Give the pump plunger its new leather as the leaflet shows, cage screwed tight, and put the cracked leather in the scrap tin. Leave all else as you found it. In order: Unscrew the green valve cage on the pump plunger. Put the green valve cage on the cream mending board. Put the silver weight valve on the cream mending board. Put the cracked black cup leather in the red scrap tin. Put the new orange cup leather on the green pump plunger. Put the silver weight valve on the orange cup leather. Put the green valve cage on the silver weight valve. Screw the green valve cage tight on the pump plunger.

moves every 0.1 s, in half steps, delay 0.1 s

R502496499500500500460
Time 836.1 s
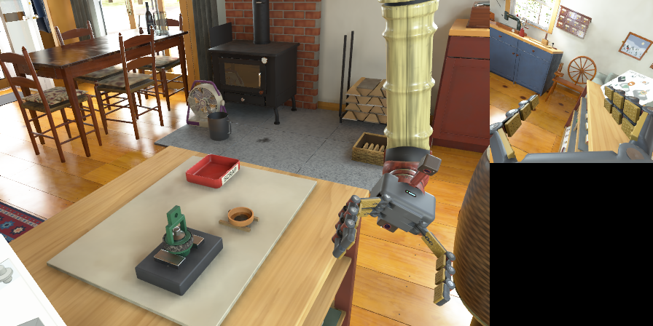C527 R544595349461515409414458530132e570481412

R496490506499498498460
R483480513495496493460
R463464527491492486500
R444450540488486479460
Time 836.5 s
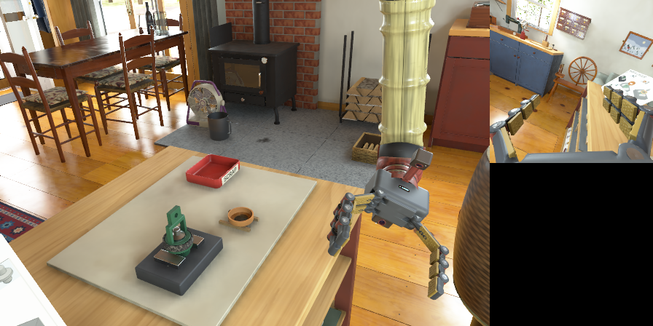C527 R541593351463515408412462529125e571479413

R433442549491478471460
R425442551497472465460
R423446552509468460460
R424450554518468457460
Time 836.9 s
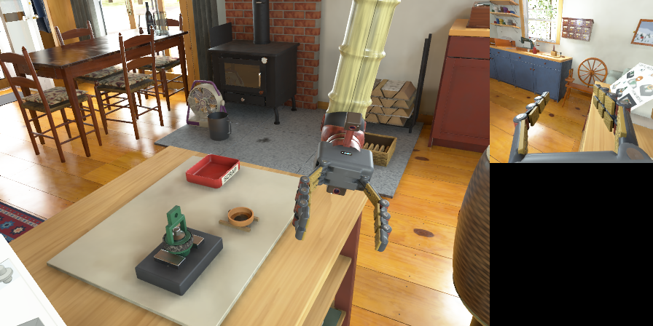C527 R527582361482517403402484515090e572472421

R423456556531468457460
R421460557542470457463
R419466558556476460500
R418470560566482465500
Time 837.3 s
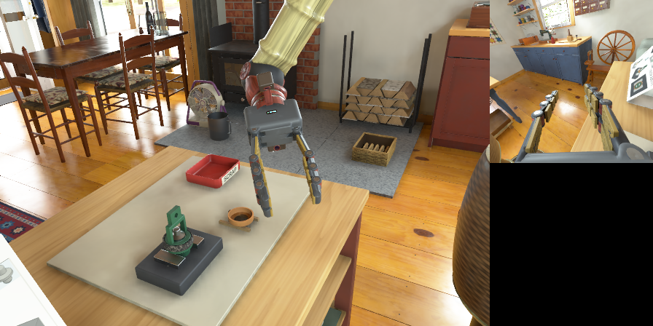C527 R510574373513541410401515493053e570467422

R416474561572490471500
R416480561576498480500
R414488562578508490500
R412492563577516501500
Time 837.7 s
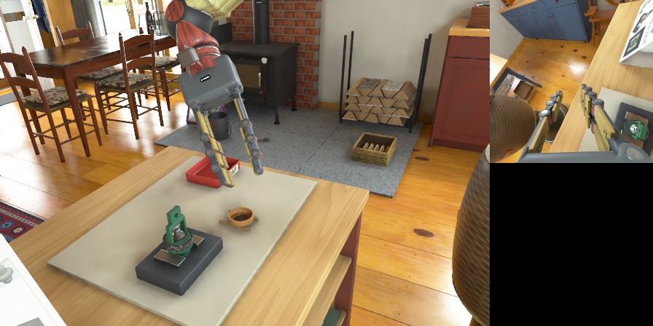C527 R491569386528576442407536502039e566467417

R412500563574524511500
R412504561567530520500
R420508555556530524500
R432508547543528524500
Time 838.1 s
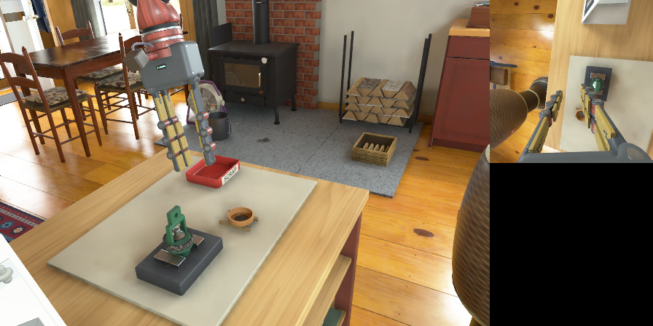C527 R470570400512598485409517537039e563469408

R451510535531522520500
R471506519518514515500
R488504509510506509500
hold
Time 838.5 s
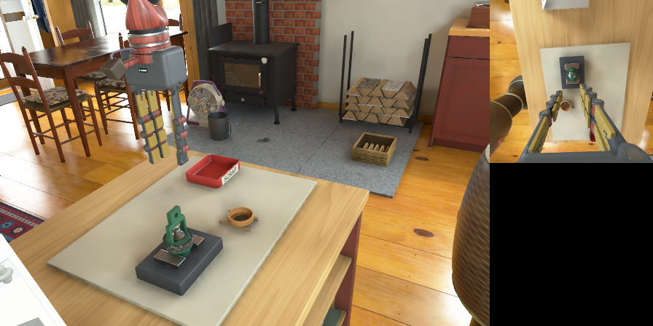C527 R462571406501600499413501549039e562470406

hold
hold
hold
hold
hold
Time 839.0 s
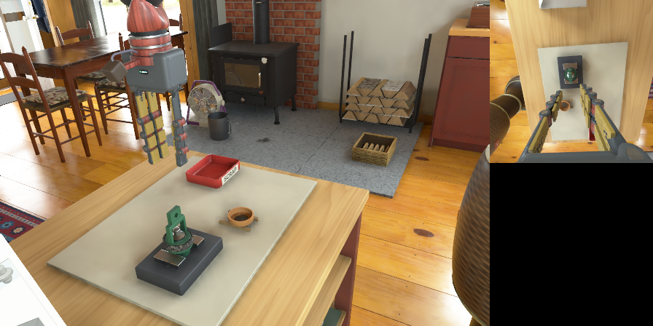C527 R462572406500600500413500549039e563470406

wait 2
R506496500
R508494499
hold
R504494500
hold
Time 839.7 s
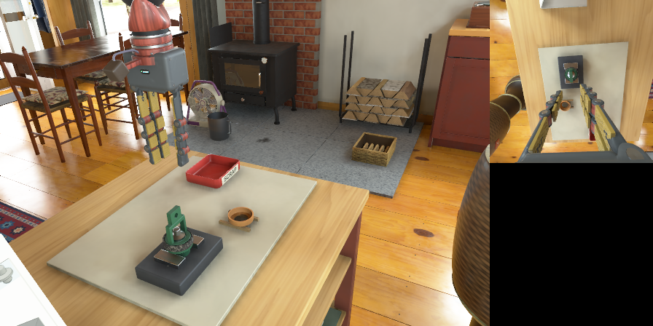C527 R463571406500600500413500549039e563469406

hold
R501514497
R499534492500498500500
R497562486
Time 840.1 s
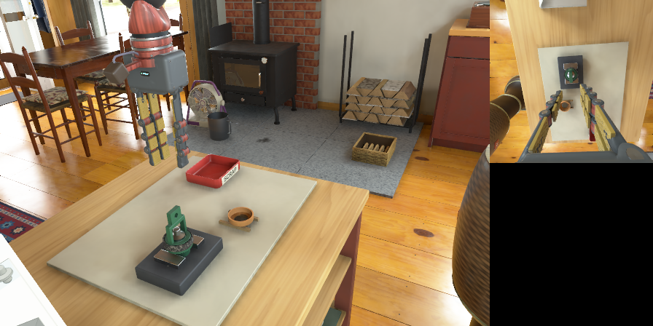C527 R462574406500600500413500549039e563469406

R496576484500498500500
R497574486500498500500
R498560488501496502500
R502550493
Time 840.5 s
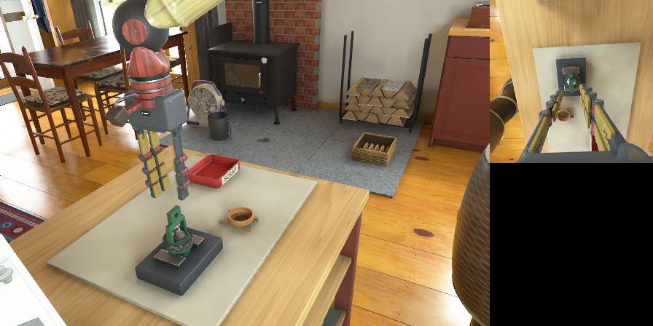C527 R460590402501600500412500547039e557478404

R505546496
R504536499
R502526499
R502512499
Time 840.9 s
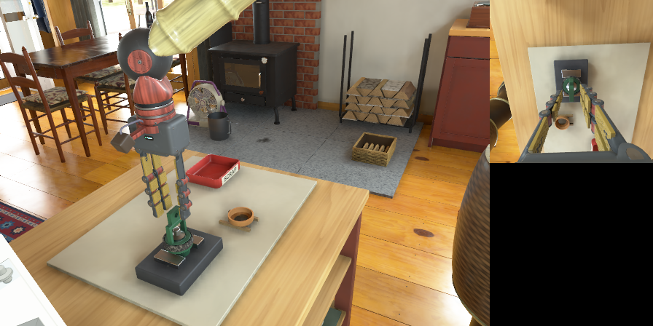C527 R460598402500600500412500547039e555481404

R504502500
R504496500
hold
hold
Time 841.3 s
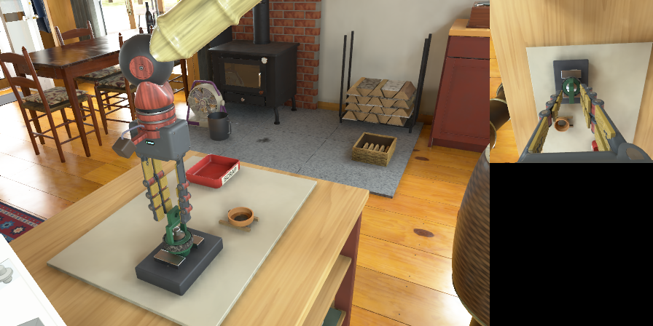C527 R461600402500600500412500547039e555482404

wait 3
R502494499500500500461
R502494499500498500500
hold
hold
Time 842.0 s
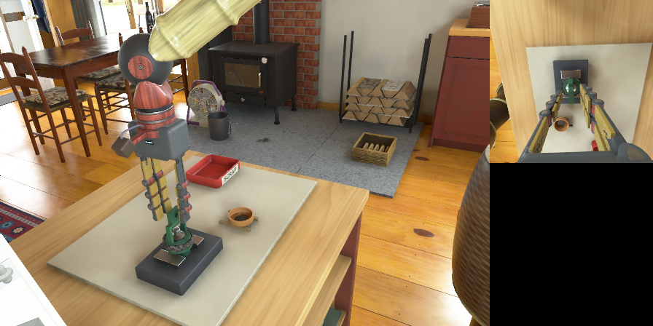C527 R460600402500600500411500546038e555482404

hold
hold
R503496501
R503496501500496500500
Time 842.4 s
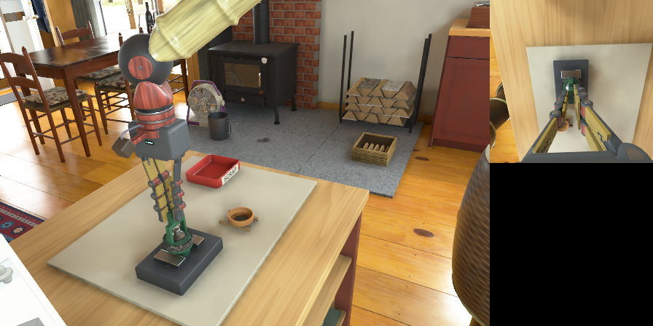C527 R460600402500600500411500546010e555482404

R503496501498474501500
R503496501498444501500
R503496501500414500500
R503496501500396500500
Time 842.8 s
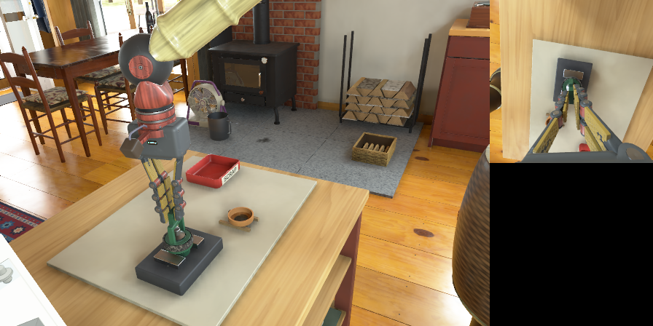C527 R460600402500600500402500521009e555482404

R503496501500386500500
R501496502498384501500
R501496502497384499500
R501496502497384499500
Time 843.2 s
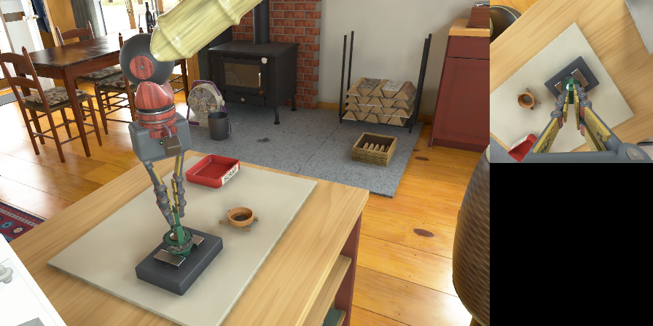C527 R461600402500600500423500437009e555482404

R501496502500384500500
R500496500500384500500
R500496500500384500500
R500496500499384498500
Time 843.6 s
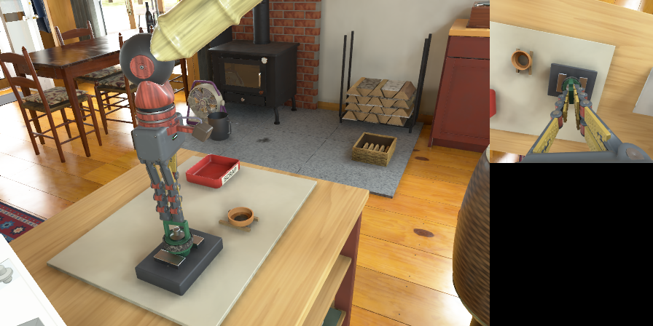C527 R461600402500600500484500401009e555482404

R500496500499384498500
R500496500498384501500
R500496500498384501500
R500496500498384501500
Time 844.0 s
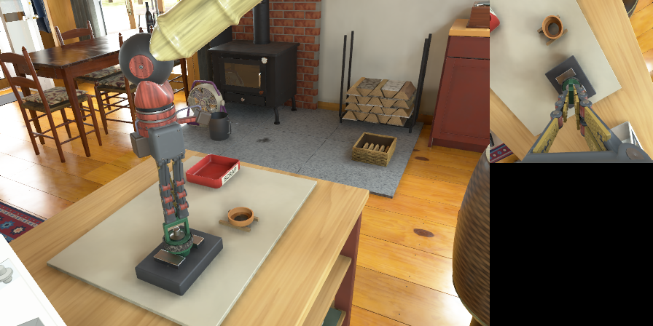C527 R461599402500600500561500421009e555483404

R500496500498384501500
R502496499498384501500
R502496499498384501500
R502496499498384501500
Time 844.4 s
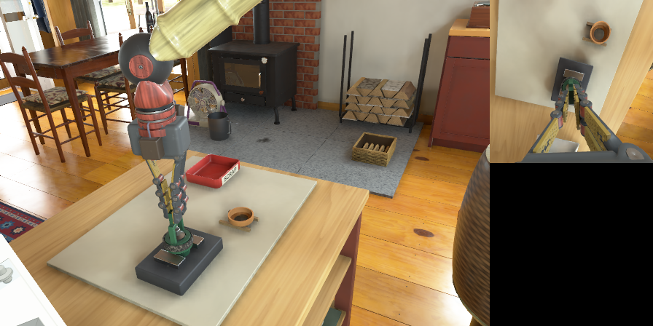C527 R460599402500600501600500491009e555483404

R502496499497384499500
R502496499497384499500
R502496499497384499500
R502496499497388499529
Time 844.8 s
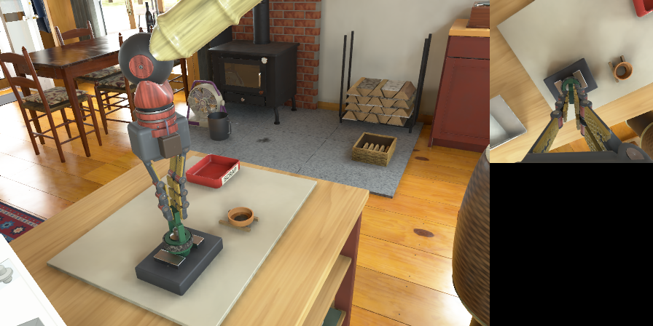C527 R460599402500600501574500567009e555483404

R502496499497404499500
R502496499497426499500
R502496499500456500500
hold
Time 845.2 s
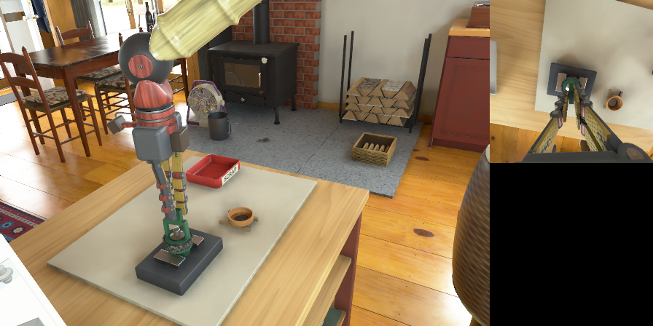C527 R460599402500600500520500598013e555483404

hold
R506494500500506500500
R504494500500528500500
R504496500500556500500
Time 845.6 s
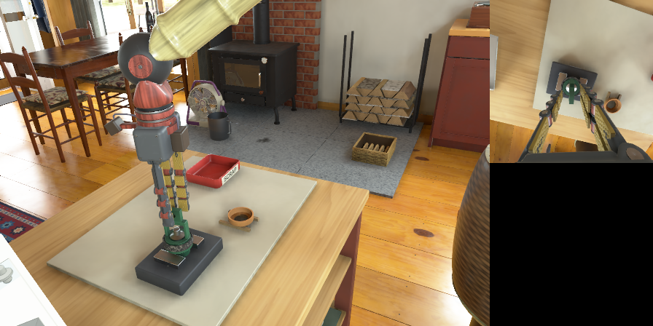C527 R460599402500600501520499598038e555483404

R504498500500584500500
R504498500501604502500
R502496499501614502500
R504494499501616502500
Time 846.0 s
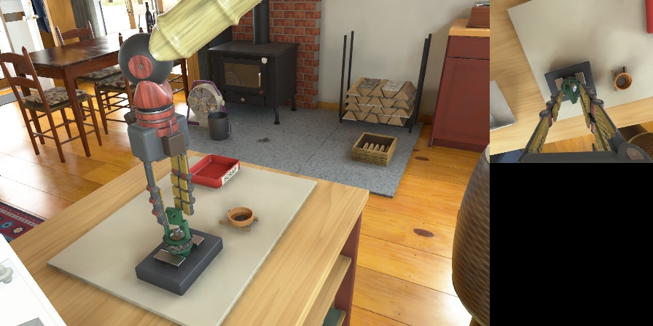C527 R460599402500600500574500567038e555483404

R504496500500614500500
R504496500500614500500
R503496501502616499500
R502496499502616499500
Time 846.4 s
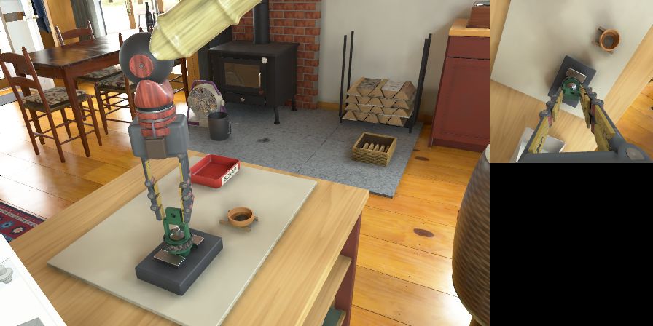C527 R460599402500600500600500491038e555483404

R502496499503614501500
R504496499501614502500
R504494499501616502500
R504494500500616500500
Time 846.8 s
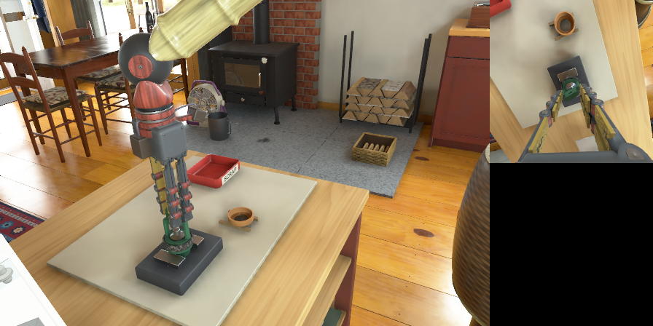C527 R460599402500600500561500421038e555483404

R503496501500614500500
R503496501503614501500
R502496499503614501500
R504496499501616502500
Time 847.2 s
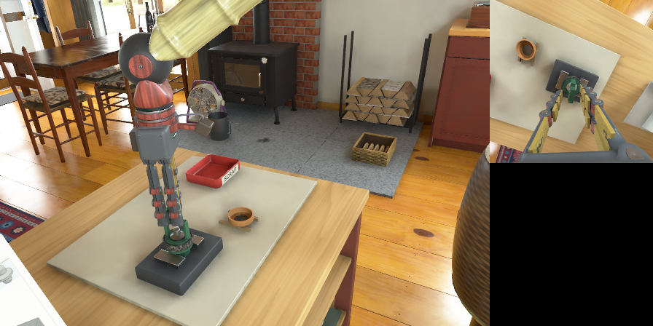C527 R460599402500600500483500401038e555483404

R504496500500616500500
R504496500500614500500
R502496499501614502500
R504496499501616502500
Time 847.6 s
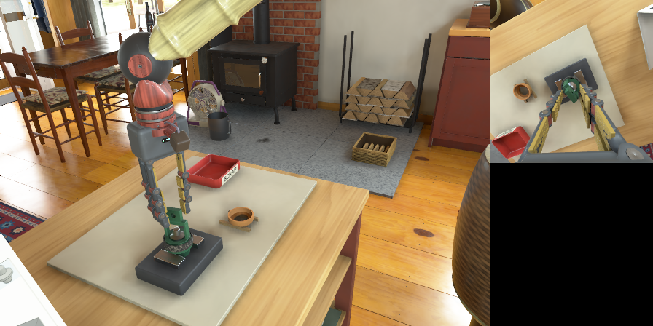C527 R460599402500600500416500446038e555483404

R504494499500616500500
R504494500500614500500
R503496501503614501500
R504498500503614501500
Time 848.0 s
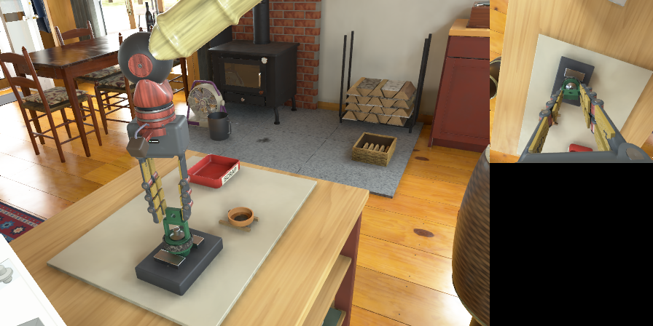C527 R460599402500600500403500525038e555483404

R504496499501616502500
R504496499500612500468
R503494501500596500500
R503496501501576502500
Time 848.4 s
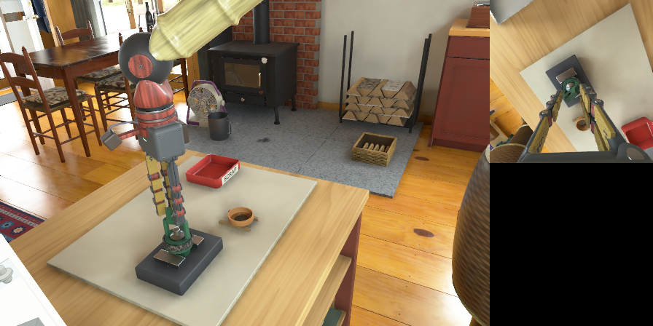C527 R460599402500600500451500587038e555483404

R504496499501544502500
R504496499
hold
hold
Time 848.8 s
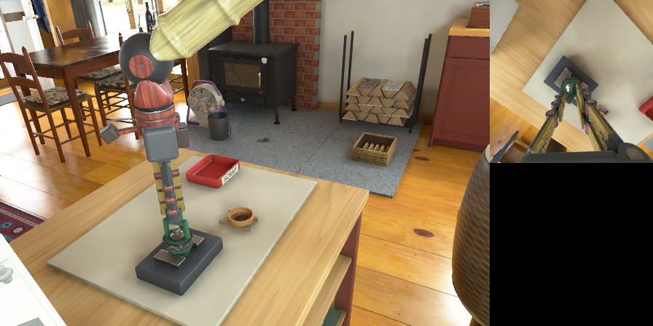C527 R460599402500600500476500597020e555483404

hold
hold
R504494500500472500500
R504494500500442500500
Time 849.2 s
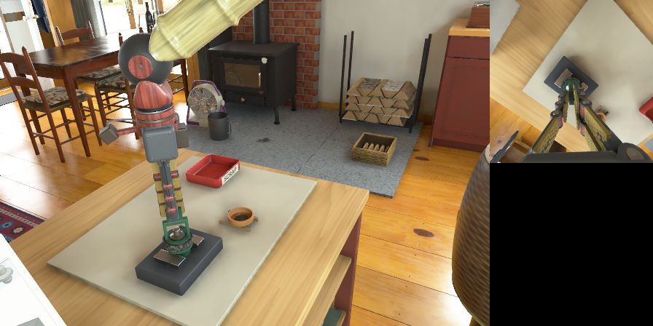C527 R460600402500600500469500595009e555483404

R504494500500414500500
R504494500500396500500
R505494502499386498500
R505494502499382498500
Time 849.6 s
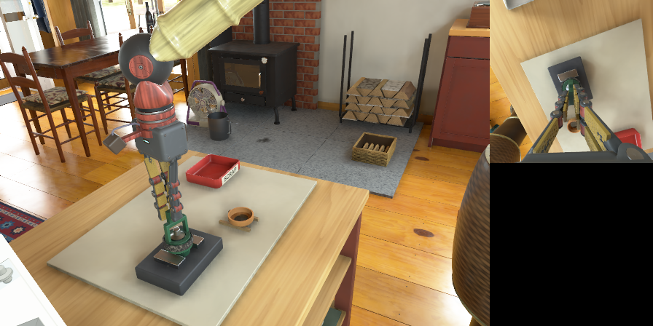C527 R460599402500600500422500563009e555483404

R503494503499382498500
R503494503500384500500
R501494504498384501500
R501494504498382501500
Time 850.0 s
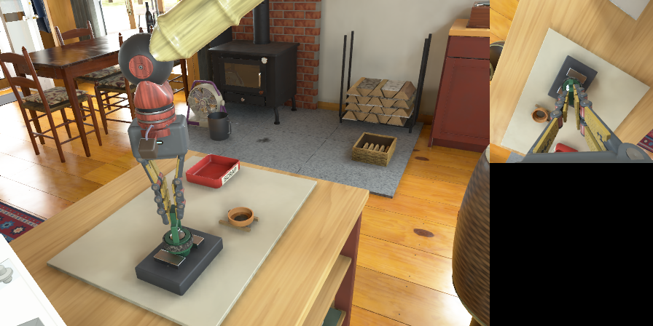C527 R461599401500600500403500475009e555483404

R501494504500382500500
R499494503500384500500
R499494503500384500500
R499494503500384500500
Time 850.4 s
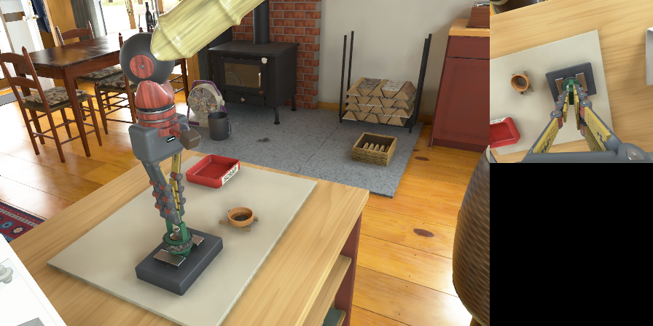C527 R461599402500600500444500417009e556483404

R499494503498382501500
R498494501498382501500
R498494501500384500500
R497494499500384500500
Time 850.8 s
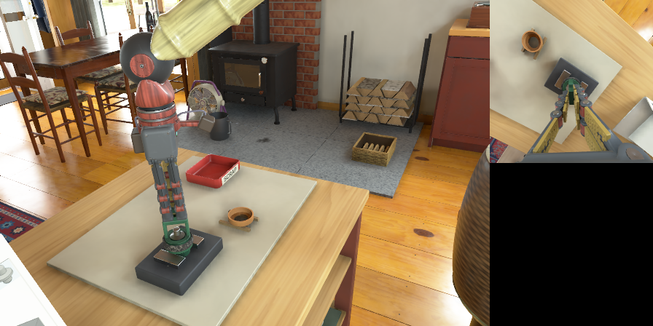C527 R461599402500600500523500403009e555483404

R497494499500382500500
R499494498498382501500
R499494498498384501500
R499494498498384501500
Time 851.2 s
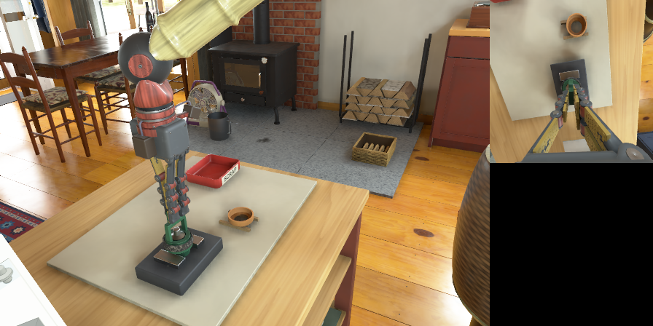C527 R461599402501600500587499451009e555484404

R501494497498382501500
R501494497496382501500
R501494497496382501500
R503494497498384501500
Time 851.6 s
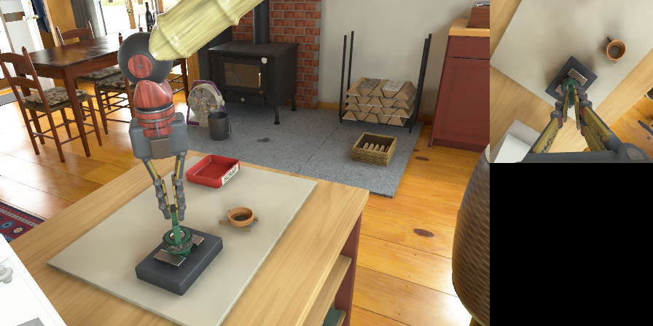C527 R460599402500600500591500541009e555483404

R503494497497384499500
R503494497497386499528
R504494499497400499500
R506494498498422501500
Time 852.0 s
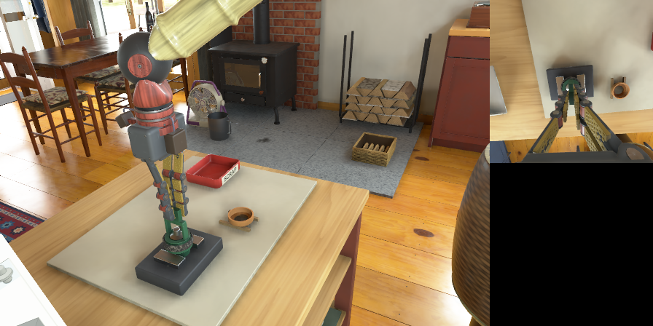C527 R460599402500600501536500593009e556483404

R506494498498456501500
hold
R504496500500496500500
R503498501500504500500
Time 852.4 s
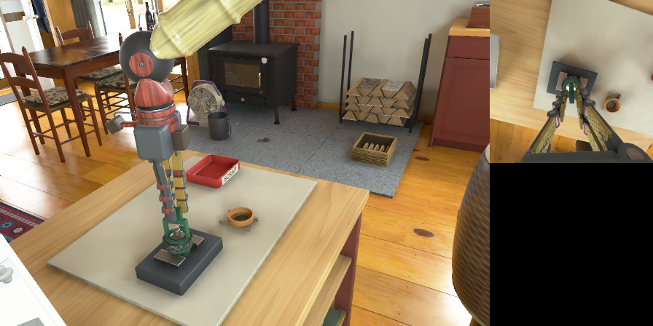C527 R460599402500600500518500598022e556483404

R502498499500528500500
R502496499500556500500
R502496499500584500500
R503496501500604500500
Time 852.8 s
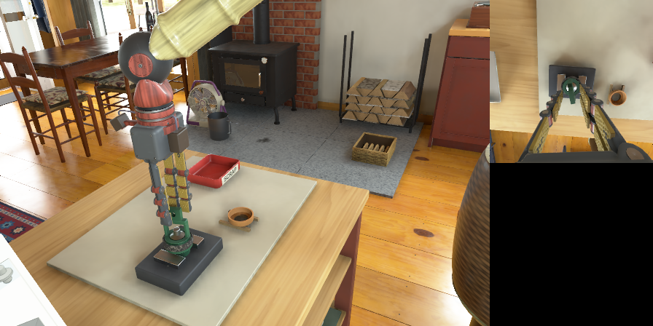C527 R460599402500600500551500586038e556483404

R504496500503612501500
R504496500503614501500
R504494499501616502500
R502494499501616502500
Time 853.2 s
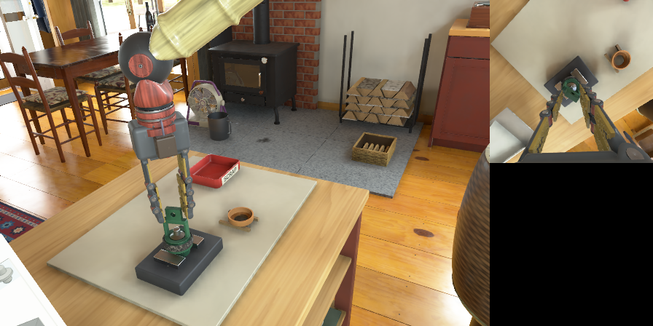C527 R460599402500600500598500522038e556483404

R503496501500614500500
R504498500500614500500
R503496501502616499500
R504494499502616499500
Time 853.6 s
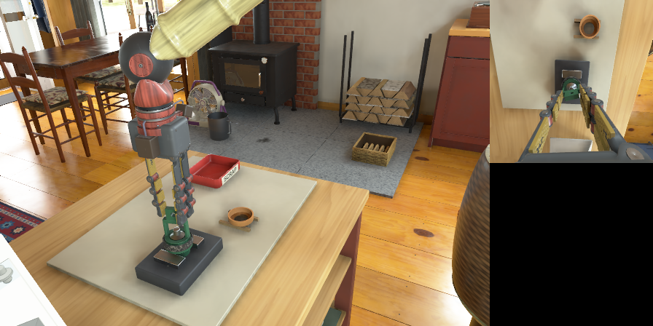C527 R460599402500600500582500443038e556483404

R504496499501614502500
R504496499501614502500
R503496501501614502500
R503496501502616499500
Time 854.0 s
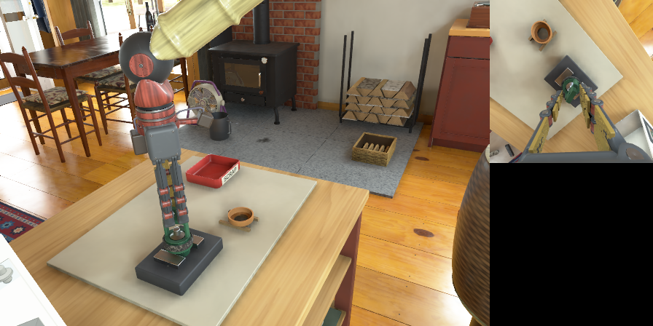C527 R460599402500600500524500403038e556483404

R504496500500616500500
R504496499500614500500
R504494500501614502500
R504496499503616501500
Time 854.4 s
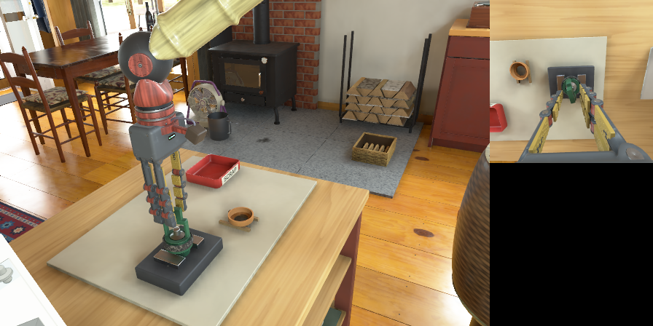C527 R460599402500600500445500416038e556483404

R504496499502616499500
R504496499500614500500
R503496501501614502500
R503496501501616502500
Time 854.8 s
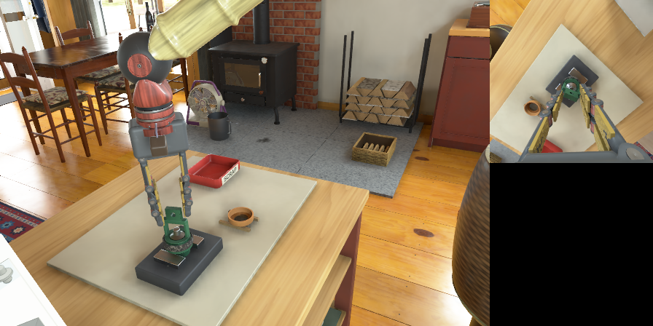C527 R460599402500600500401500484038e556484404

R504496500501616502500
R504496500501614502500
R504496499500614500500
R504496499500612500469
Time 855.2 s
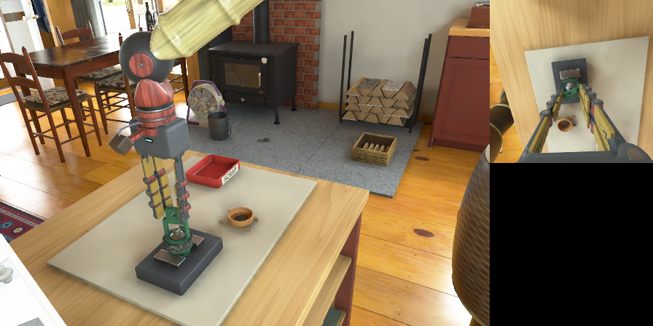C527 R460599402500600500428500569038e556484404

R502496499502596499500
R503496501503576501500
R504496499501544502500
hold
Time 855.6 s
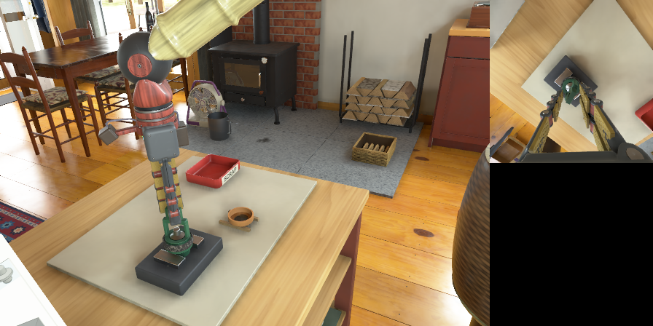C527 R460599402500600500473500596034e556484404

R504496500500502500500
R503496501
hold
hold
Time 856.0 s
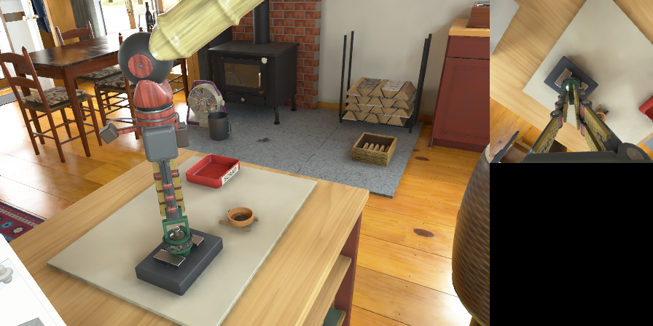C527 R460599402500600500476500597010e556484404

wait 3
R503492501
hold
hold
R503492501500474500500
R503492501500446500500
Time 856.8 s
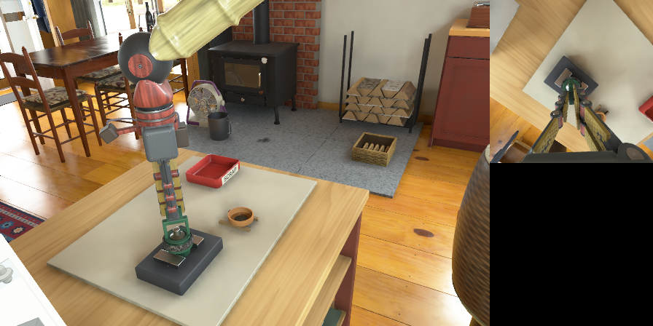C527 R460599402500600500475500597009e556484404

R503492501500420500500
R503492501500402500500
R503492501500392500500
R503492501500392500500
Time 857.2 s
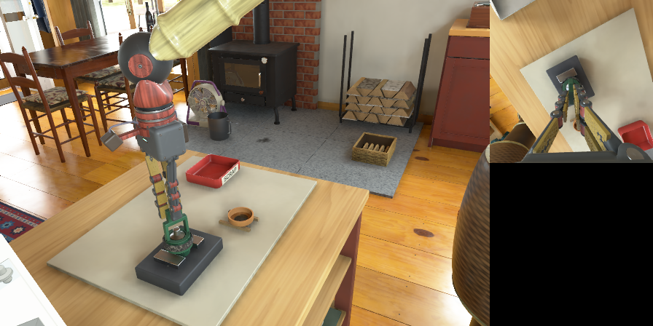C527 R460599402500600500432500573009e556484404

R503492503497392499500
R503492503497392499500
R501492504500392500500
R501492502500392500500
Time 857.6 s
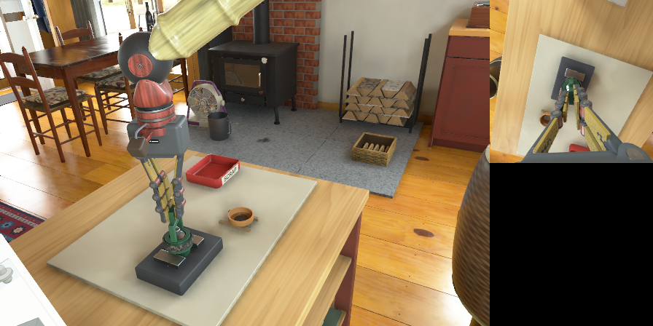C527 R460599402500600500400500505009e556484404

R501492502500392500500
R501492502498390501500
R501492502498390501500
R499492503498392501500
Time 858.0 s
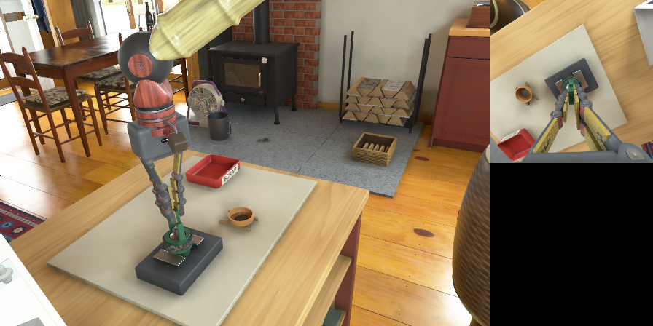C527 R461599402500600500425500434009e556484404

R499492503500392500500
R499492503500392500500
R498492501500392500500
R498492501498392501500
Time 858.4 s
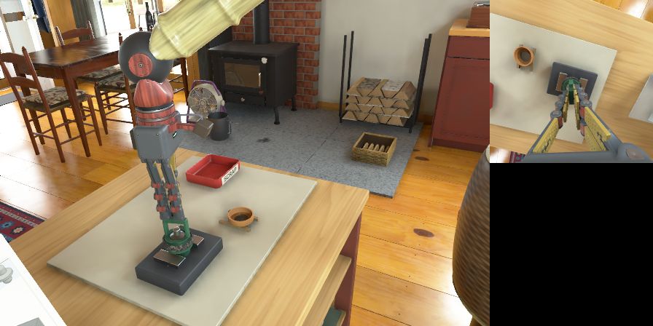C527 R461599402501600500492500400009e556484404

R498492501498392501500
R500492500499392503500
R500492500499392503500
R500492500499394503528
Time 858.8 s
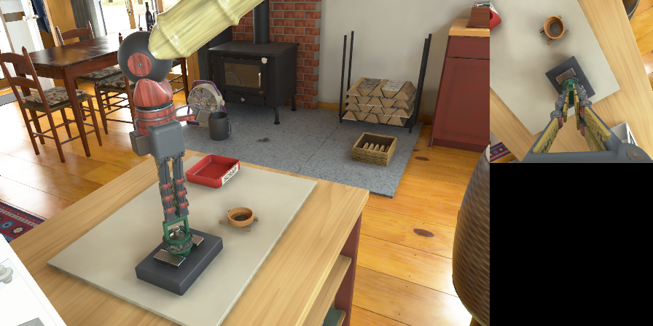C527 R461599402501600500563499422009e556484404

R500492500498408501500
R499492498500428500500
R499492498501458502500
hold
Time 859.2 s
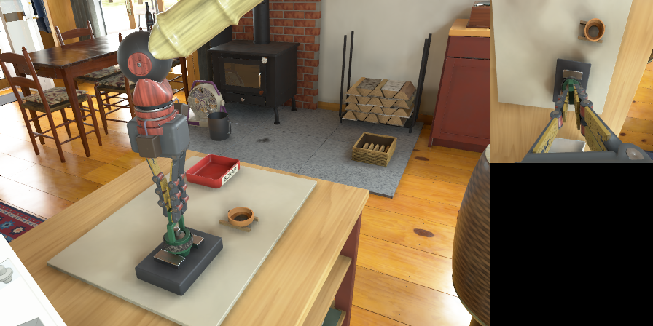C527 R460598402501600500598500480016e556484404

R506498500
R504498500500504500500
R504496500500526500500
R503494501500552500500
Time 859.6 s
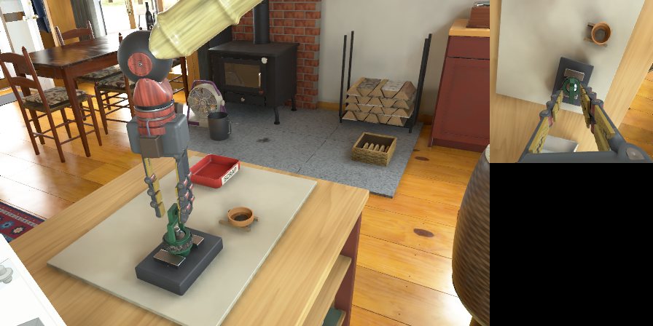C527 R460599402500600501598500482038e556484404

R504496500500578500500
R504496499501594502500
R504496499501602502500
R504494499501604502500
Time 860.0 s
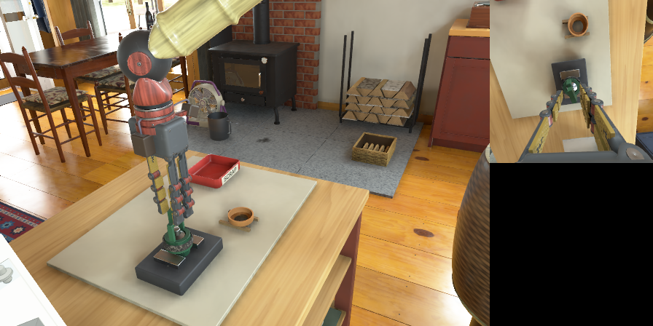C527 R460599402500600500577500436038e556484404

R503496501500606500500
R503496501500606500500
R503496501500606500500
R504496499503606501500
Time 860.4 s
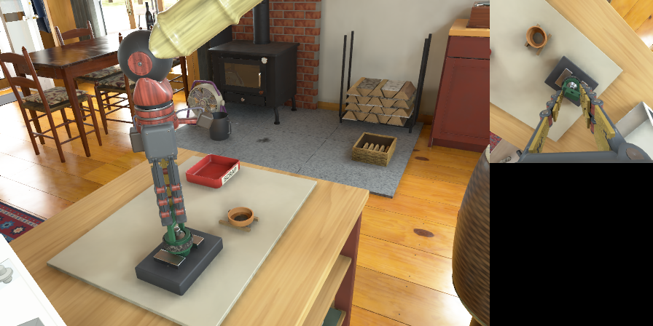C527 R460598402500600500503500400038e556484404

R504496499503604501500
R504494499501604502500
R503494501500606500500
R504496500500602500469
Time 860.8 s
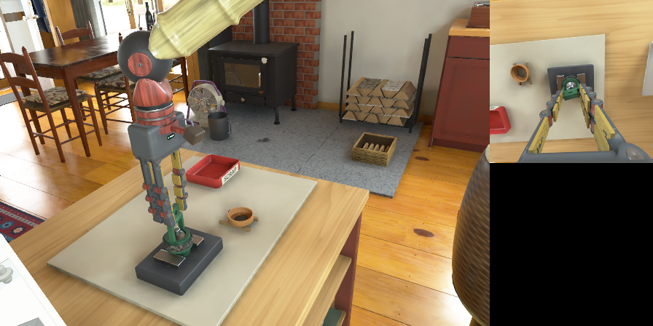C527 R460598402500600500434500425038e556484404

R504496499500588500500
R504496499501568502500
R504494499501540502500
R504496500
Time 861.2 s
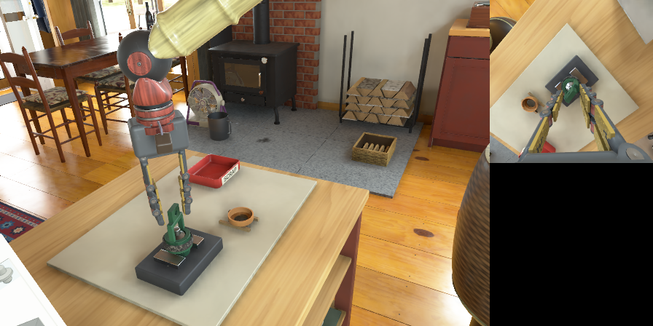C527 R460598402500600500405500469037e556484404

R503496501500502500500
hold
hold
hold
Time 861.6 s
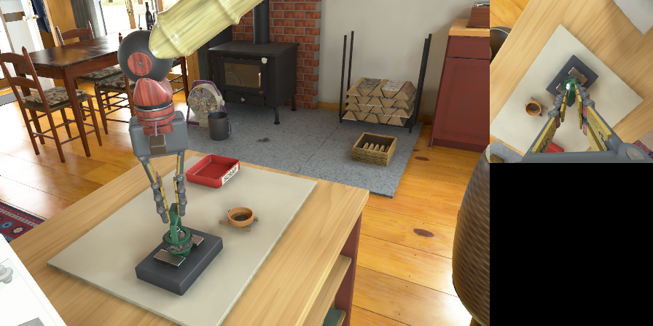C527 R460599402500600500403500476010e556484404

hold
hold
R502494499500474500500
R502494499500446500500
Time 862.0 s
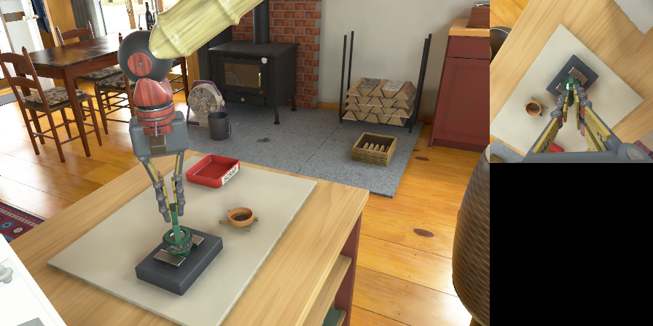C527 R460599402500600500403500476009e556484404

R502494499498418501500
R502494499498400501500
R502494499498392501500
R502494499498392501500
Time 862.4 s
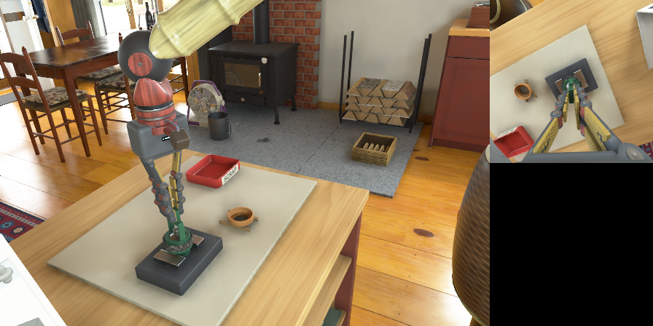C527 R460599402500600500428500431009e556484404

R502494499498392501500
R502492499500390500500
R503492501499390498500
R503492501499392498500
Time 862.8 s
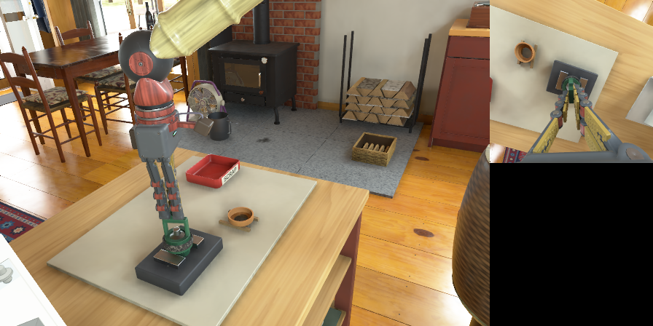C527 R460598402500600500498500400009e556484404

R503492501498392501500
R503492501498392501500
R503492501500392500500
R503492501500394500500
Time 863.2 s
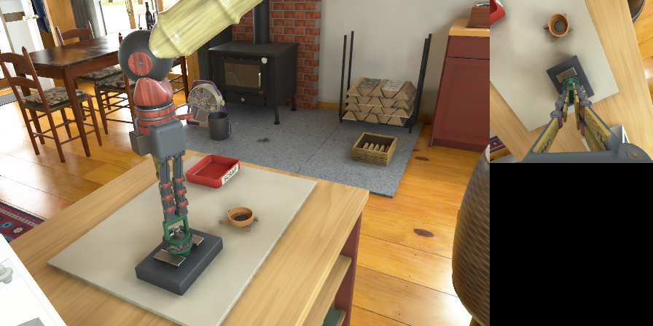C527 R460598402500600500568500427009e556484404

R503492501500408500500
R503492501500428500500
R503490501500458500500
R503486501
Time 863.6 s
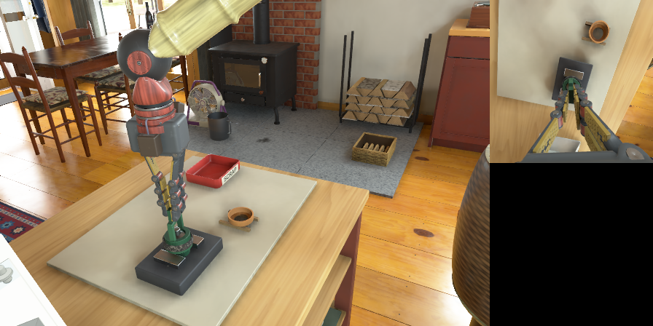C527 R460598402500600500599500488009e556484404

hold
hold
hold
Re489506500
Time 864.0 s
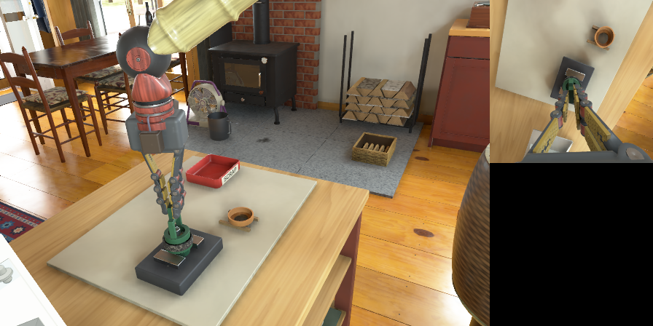C527 R460597402500600500600500491009e556483404

hold
hold
R506476500
R506456504
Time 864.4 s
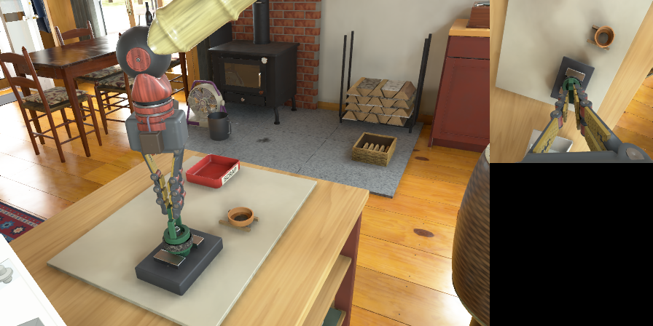C527 R460597402500600500600500491009e556483404

R501446525501504502500
R501454553500506500500
R500472581500508500500
R498488599500510500500
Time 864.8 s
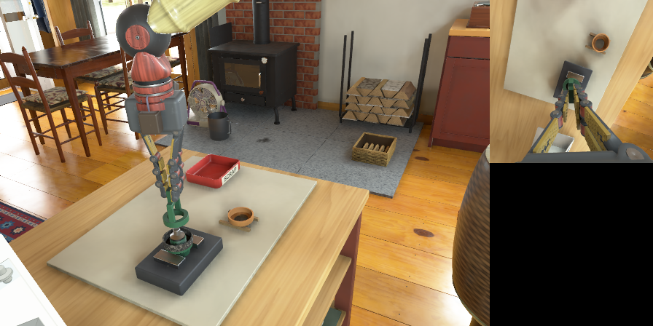C527 R460589407500600500599500488009e558479406

R501500604500512500500
R500508603500512500500
R501532583500512500500
R503560561500512500500
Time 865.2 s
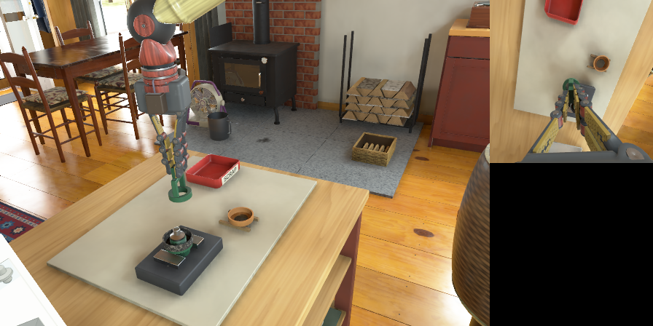C527 R459589428500600500598500481009e557481417

R505576530503510501500
R503570509503506501500
R504558499501504502500
R506550498
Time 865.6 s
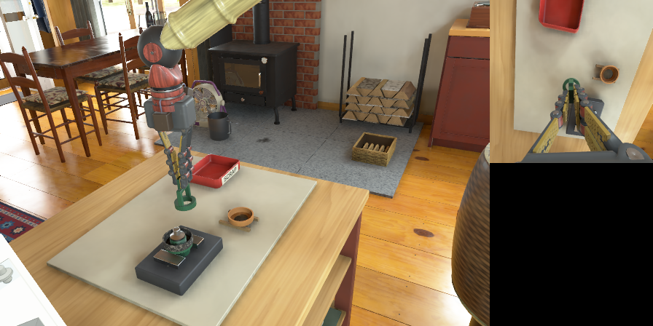C527 R459603437500600500597500474009e554489421

R504538500
R504528500
R502514499
R504502499500500500513
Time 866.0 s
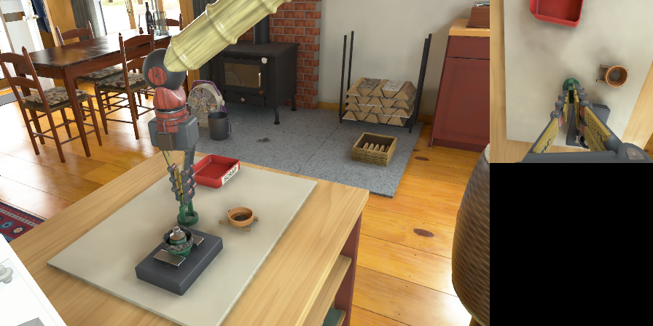C527 R459614437500600500596500473009e551494422

hold
hold
hold
hold
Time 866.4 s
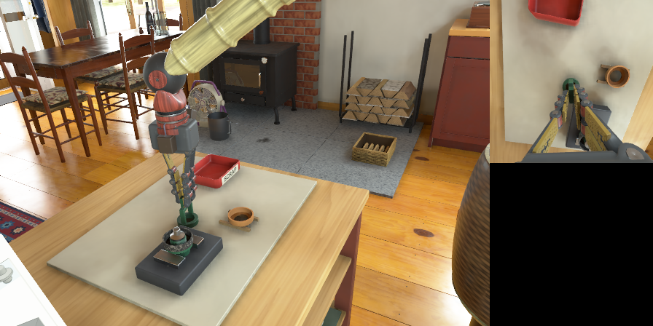C527 R459614437500600500596500473017e551494422

hold
hold
hold
R502476499500500500512
R504452499
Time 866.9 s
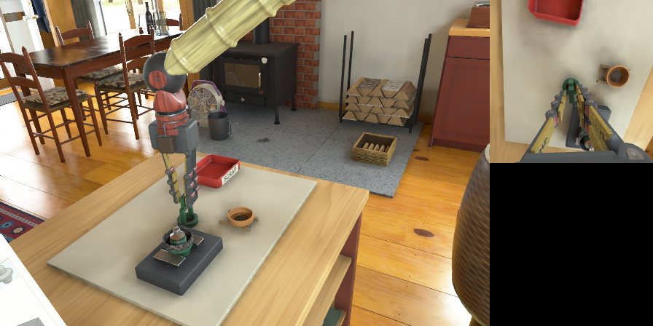C527 R459614437500600500596500473023e551495422

R502424493501496502500
R505416479500492500500
R505432445500488500500
R507460410500486500500
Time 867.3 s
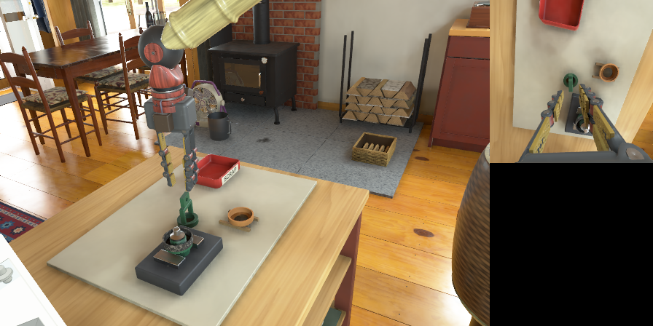C527 R459598432499600500597501478035e555485419

R509486388501486497500
R508494388499486498500
R509502398500488500500
R509506416500490500500
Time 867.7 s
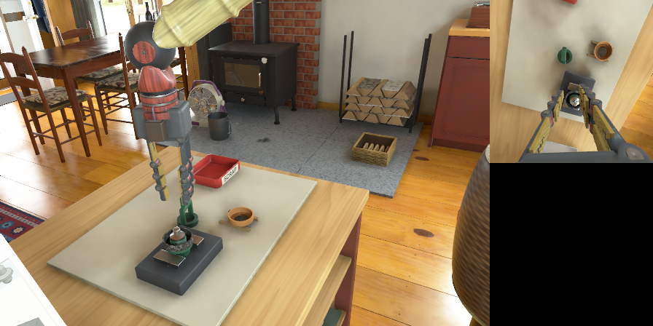C527 R460597411500600500599500486035e556483410

R508514448498494501500
R505520479498496501500
R503516497
hold
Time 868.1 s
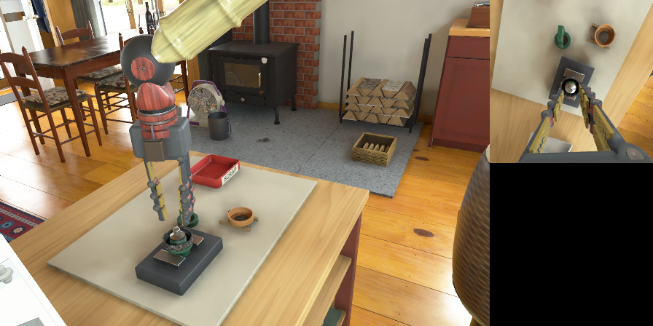C527 R461601402500600500600500491035e555484404

hold
hold
hold
hold
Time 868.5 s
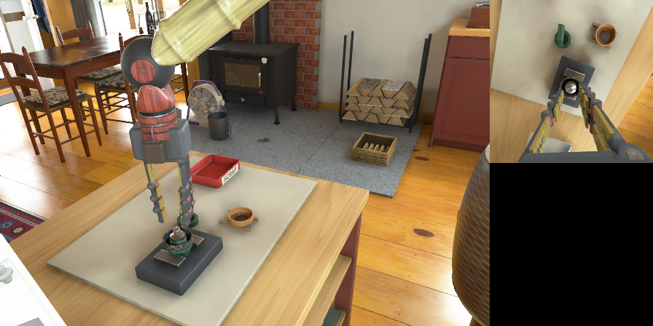C527 R461601402500600500600500491035e556484404

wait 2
R503514501
R501532502500500500488
R503540501
R500530500
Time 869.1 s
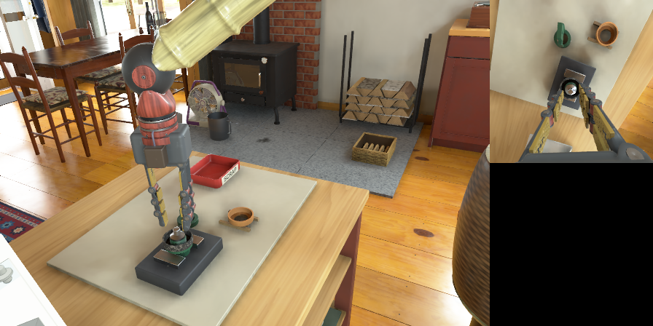C527 R461605402500600500600500491035e554486404

R504516499
hold
hold
R503494501500500500484
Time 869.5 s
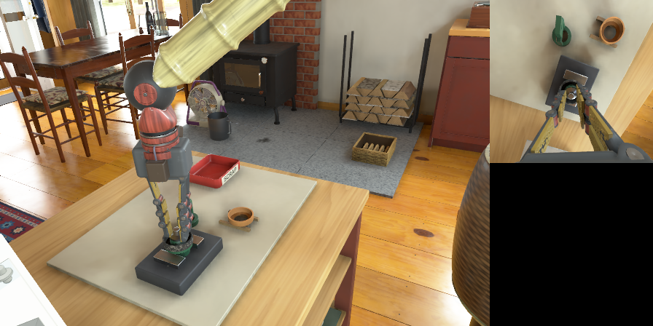C527 R460610402500600500600500491023e553489404

R503496501
hold
hold
hold
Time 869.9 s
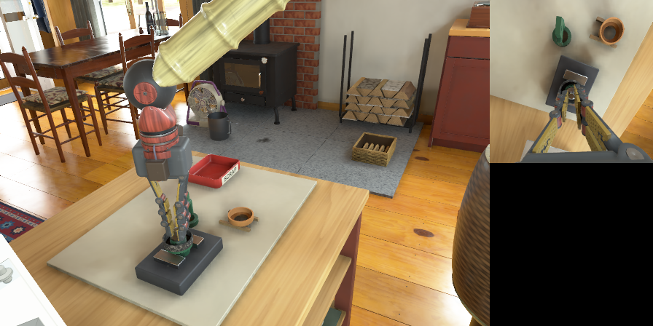C527 R460610402500600500600500491012e553489404

hold
hold
hold
R502474499
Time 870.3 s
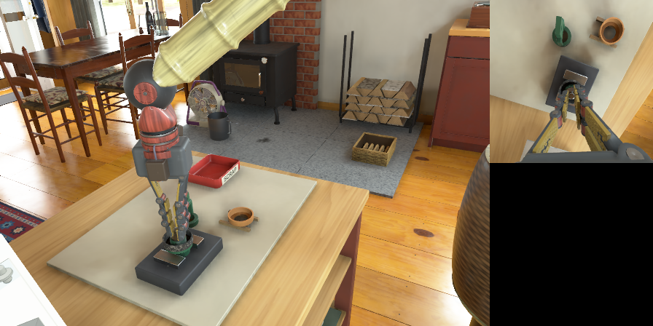C527 R460610402500600500600500491011e553489404

R507454497
R529446485501498502500
R557460470500496500500
R580476457500494500500
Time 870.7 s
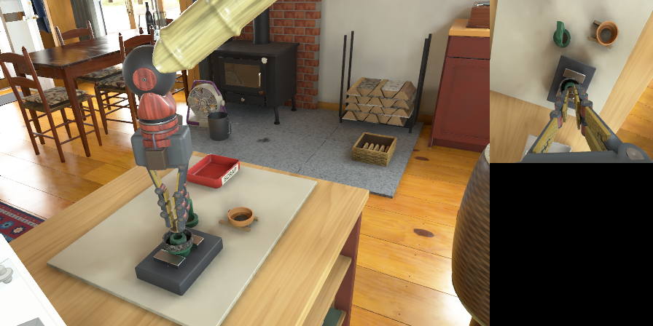C527 R462603401500600500600500491011e556484403

R591494451499494498500
R587522453499494498500
R573546460499494498500
R545566477499494498500
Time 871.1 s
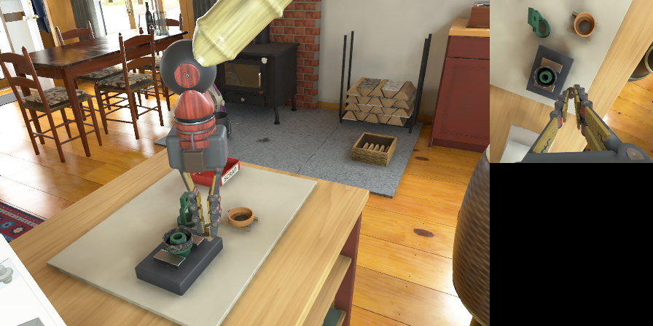C527 R479602392499600500600501495011e566473399

R516568492
R504558499500496500500
R503548501
R504534500
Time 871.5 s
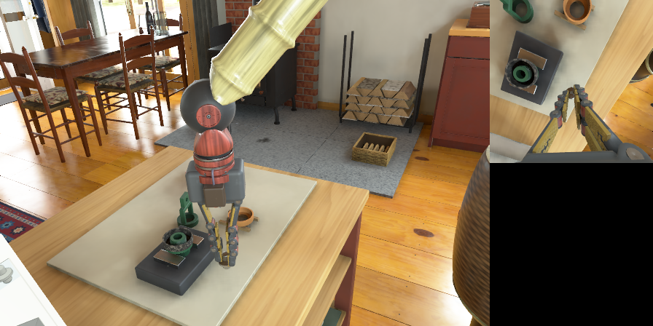C527 R484618389501600500600499499011e562479397

R504526500
R504512499
Re482510498
hold
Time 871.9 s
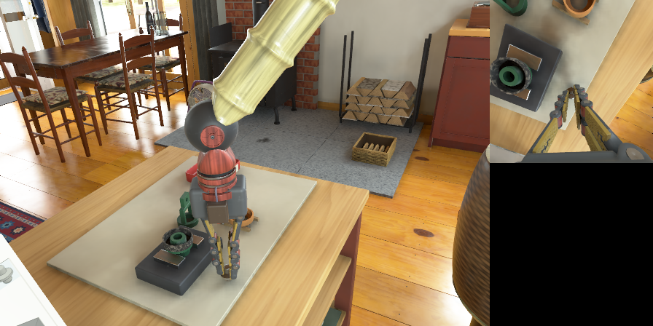C527 R484623389500600500600500499011e561482396

hold
R503498501500500500514
hold
hold
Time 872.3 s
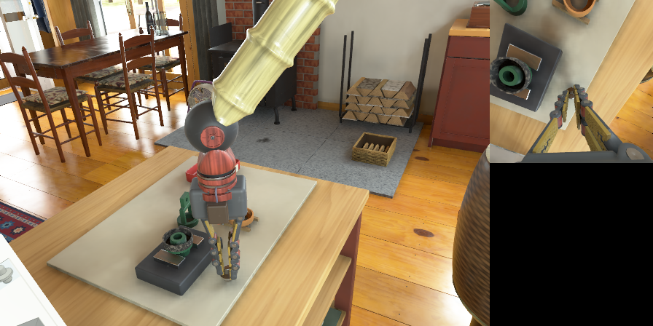C527 R484623389500600500600500499011e560481396

hold
hold
hold
hold
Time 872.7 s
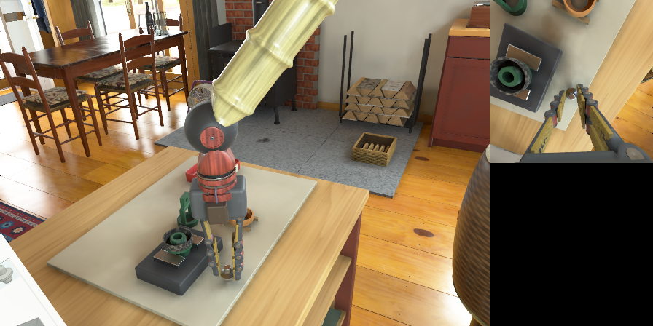C527 R484623389500600500600500499025e560481396

R504494499
hold
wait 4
R502498499
hold
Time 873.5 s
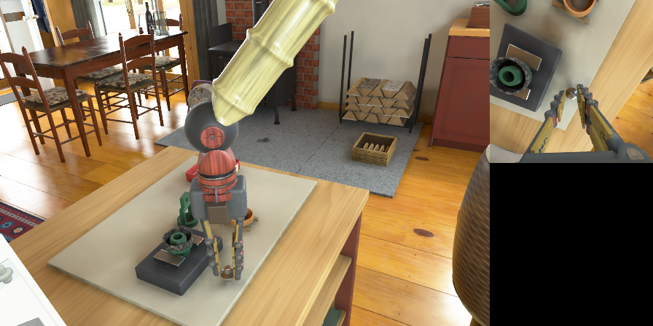C527 R484623389500600500600500499025e560481396

hold
hold
R503474501501496502500
R503450501504488505500
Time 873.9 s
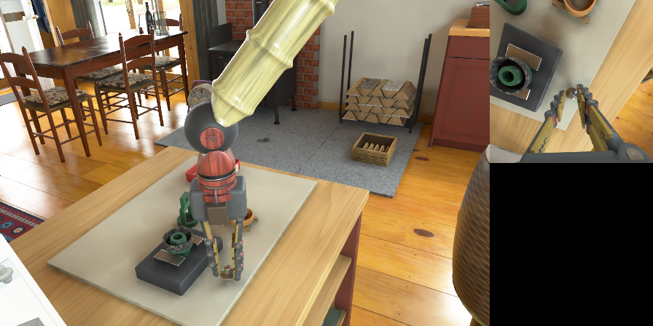C527 R484623389500600500600500499025e560481396

R500432500512472510500
R502430499519456512540
R498434501523448515540
R495438504523446515540
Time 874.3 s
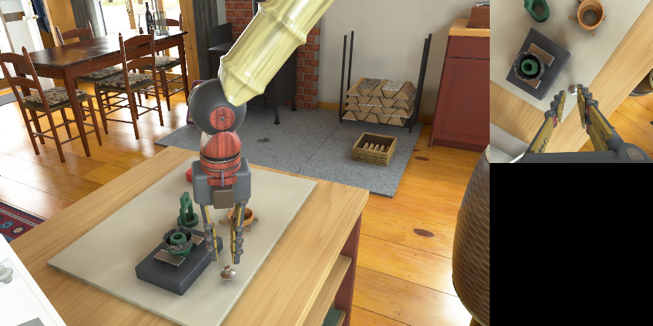C527 R484612389493600507598505518025e567473394

R487446511523446515540
R478450515523446517540
R467464521523446517540
R460474524523448517540
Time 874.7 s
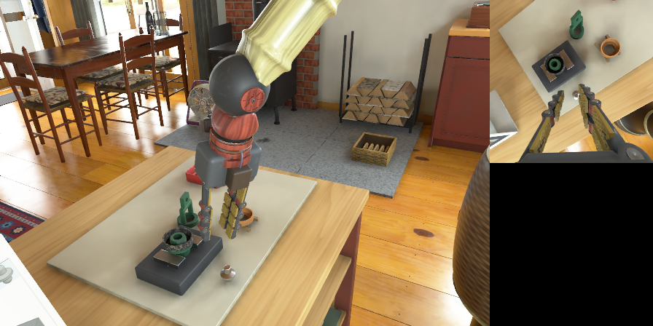C527 R481601391477596518583510555036e575465392

R455488529523448517535
R454494530523448517500
R454500530523450515500
R457504527520456514500
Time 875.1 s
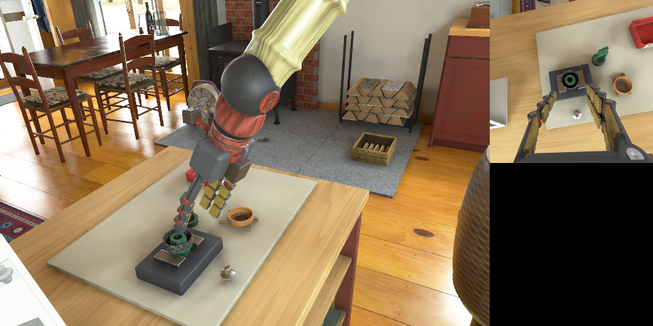C527 R470598397456588521552505585076e576466395

R469512520513468512500
R484518508507480508500
R497512503
hold
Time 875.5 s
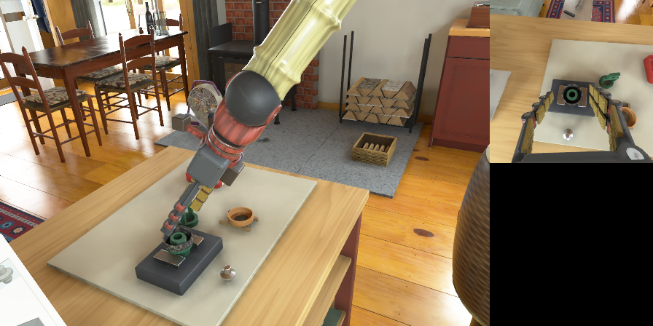C527 R464601400447583518533500594079e575469397

R503496501501500502500
hold
hold
hold
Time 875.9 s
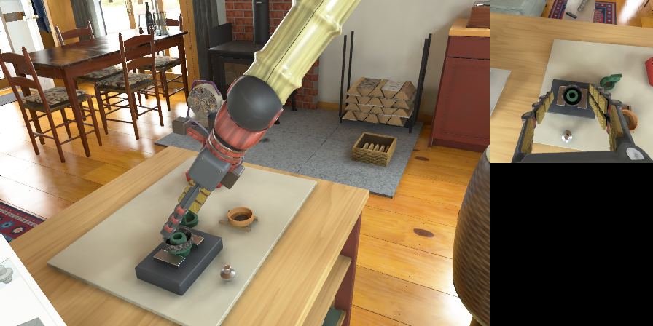C527 R464602400446582518532500595079e575470397

hold
R499512503
R495526504
R493540505
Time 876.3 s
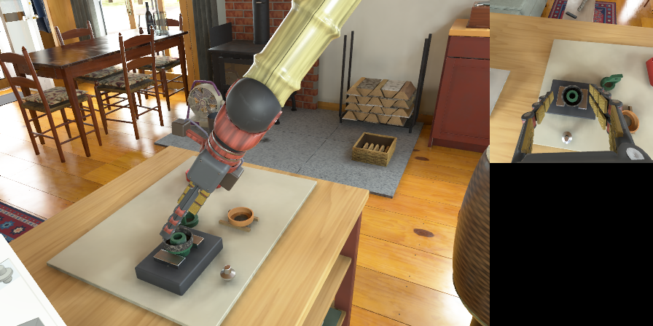C527 R463605401447583518532500595079e573473397

R491536505500500500489
R495534504
R494522502
R501510502
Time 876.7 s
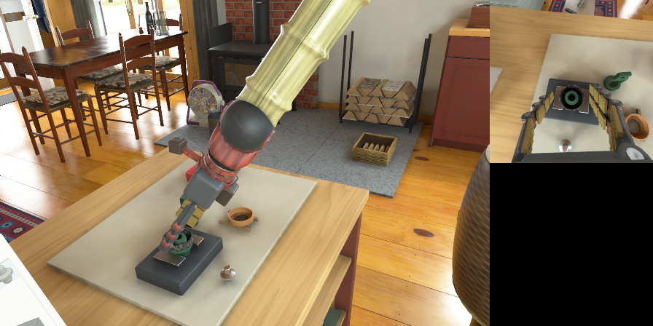C527 R461612402447583518532500595079e570477397

hold
hold
R504496499501500502485
hold
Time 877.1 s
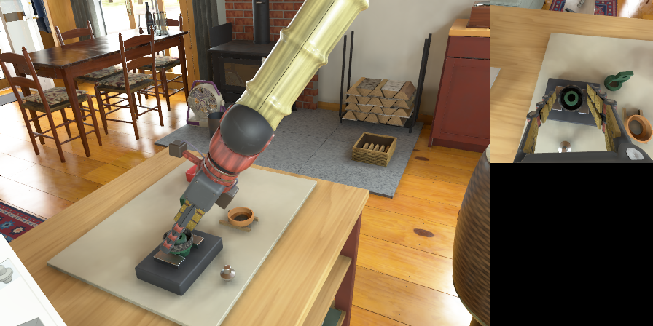C527 R461613402447583518532500595067e570479397

hold
hold
hold
R504498500500500500493
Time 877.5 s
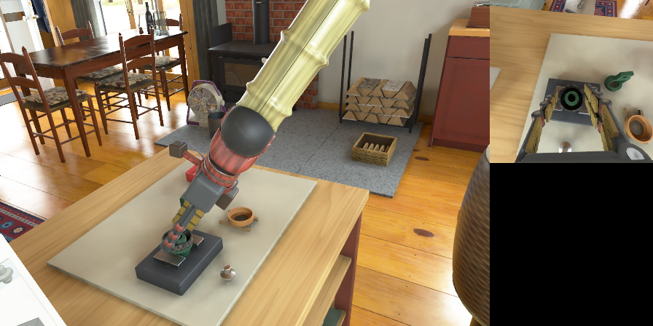C527 R461613402446582519532500595058e570479397

R504496500500500500504
hold
hold
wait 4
R502476499
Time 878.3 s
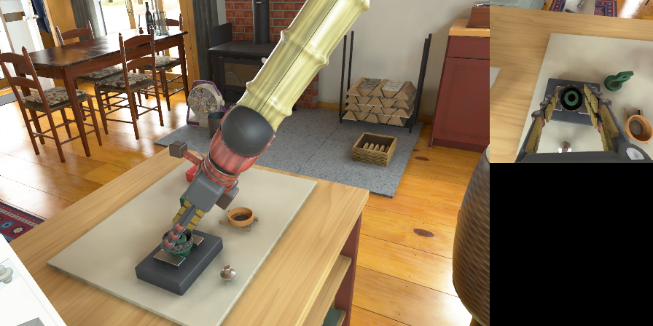C527 R461613402446582518532500595057e570479397

R503456503500502500500
R506440521500504500500
R509442546500508500500
R511460575500512500500
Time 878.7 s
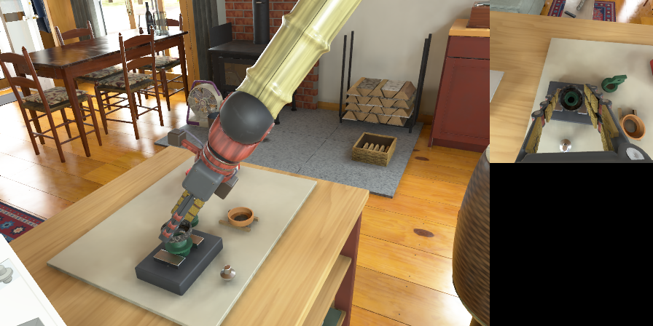C527 R461606403447582519533500594057e572474398

R513482598500514500500
R515496608500516500500
R513496610501516502500
R515494608503516501500
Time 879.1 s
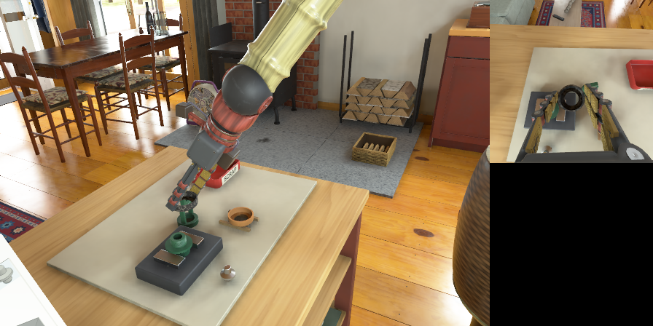C527 R463601422449582523542500591057e573470406

R516496607503516501500
R515496608501518502500
R515496610500518500500
R513496608502518499500
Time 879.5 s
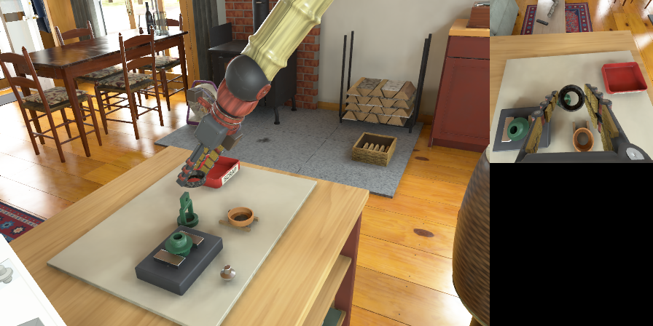C527 R465601444451582529552500585057e574471415

R515496608503518501500
R515496608503516501500
R515494610503516501500
R515496608501516502500
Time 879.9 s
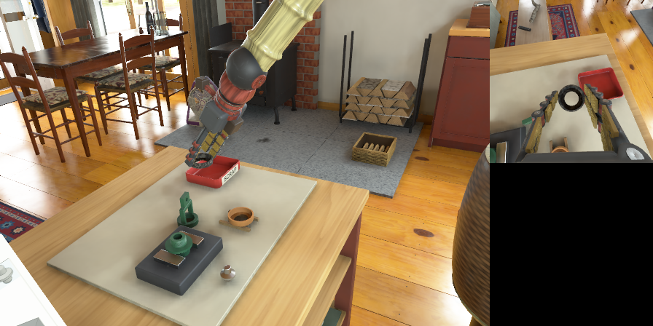C527 R467602467455582535562500578057e573472425

R515504603501516502500
R513516587503512501500
R510534562502510499500
R507538531
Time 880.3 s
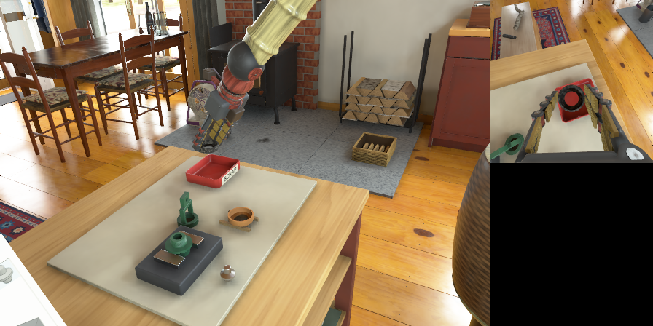C527 R469603489458582540570500572057e571475434

R503530509501504502500
R504514499
R503502497
hold
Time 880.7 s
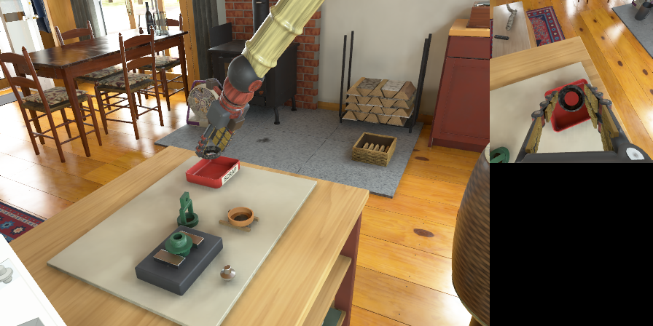C527 R470610493460582542572500569057e569481437

R504498499
hold
hold
hold
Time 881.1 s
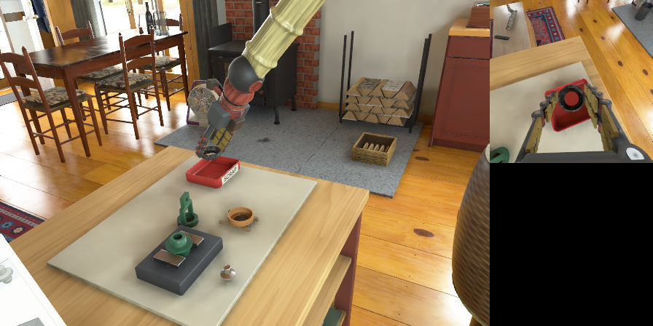C527 R470610493460582542572500569057e569481437

R500512496500490500500
R500532494500480500500
R500550496500482500500
R502550499501490502500
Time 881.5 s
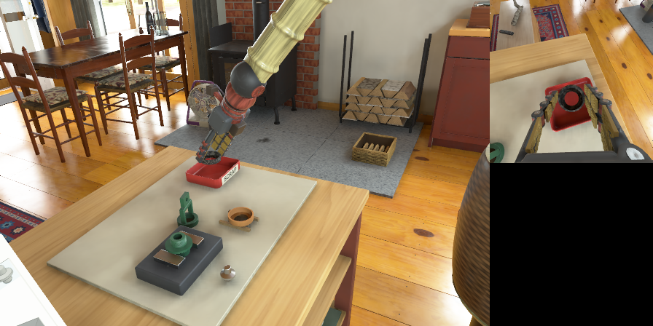C527 R469615492457582538566500575057e568483438

R504544499
R506532498
R504514499
R504504499500500500510
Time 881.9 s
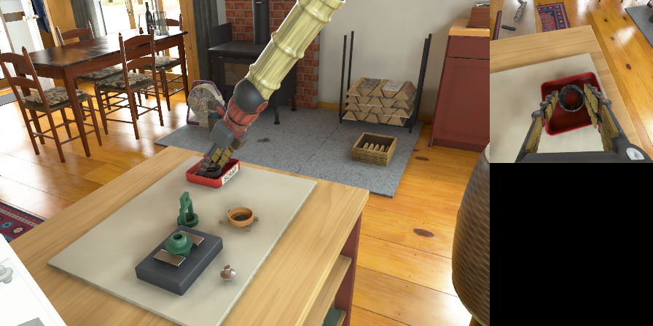C527 R469624492455581537564500577057e568492439

hold
hold
hold
hold
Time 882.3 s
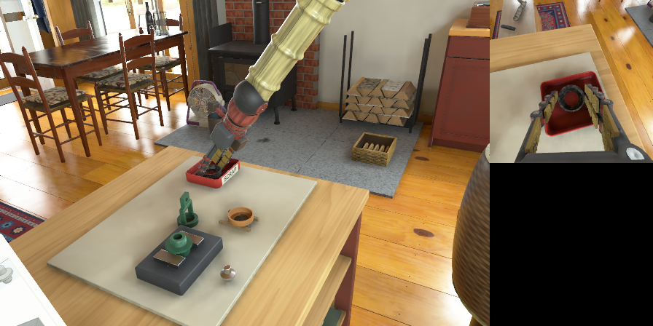C527 R469624492456582537564500577063e567492439

hold
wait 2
R504476500
R504454499
R505430496500498500500
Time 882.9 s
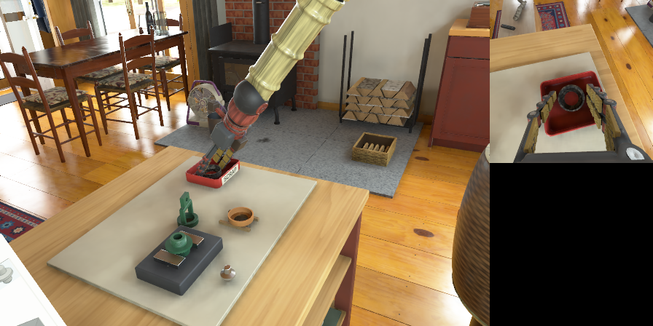C527 R469624492456582537564500577067e568491439

R511426483
R522440456500496500500
R536464420499494498511
R545486402499492498500
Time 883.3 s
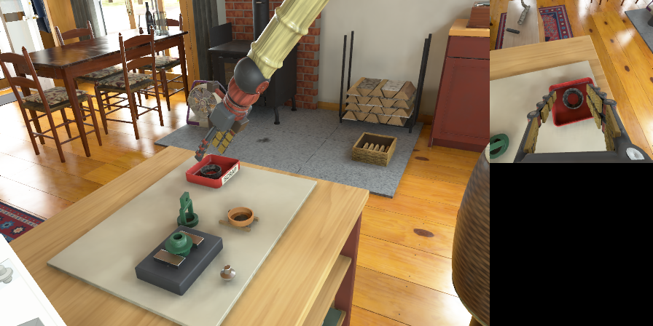C527 R471610488455581536563500578067e571479436

R543492399497492499500
R546500400497492499500
R545498402497492499500
R547500402497492497500
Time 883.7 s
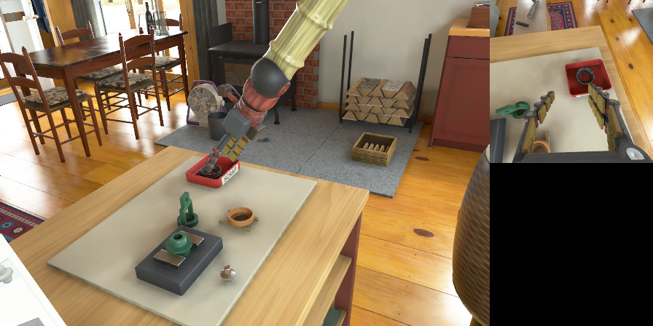C527 R479608468454582533558500581078e580474426

R544498400499492496500
R544500400499492498500
R544498400497494499500
R541502410497494499500
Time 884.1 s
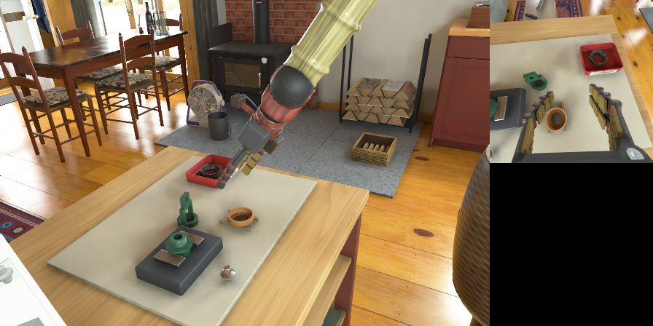C527 R488609448453583531554499584078e588471416

R532506426
R518516457499496498500
R504520483
R499514498497498499500
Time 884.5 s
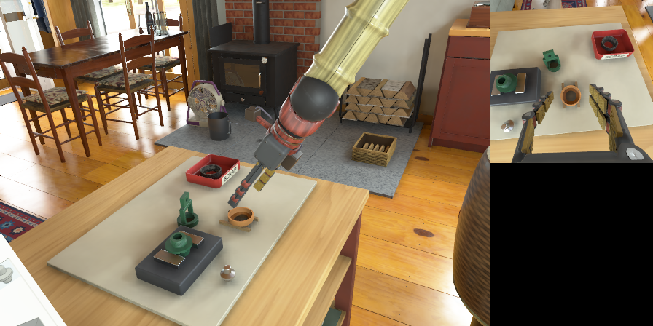C527 R494611432453583529551499586078e593471409

hold
R504496499
hold
hold
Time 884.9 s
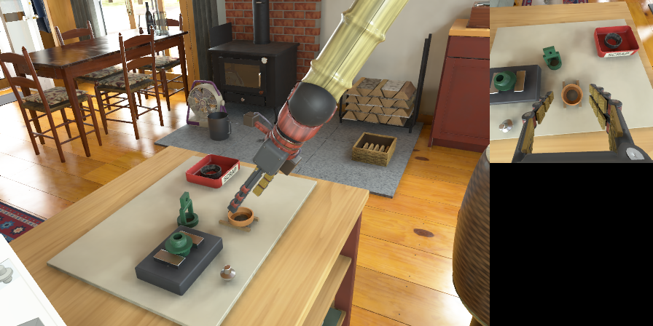C527 R494613432453584528551500586078e592473409

hold
hold
R500512504
R496528506
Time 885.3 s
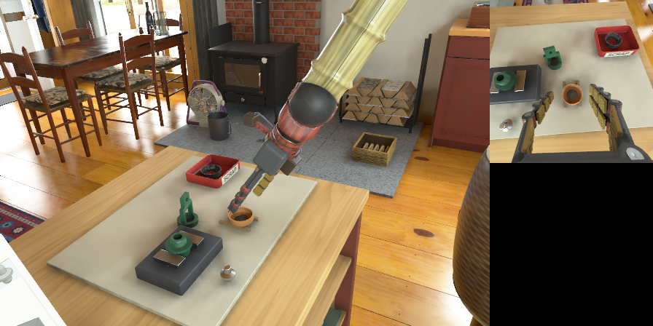C527 R494613432453584527551500586078e592473409

R494540507
R489536506501500502490
R494532507
R498522505
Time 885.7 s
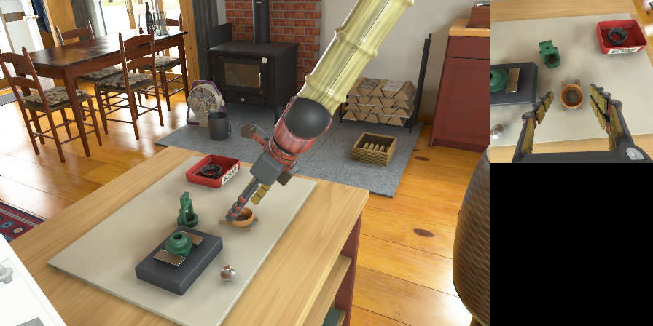C527 R492621433453584528550500586078e588479410

R499508503
hold
hold
R504498500500500500485
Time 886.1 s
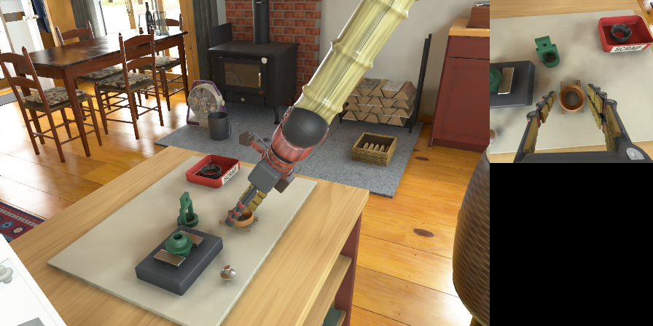C527 R491624434453584528550500586068e587483410

hold
hold
R504496499
R504496499500500500491
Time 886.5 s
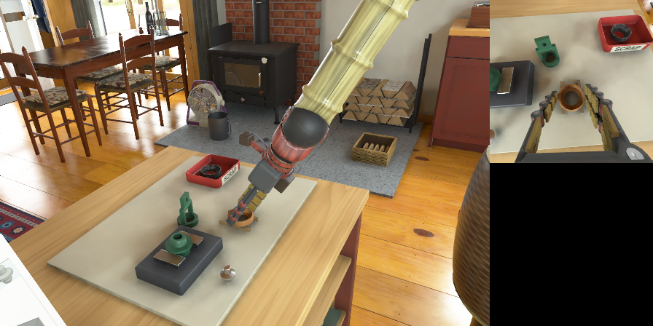C527 R491624434453584528550500586058e587483410

hold
hold
hold
R502472499
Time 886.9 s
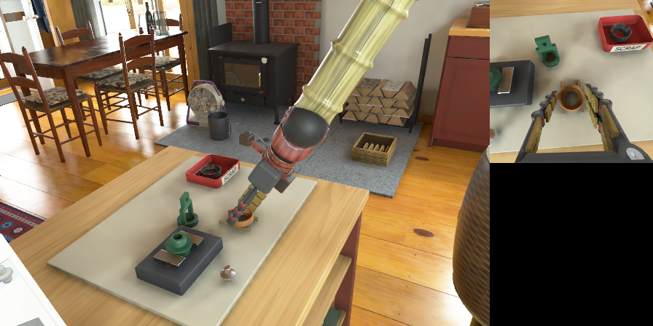C527 R491624434453584528550500586058e587483410

R502446499500498500500
R499414496500494500500
R494402489500492500500
R468410467500490500500
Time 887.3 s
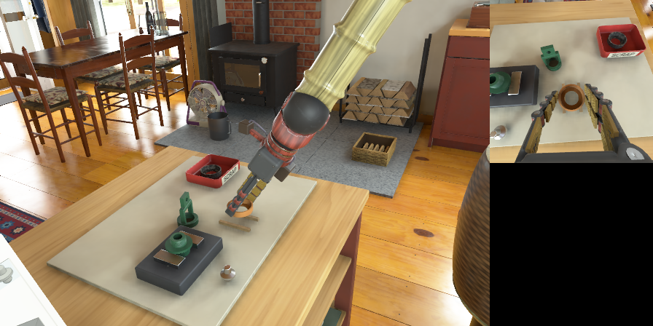C527 R491615434452584527549500587058e589475410

R446438441499488498500
R429470424499488498500
R422488418500488500500
R424494417501488502500
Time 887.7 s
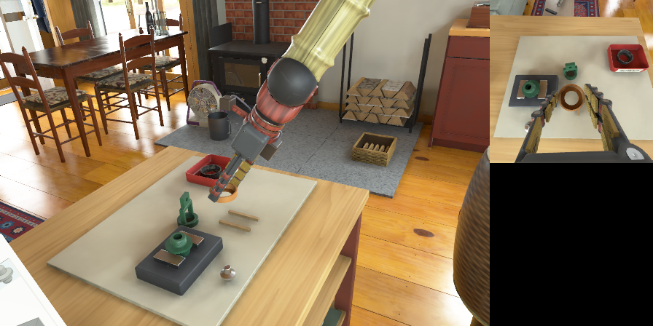C527 R479602421451584523541500591058e581465405

R427492418499488503500
R435500424499490503500
R445508437499492503500
R469520462499494503500
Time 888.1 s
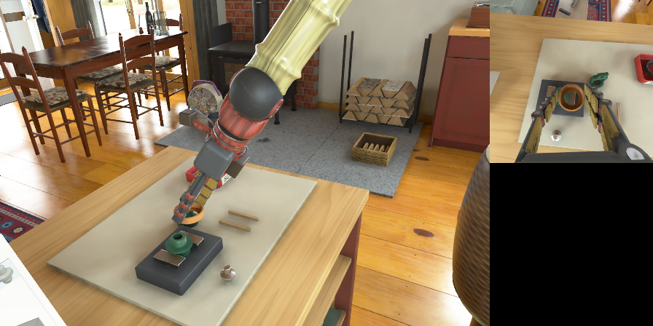C527 R464602405449584519535499594058e571470398

R489524487
R503516501
hold
hold
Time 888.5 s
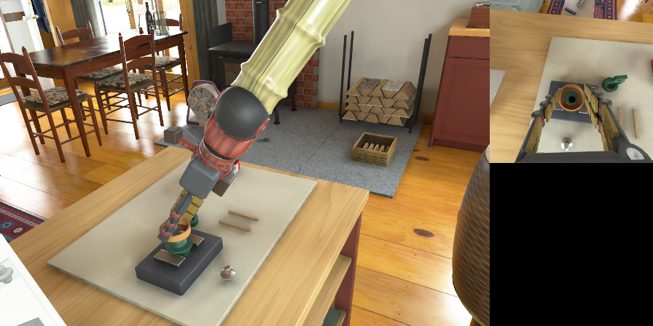C527 R461607402448584518533500594058e569473397

hold
R504498499
hold
hold
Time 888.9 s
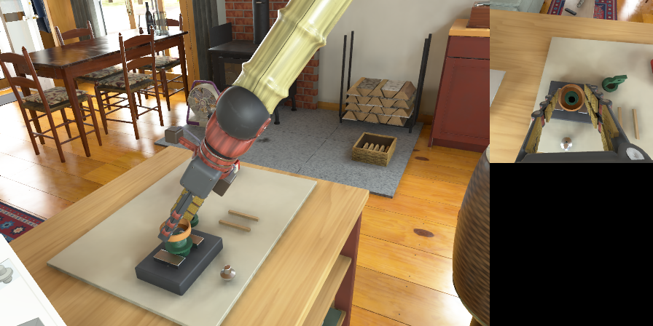C527 R461607402448584518533500595058e570473397

hold
R506500500
R506502498
R506506498
R504506499
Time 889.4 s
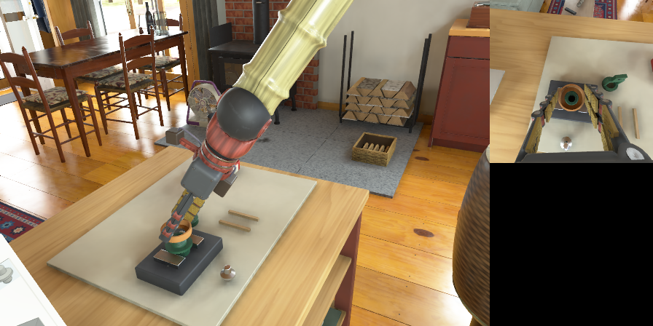C527 R461607402448584518533500594058e570473397

R503508501
R503506501
R504508500
R504508499
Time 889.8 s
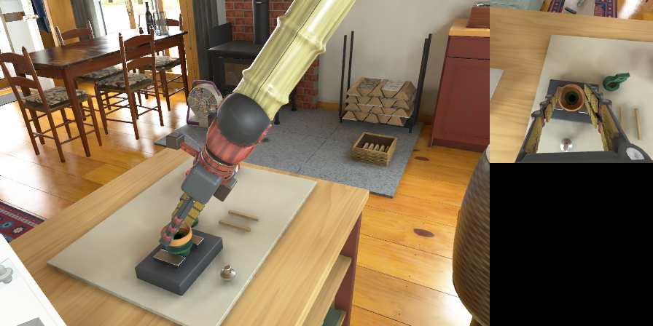C527 R461609402448584518533500595058e569475397

R504508499
R504506499
R504506500
R504506500
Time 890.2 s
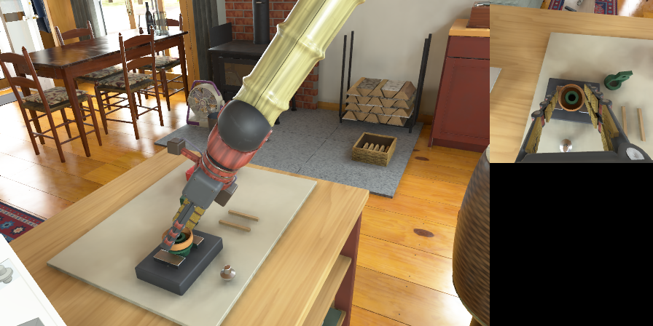C527 R461612402448584518533500595058e568477397

R504504500
hold
hold
R504500499500500500512
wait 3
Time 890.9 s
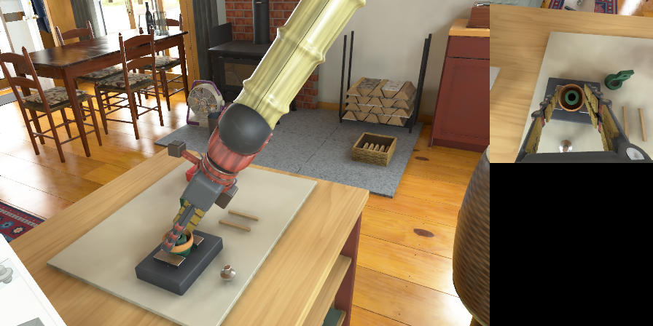C527 R461613402448584518533500594058e568478397

hold
R503498501
hold
hold
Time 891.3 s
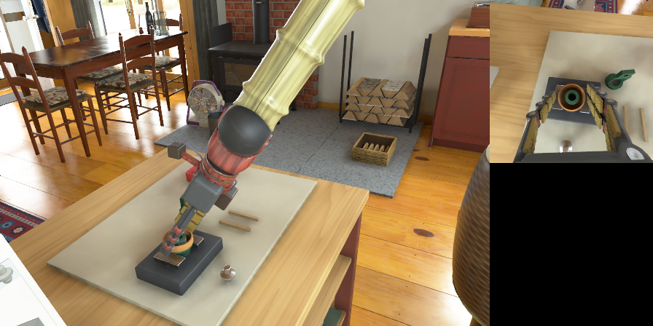C527 R461614401448584518533500594070e568478397

hold
hold
R509478497497506499500
R516462496494516496500
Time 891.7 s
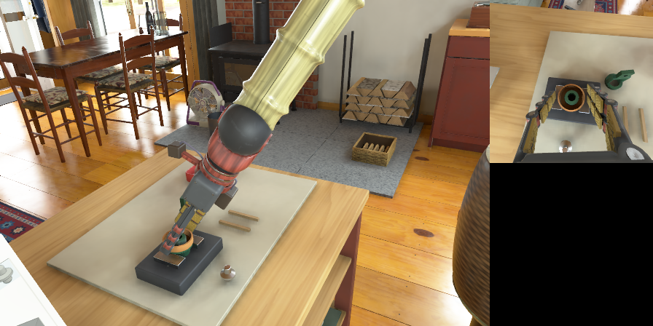C527 R461613402448584518533500594070e568478397

R524450491488532492500
R534458487482544485500
R542470480479550484500
R547484476477554483469
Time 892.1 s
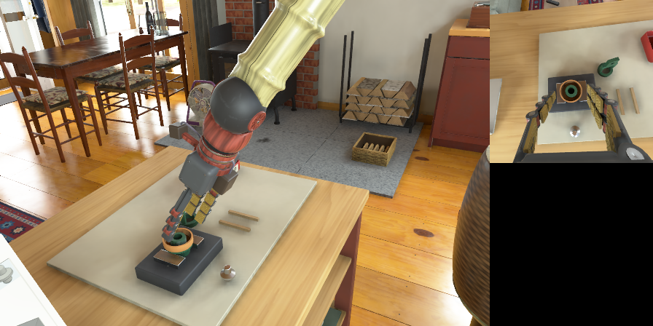C527 R466605400459589520555506583070e569470395

R549492476477554483500
R546494474478554482500
R546498474479554484500
R546502474477554485500
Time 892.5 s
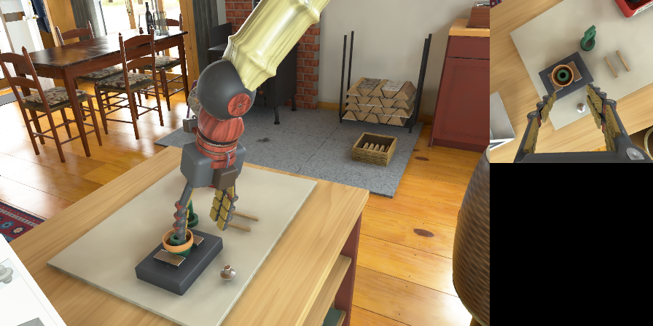C527 R476604394479596517585509551061e569468394

R547508476477552483500
R543516478477552483500
R532528484479550484500
R517536489482544487500
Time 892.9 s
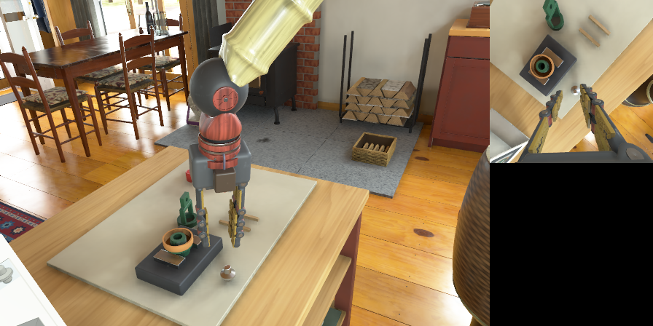C527 R484607389494600507599505516039e567469395

R509536497486532490500
R504528500491520493500
R504512500
hold
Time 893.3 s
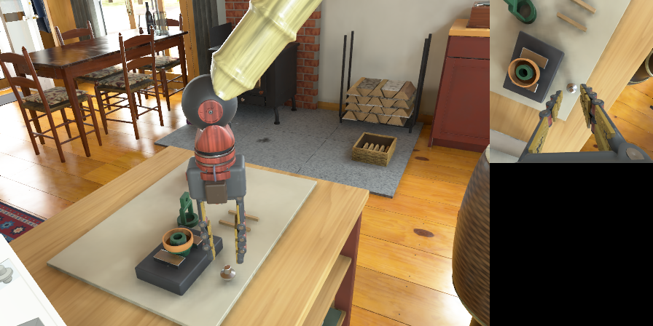C527 R484614389500600500600500499039e563474397

hold
hold
R503498501500502500500
hold
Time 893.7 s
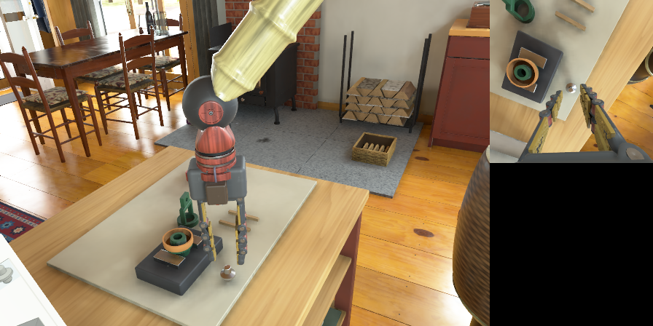C527 R485614389500600500600500499039e563474397

hold
hold
R502516499500500500487
R502534499
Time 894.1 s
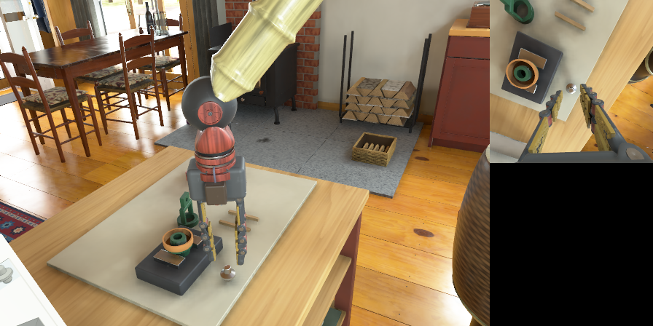C527 R485614389500600500600500498039e563474397

R502544499
R500532500
R504518500
hold
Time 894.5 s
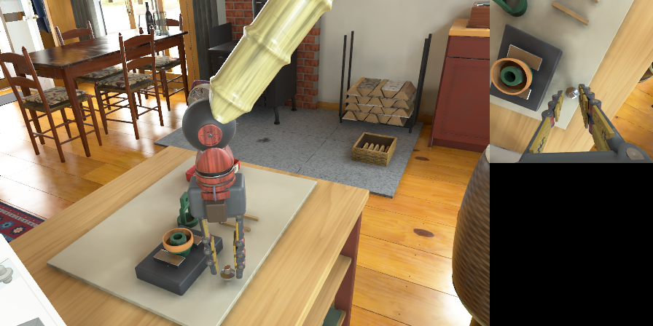C527 R484623389501600500600499498029e559480396

hold
R502496499499500503481
R502496499
hold
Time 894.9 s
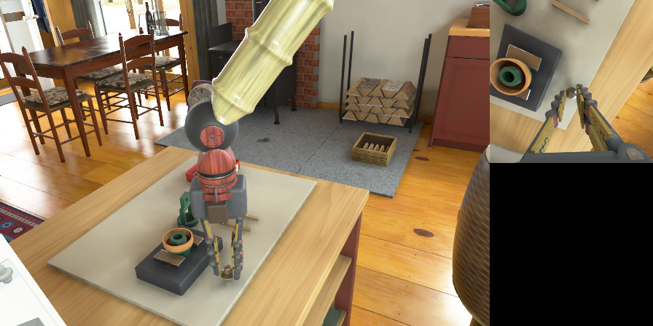C527 R484623389500600500600500498019e559480396

hold
hold
hold
hold
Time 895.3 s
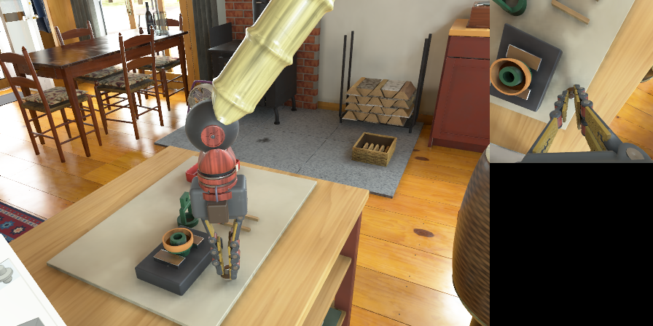C527 R484623389500600500600500498011e560480397

hold
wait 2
R502476499
R502454499
R502424499500502500500
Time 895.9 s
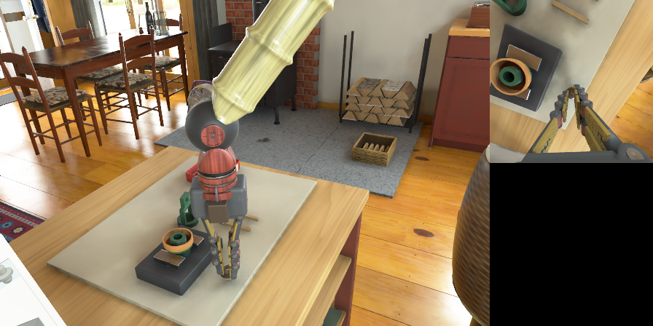C527 R484622389500600500600500498011e560479397

R499412503
R474412516502504499500
R449430530501506497500
R426460542499508498500
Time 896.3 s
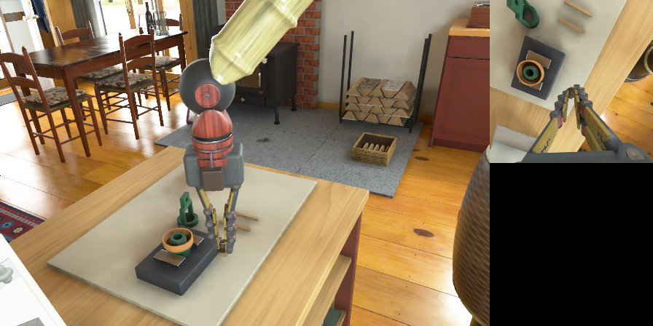C527 R481604391500600500600500496011e564472399

R416484549500506500500
R421500546501506502500
R435502537
R463510522
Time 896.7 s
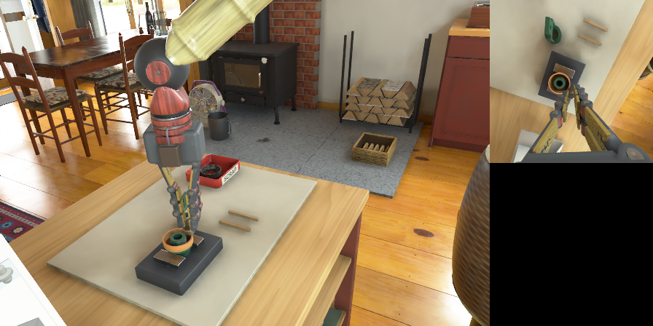C527 R466601399501600500600499492011e557480402

R486516509501502502500
R501514502
hold
hold
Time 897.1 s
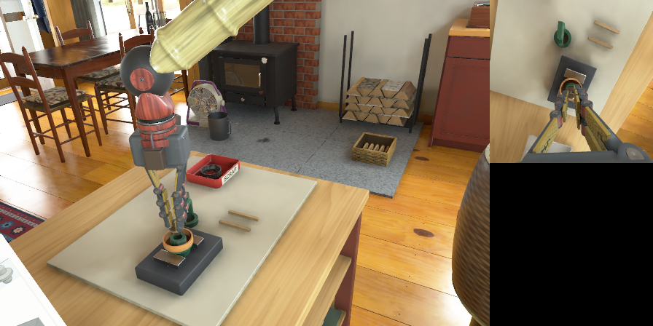C527 R460604402501600500600499491011e554485404

hold
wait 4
R502500499
R502504499
R503506501
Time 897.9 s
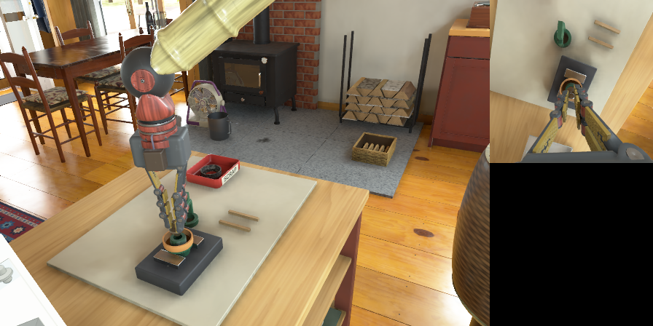C527 R460605402500600500600500491011e553486404

R503506501
R504504500
R504506499
R504504499
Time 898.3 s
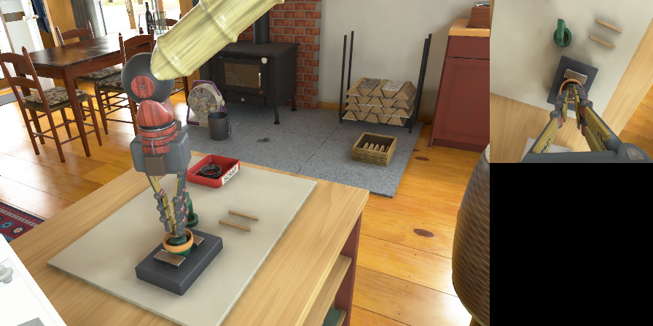C527 R460607402500600500600500491011e553487404

R504506499
R503504501
R503504501
hold
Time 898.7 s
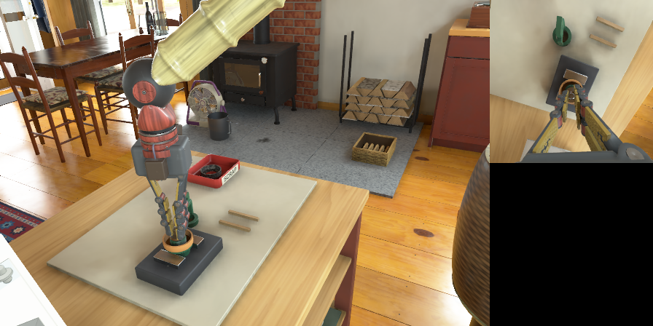C527 R460609402500600500600500491011e552488404

hold
R504496499
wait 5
R504496500500500500514
hold
hold
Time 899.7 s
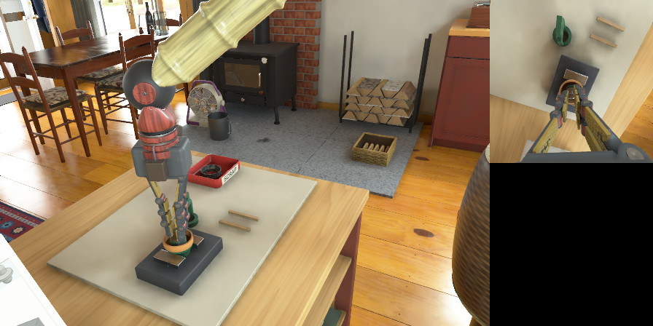C527 R460609402500600500600500491011e552488404

hold
hold
hold
hold
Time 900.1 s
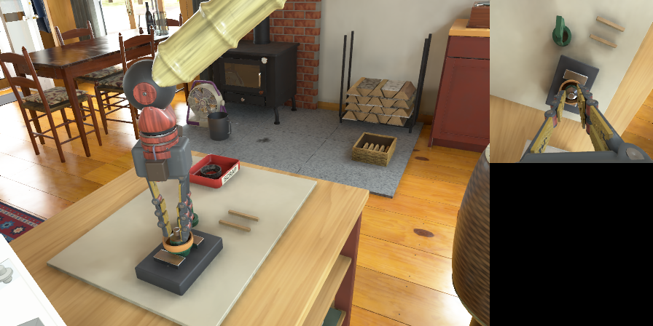C527 R460610402501600500600500491025e552488404

hold
R502476499501500502514
R501456504501502502500
R501444525500506500500
R505450554500508500500
R502468580500512500500
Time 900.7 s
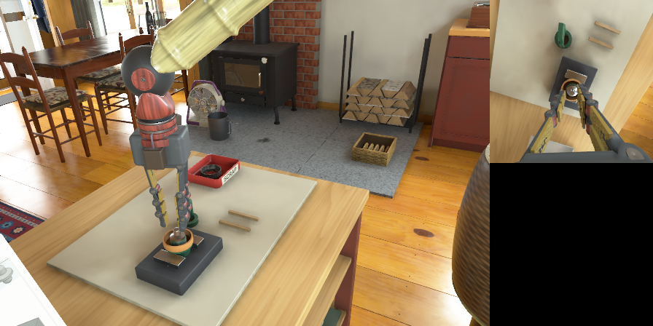C527 R460603404500600501599500489026e554484405

R499482594500514500500
R499496601499514498500
R500498598500512500500
R502506585500512500500
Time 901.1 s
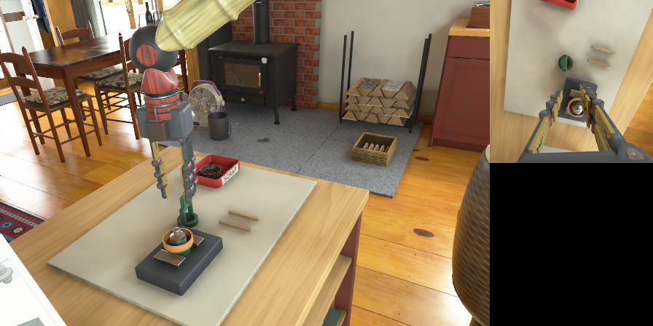C527 R459599422500600500598500480039e554484414

R504514567501510502500
R503522537
R502522512503502501500
hold
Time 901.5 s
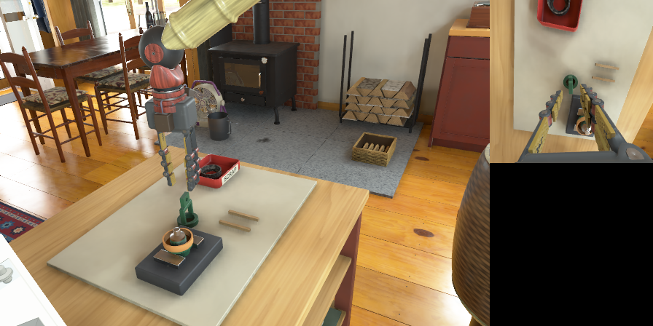C527 R459602436500600499596500474039e553487421

R504502499
hold
hold
hold
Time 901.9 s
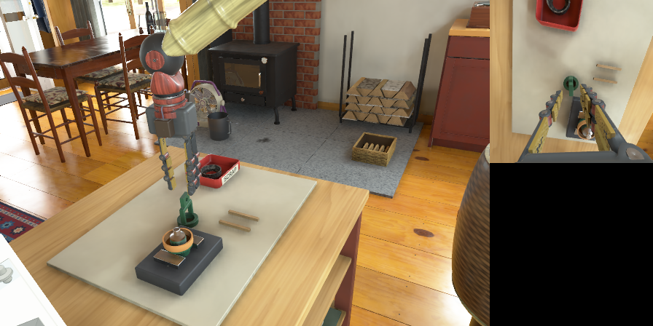C527 R459605436500600500596500473039e553488421

hold
hold
R502508499
R502522499
R502532499
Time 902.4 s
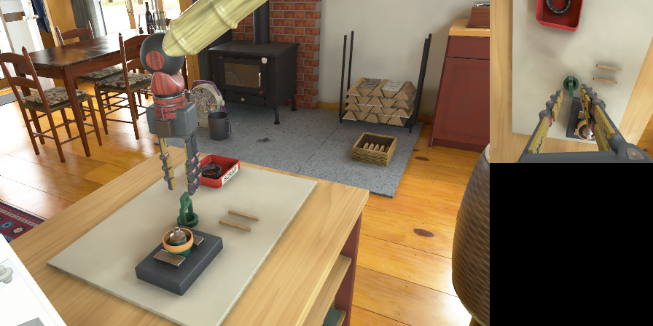C527 R459605437500600501596500473039e553489421

R502528499498500501487
R504524499
R504518500
hold
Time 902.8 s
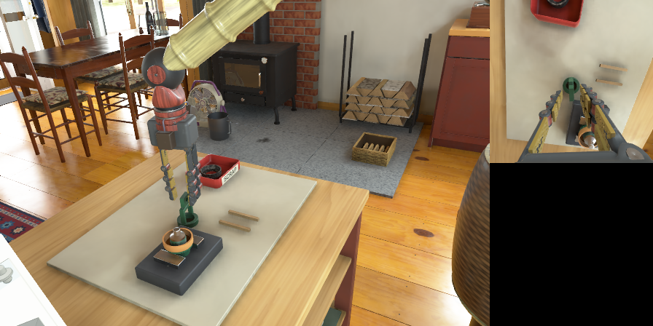C527 R459612436500600500596500473039e551493422

hold
R502496499500500500470
hold
hold
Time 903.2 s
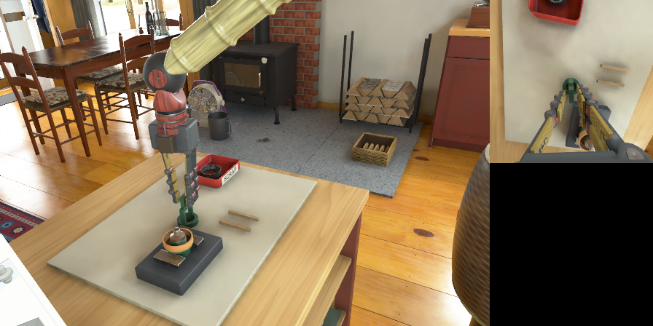C527 R459614436500600500596500473023e551493422

hold
hold
hold
hold
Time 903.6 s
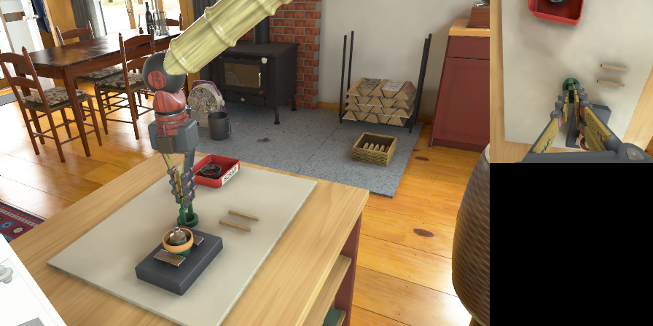C527 R459614436500600500596500473009e550494422

hold
hold
hold
R504474499
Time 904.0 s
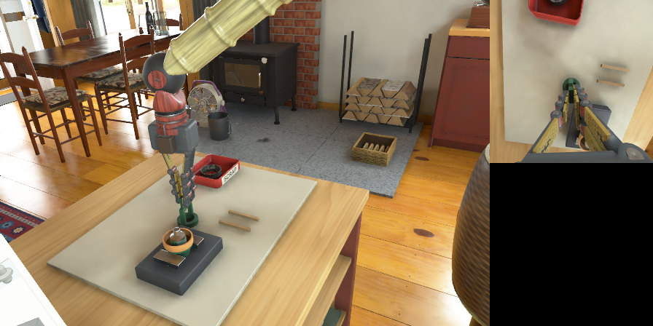C527 R459614436500600500596500473009e550494422

R504448499
R502418499
R503404497
R505400479500498500500
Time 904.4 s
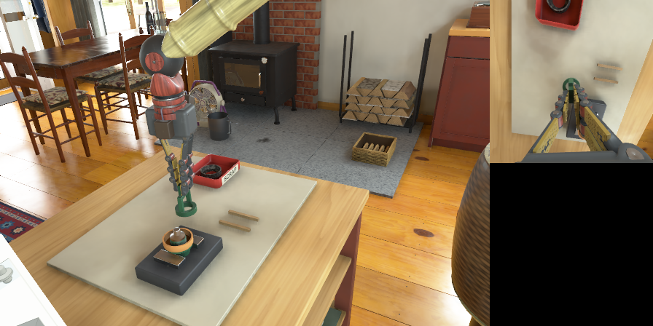C527 R459601436500600500596500473009e554486421

R504406454
R505434421502496499500
R505466398
R507490386500496500500
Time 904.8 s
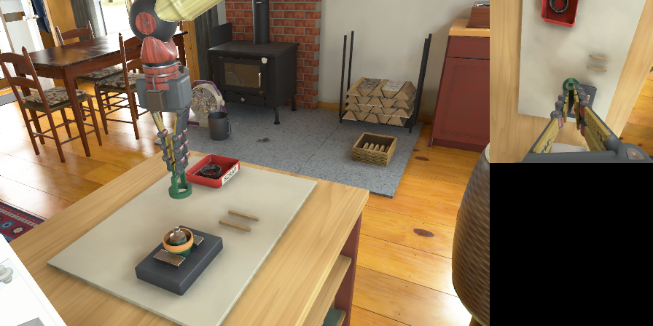C527 R460587422500600501597500475009e557479413

R506498391
R506508414
R507522440
R506528470
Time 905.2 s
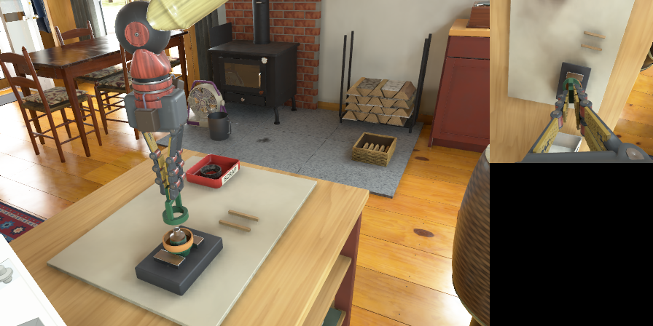C527 R460590403500600500597500476009e558478404

R505528490500498500500
R503516501
hold
hold
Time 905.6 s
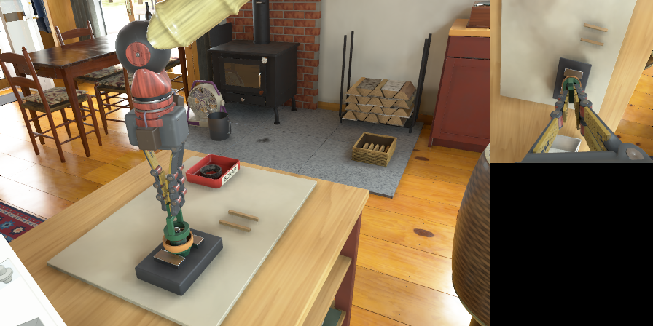C527 R460595402500600500597500477009e556481404

hold
hold
hold
hold
R504496499
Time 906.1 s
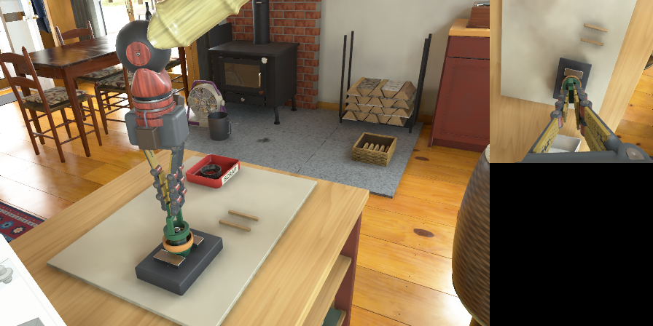C527 R460595402500600500597500477009e556481404

R505498496
R504502494
R503504497
R504506499
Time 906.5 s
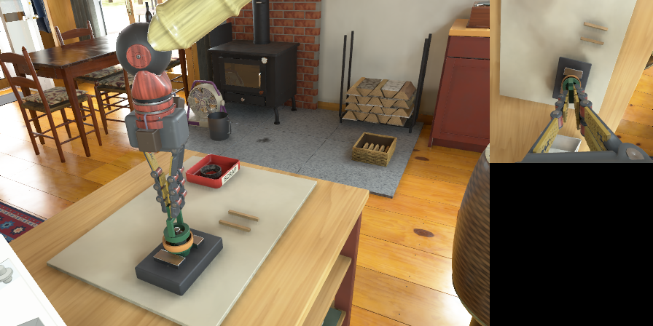C527 R460596401500600500597500477009e556481403

R503506501
R504506500
R504506500
R504504499
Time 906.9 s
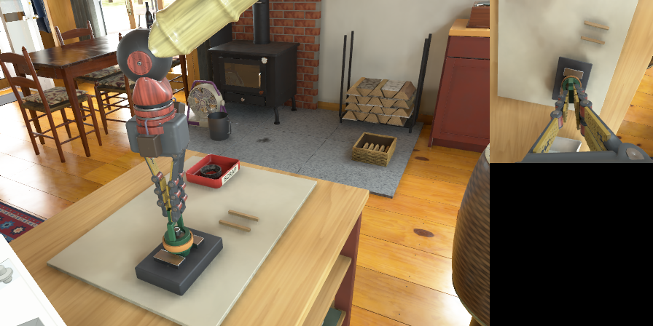C527 R460598401500600501597500477009e556482403

R504494499
hold
hold
hold
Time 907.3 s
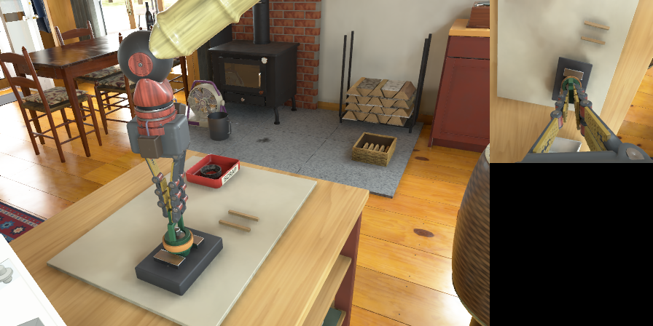C527 R460598402500600501597500477009e556482403

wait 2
R504496499498510501500
R504496499498522501500
R504496499500542500500
R504496499500562500500
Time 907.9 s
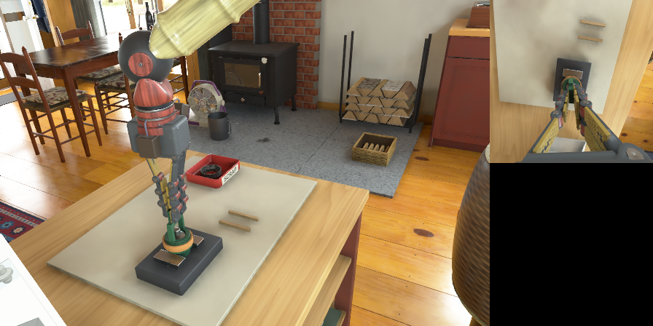C527 R460598402500600500594500467009e556482403

R502496499500586500500
R502496499500604500500
R502496499501612502500
R502496499501614502500
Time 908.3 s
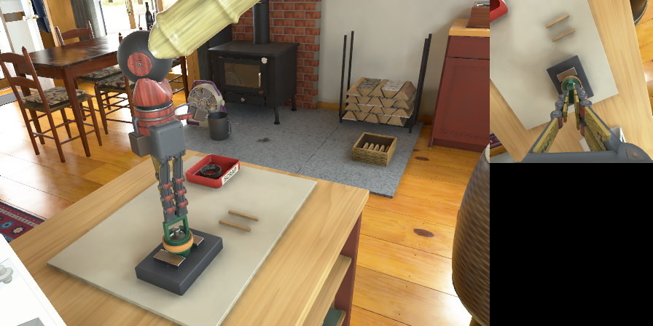C527 R460599402500600500556500417009e555483404

R502496499500614500500
R502496499500616500500
R502496499503616501500
R502496499503614501500
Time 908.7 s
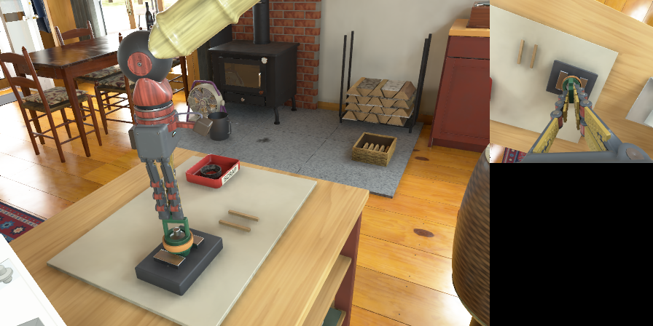C527 R460599402500600500468500405009e555483404

R504496499501614502500
R504496500501614502500
R504496500501614502500
R504496499503614501500
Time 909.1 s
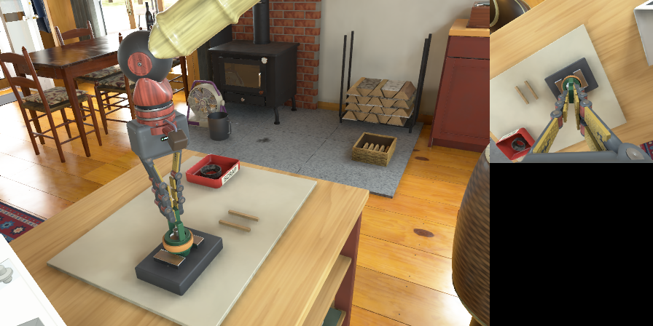C527 R460599402500600500414500449009e555483404

R504496499503614501500
R504496499503614501500
R504496499503616501500
R504496499503616501500
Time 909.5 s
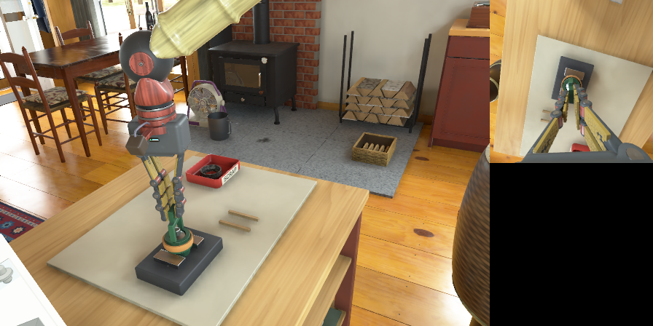C527 R461599402500600499408500538009e556483404

R504496499502614499500
R504498499502610499529
R504498499502596499500
R504498499502576499500
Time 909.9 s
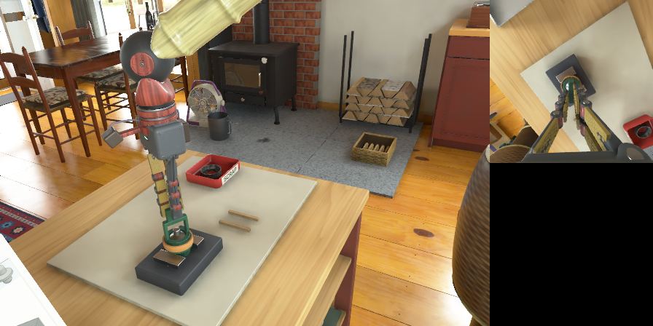C527 R461599402500600500454500589009e556483404

R504498499502544499500
hold
R502496499
R500494500500494500500
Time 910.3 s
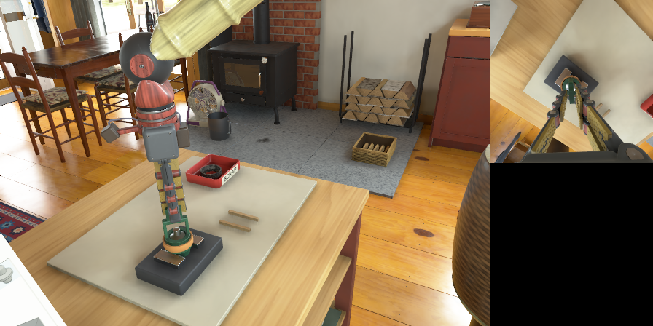C527 R461599402500600500479500598026e555483404

R502494499500472500500
R504496499500444500500
R504496499498416501500
R504496500498396501500
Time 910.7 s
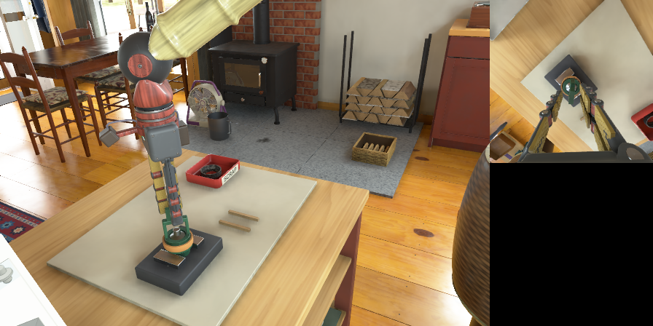C527 R460599402500600500453500589038e555483404

R503494501498388501500
R503494501500386500500
R504496500500384500500
R504496499499384498500
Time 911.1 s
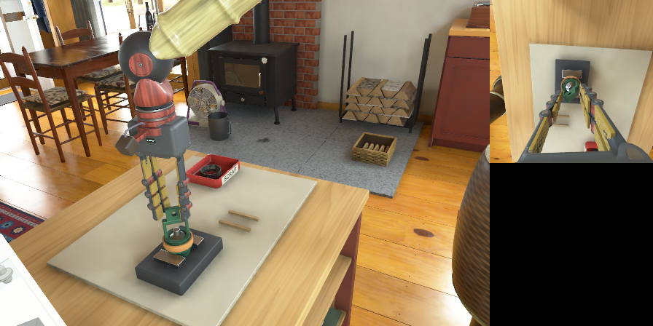C527 R460599402500600500404500528038e556483404

R504496499499386498500
R503496501498386501500
R503496501498384501500
R503494501498384501500
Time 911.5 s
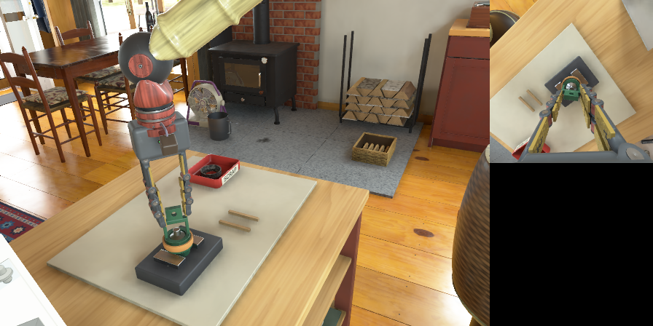C527 R460599402500600500414500449038e556483404

R504496499499386498500
R504496500500386500500
R504496499500384500500
R504494500498384501500
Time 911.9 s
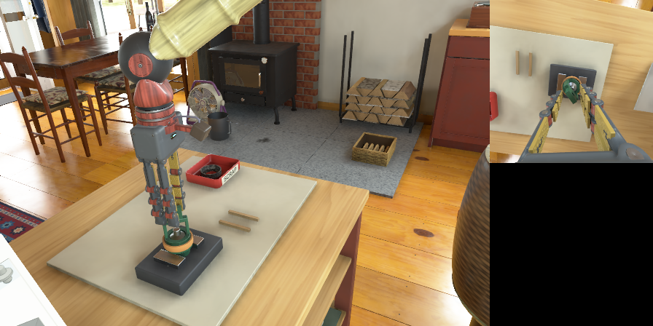C527 R460599402500600500480500402038e556483404

R504496500499386498500
R503496501500386500500
R502498499500384500500
R504496499498384501500
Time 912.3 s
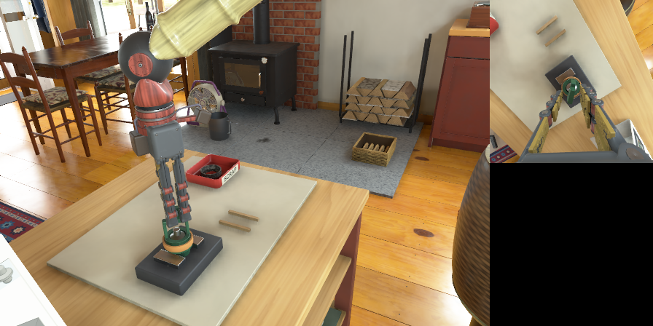C527 R460599402500600500558500419038e556483404

R504496499497386499500
R503494501500386500500
R503496501500386500500
R504496499498384501500
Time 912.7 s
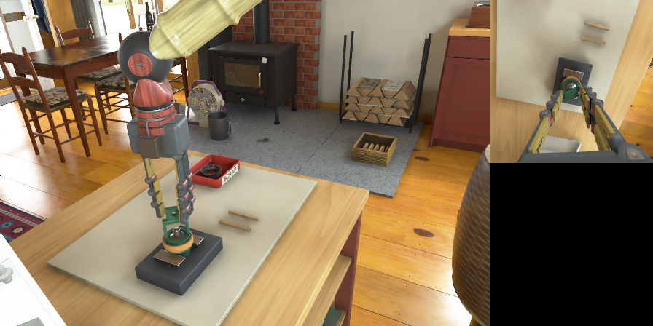C527 R460599402500600500599500488038e556483404

R504496499498384501500
R504494500498386501500
R504494500500386500500
R504496500500388500468
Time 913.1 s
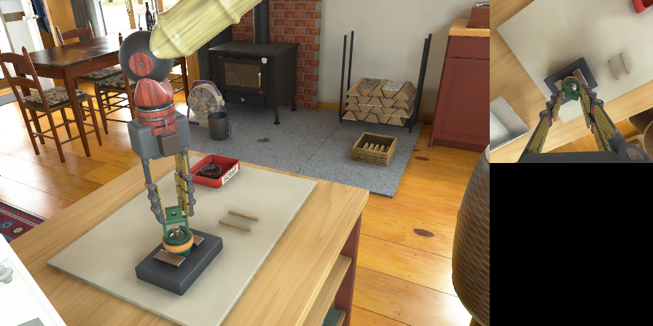C527 R461599402500600500569500572038e556483404

R502496499500402500500
R502496499500424500500
R502496499500458500500
R504496500500484500500
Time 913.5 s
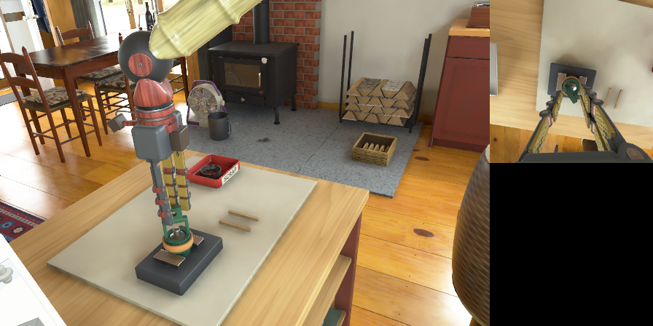C527 R460599402500600500523500597038e556483404

hold
hold
hold
hold
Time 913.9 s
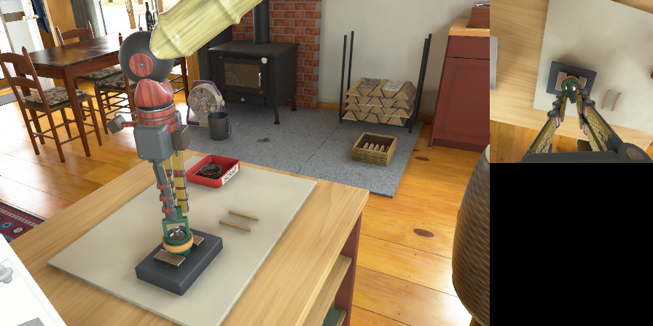C527 R461599402500600500520500598014e556483404

hold
hold
R502494499498508501500
R504494499500520500500
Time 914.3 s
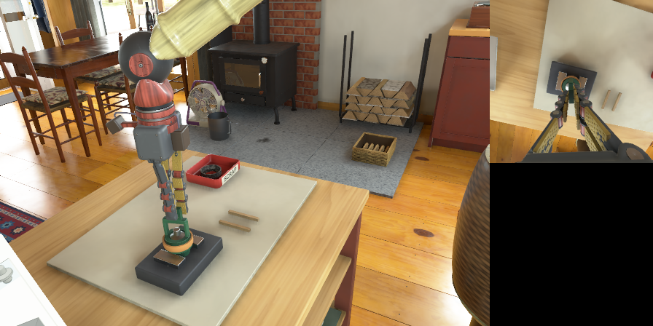C527 R461599402500600500521500598009e556483404

R504494499500540500500
R504494499501560502500
R504494500501584502500
R504494500501602502500
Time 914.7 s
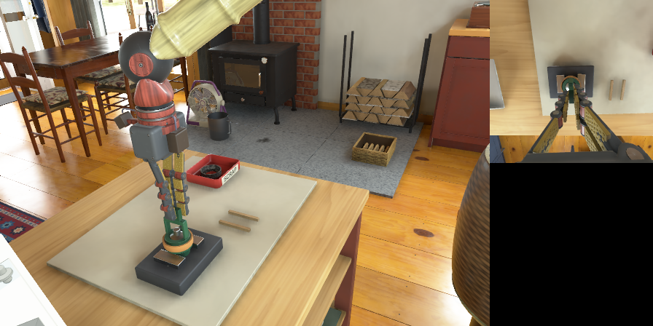C527 R461599402500600500552500586009e556483404

R504494500502612499500
R504494500502614499500
R504494500503614501500
R504494500503614501500
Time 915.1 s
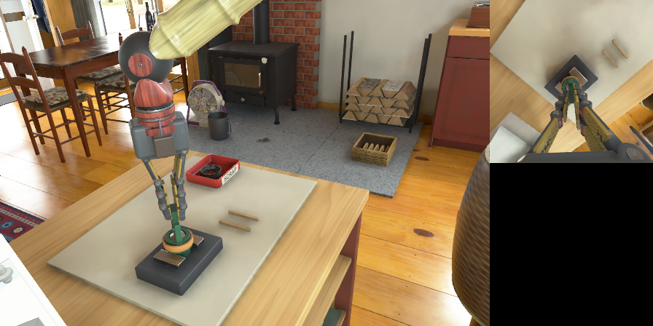C527 R460599402500600500597500523009e556483404

R504494500502614499500
R504494500502614499500
R504494500502614499500
R506494500502614499500
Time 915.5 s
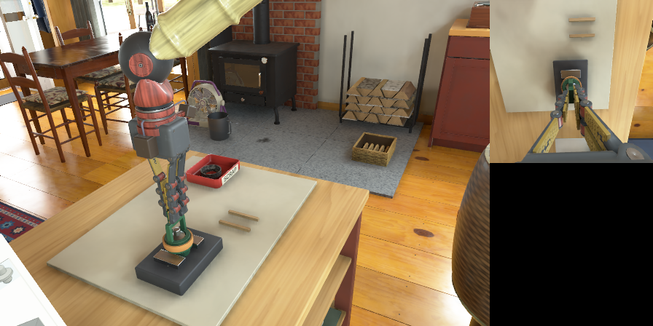C527 R460599402500600500583500445009e556483404

R506494500502614499500
R506494500502614499500
R506494500502612499500
R506494500502612499500
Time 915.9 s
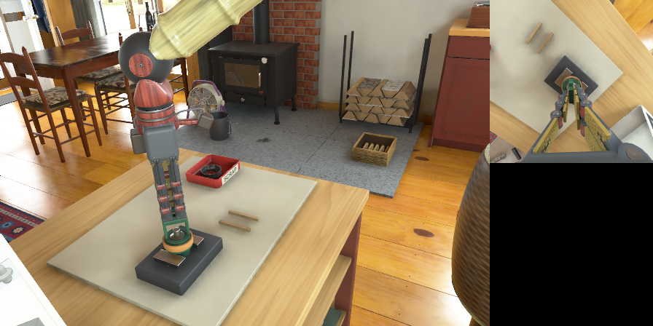C527 R460599402500600500507500400009e556483404

R506494500502614499500
R506494500500614500500
R506494500500614500500
R506494498503614501500
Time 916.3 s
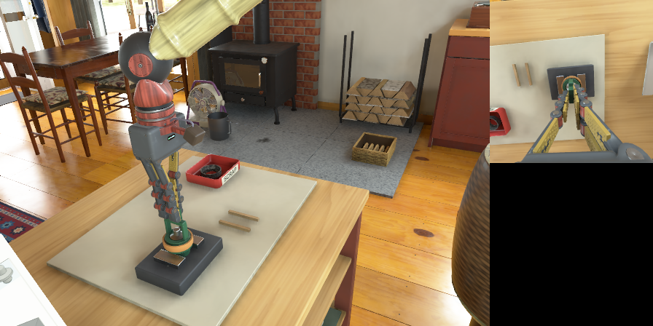C527 R460599402500600500440500420009e556483404

R506494498503614501500
R506494498502614499500
R506494498500614500500
R506494498501614502500
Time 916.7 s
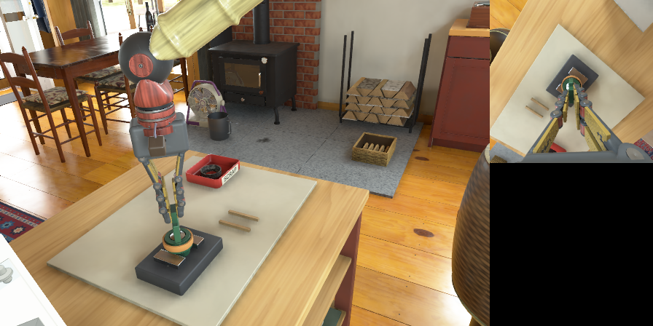C527 R460599402500600500401500489009e556483404

R506494498503614501500
R506494498502614499500
R504494499500614500500
R504494499500610500528
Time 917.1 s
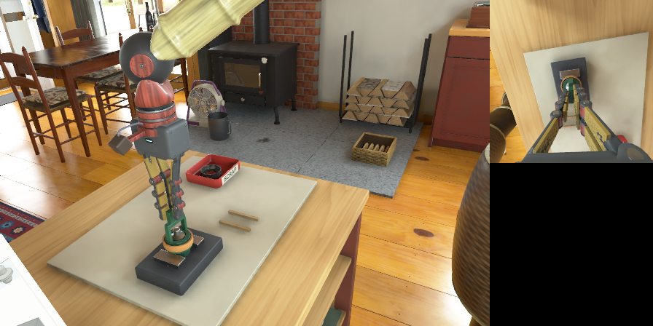C527 R461599402500600500431500572009e556483404

R504494499500596500500
R504494499500576500500
R504494499502542499500
R504494499502516499500
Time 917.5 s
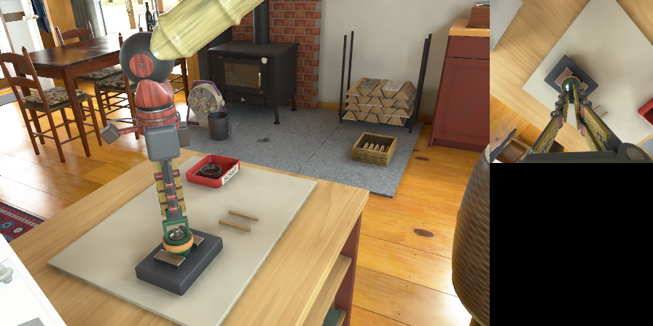C527 R461599402500600500477500597010e556483404

Re486506497
R504498500500494500500
R503498501498472501500
R503496501498444501500
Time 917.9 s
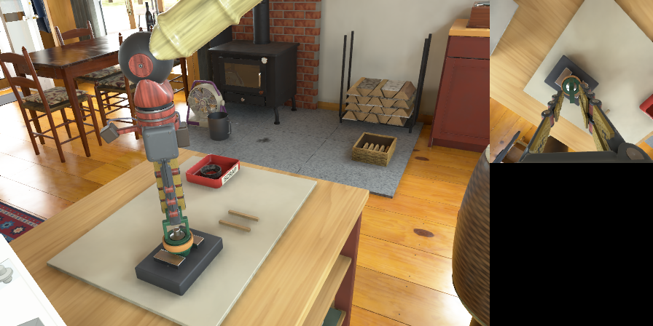C527 R461599402500600500476500597037e555483404

R504494500500416500500
R504494499500396500500
R504496499498386501500
R503496501498384501500
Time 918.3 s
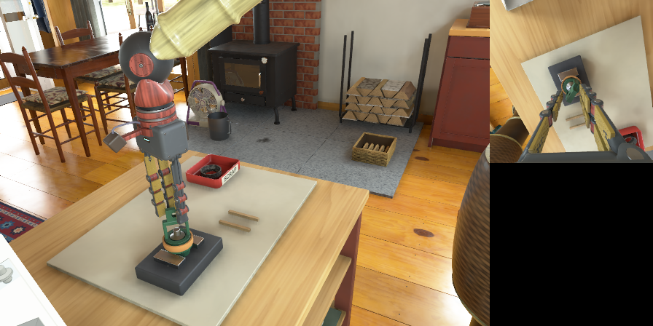C527 R461599402500600500423500564038e556483404

R503496501500386500500
R504496500500386500500
R504496499499384498500
R504496500499384498500
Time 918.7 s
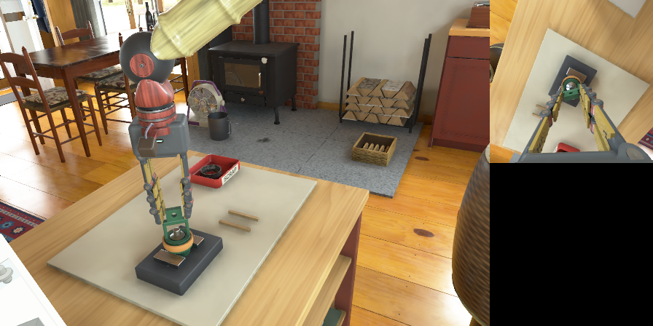C527 R461599402500600500401500487038e556483404

R502496499497386499500
R504496500498386501500
R504496500498384501500
R504496500500384500500
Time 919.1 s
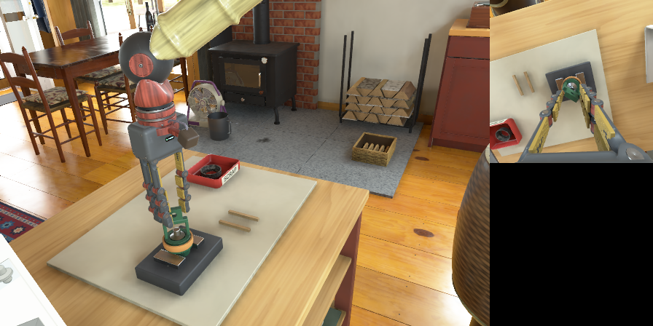C527 R461599402500600500442500418038e556483404

R504496499500386500500
R502496499500386500500
R502496499500384500500
R504496500499384498500
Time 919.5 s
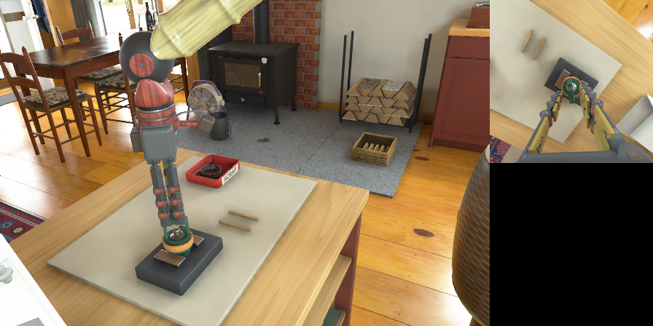C527 R461599402500600500521500402038e556483404

R504496500497386499500
R503496501498386501500
R503496501498386501500
R504496499500384500500
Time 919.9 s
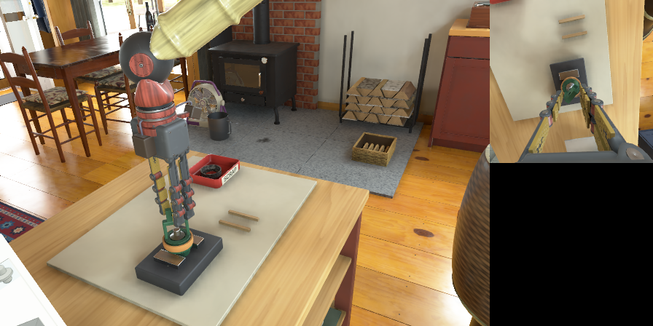C527 R461599402500600500586500449038e556483404

R504496499500384500500
R504496499500384500500
R503496501498386501500
R503496501498386501500
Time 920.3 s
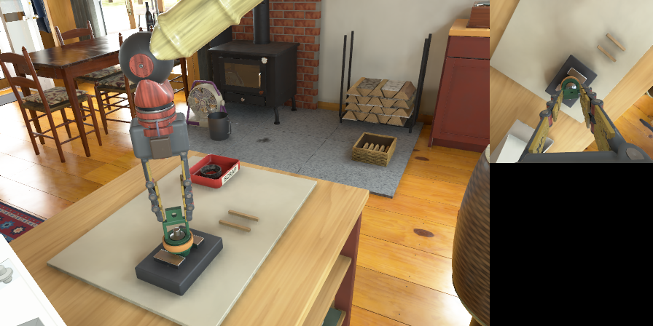C527 R461599402500600500596500529038e556483404

R503496501498386501500
R504494499500388500469
R504496499500404500500
R504496499500424500500
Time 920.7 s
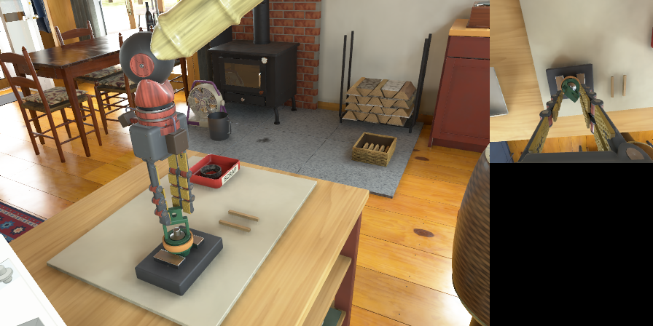C527 R461599402500600500539500592038e556483404

R504496500500456500500
hold
hold
hold
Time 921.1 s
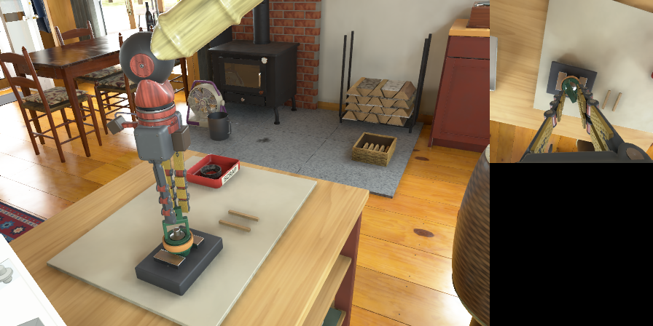C527 R461599402500600500520500598022e556483404

hold
hold
hold
hold
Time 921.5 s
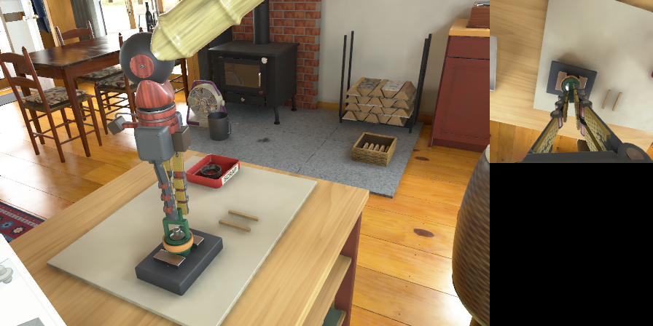C527 R461599402500600500521500598009e556483404

R502494499500508500500
R502494499500518500500
R502494499500538500500
R502494499500560500500
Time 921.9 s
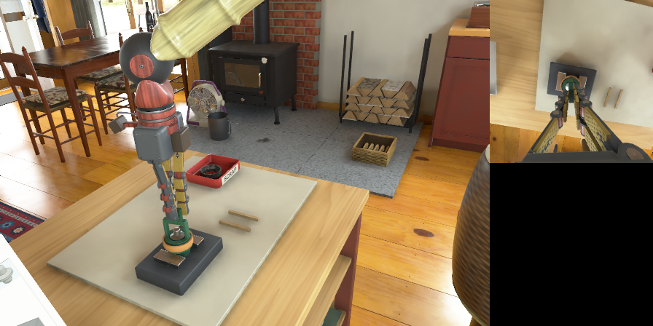C527 R461599402500600500534500594009e556483404

R504494500501584502500
R504494500501602502500
R504494500501612502500
R504494500502614499500
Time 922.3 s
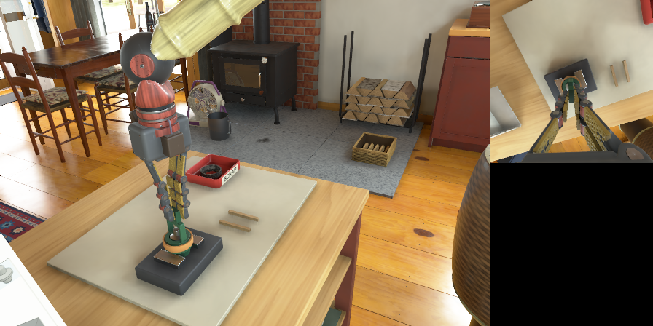C527 R461599402500600500580500560009e556483404

R505494502502614499500
R505494502502614499500
R505494502503614501500
R507494502502614499500
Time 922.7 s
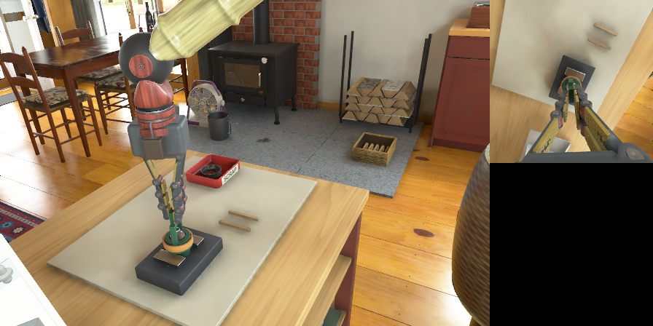C527 R460599401500600499599500483009e556483404

R507494502502614499500
R509494501502614499500
R509494501502614499500
R509494501502614499500
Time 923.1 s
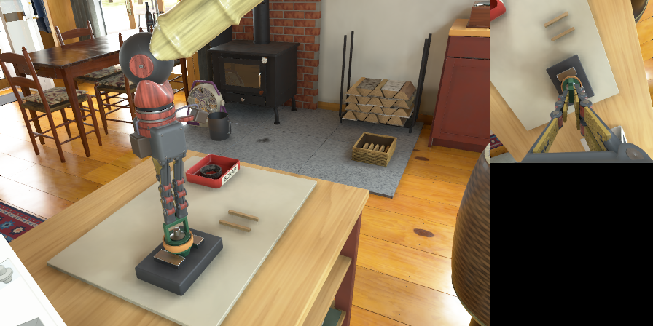C527 R460599402499600500555500416009e556483404

R509494501502614499500
R511494500502614499500
R510494498499614498500
R510494498499614498500
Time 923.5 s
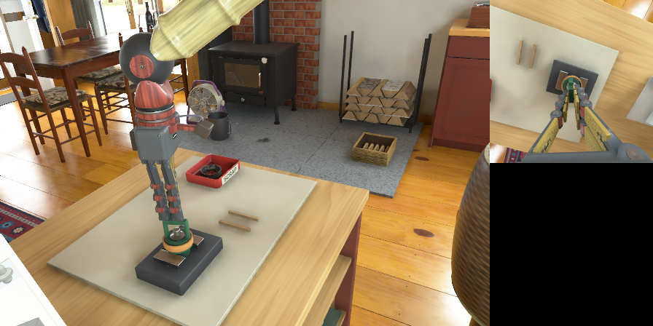C527 R460599402499600500477500403009e556483404

R510494498499614498500
R509494497502614499500
R509494497502614499500
R509494497500614500500
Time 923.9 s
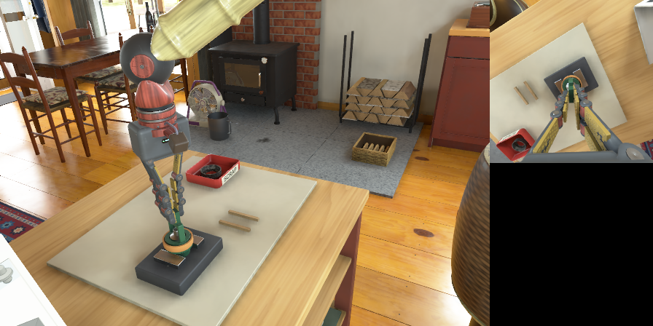C527 R460599402499600501408500460009e556483404

R507494497500614500500
R507494495500614500500
R507494495500614500500
R507494495500612500500
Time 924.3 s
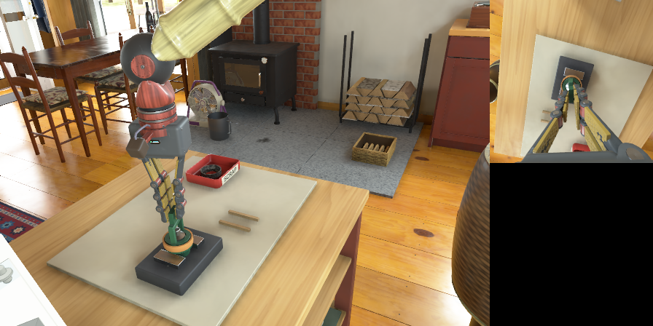C527 R461599402499600500405499530009e556483404

R505494496500612500500
R505494496500610500528
R503494497500596500500
R503494497500576500500
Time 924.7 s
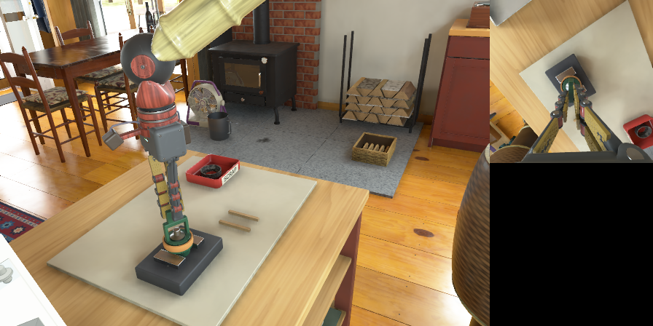C527 R461600402500600500454500589009e556483404

R503494497500544500500
hold
hold
R504498500500496500500
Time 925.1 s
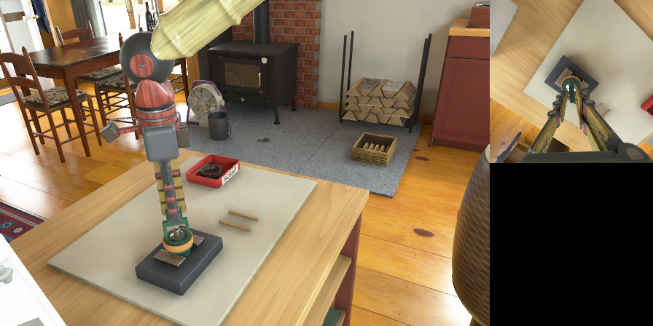C527 R461599402500600500479500598021e556483404

R504498500500474500500
R504496500500448500500
R504496500500422500500
R504496499500406500500
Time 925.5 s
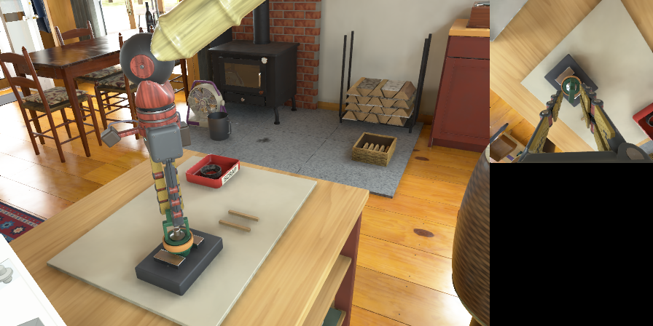C527 R461599402500600500456500590038e556483404

R504496499500396500500
R503494501498394501500
R503494501497394499500
R504496500499396498500
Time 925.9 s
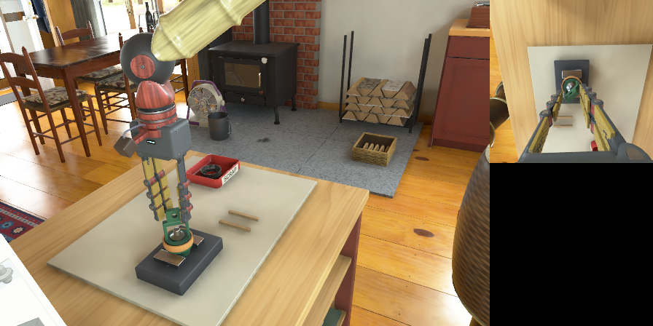C527 R461599402500600500404500527038e556483404

R504496499500396500500
R504496499498394501500
R503496501498394501500
R503496501500394500500
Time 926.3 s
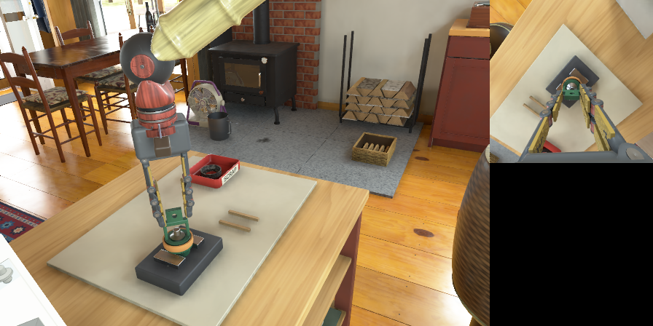C527 R461599402500600500407500462038e556483404

R503496501500396500500
R504496499499398498462
R504496500499412498500
R504496499500430500500
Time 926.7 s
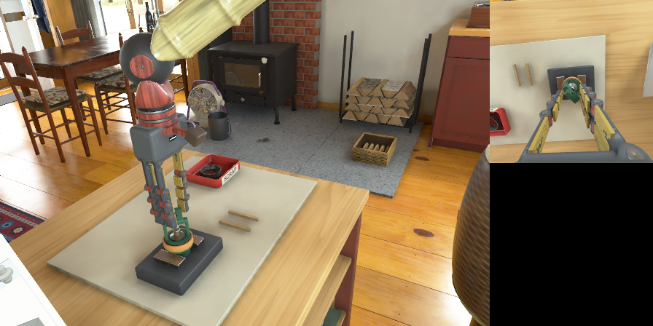C527 R461599402501600500463500407038e556484404

R503496501498460501500
Re487504499
hold
R504496499
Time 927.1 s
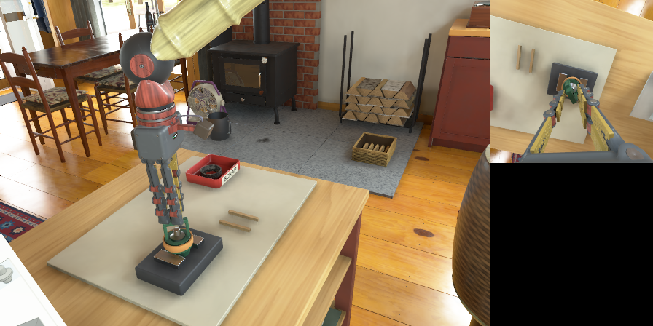C527 R461599402500600499480499402021e556483404

hold
hold
hold
hold
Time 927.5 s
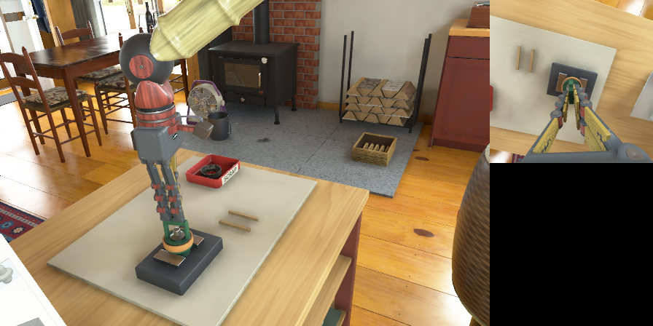C527 R461600402500600500479500402009e556483404

hold
R504494499501504502500
R504494499501526502500
R504494499503554501500
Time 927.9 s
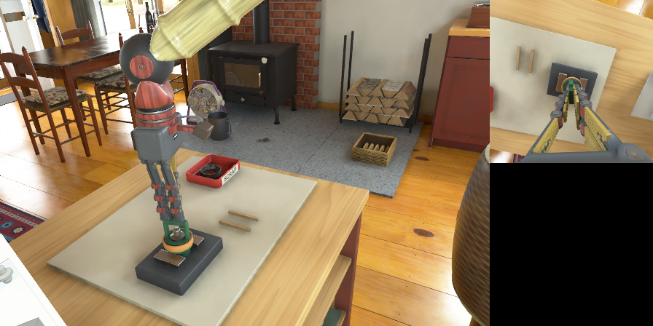C527 R461600402500600500477500403009e556483404

R504494500503584501500
R504494500503604501500
R504494500501612502500
R504494500501612502500
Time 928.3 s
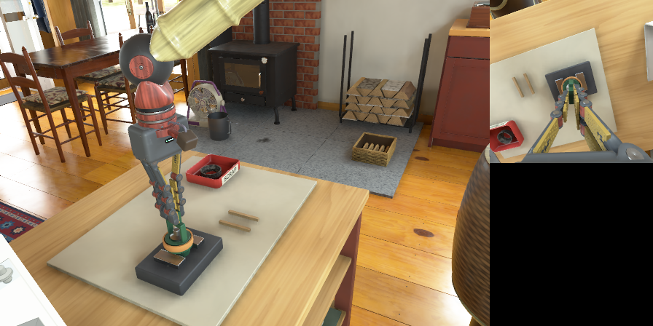C527 R461600402500600500425500434009e556483404

R504494500503610501500
R504494500502604499500
R506494500502588499500
R507494502502572499500
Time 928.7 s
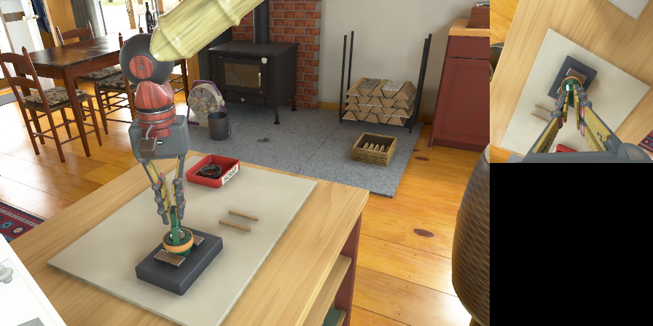C527 R460600402500600499400500504009e556483404

R507494502502556499500
R507494502502544499500
R507494502502534499500
R507494502502530499500
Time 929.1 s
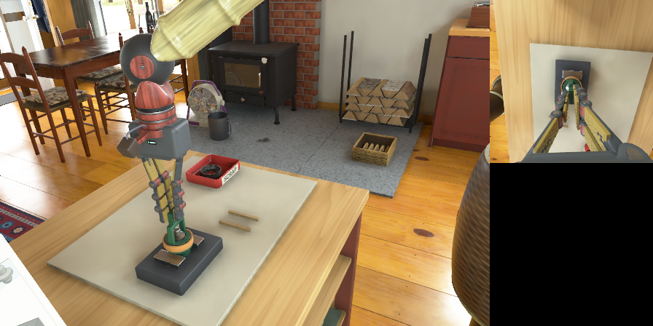C527 R460600402499600499408500539009e556483404

hold
hold
R504496500500500500500
hold
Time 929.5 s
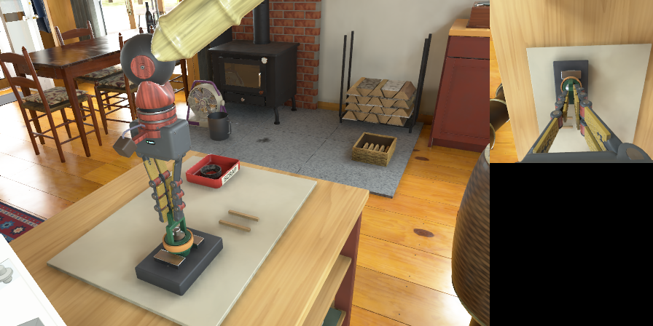C527 R460600402499600500411499546009e556482404

hold
hold
hold
R504496500500502500523
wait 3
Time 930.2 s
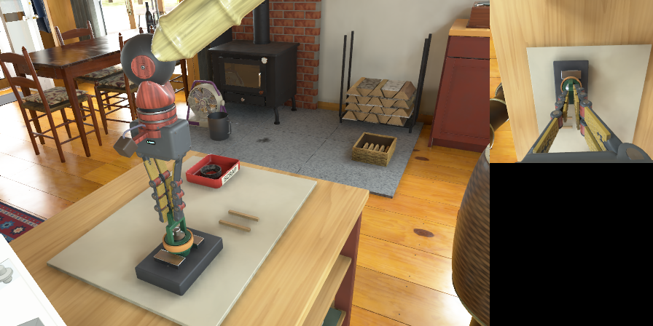C527 R460600402499600500411499545009e556483404

hold
hold
hold
hold
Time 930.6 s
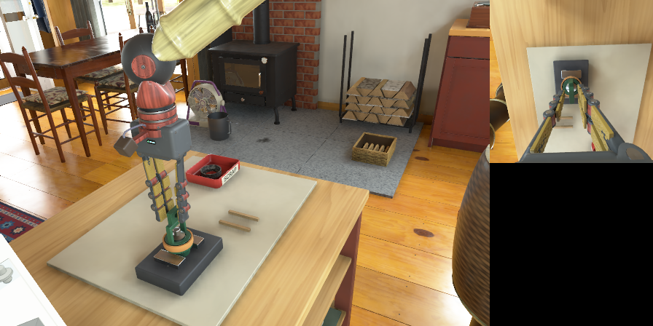C527 R461600402499600499411499546032e556483404

R504494499500500500533
R504478499
R504458500
R508430504494500513500
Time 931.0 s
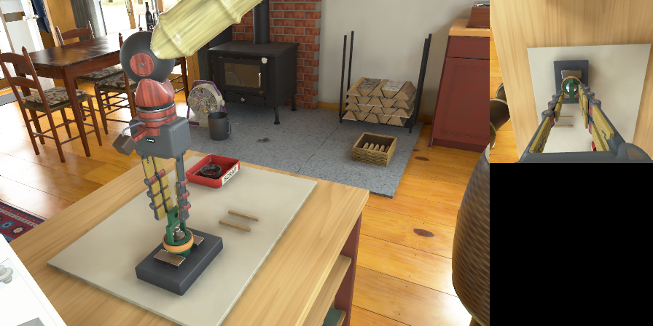C527 R460598402499600499411500546032e556482404

R515410505484500527500
R529402515476500539500
R545412524472500545500
R554432529475500541500
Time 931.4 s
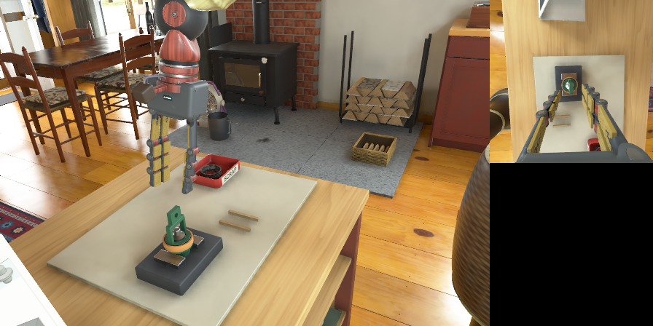C527 R464581404479597488413487547052e569466408

R552448530479500536500
R541466523486500525500
R528478517490500514500
R516486509
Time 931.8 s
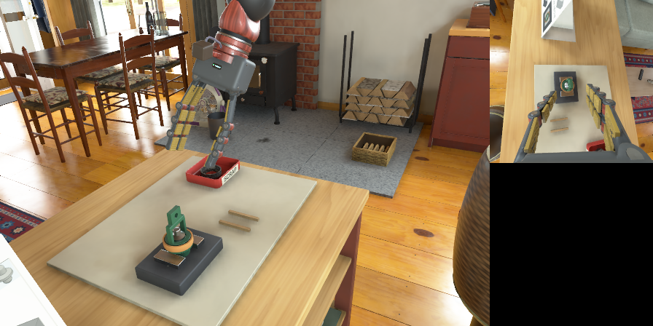C527 R474571410457587475418473550065e590452414

R510494503498500501500
hold
hold
hold
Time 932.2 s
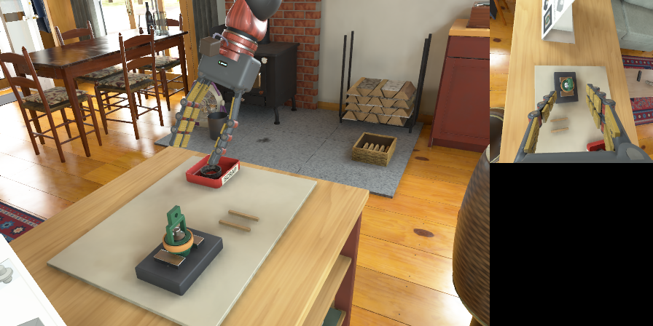C527 R475571410456586474418473550065e591452415

hold
hold
hold
hold
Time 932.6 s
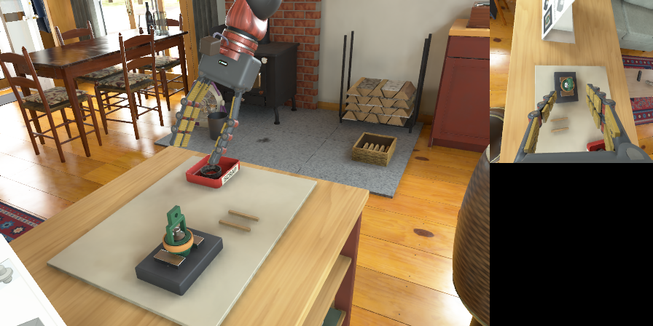C527 R475571410456586474418473550065e591452415

hold
hold
hold
hold
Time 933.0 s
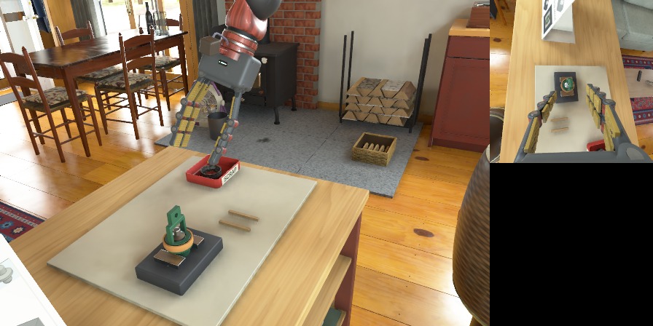C527 R475571410456586474418473550065e591452415

done
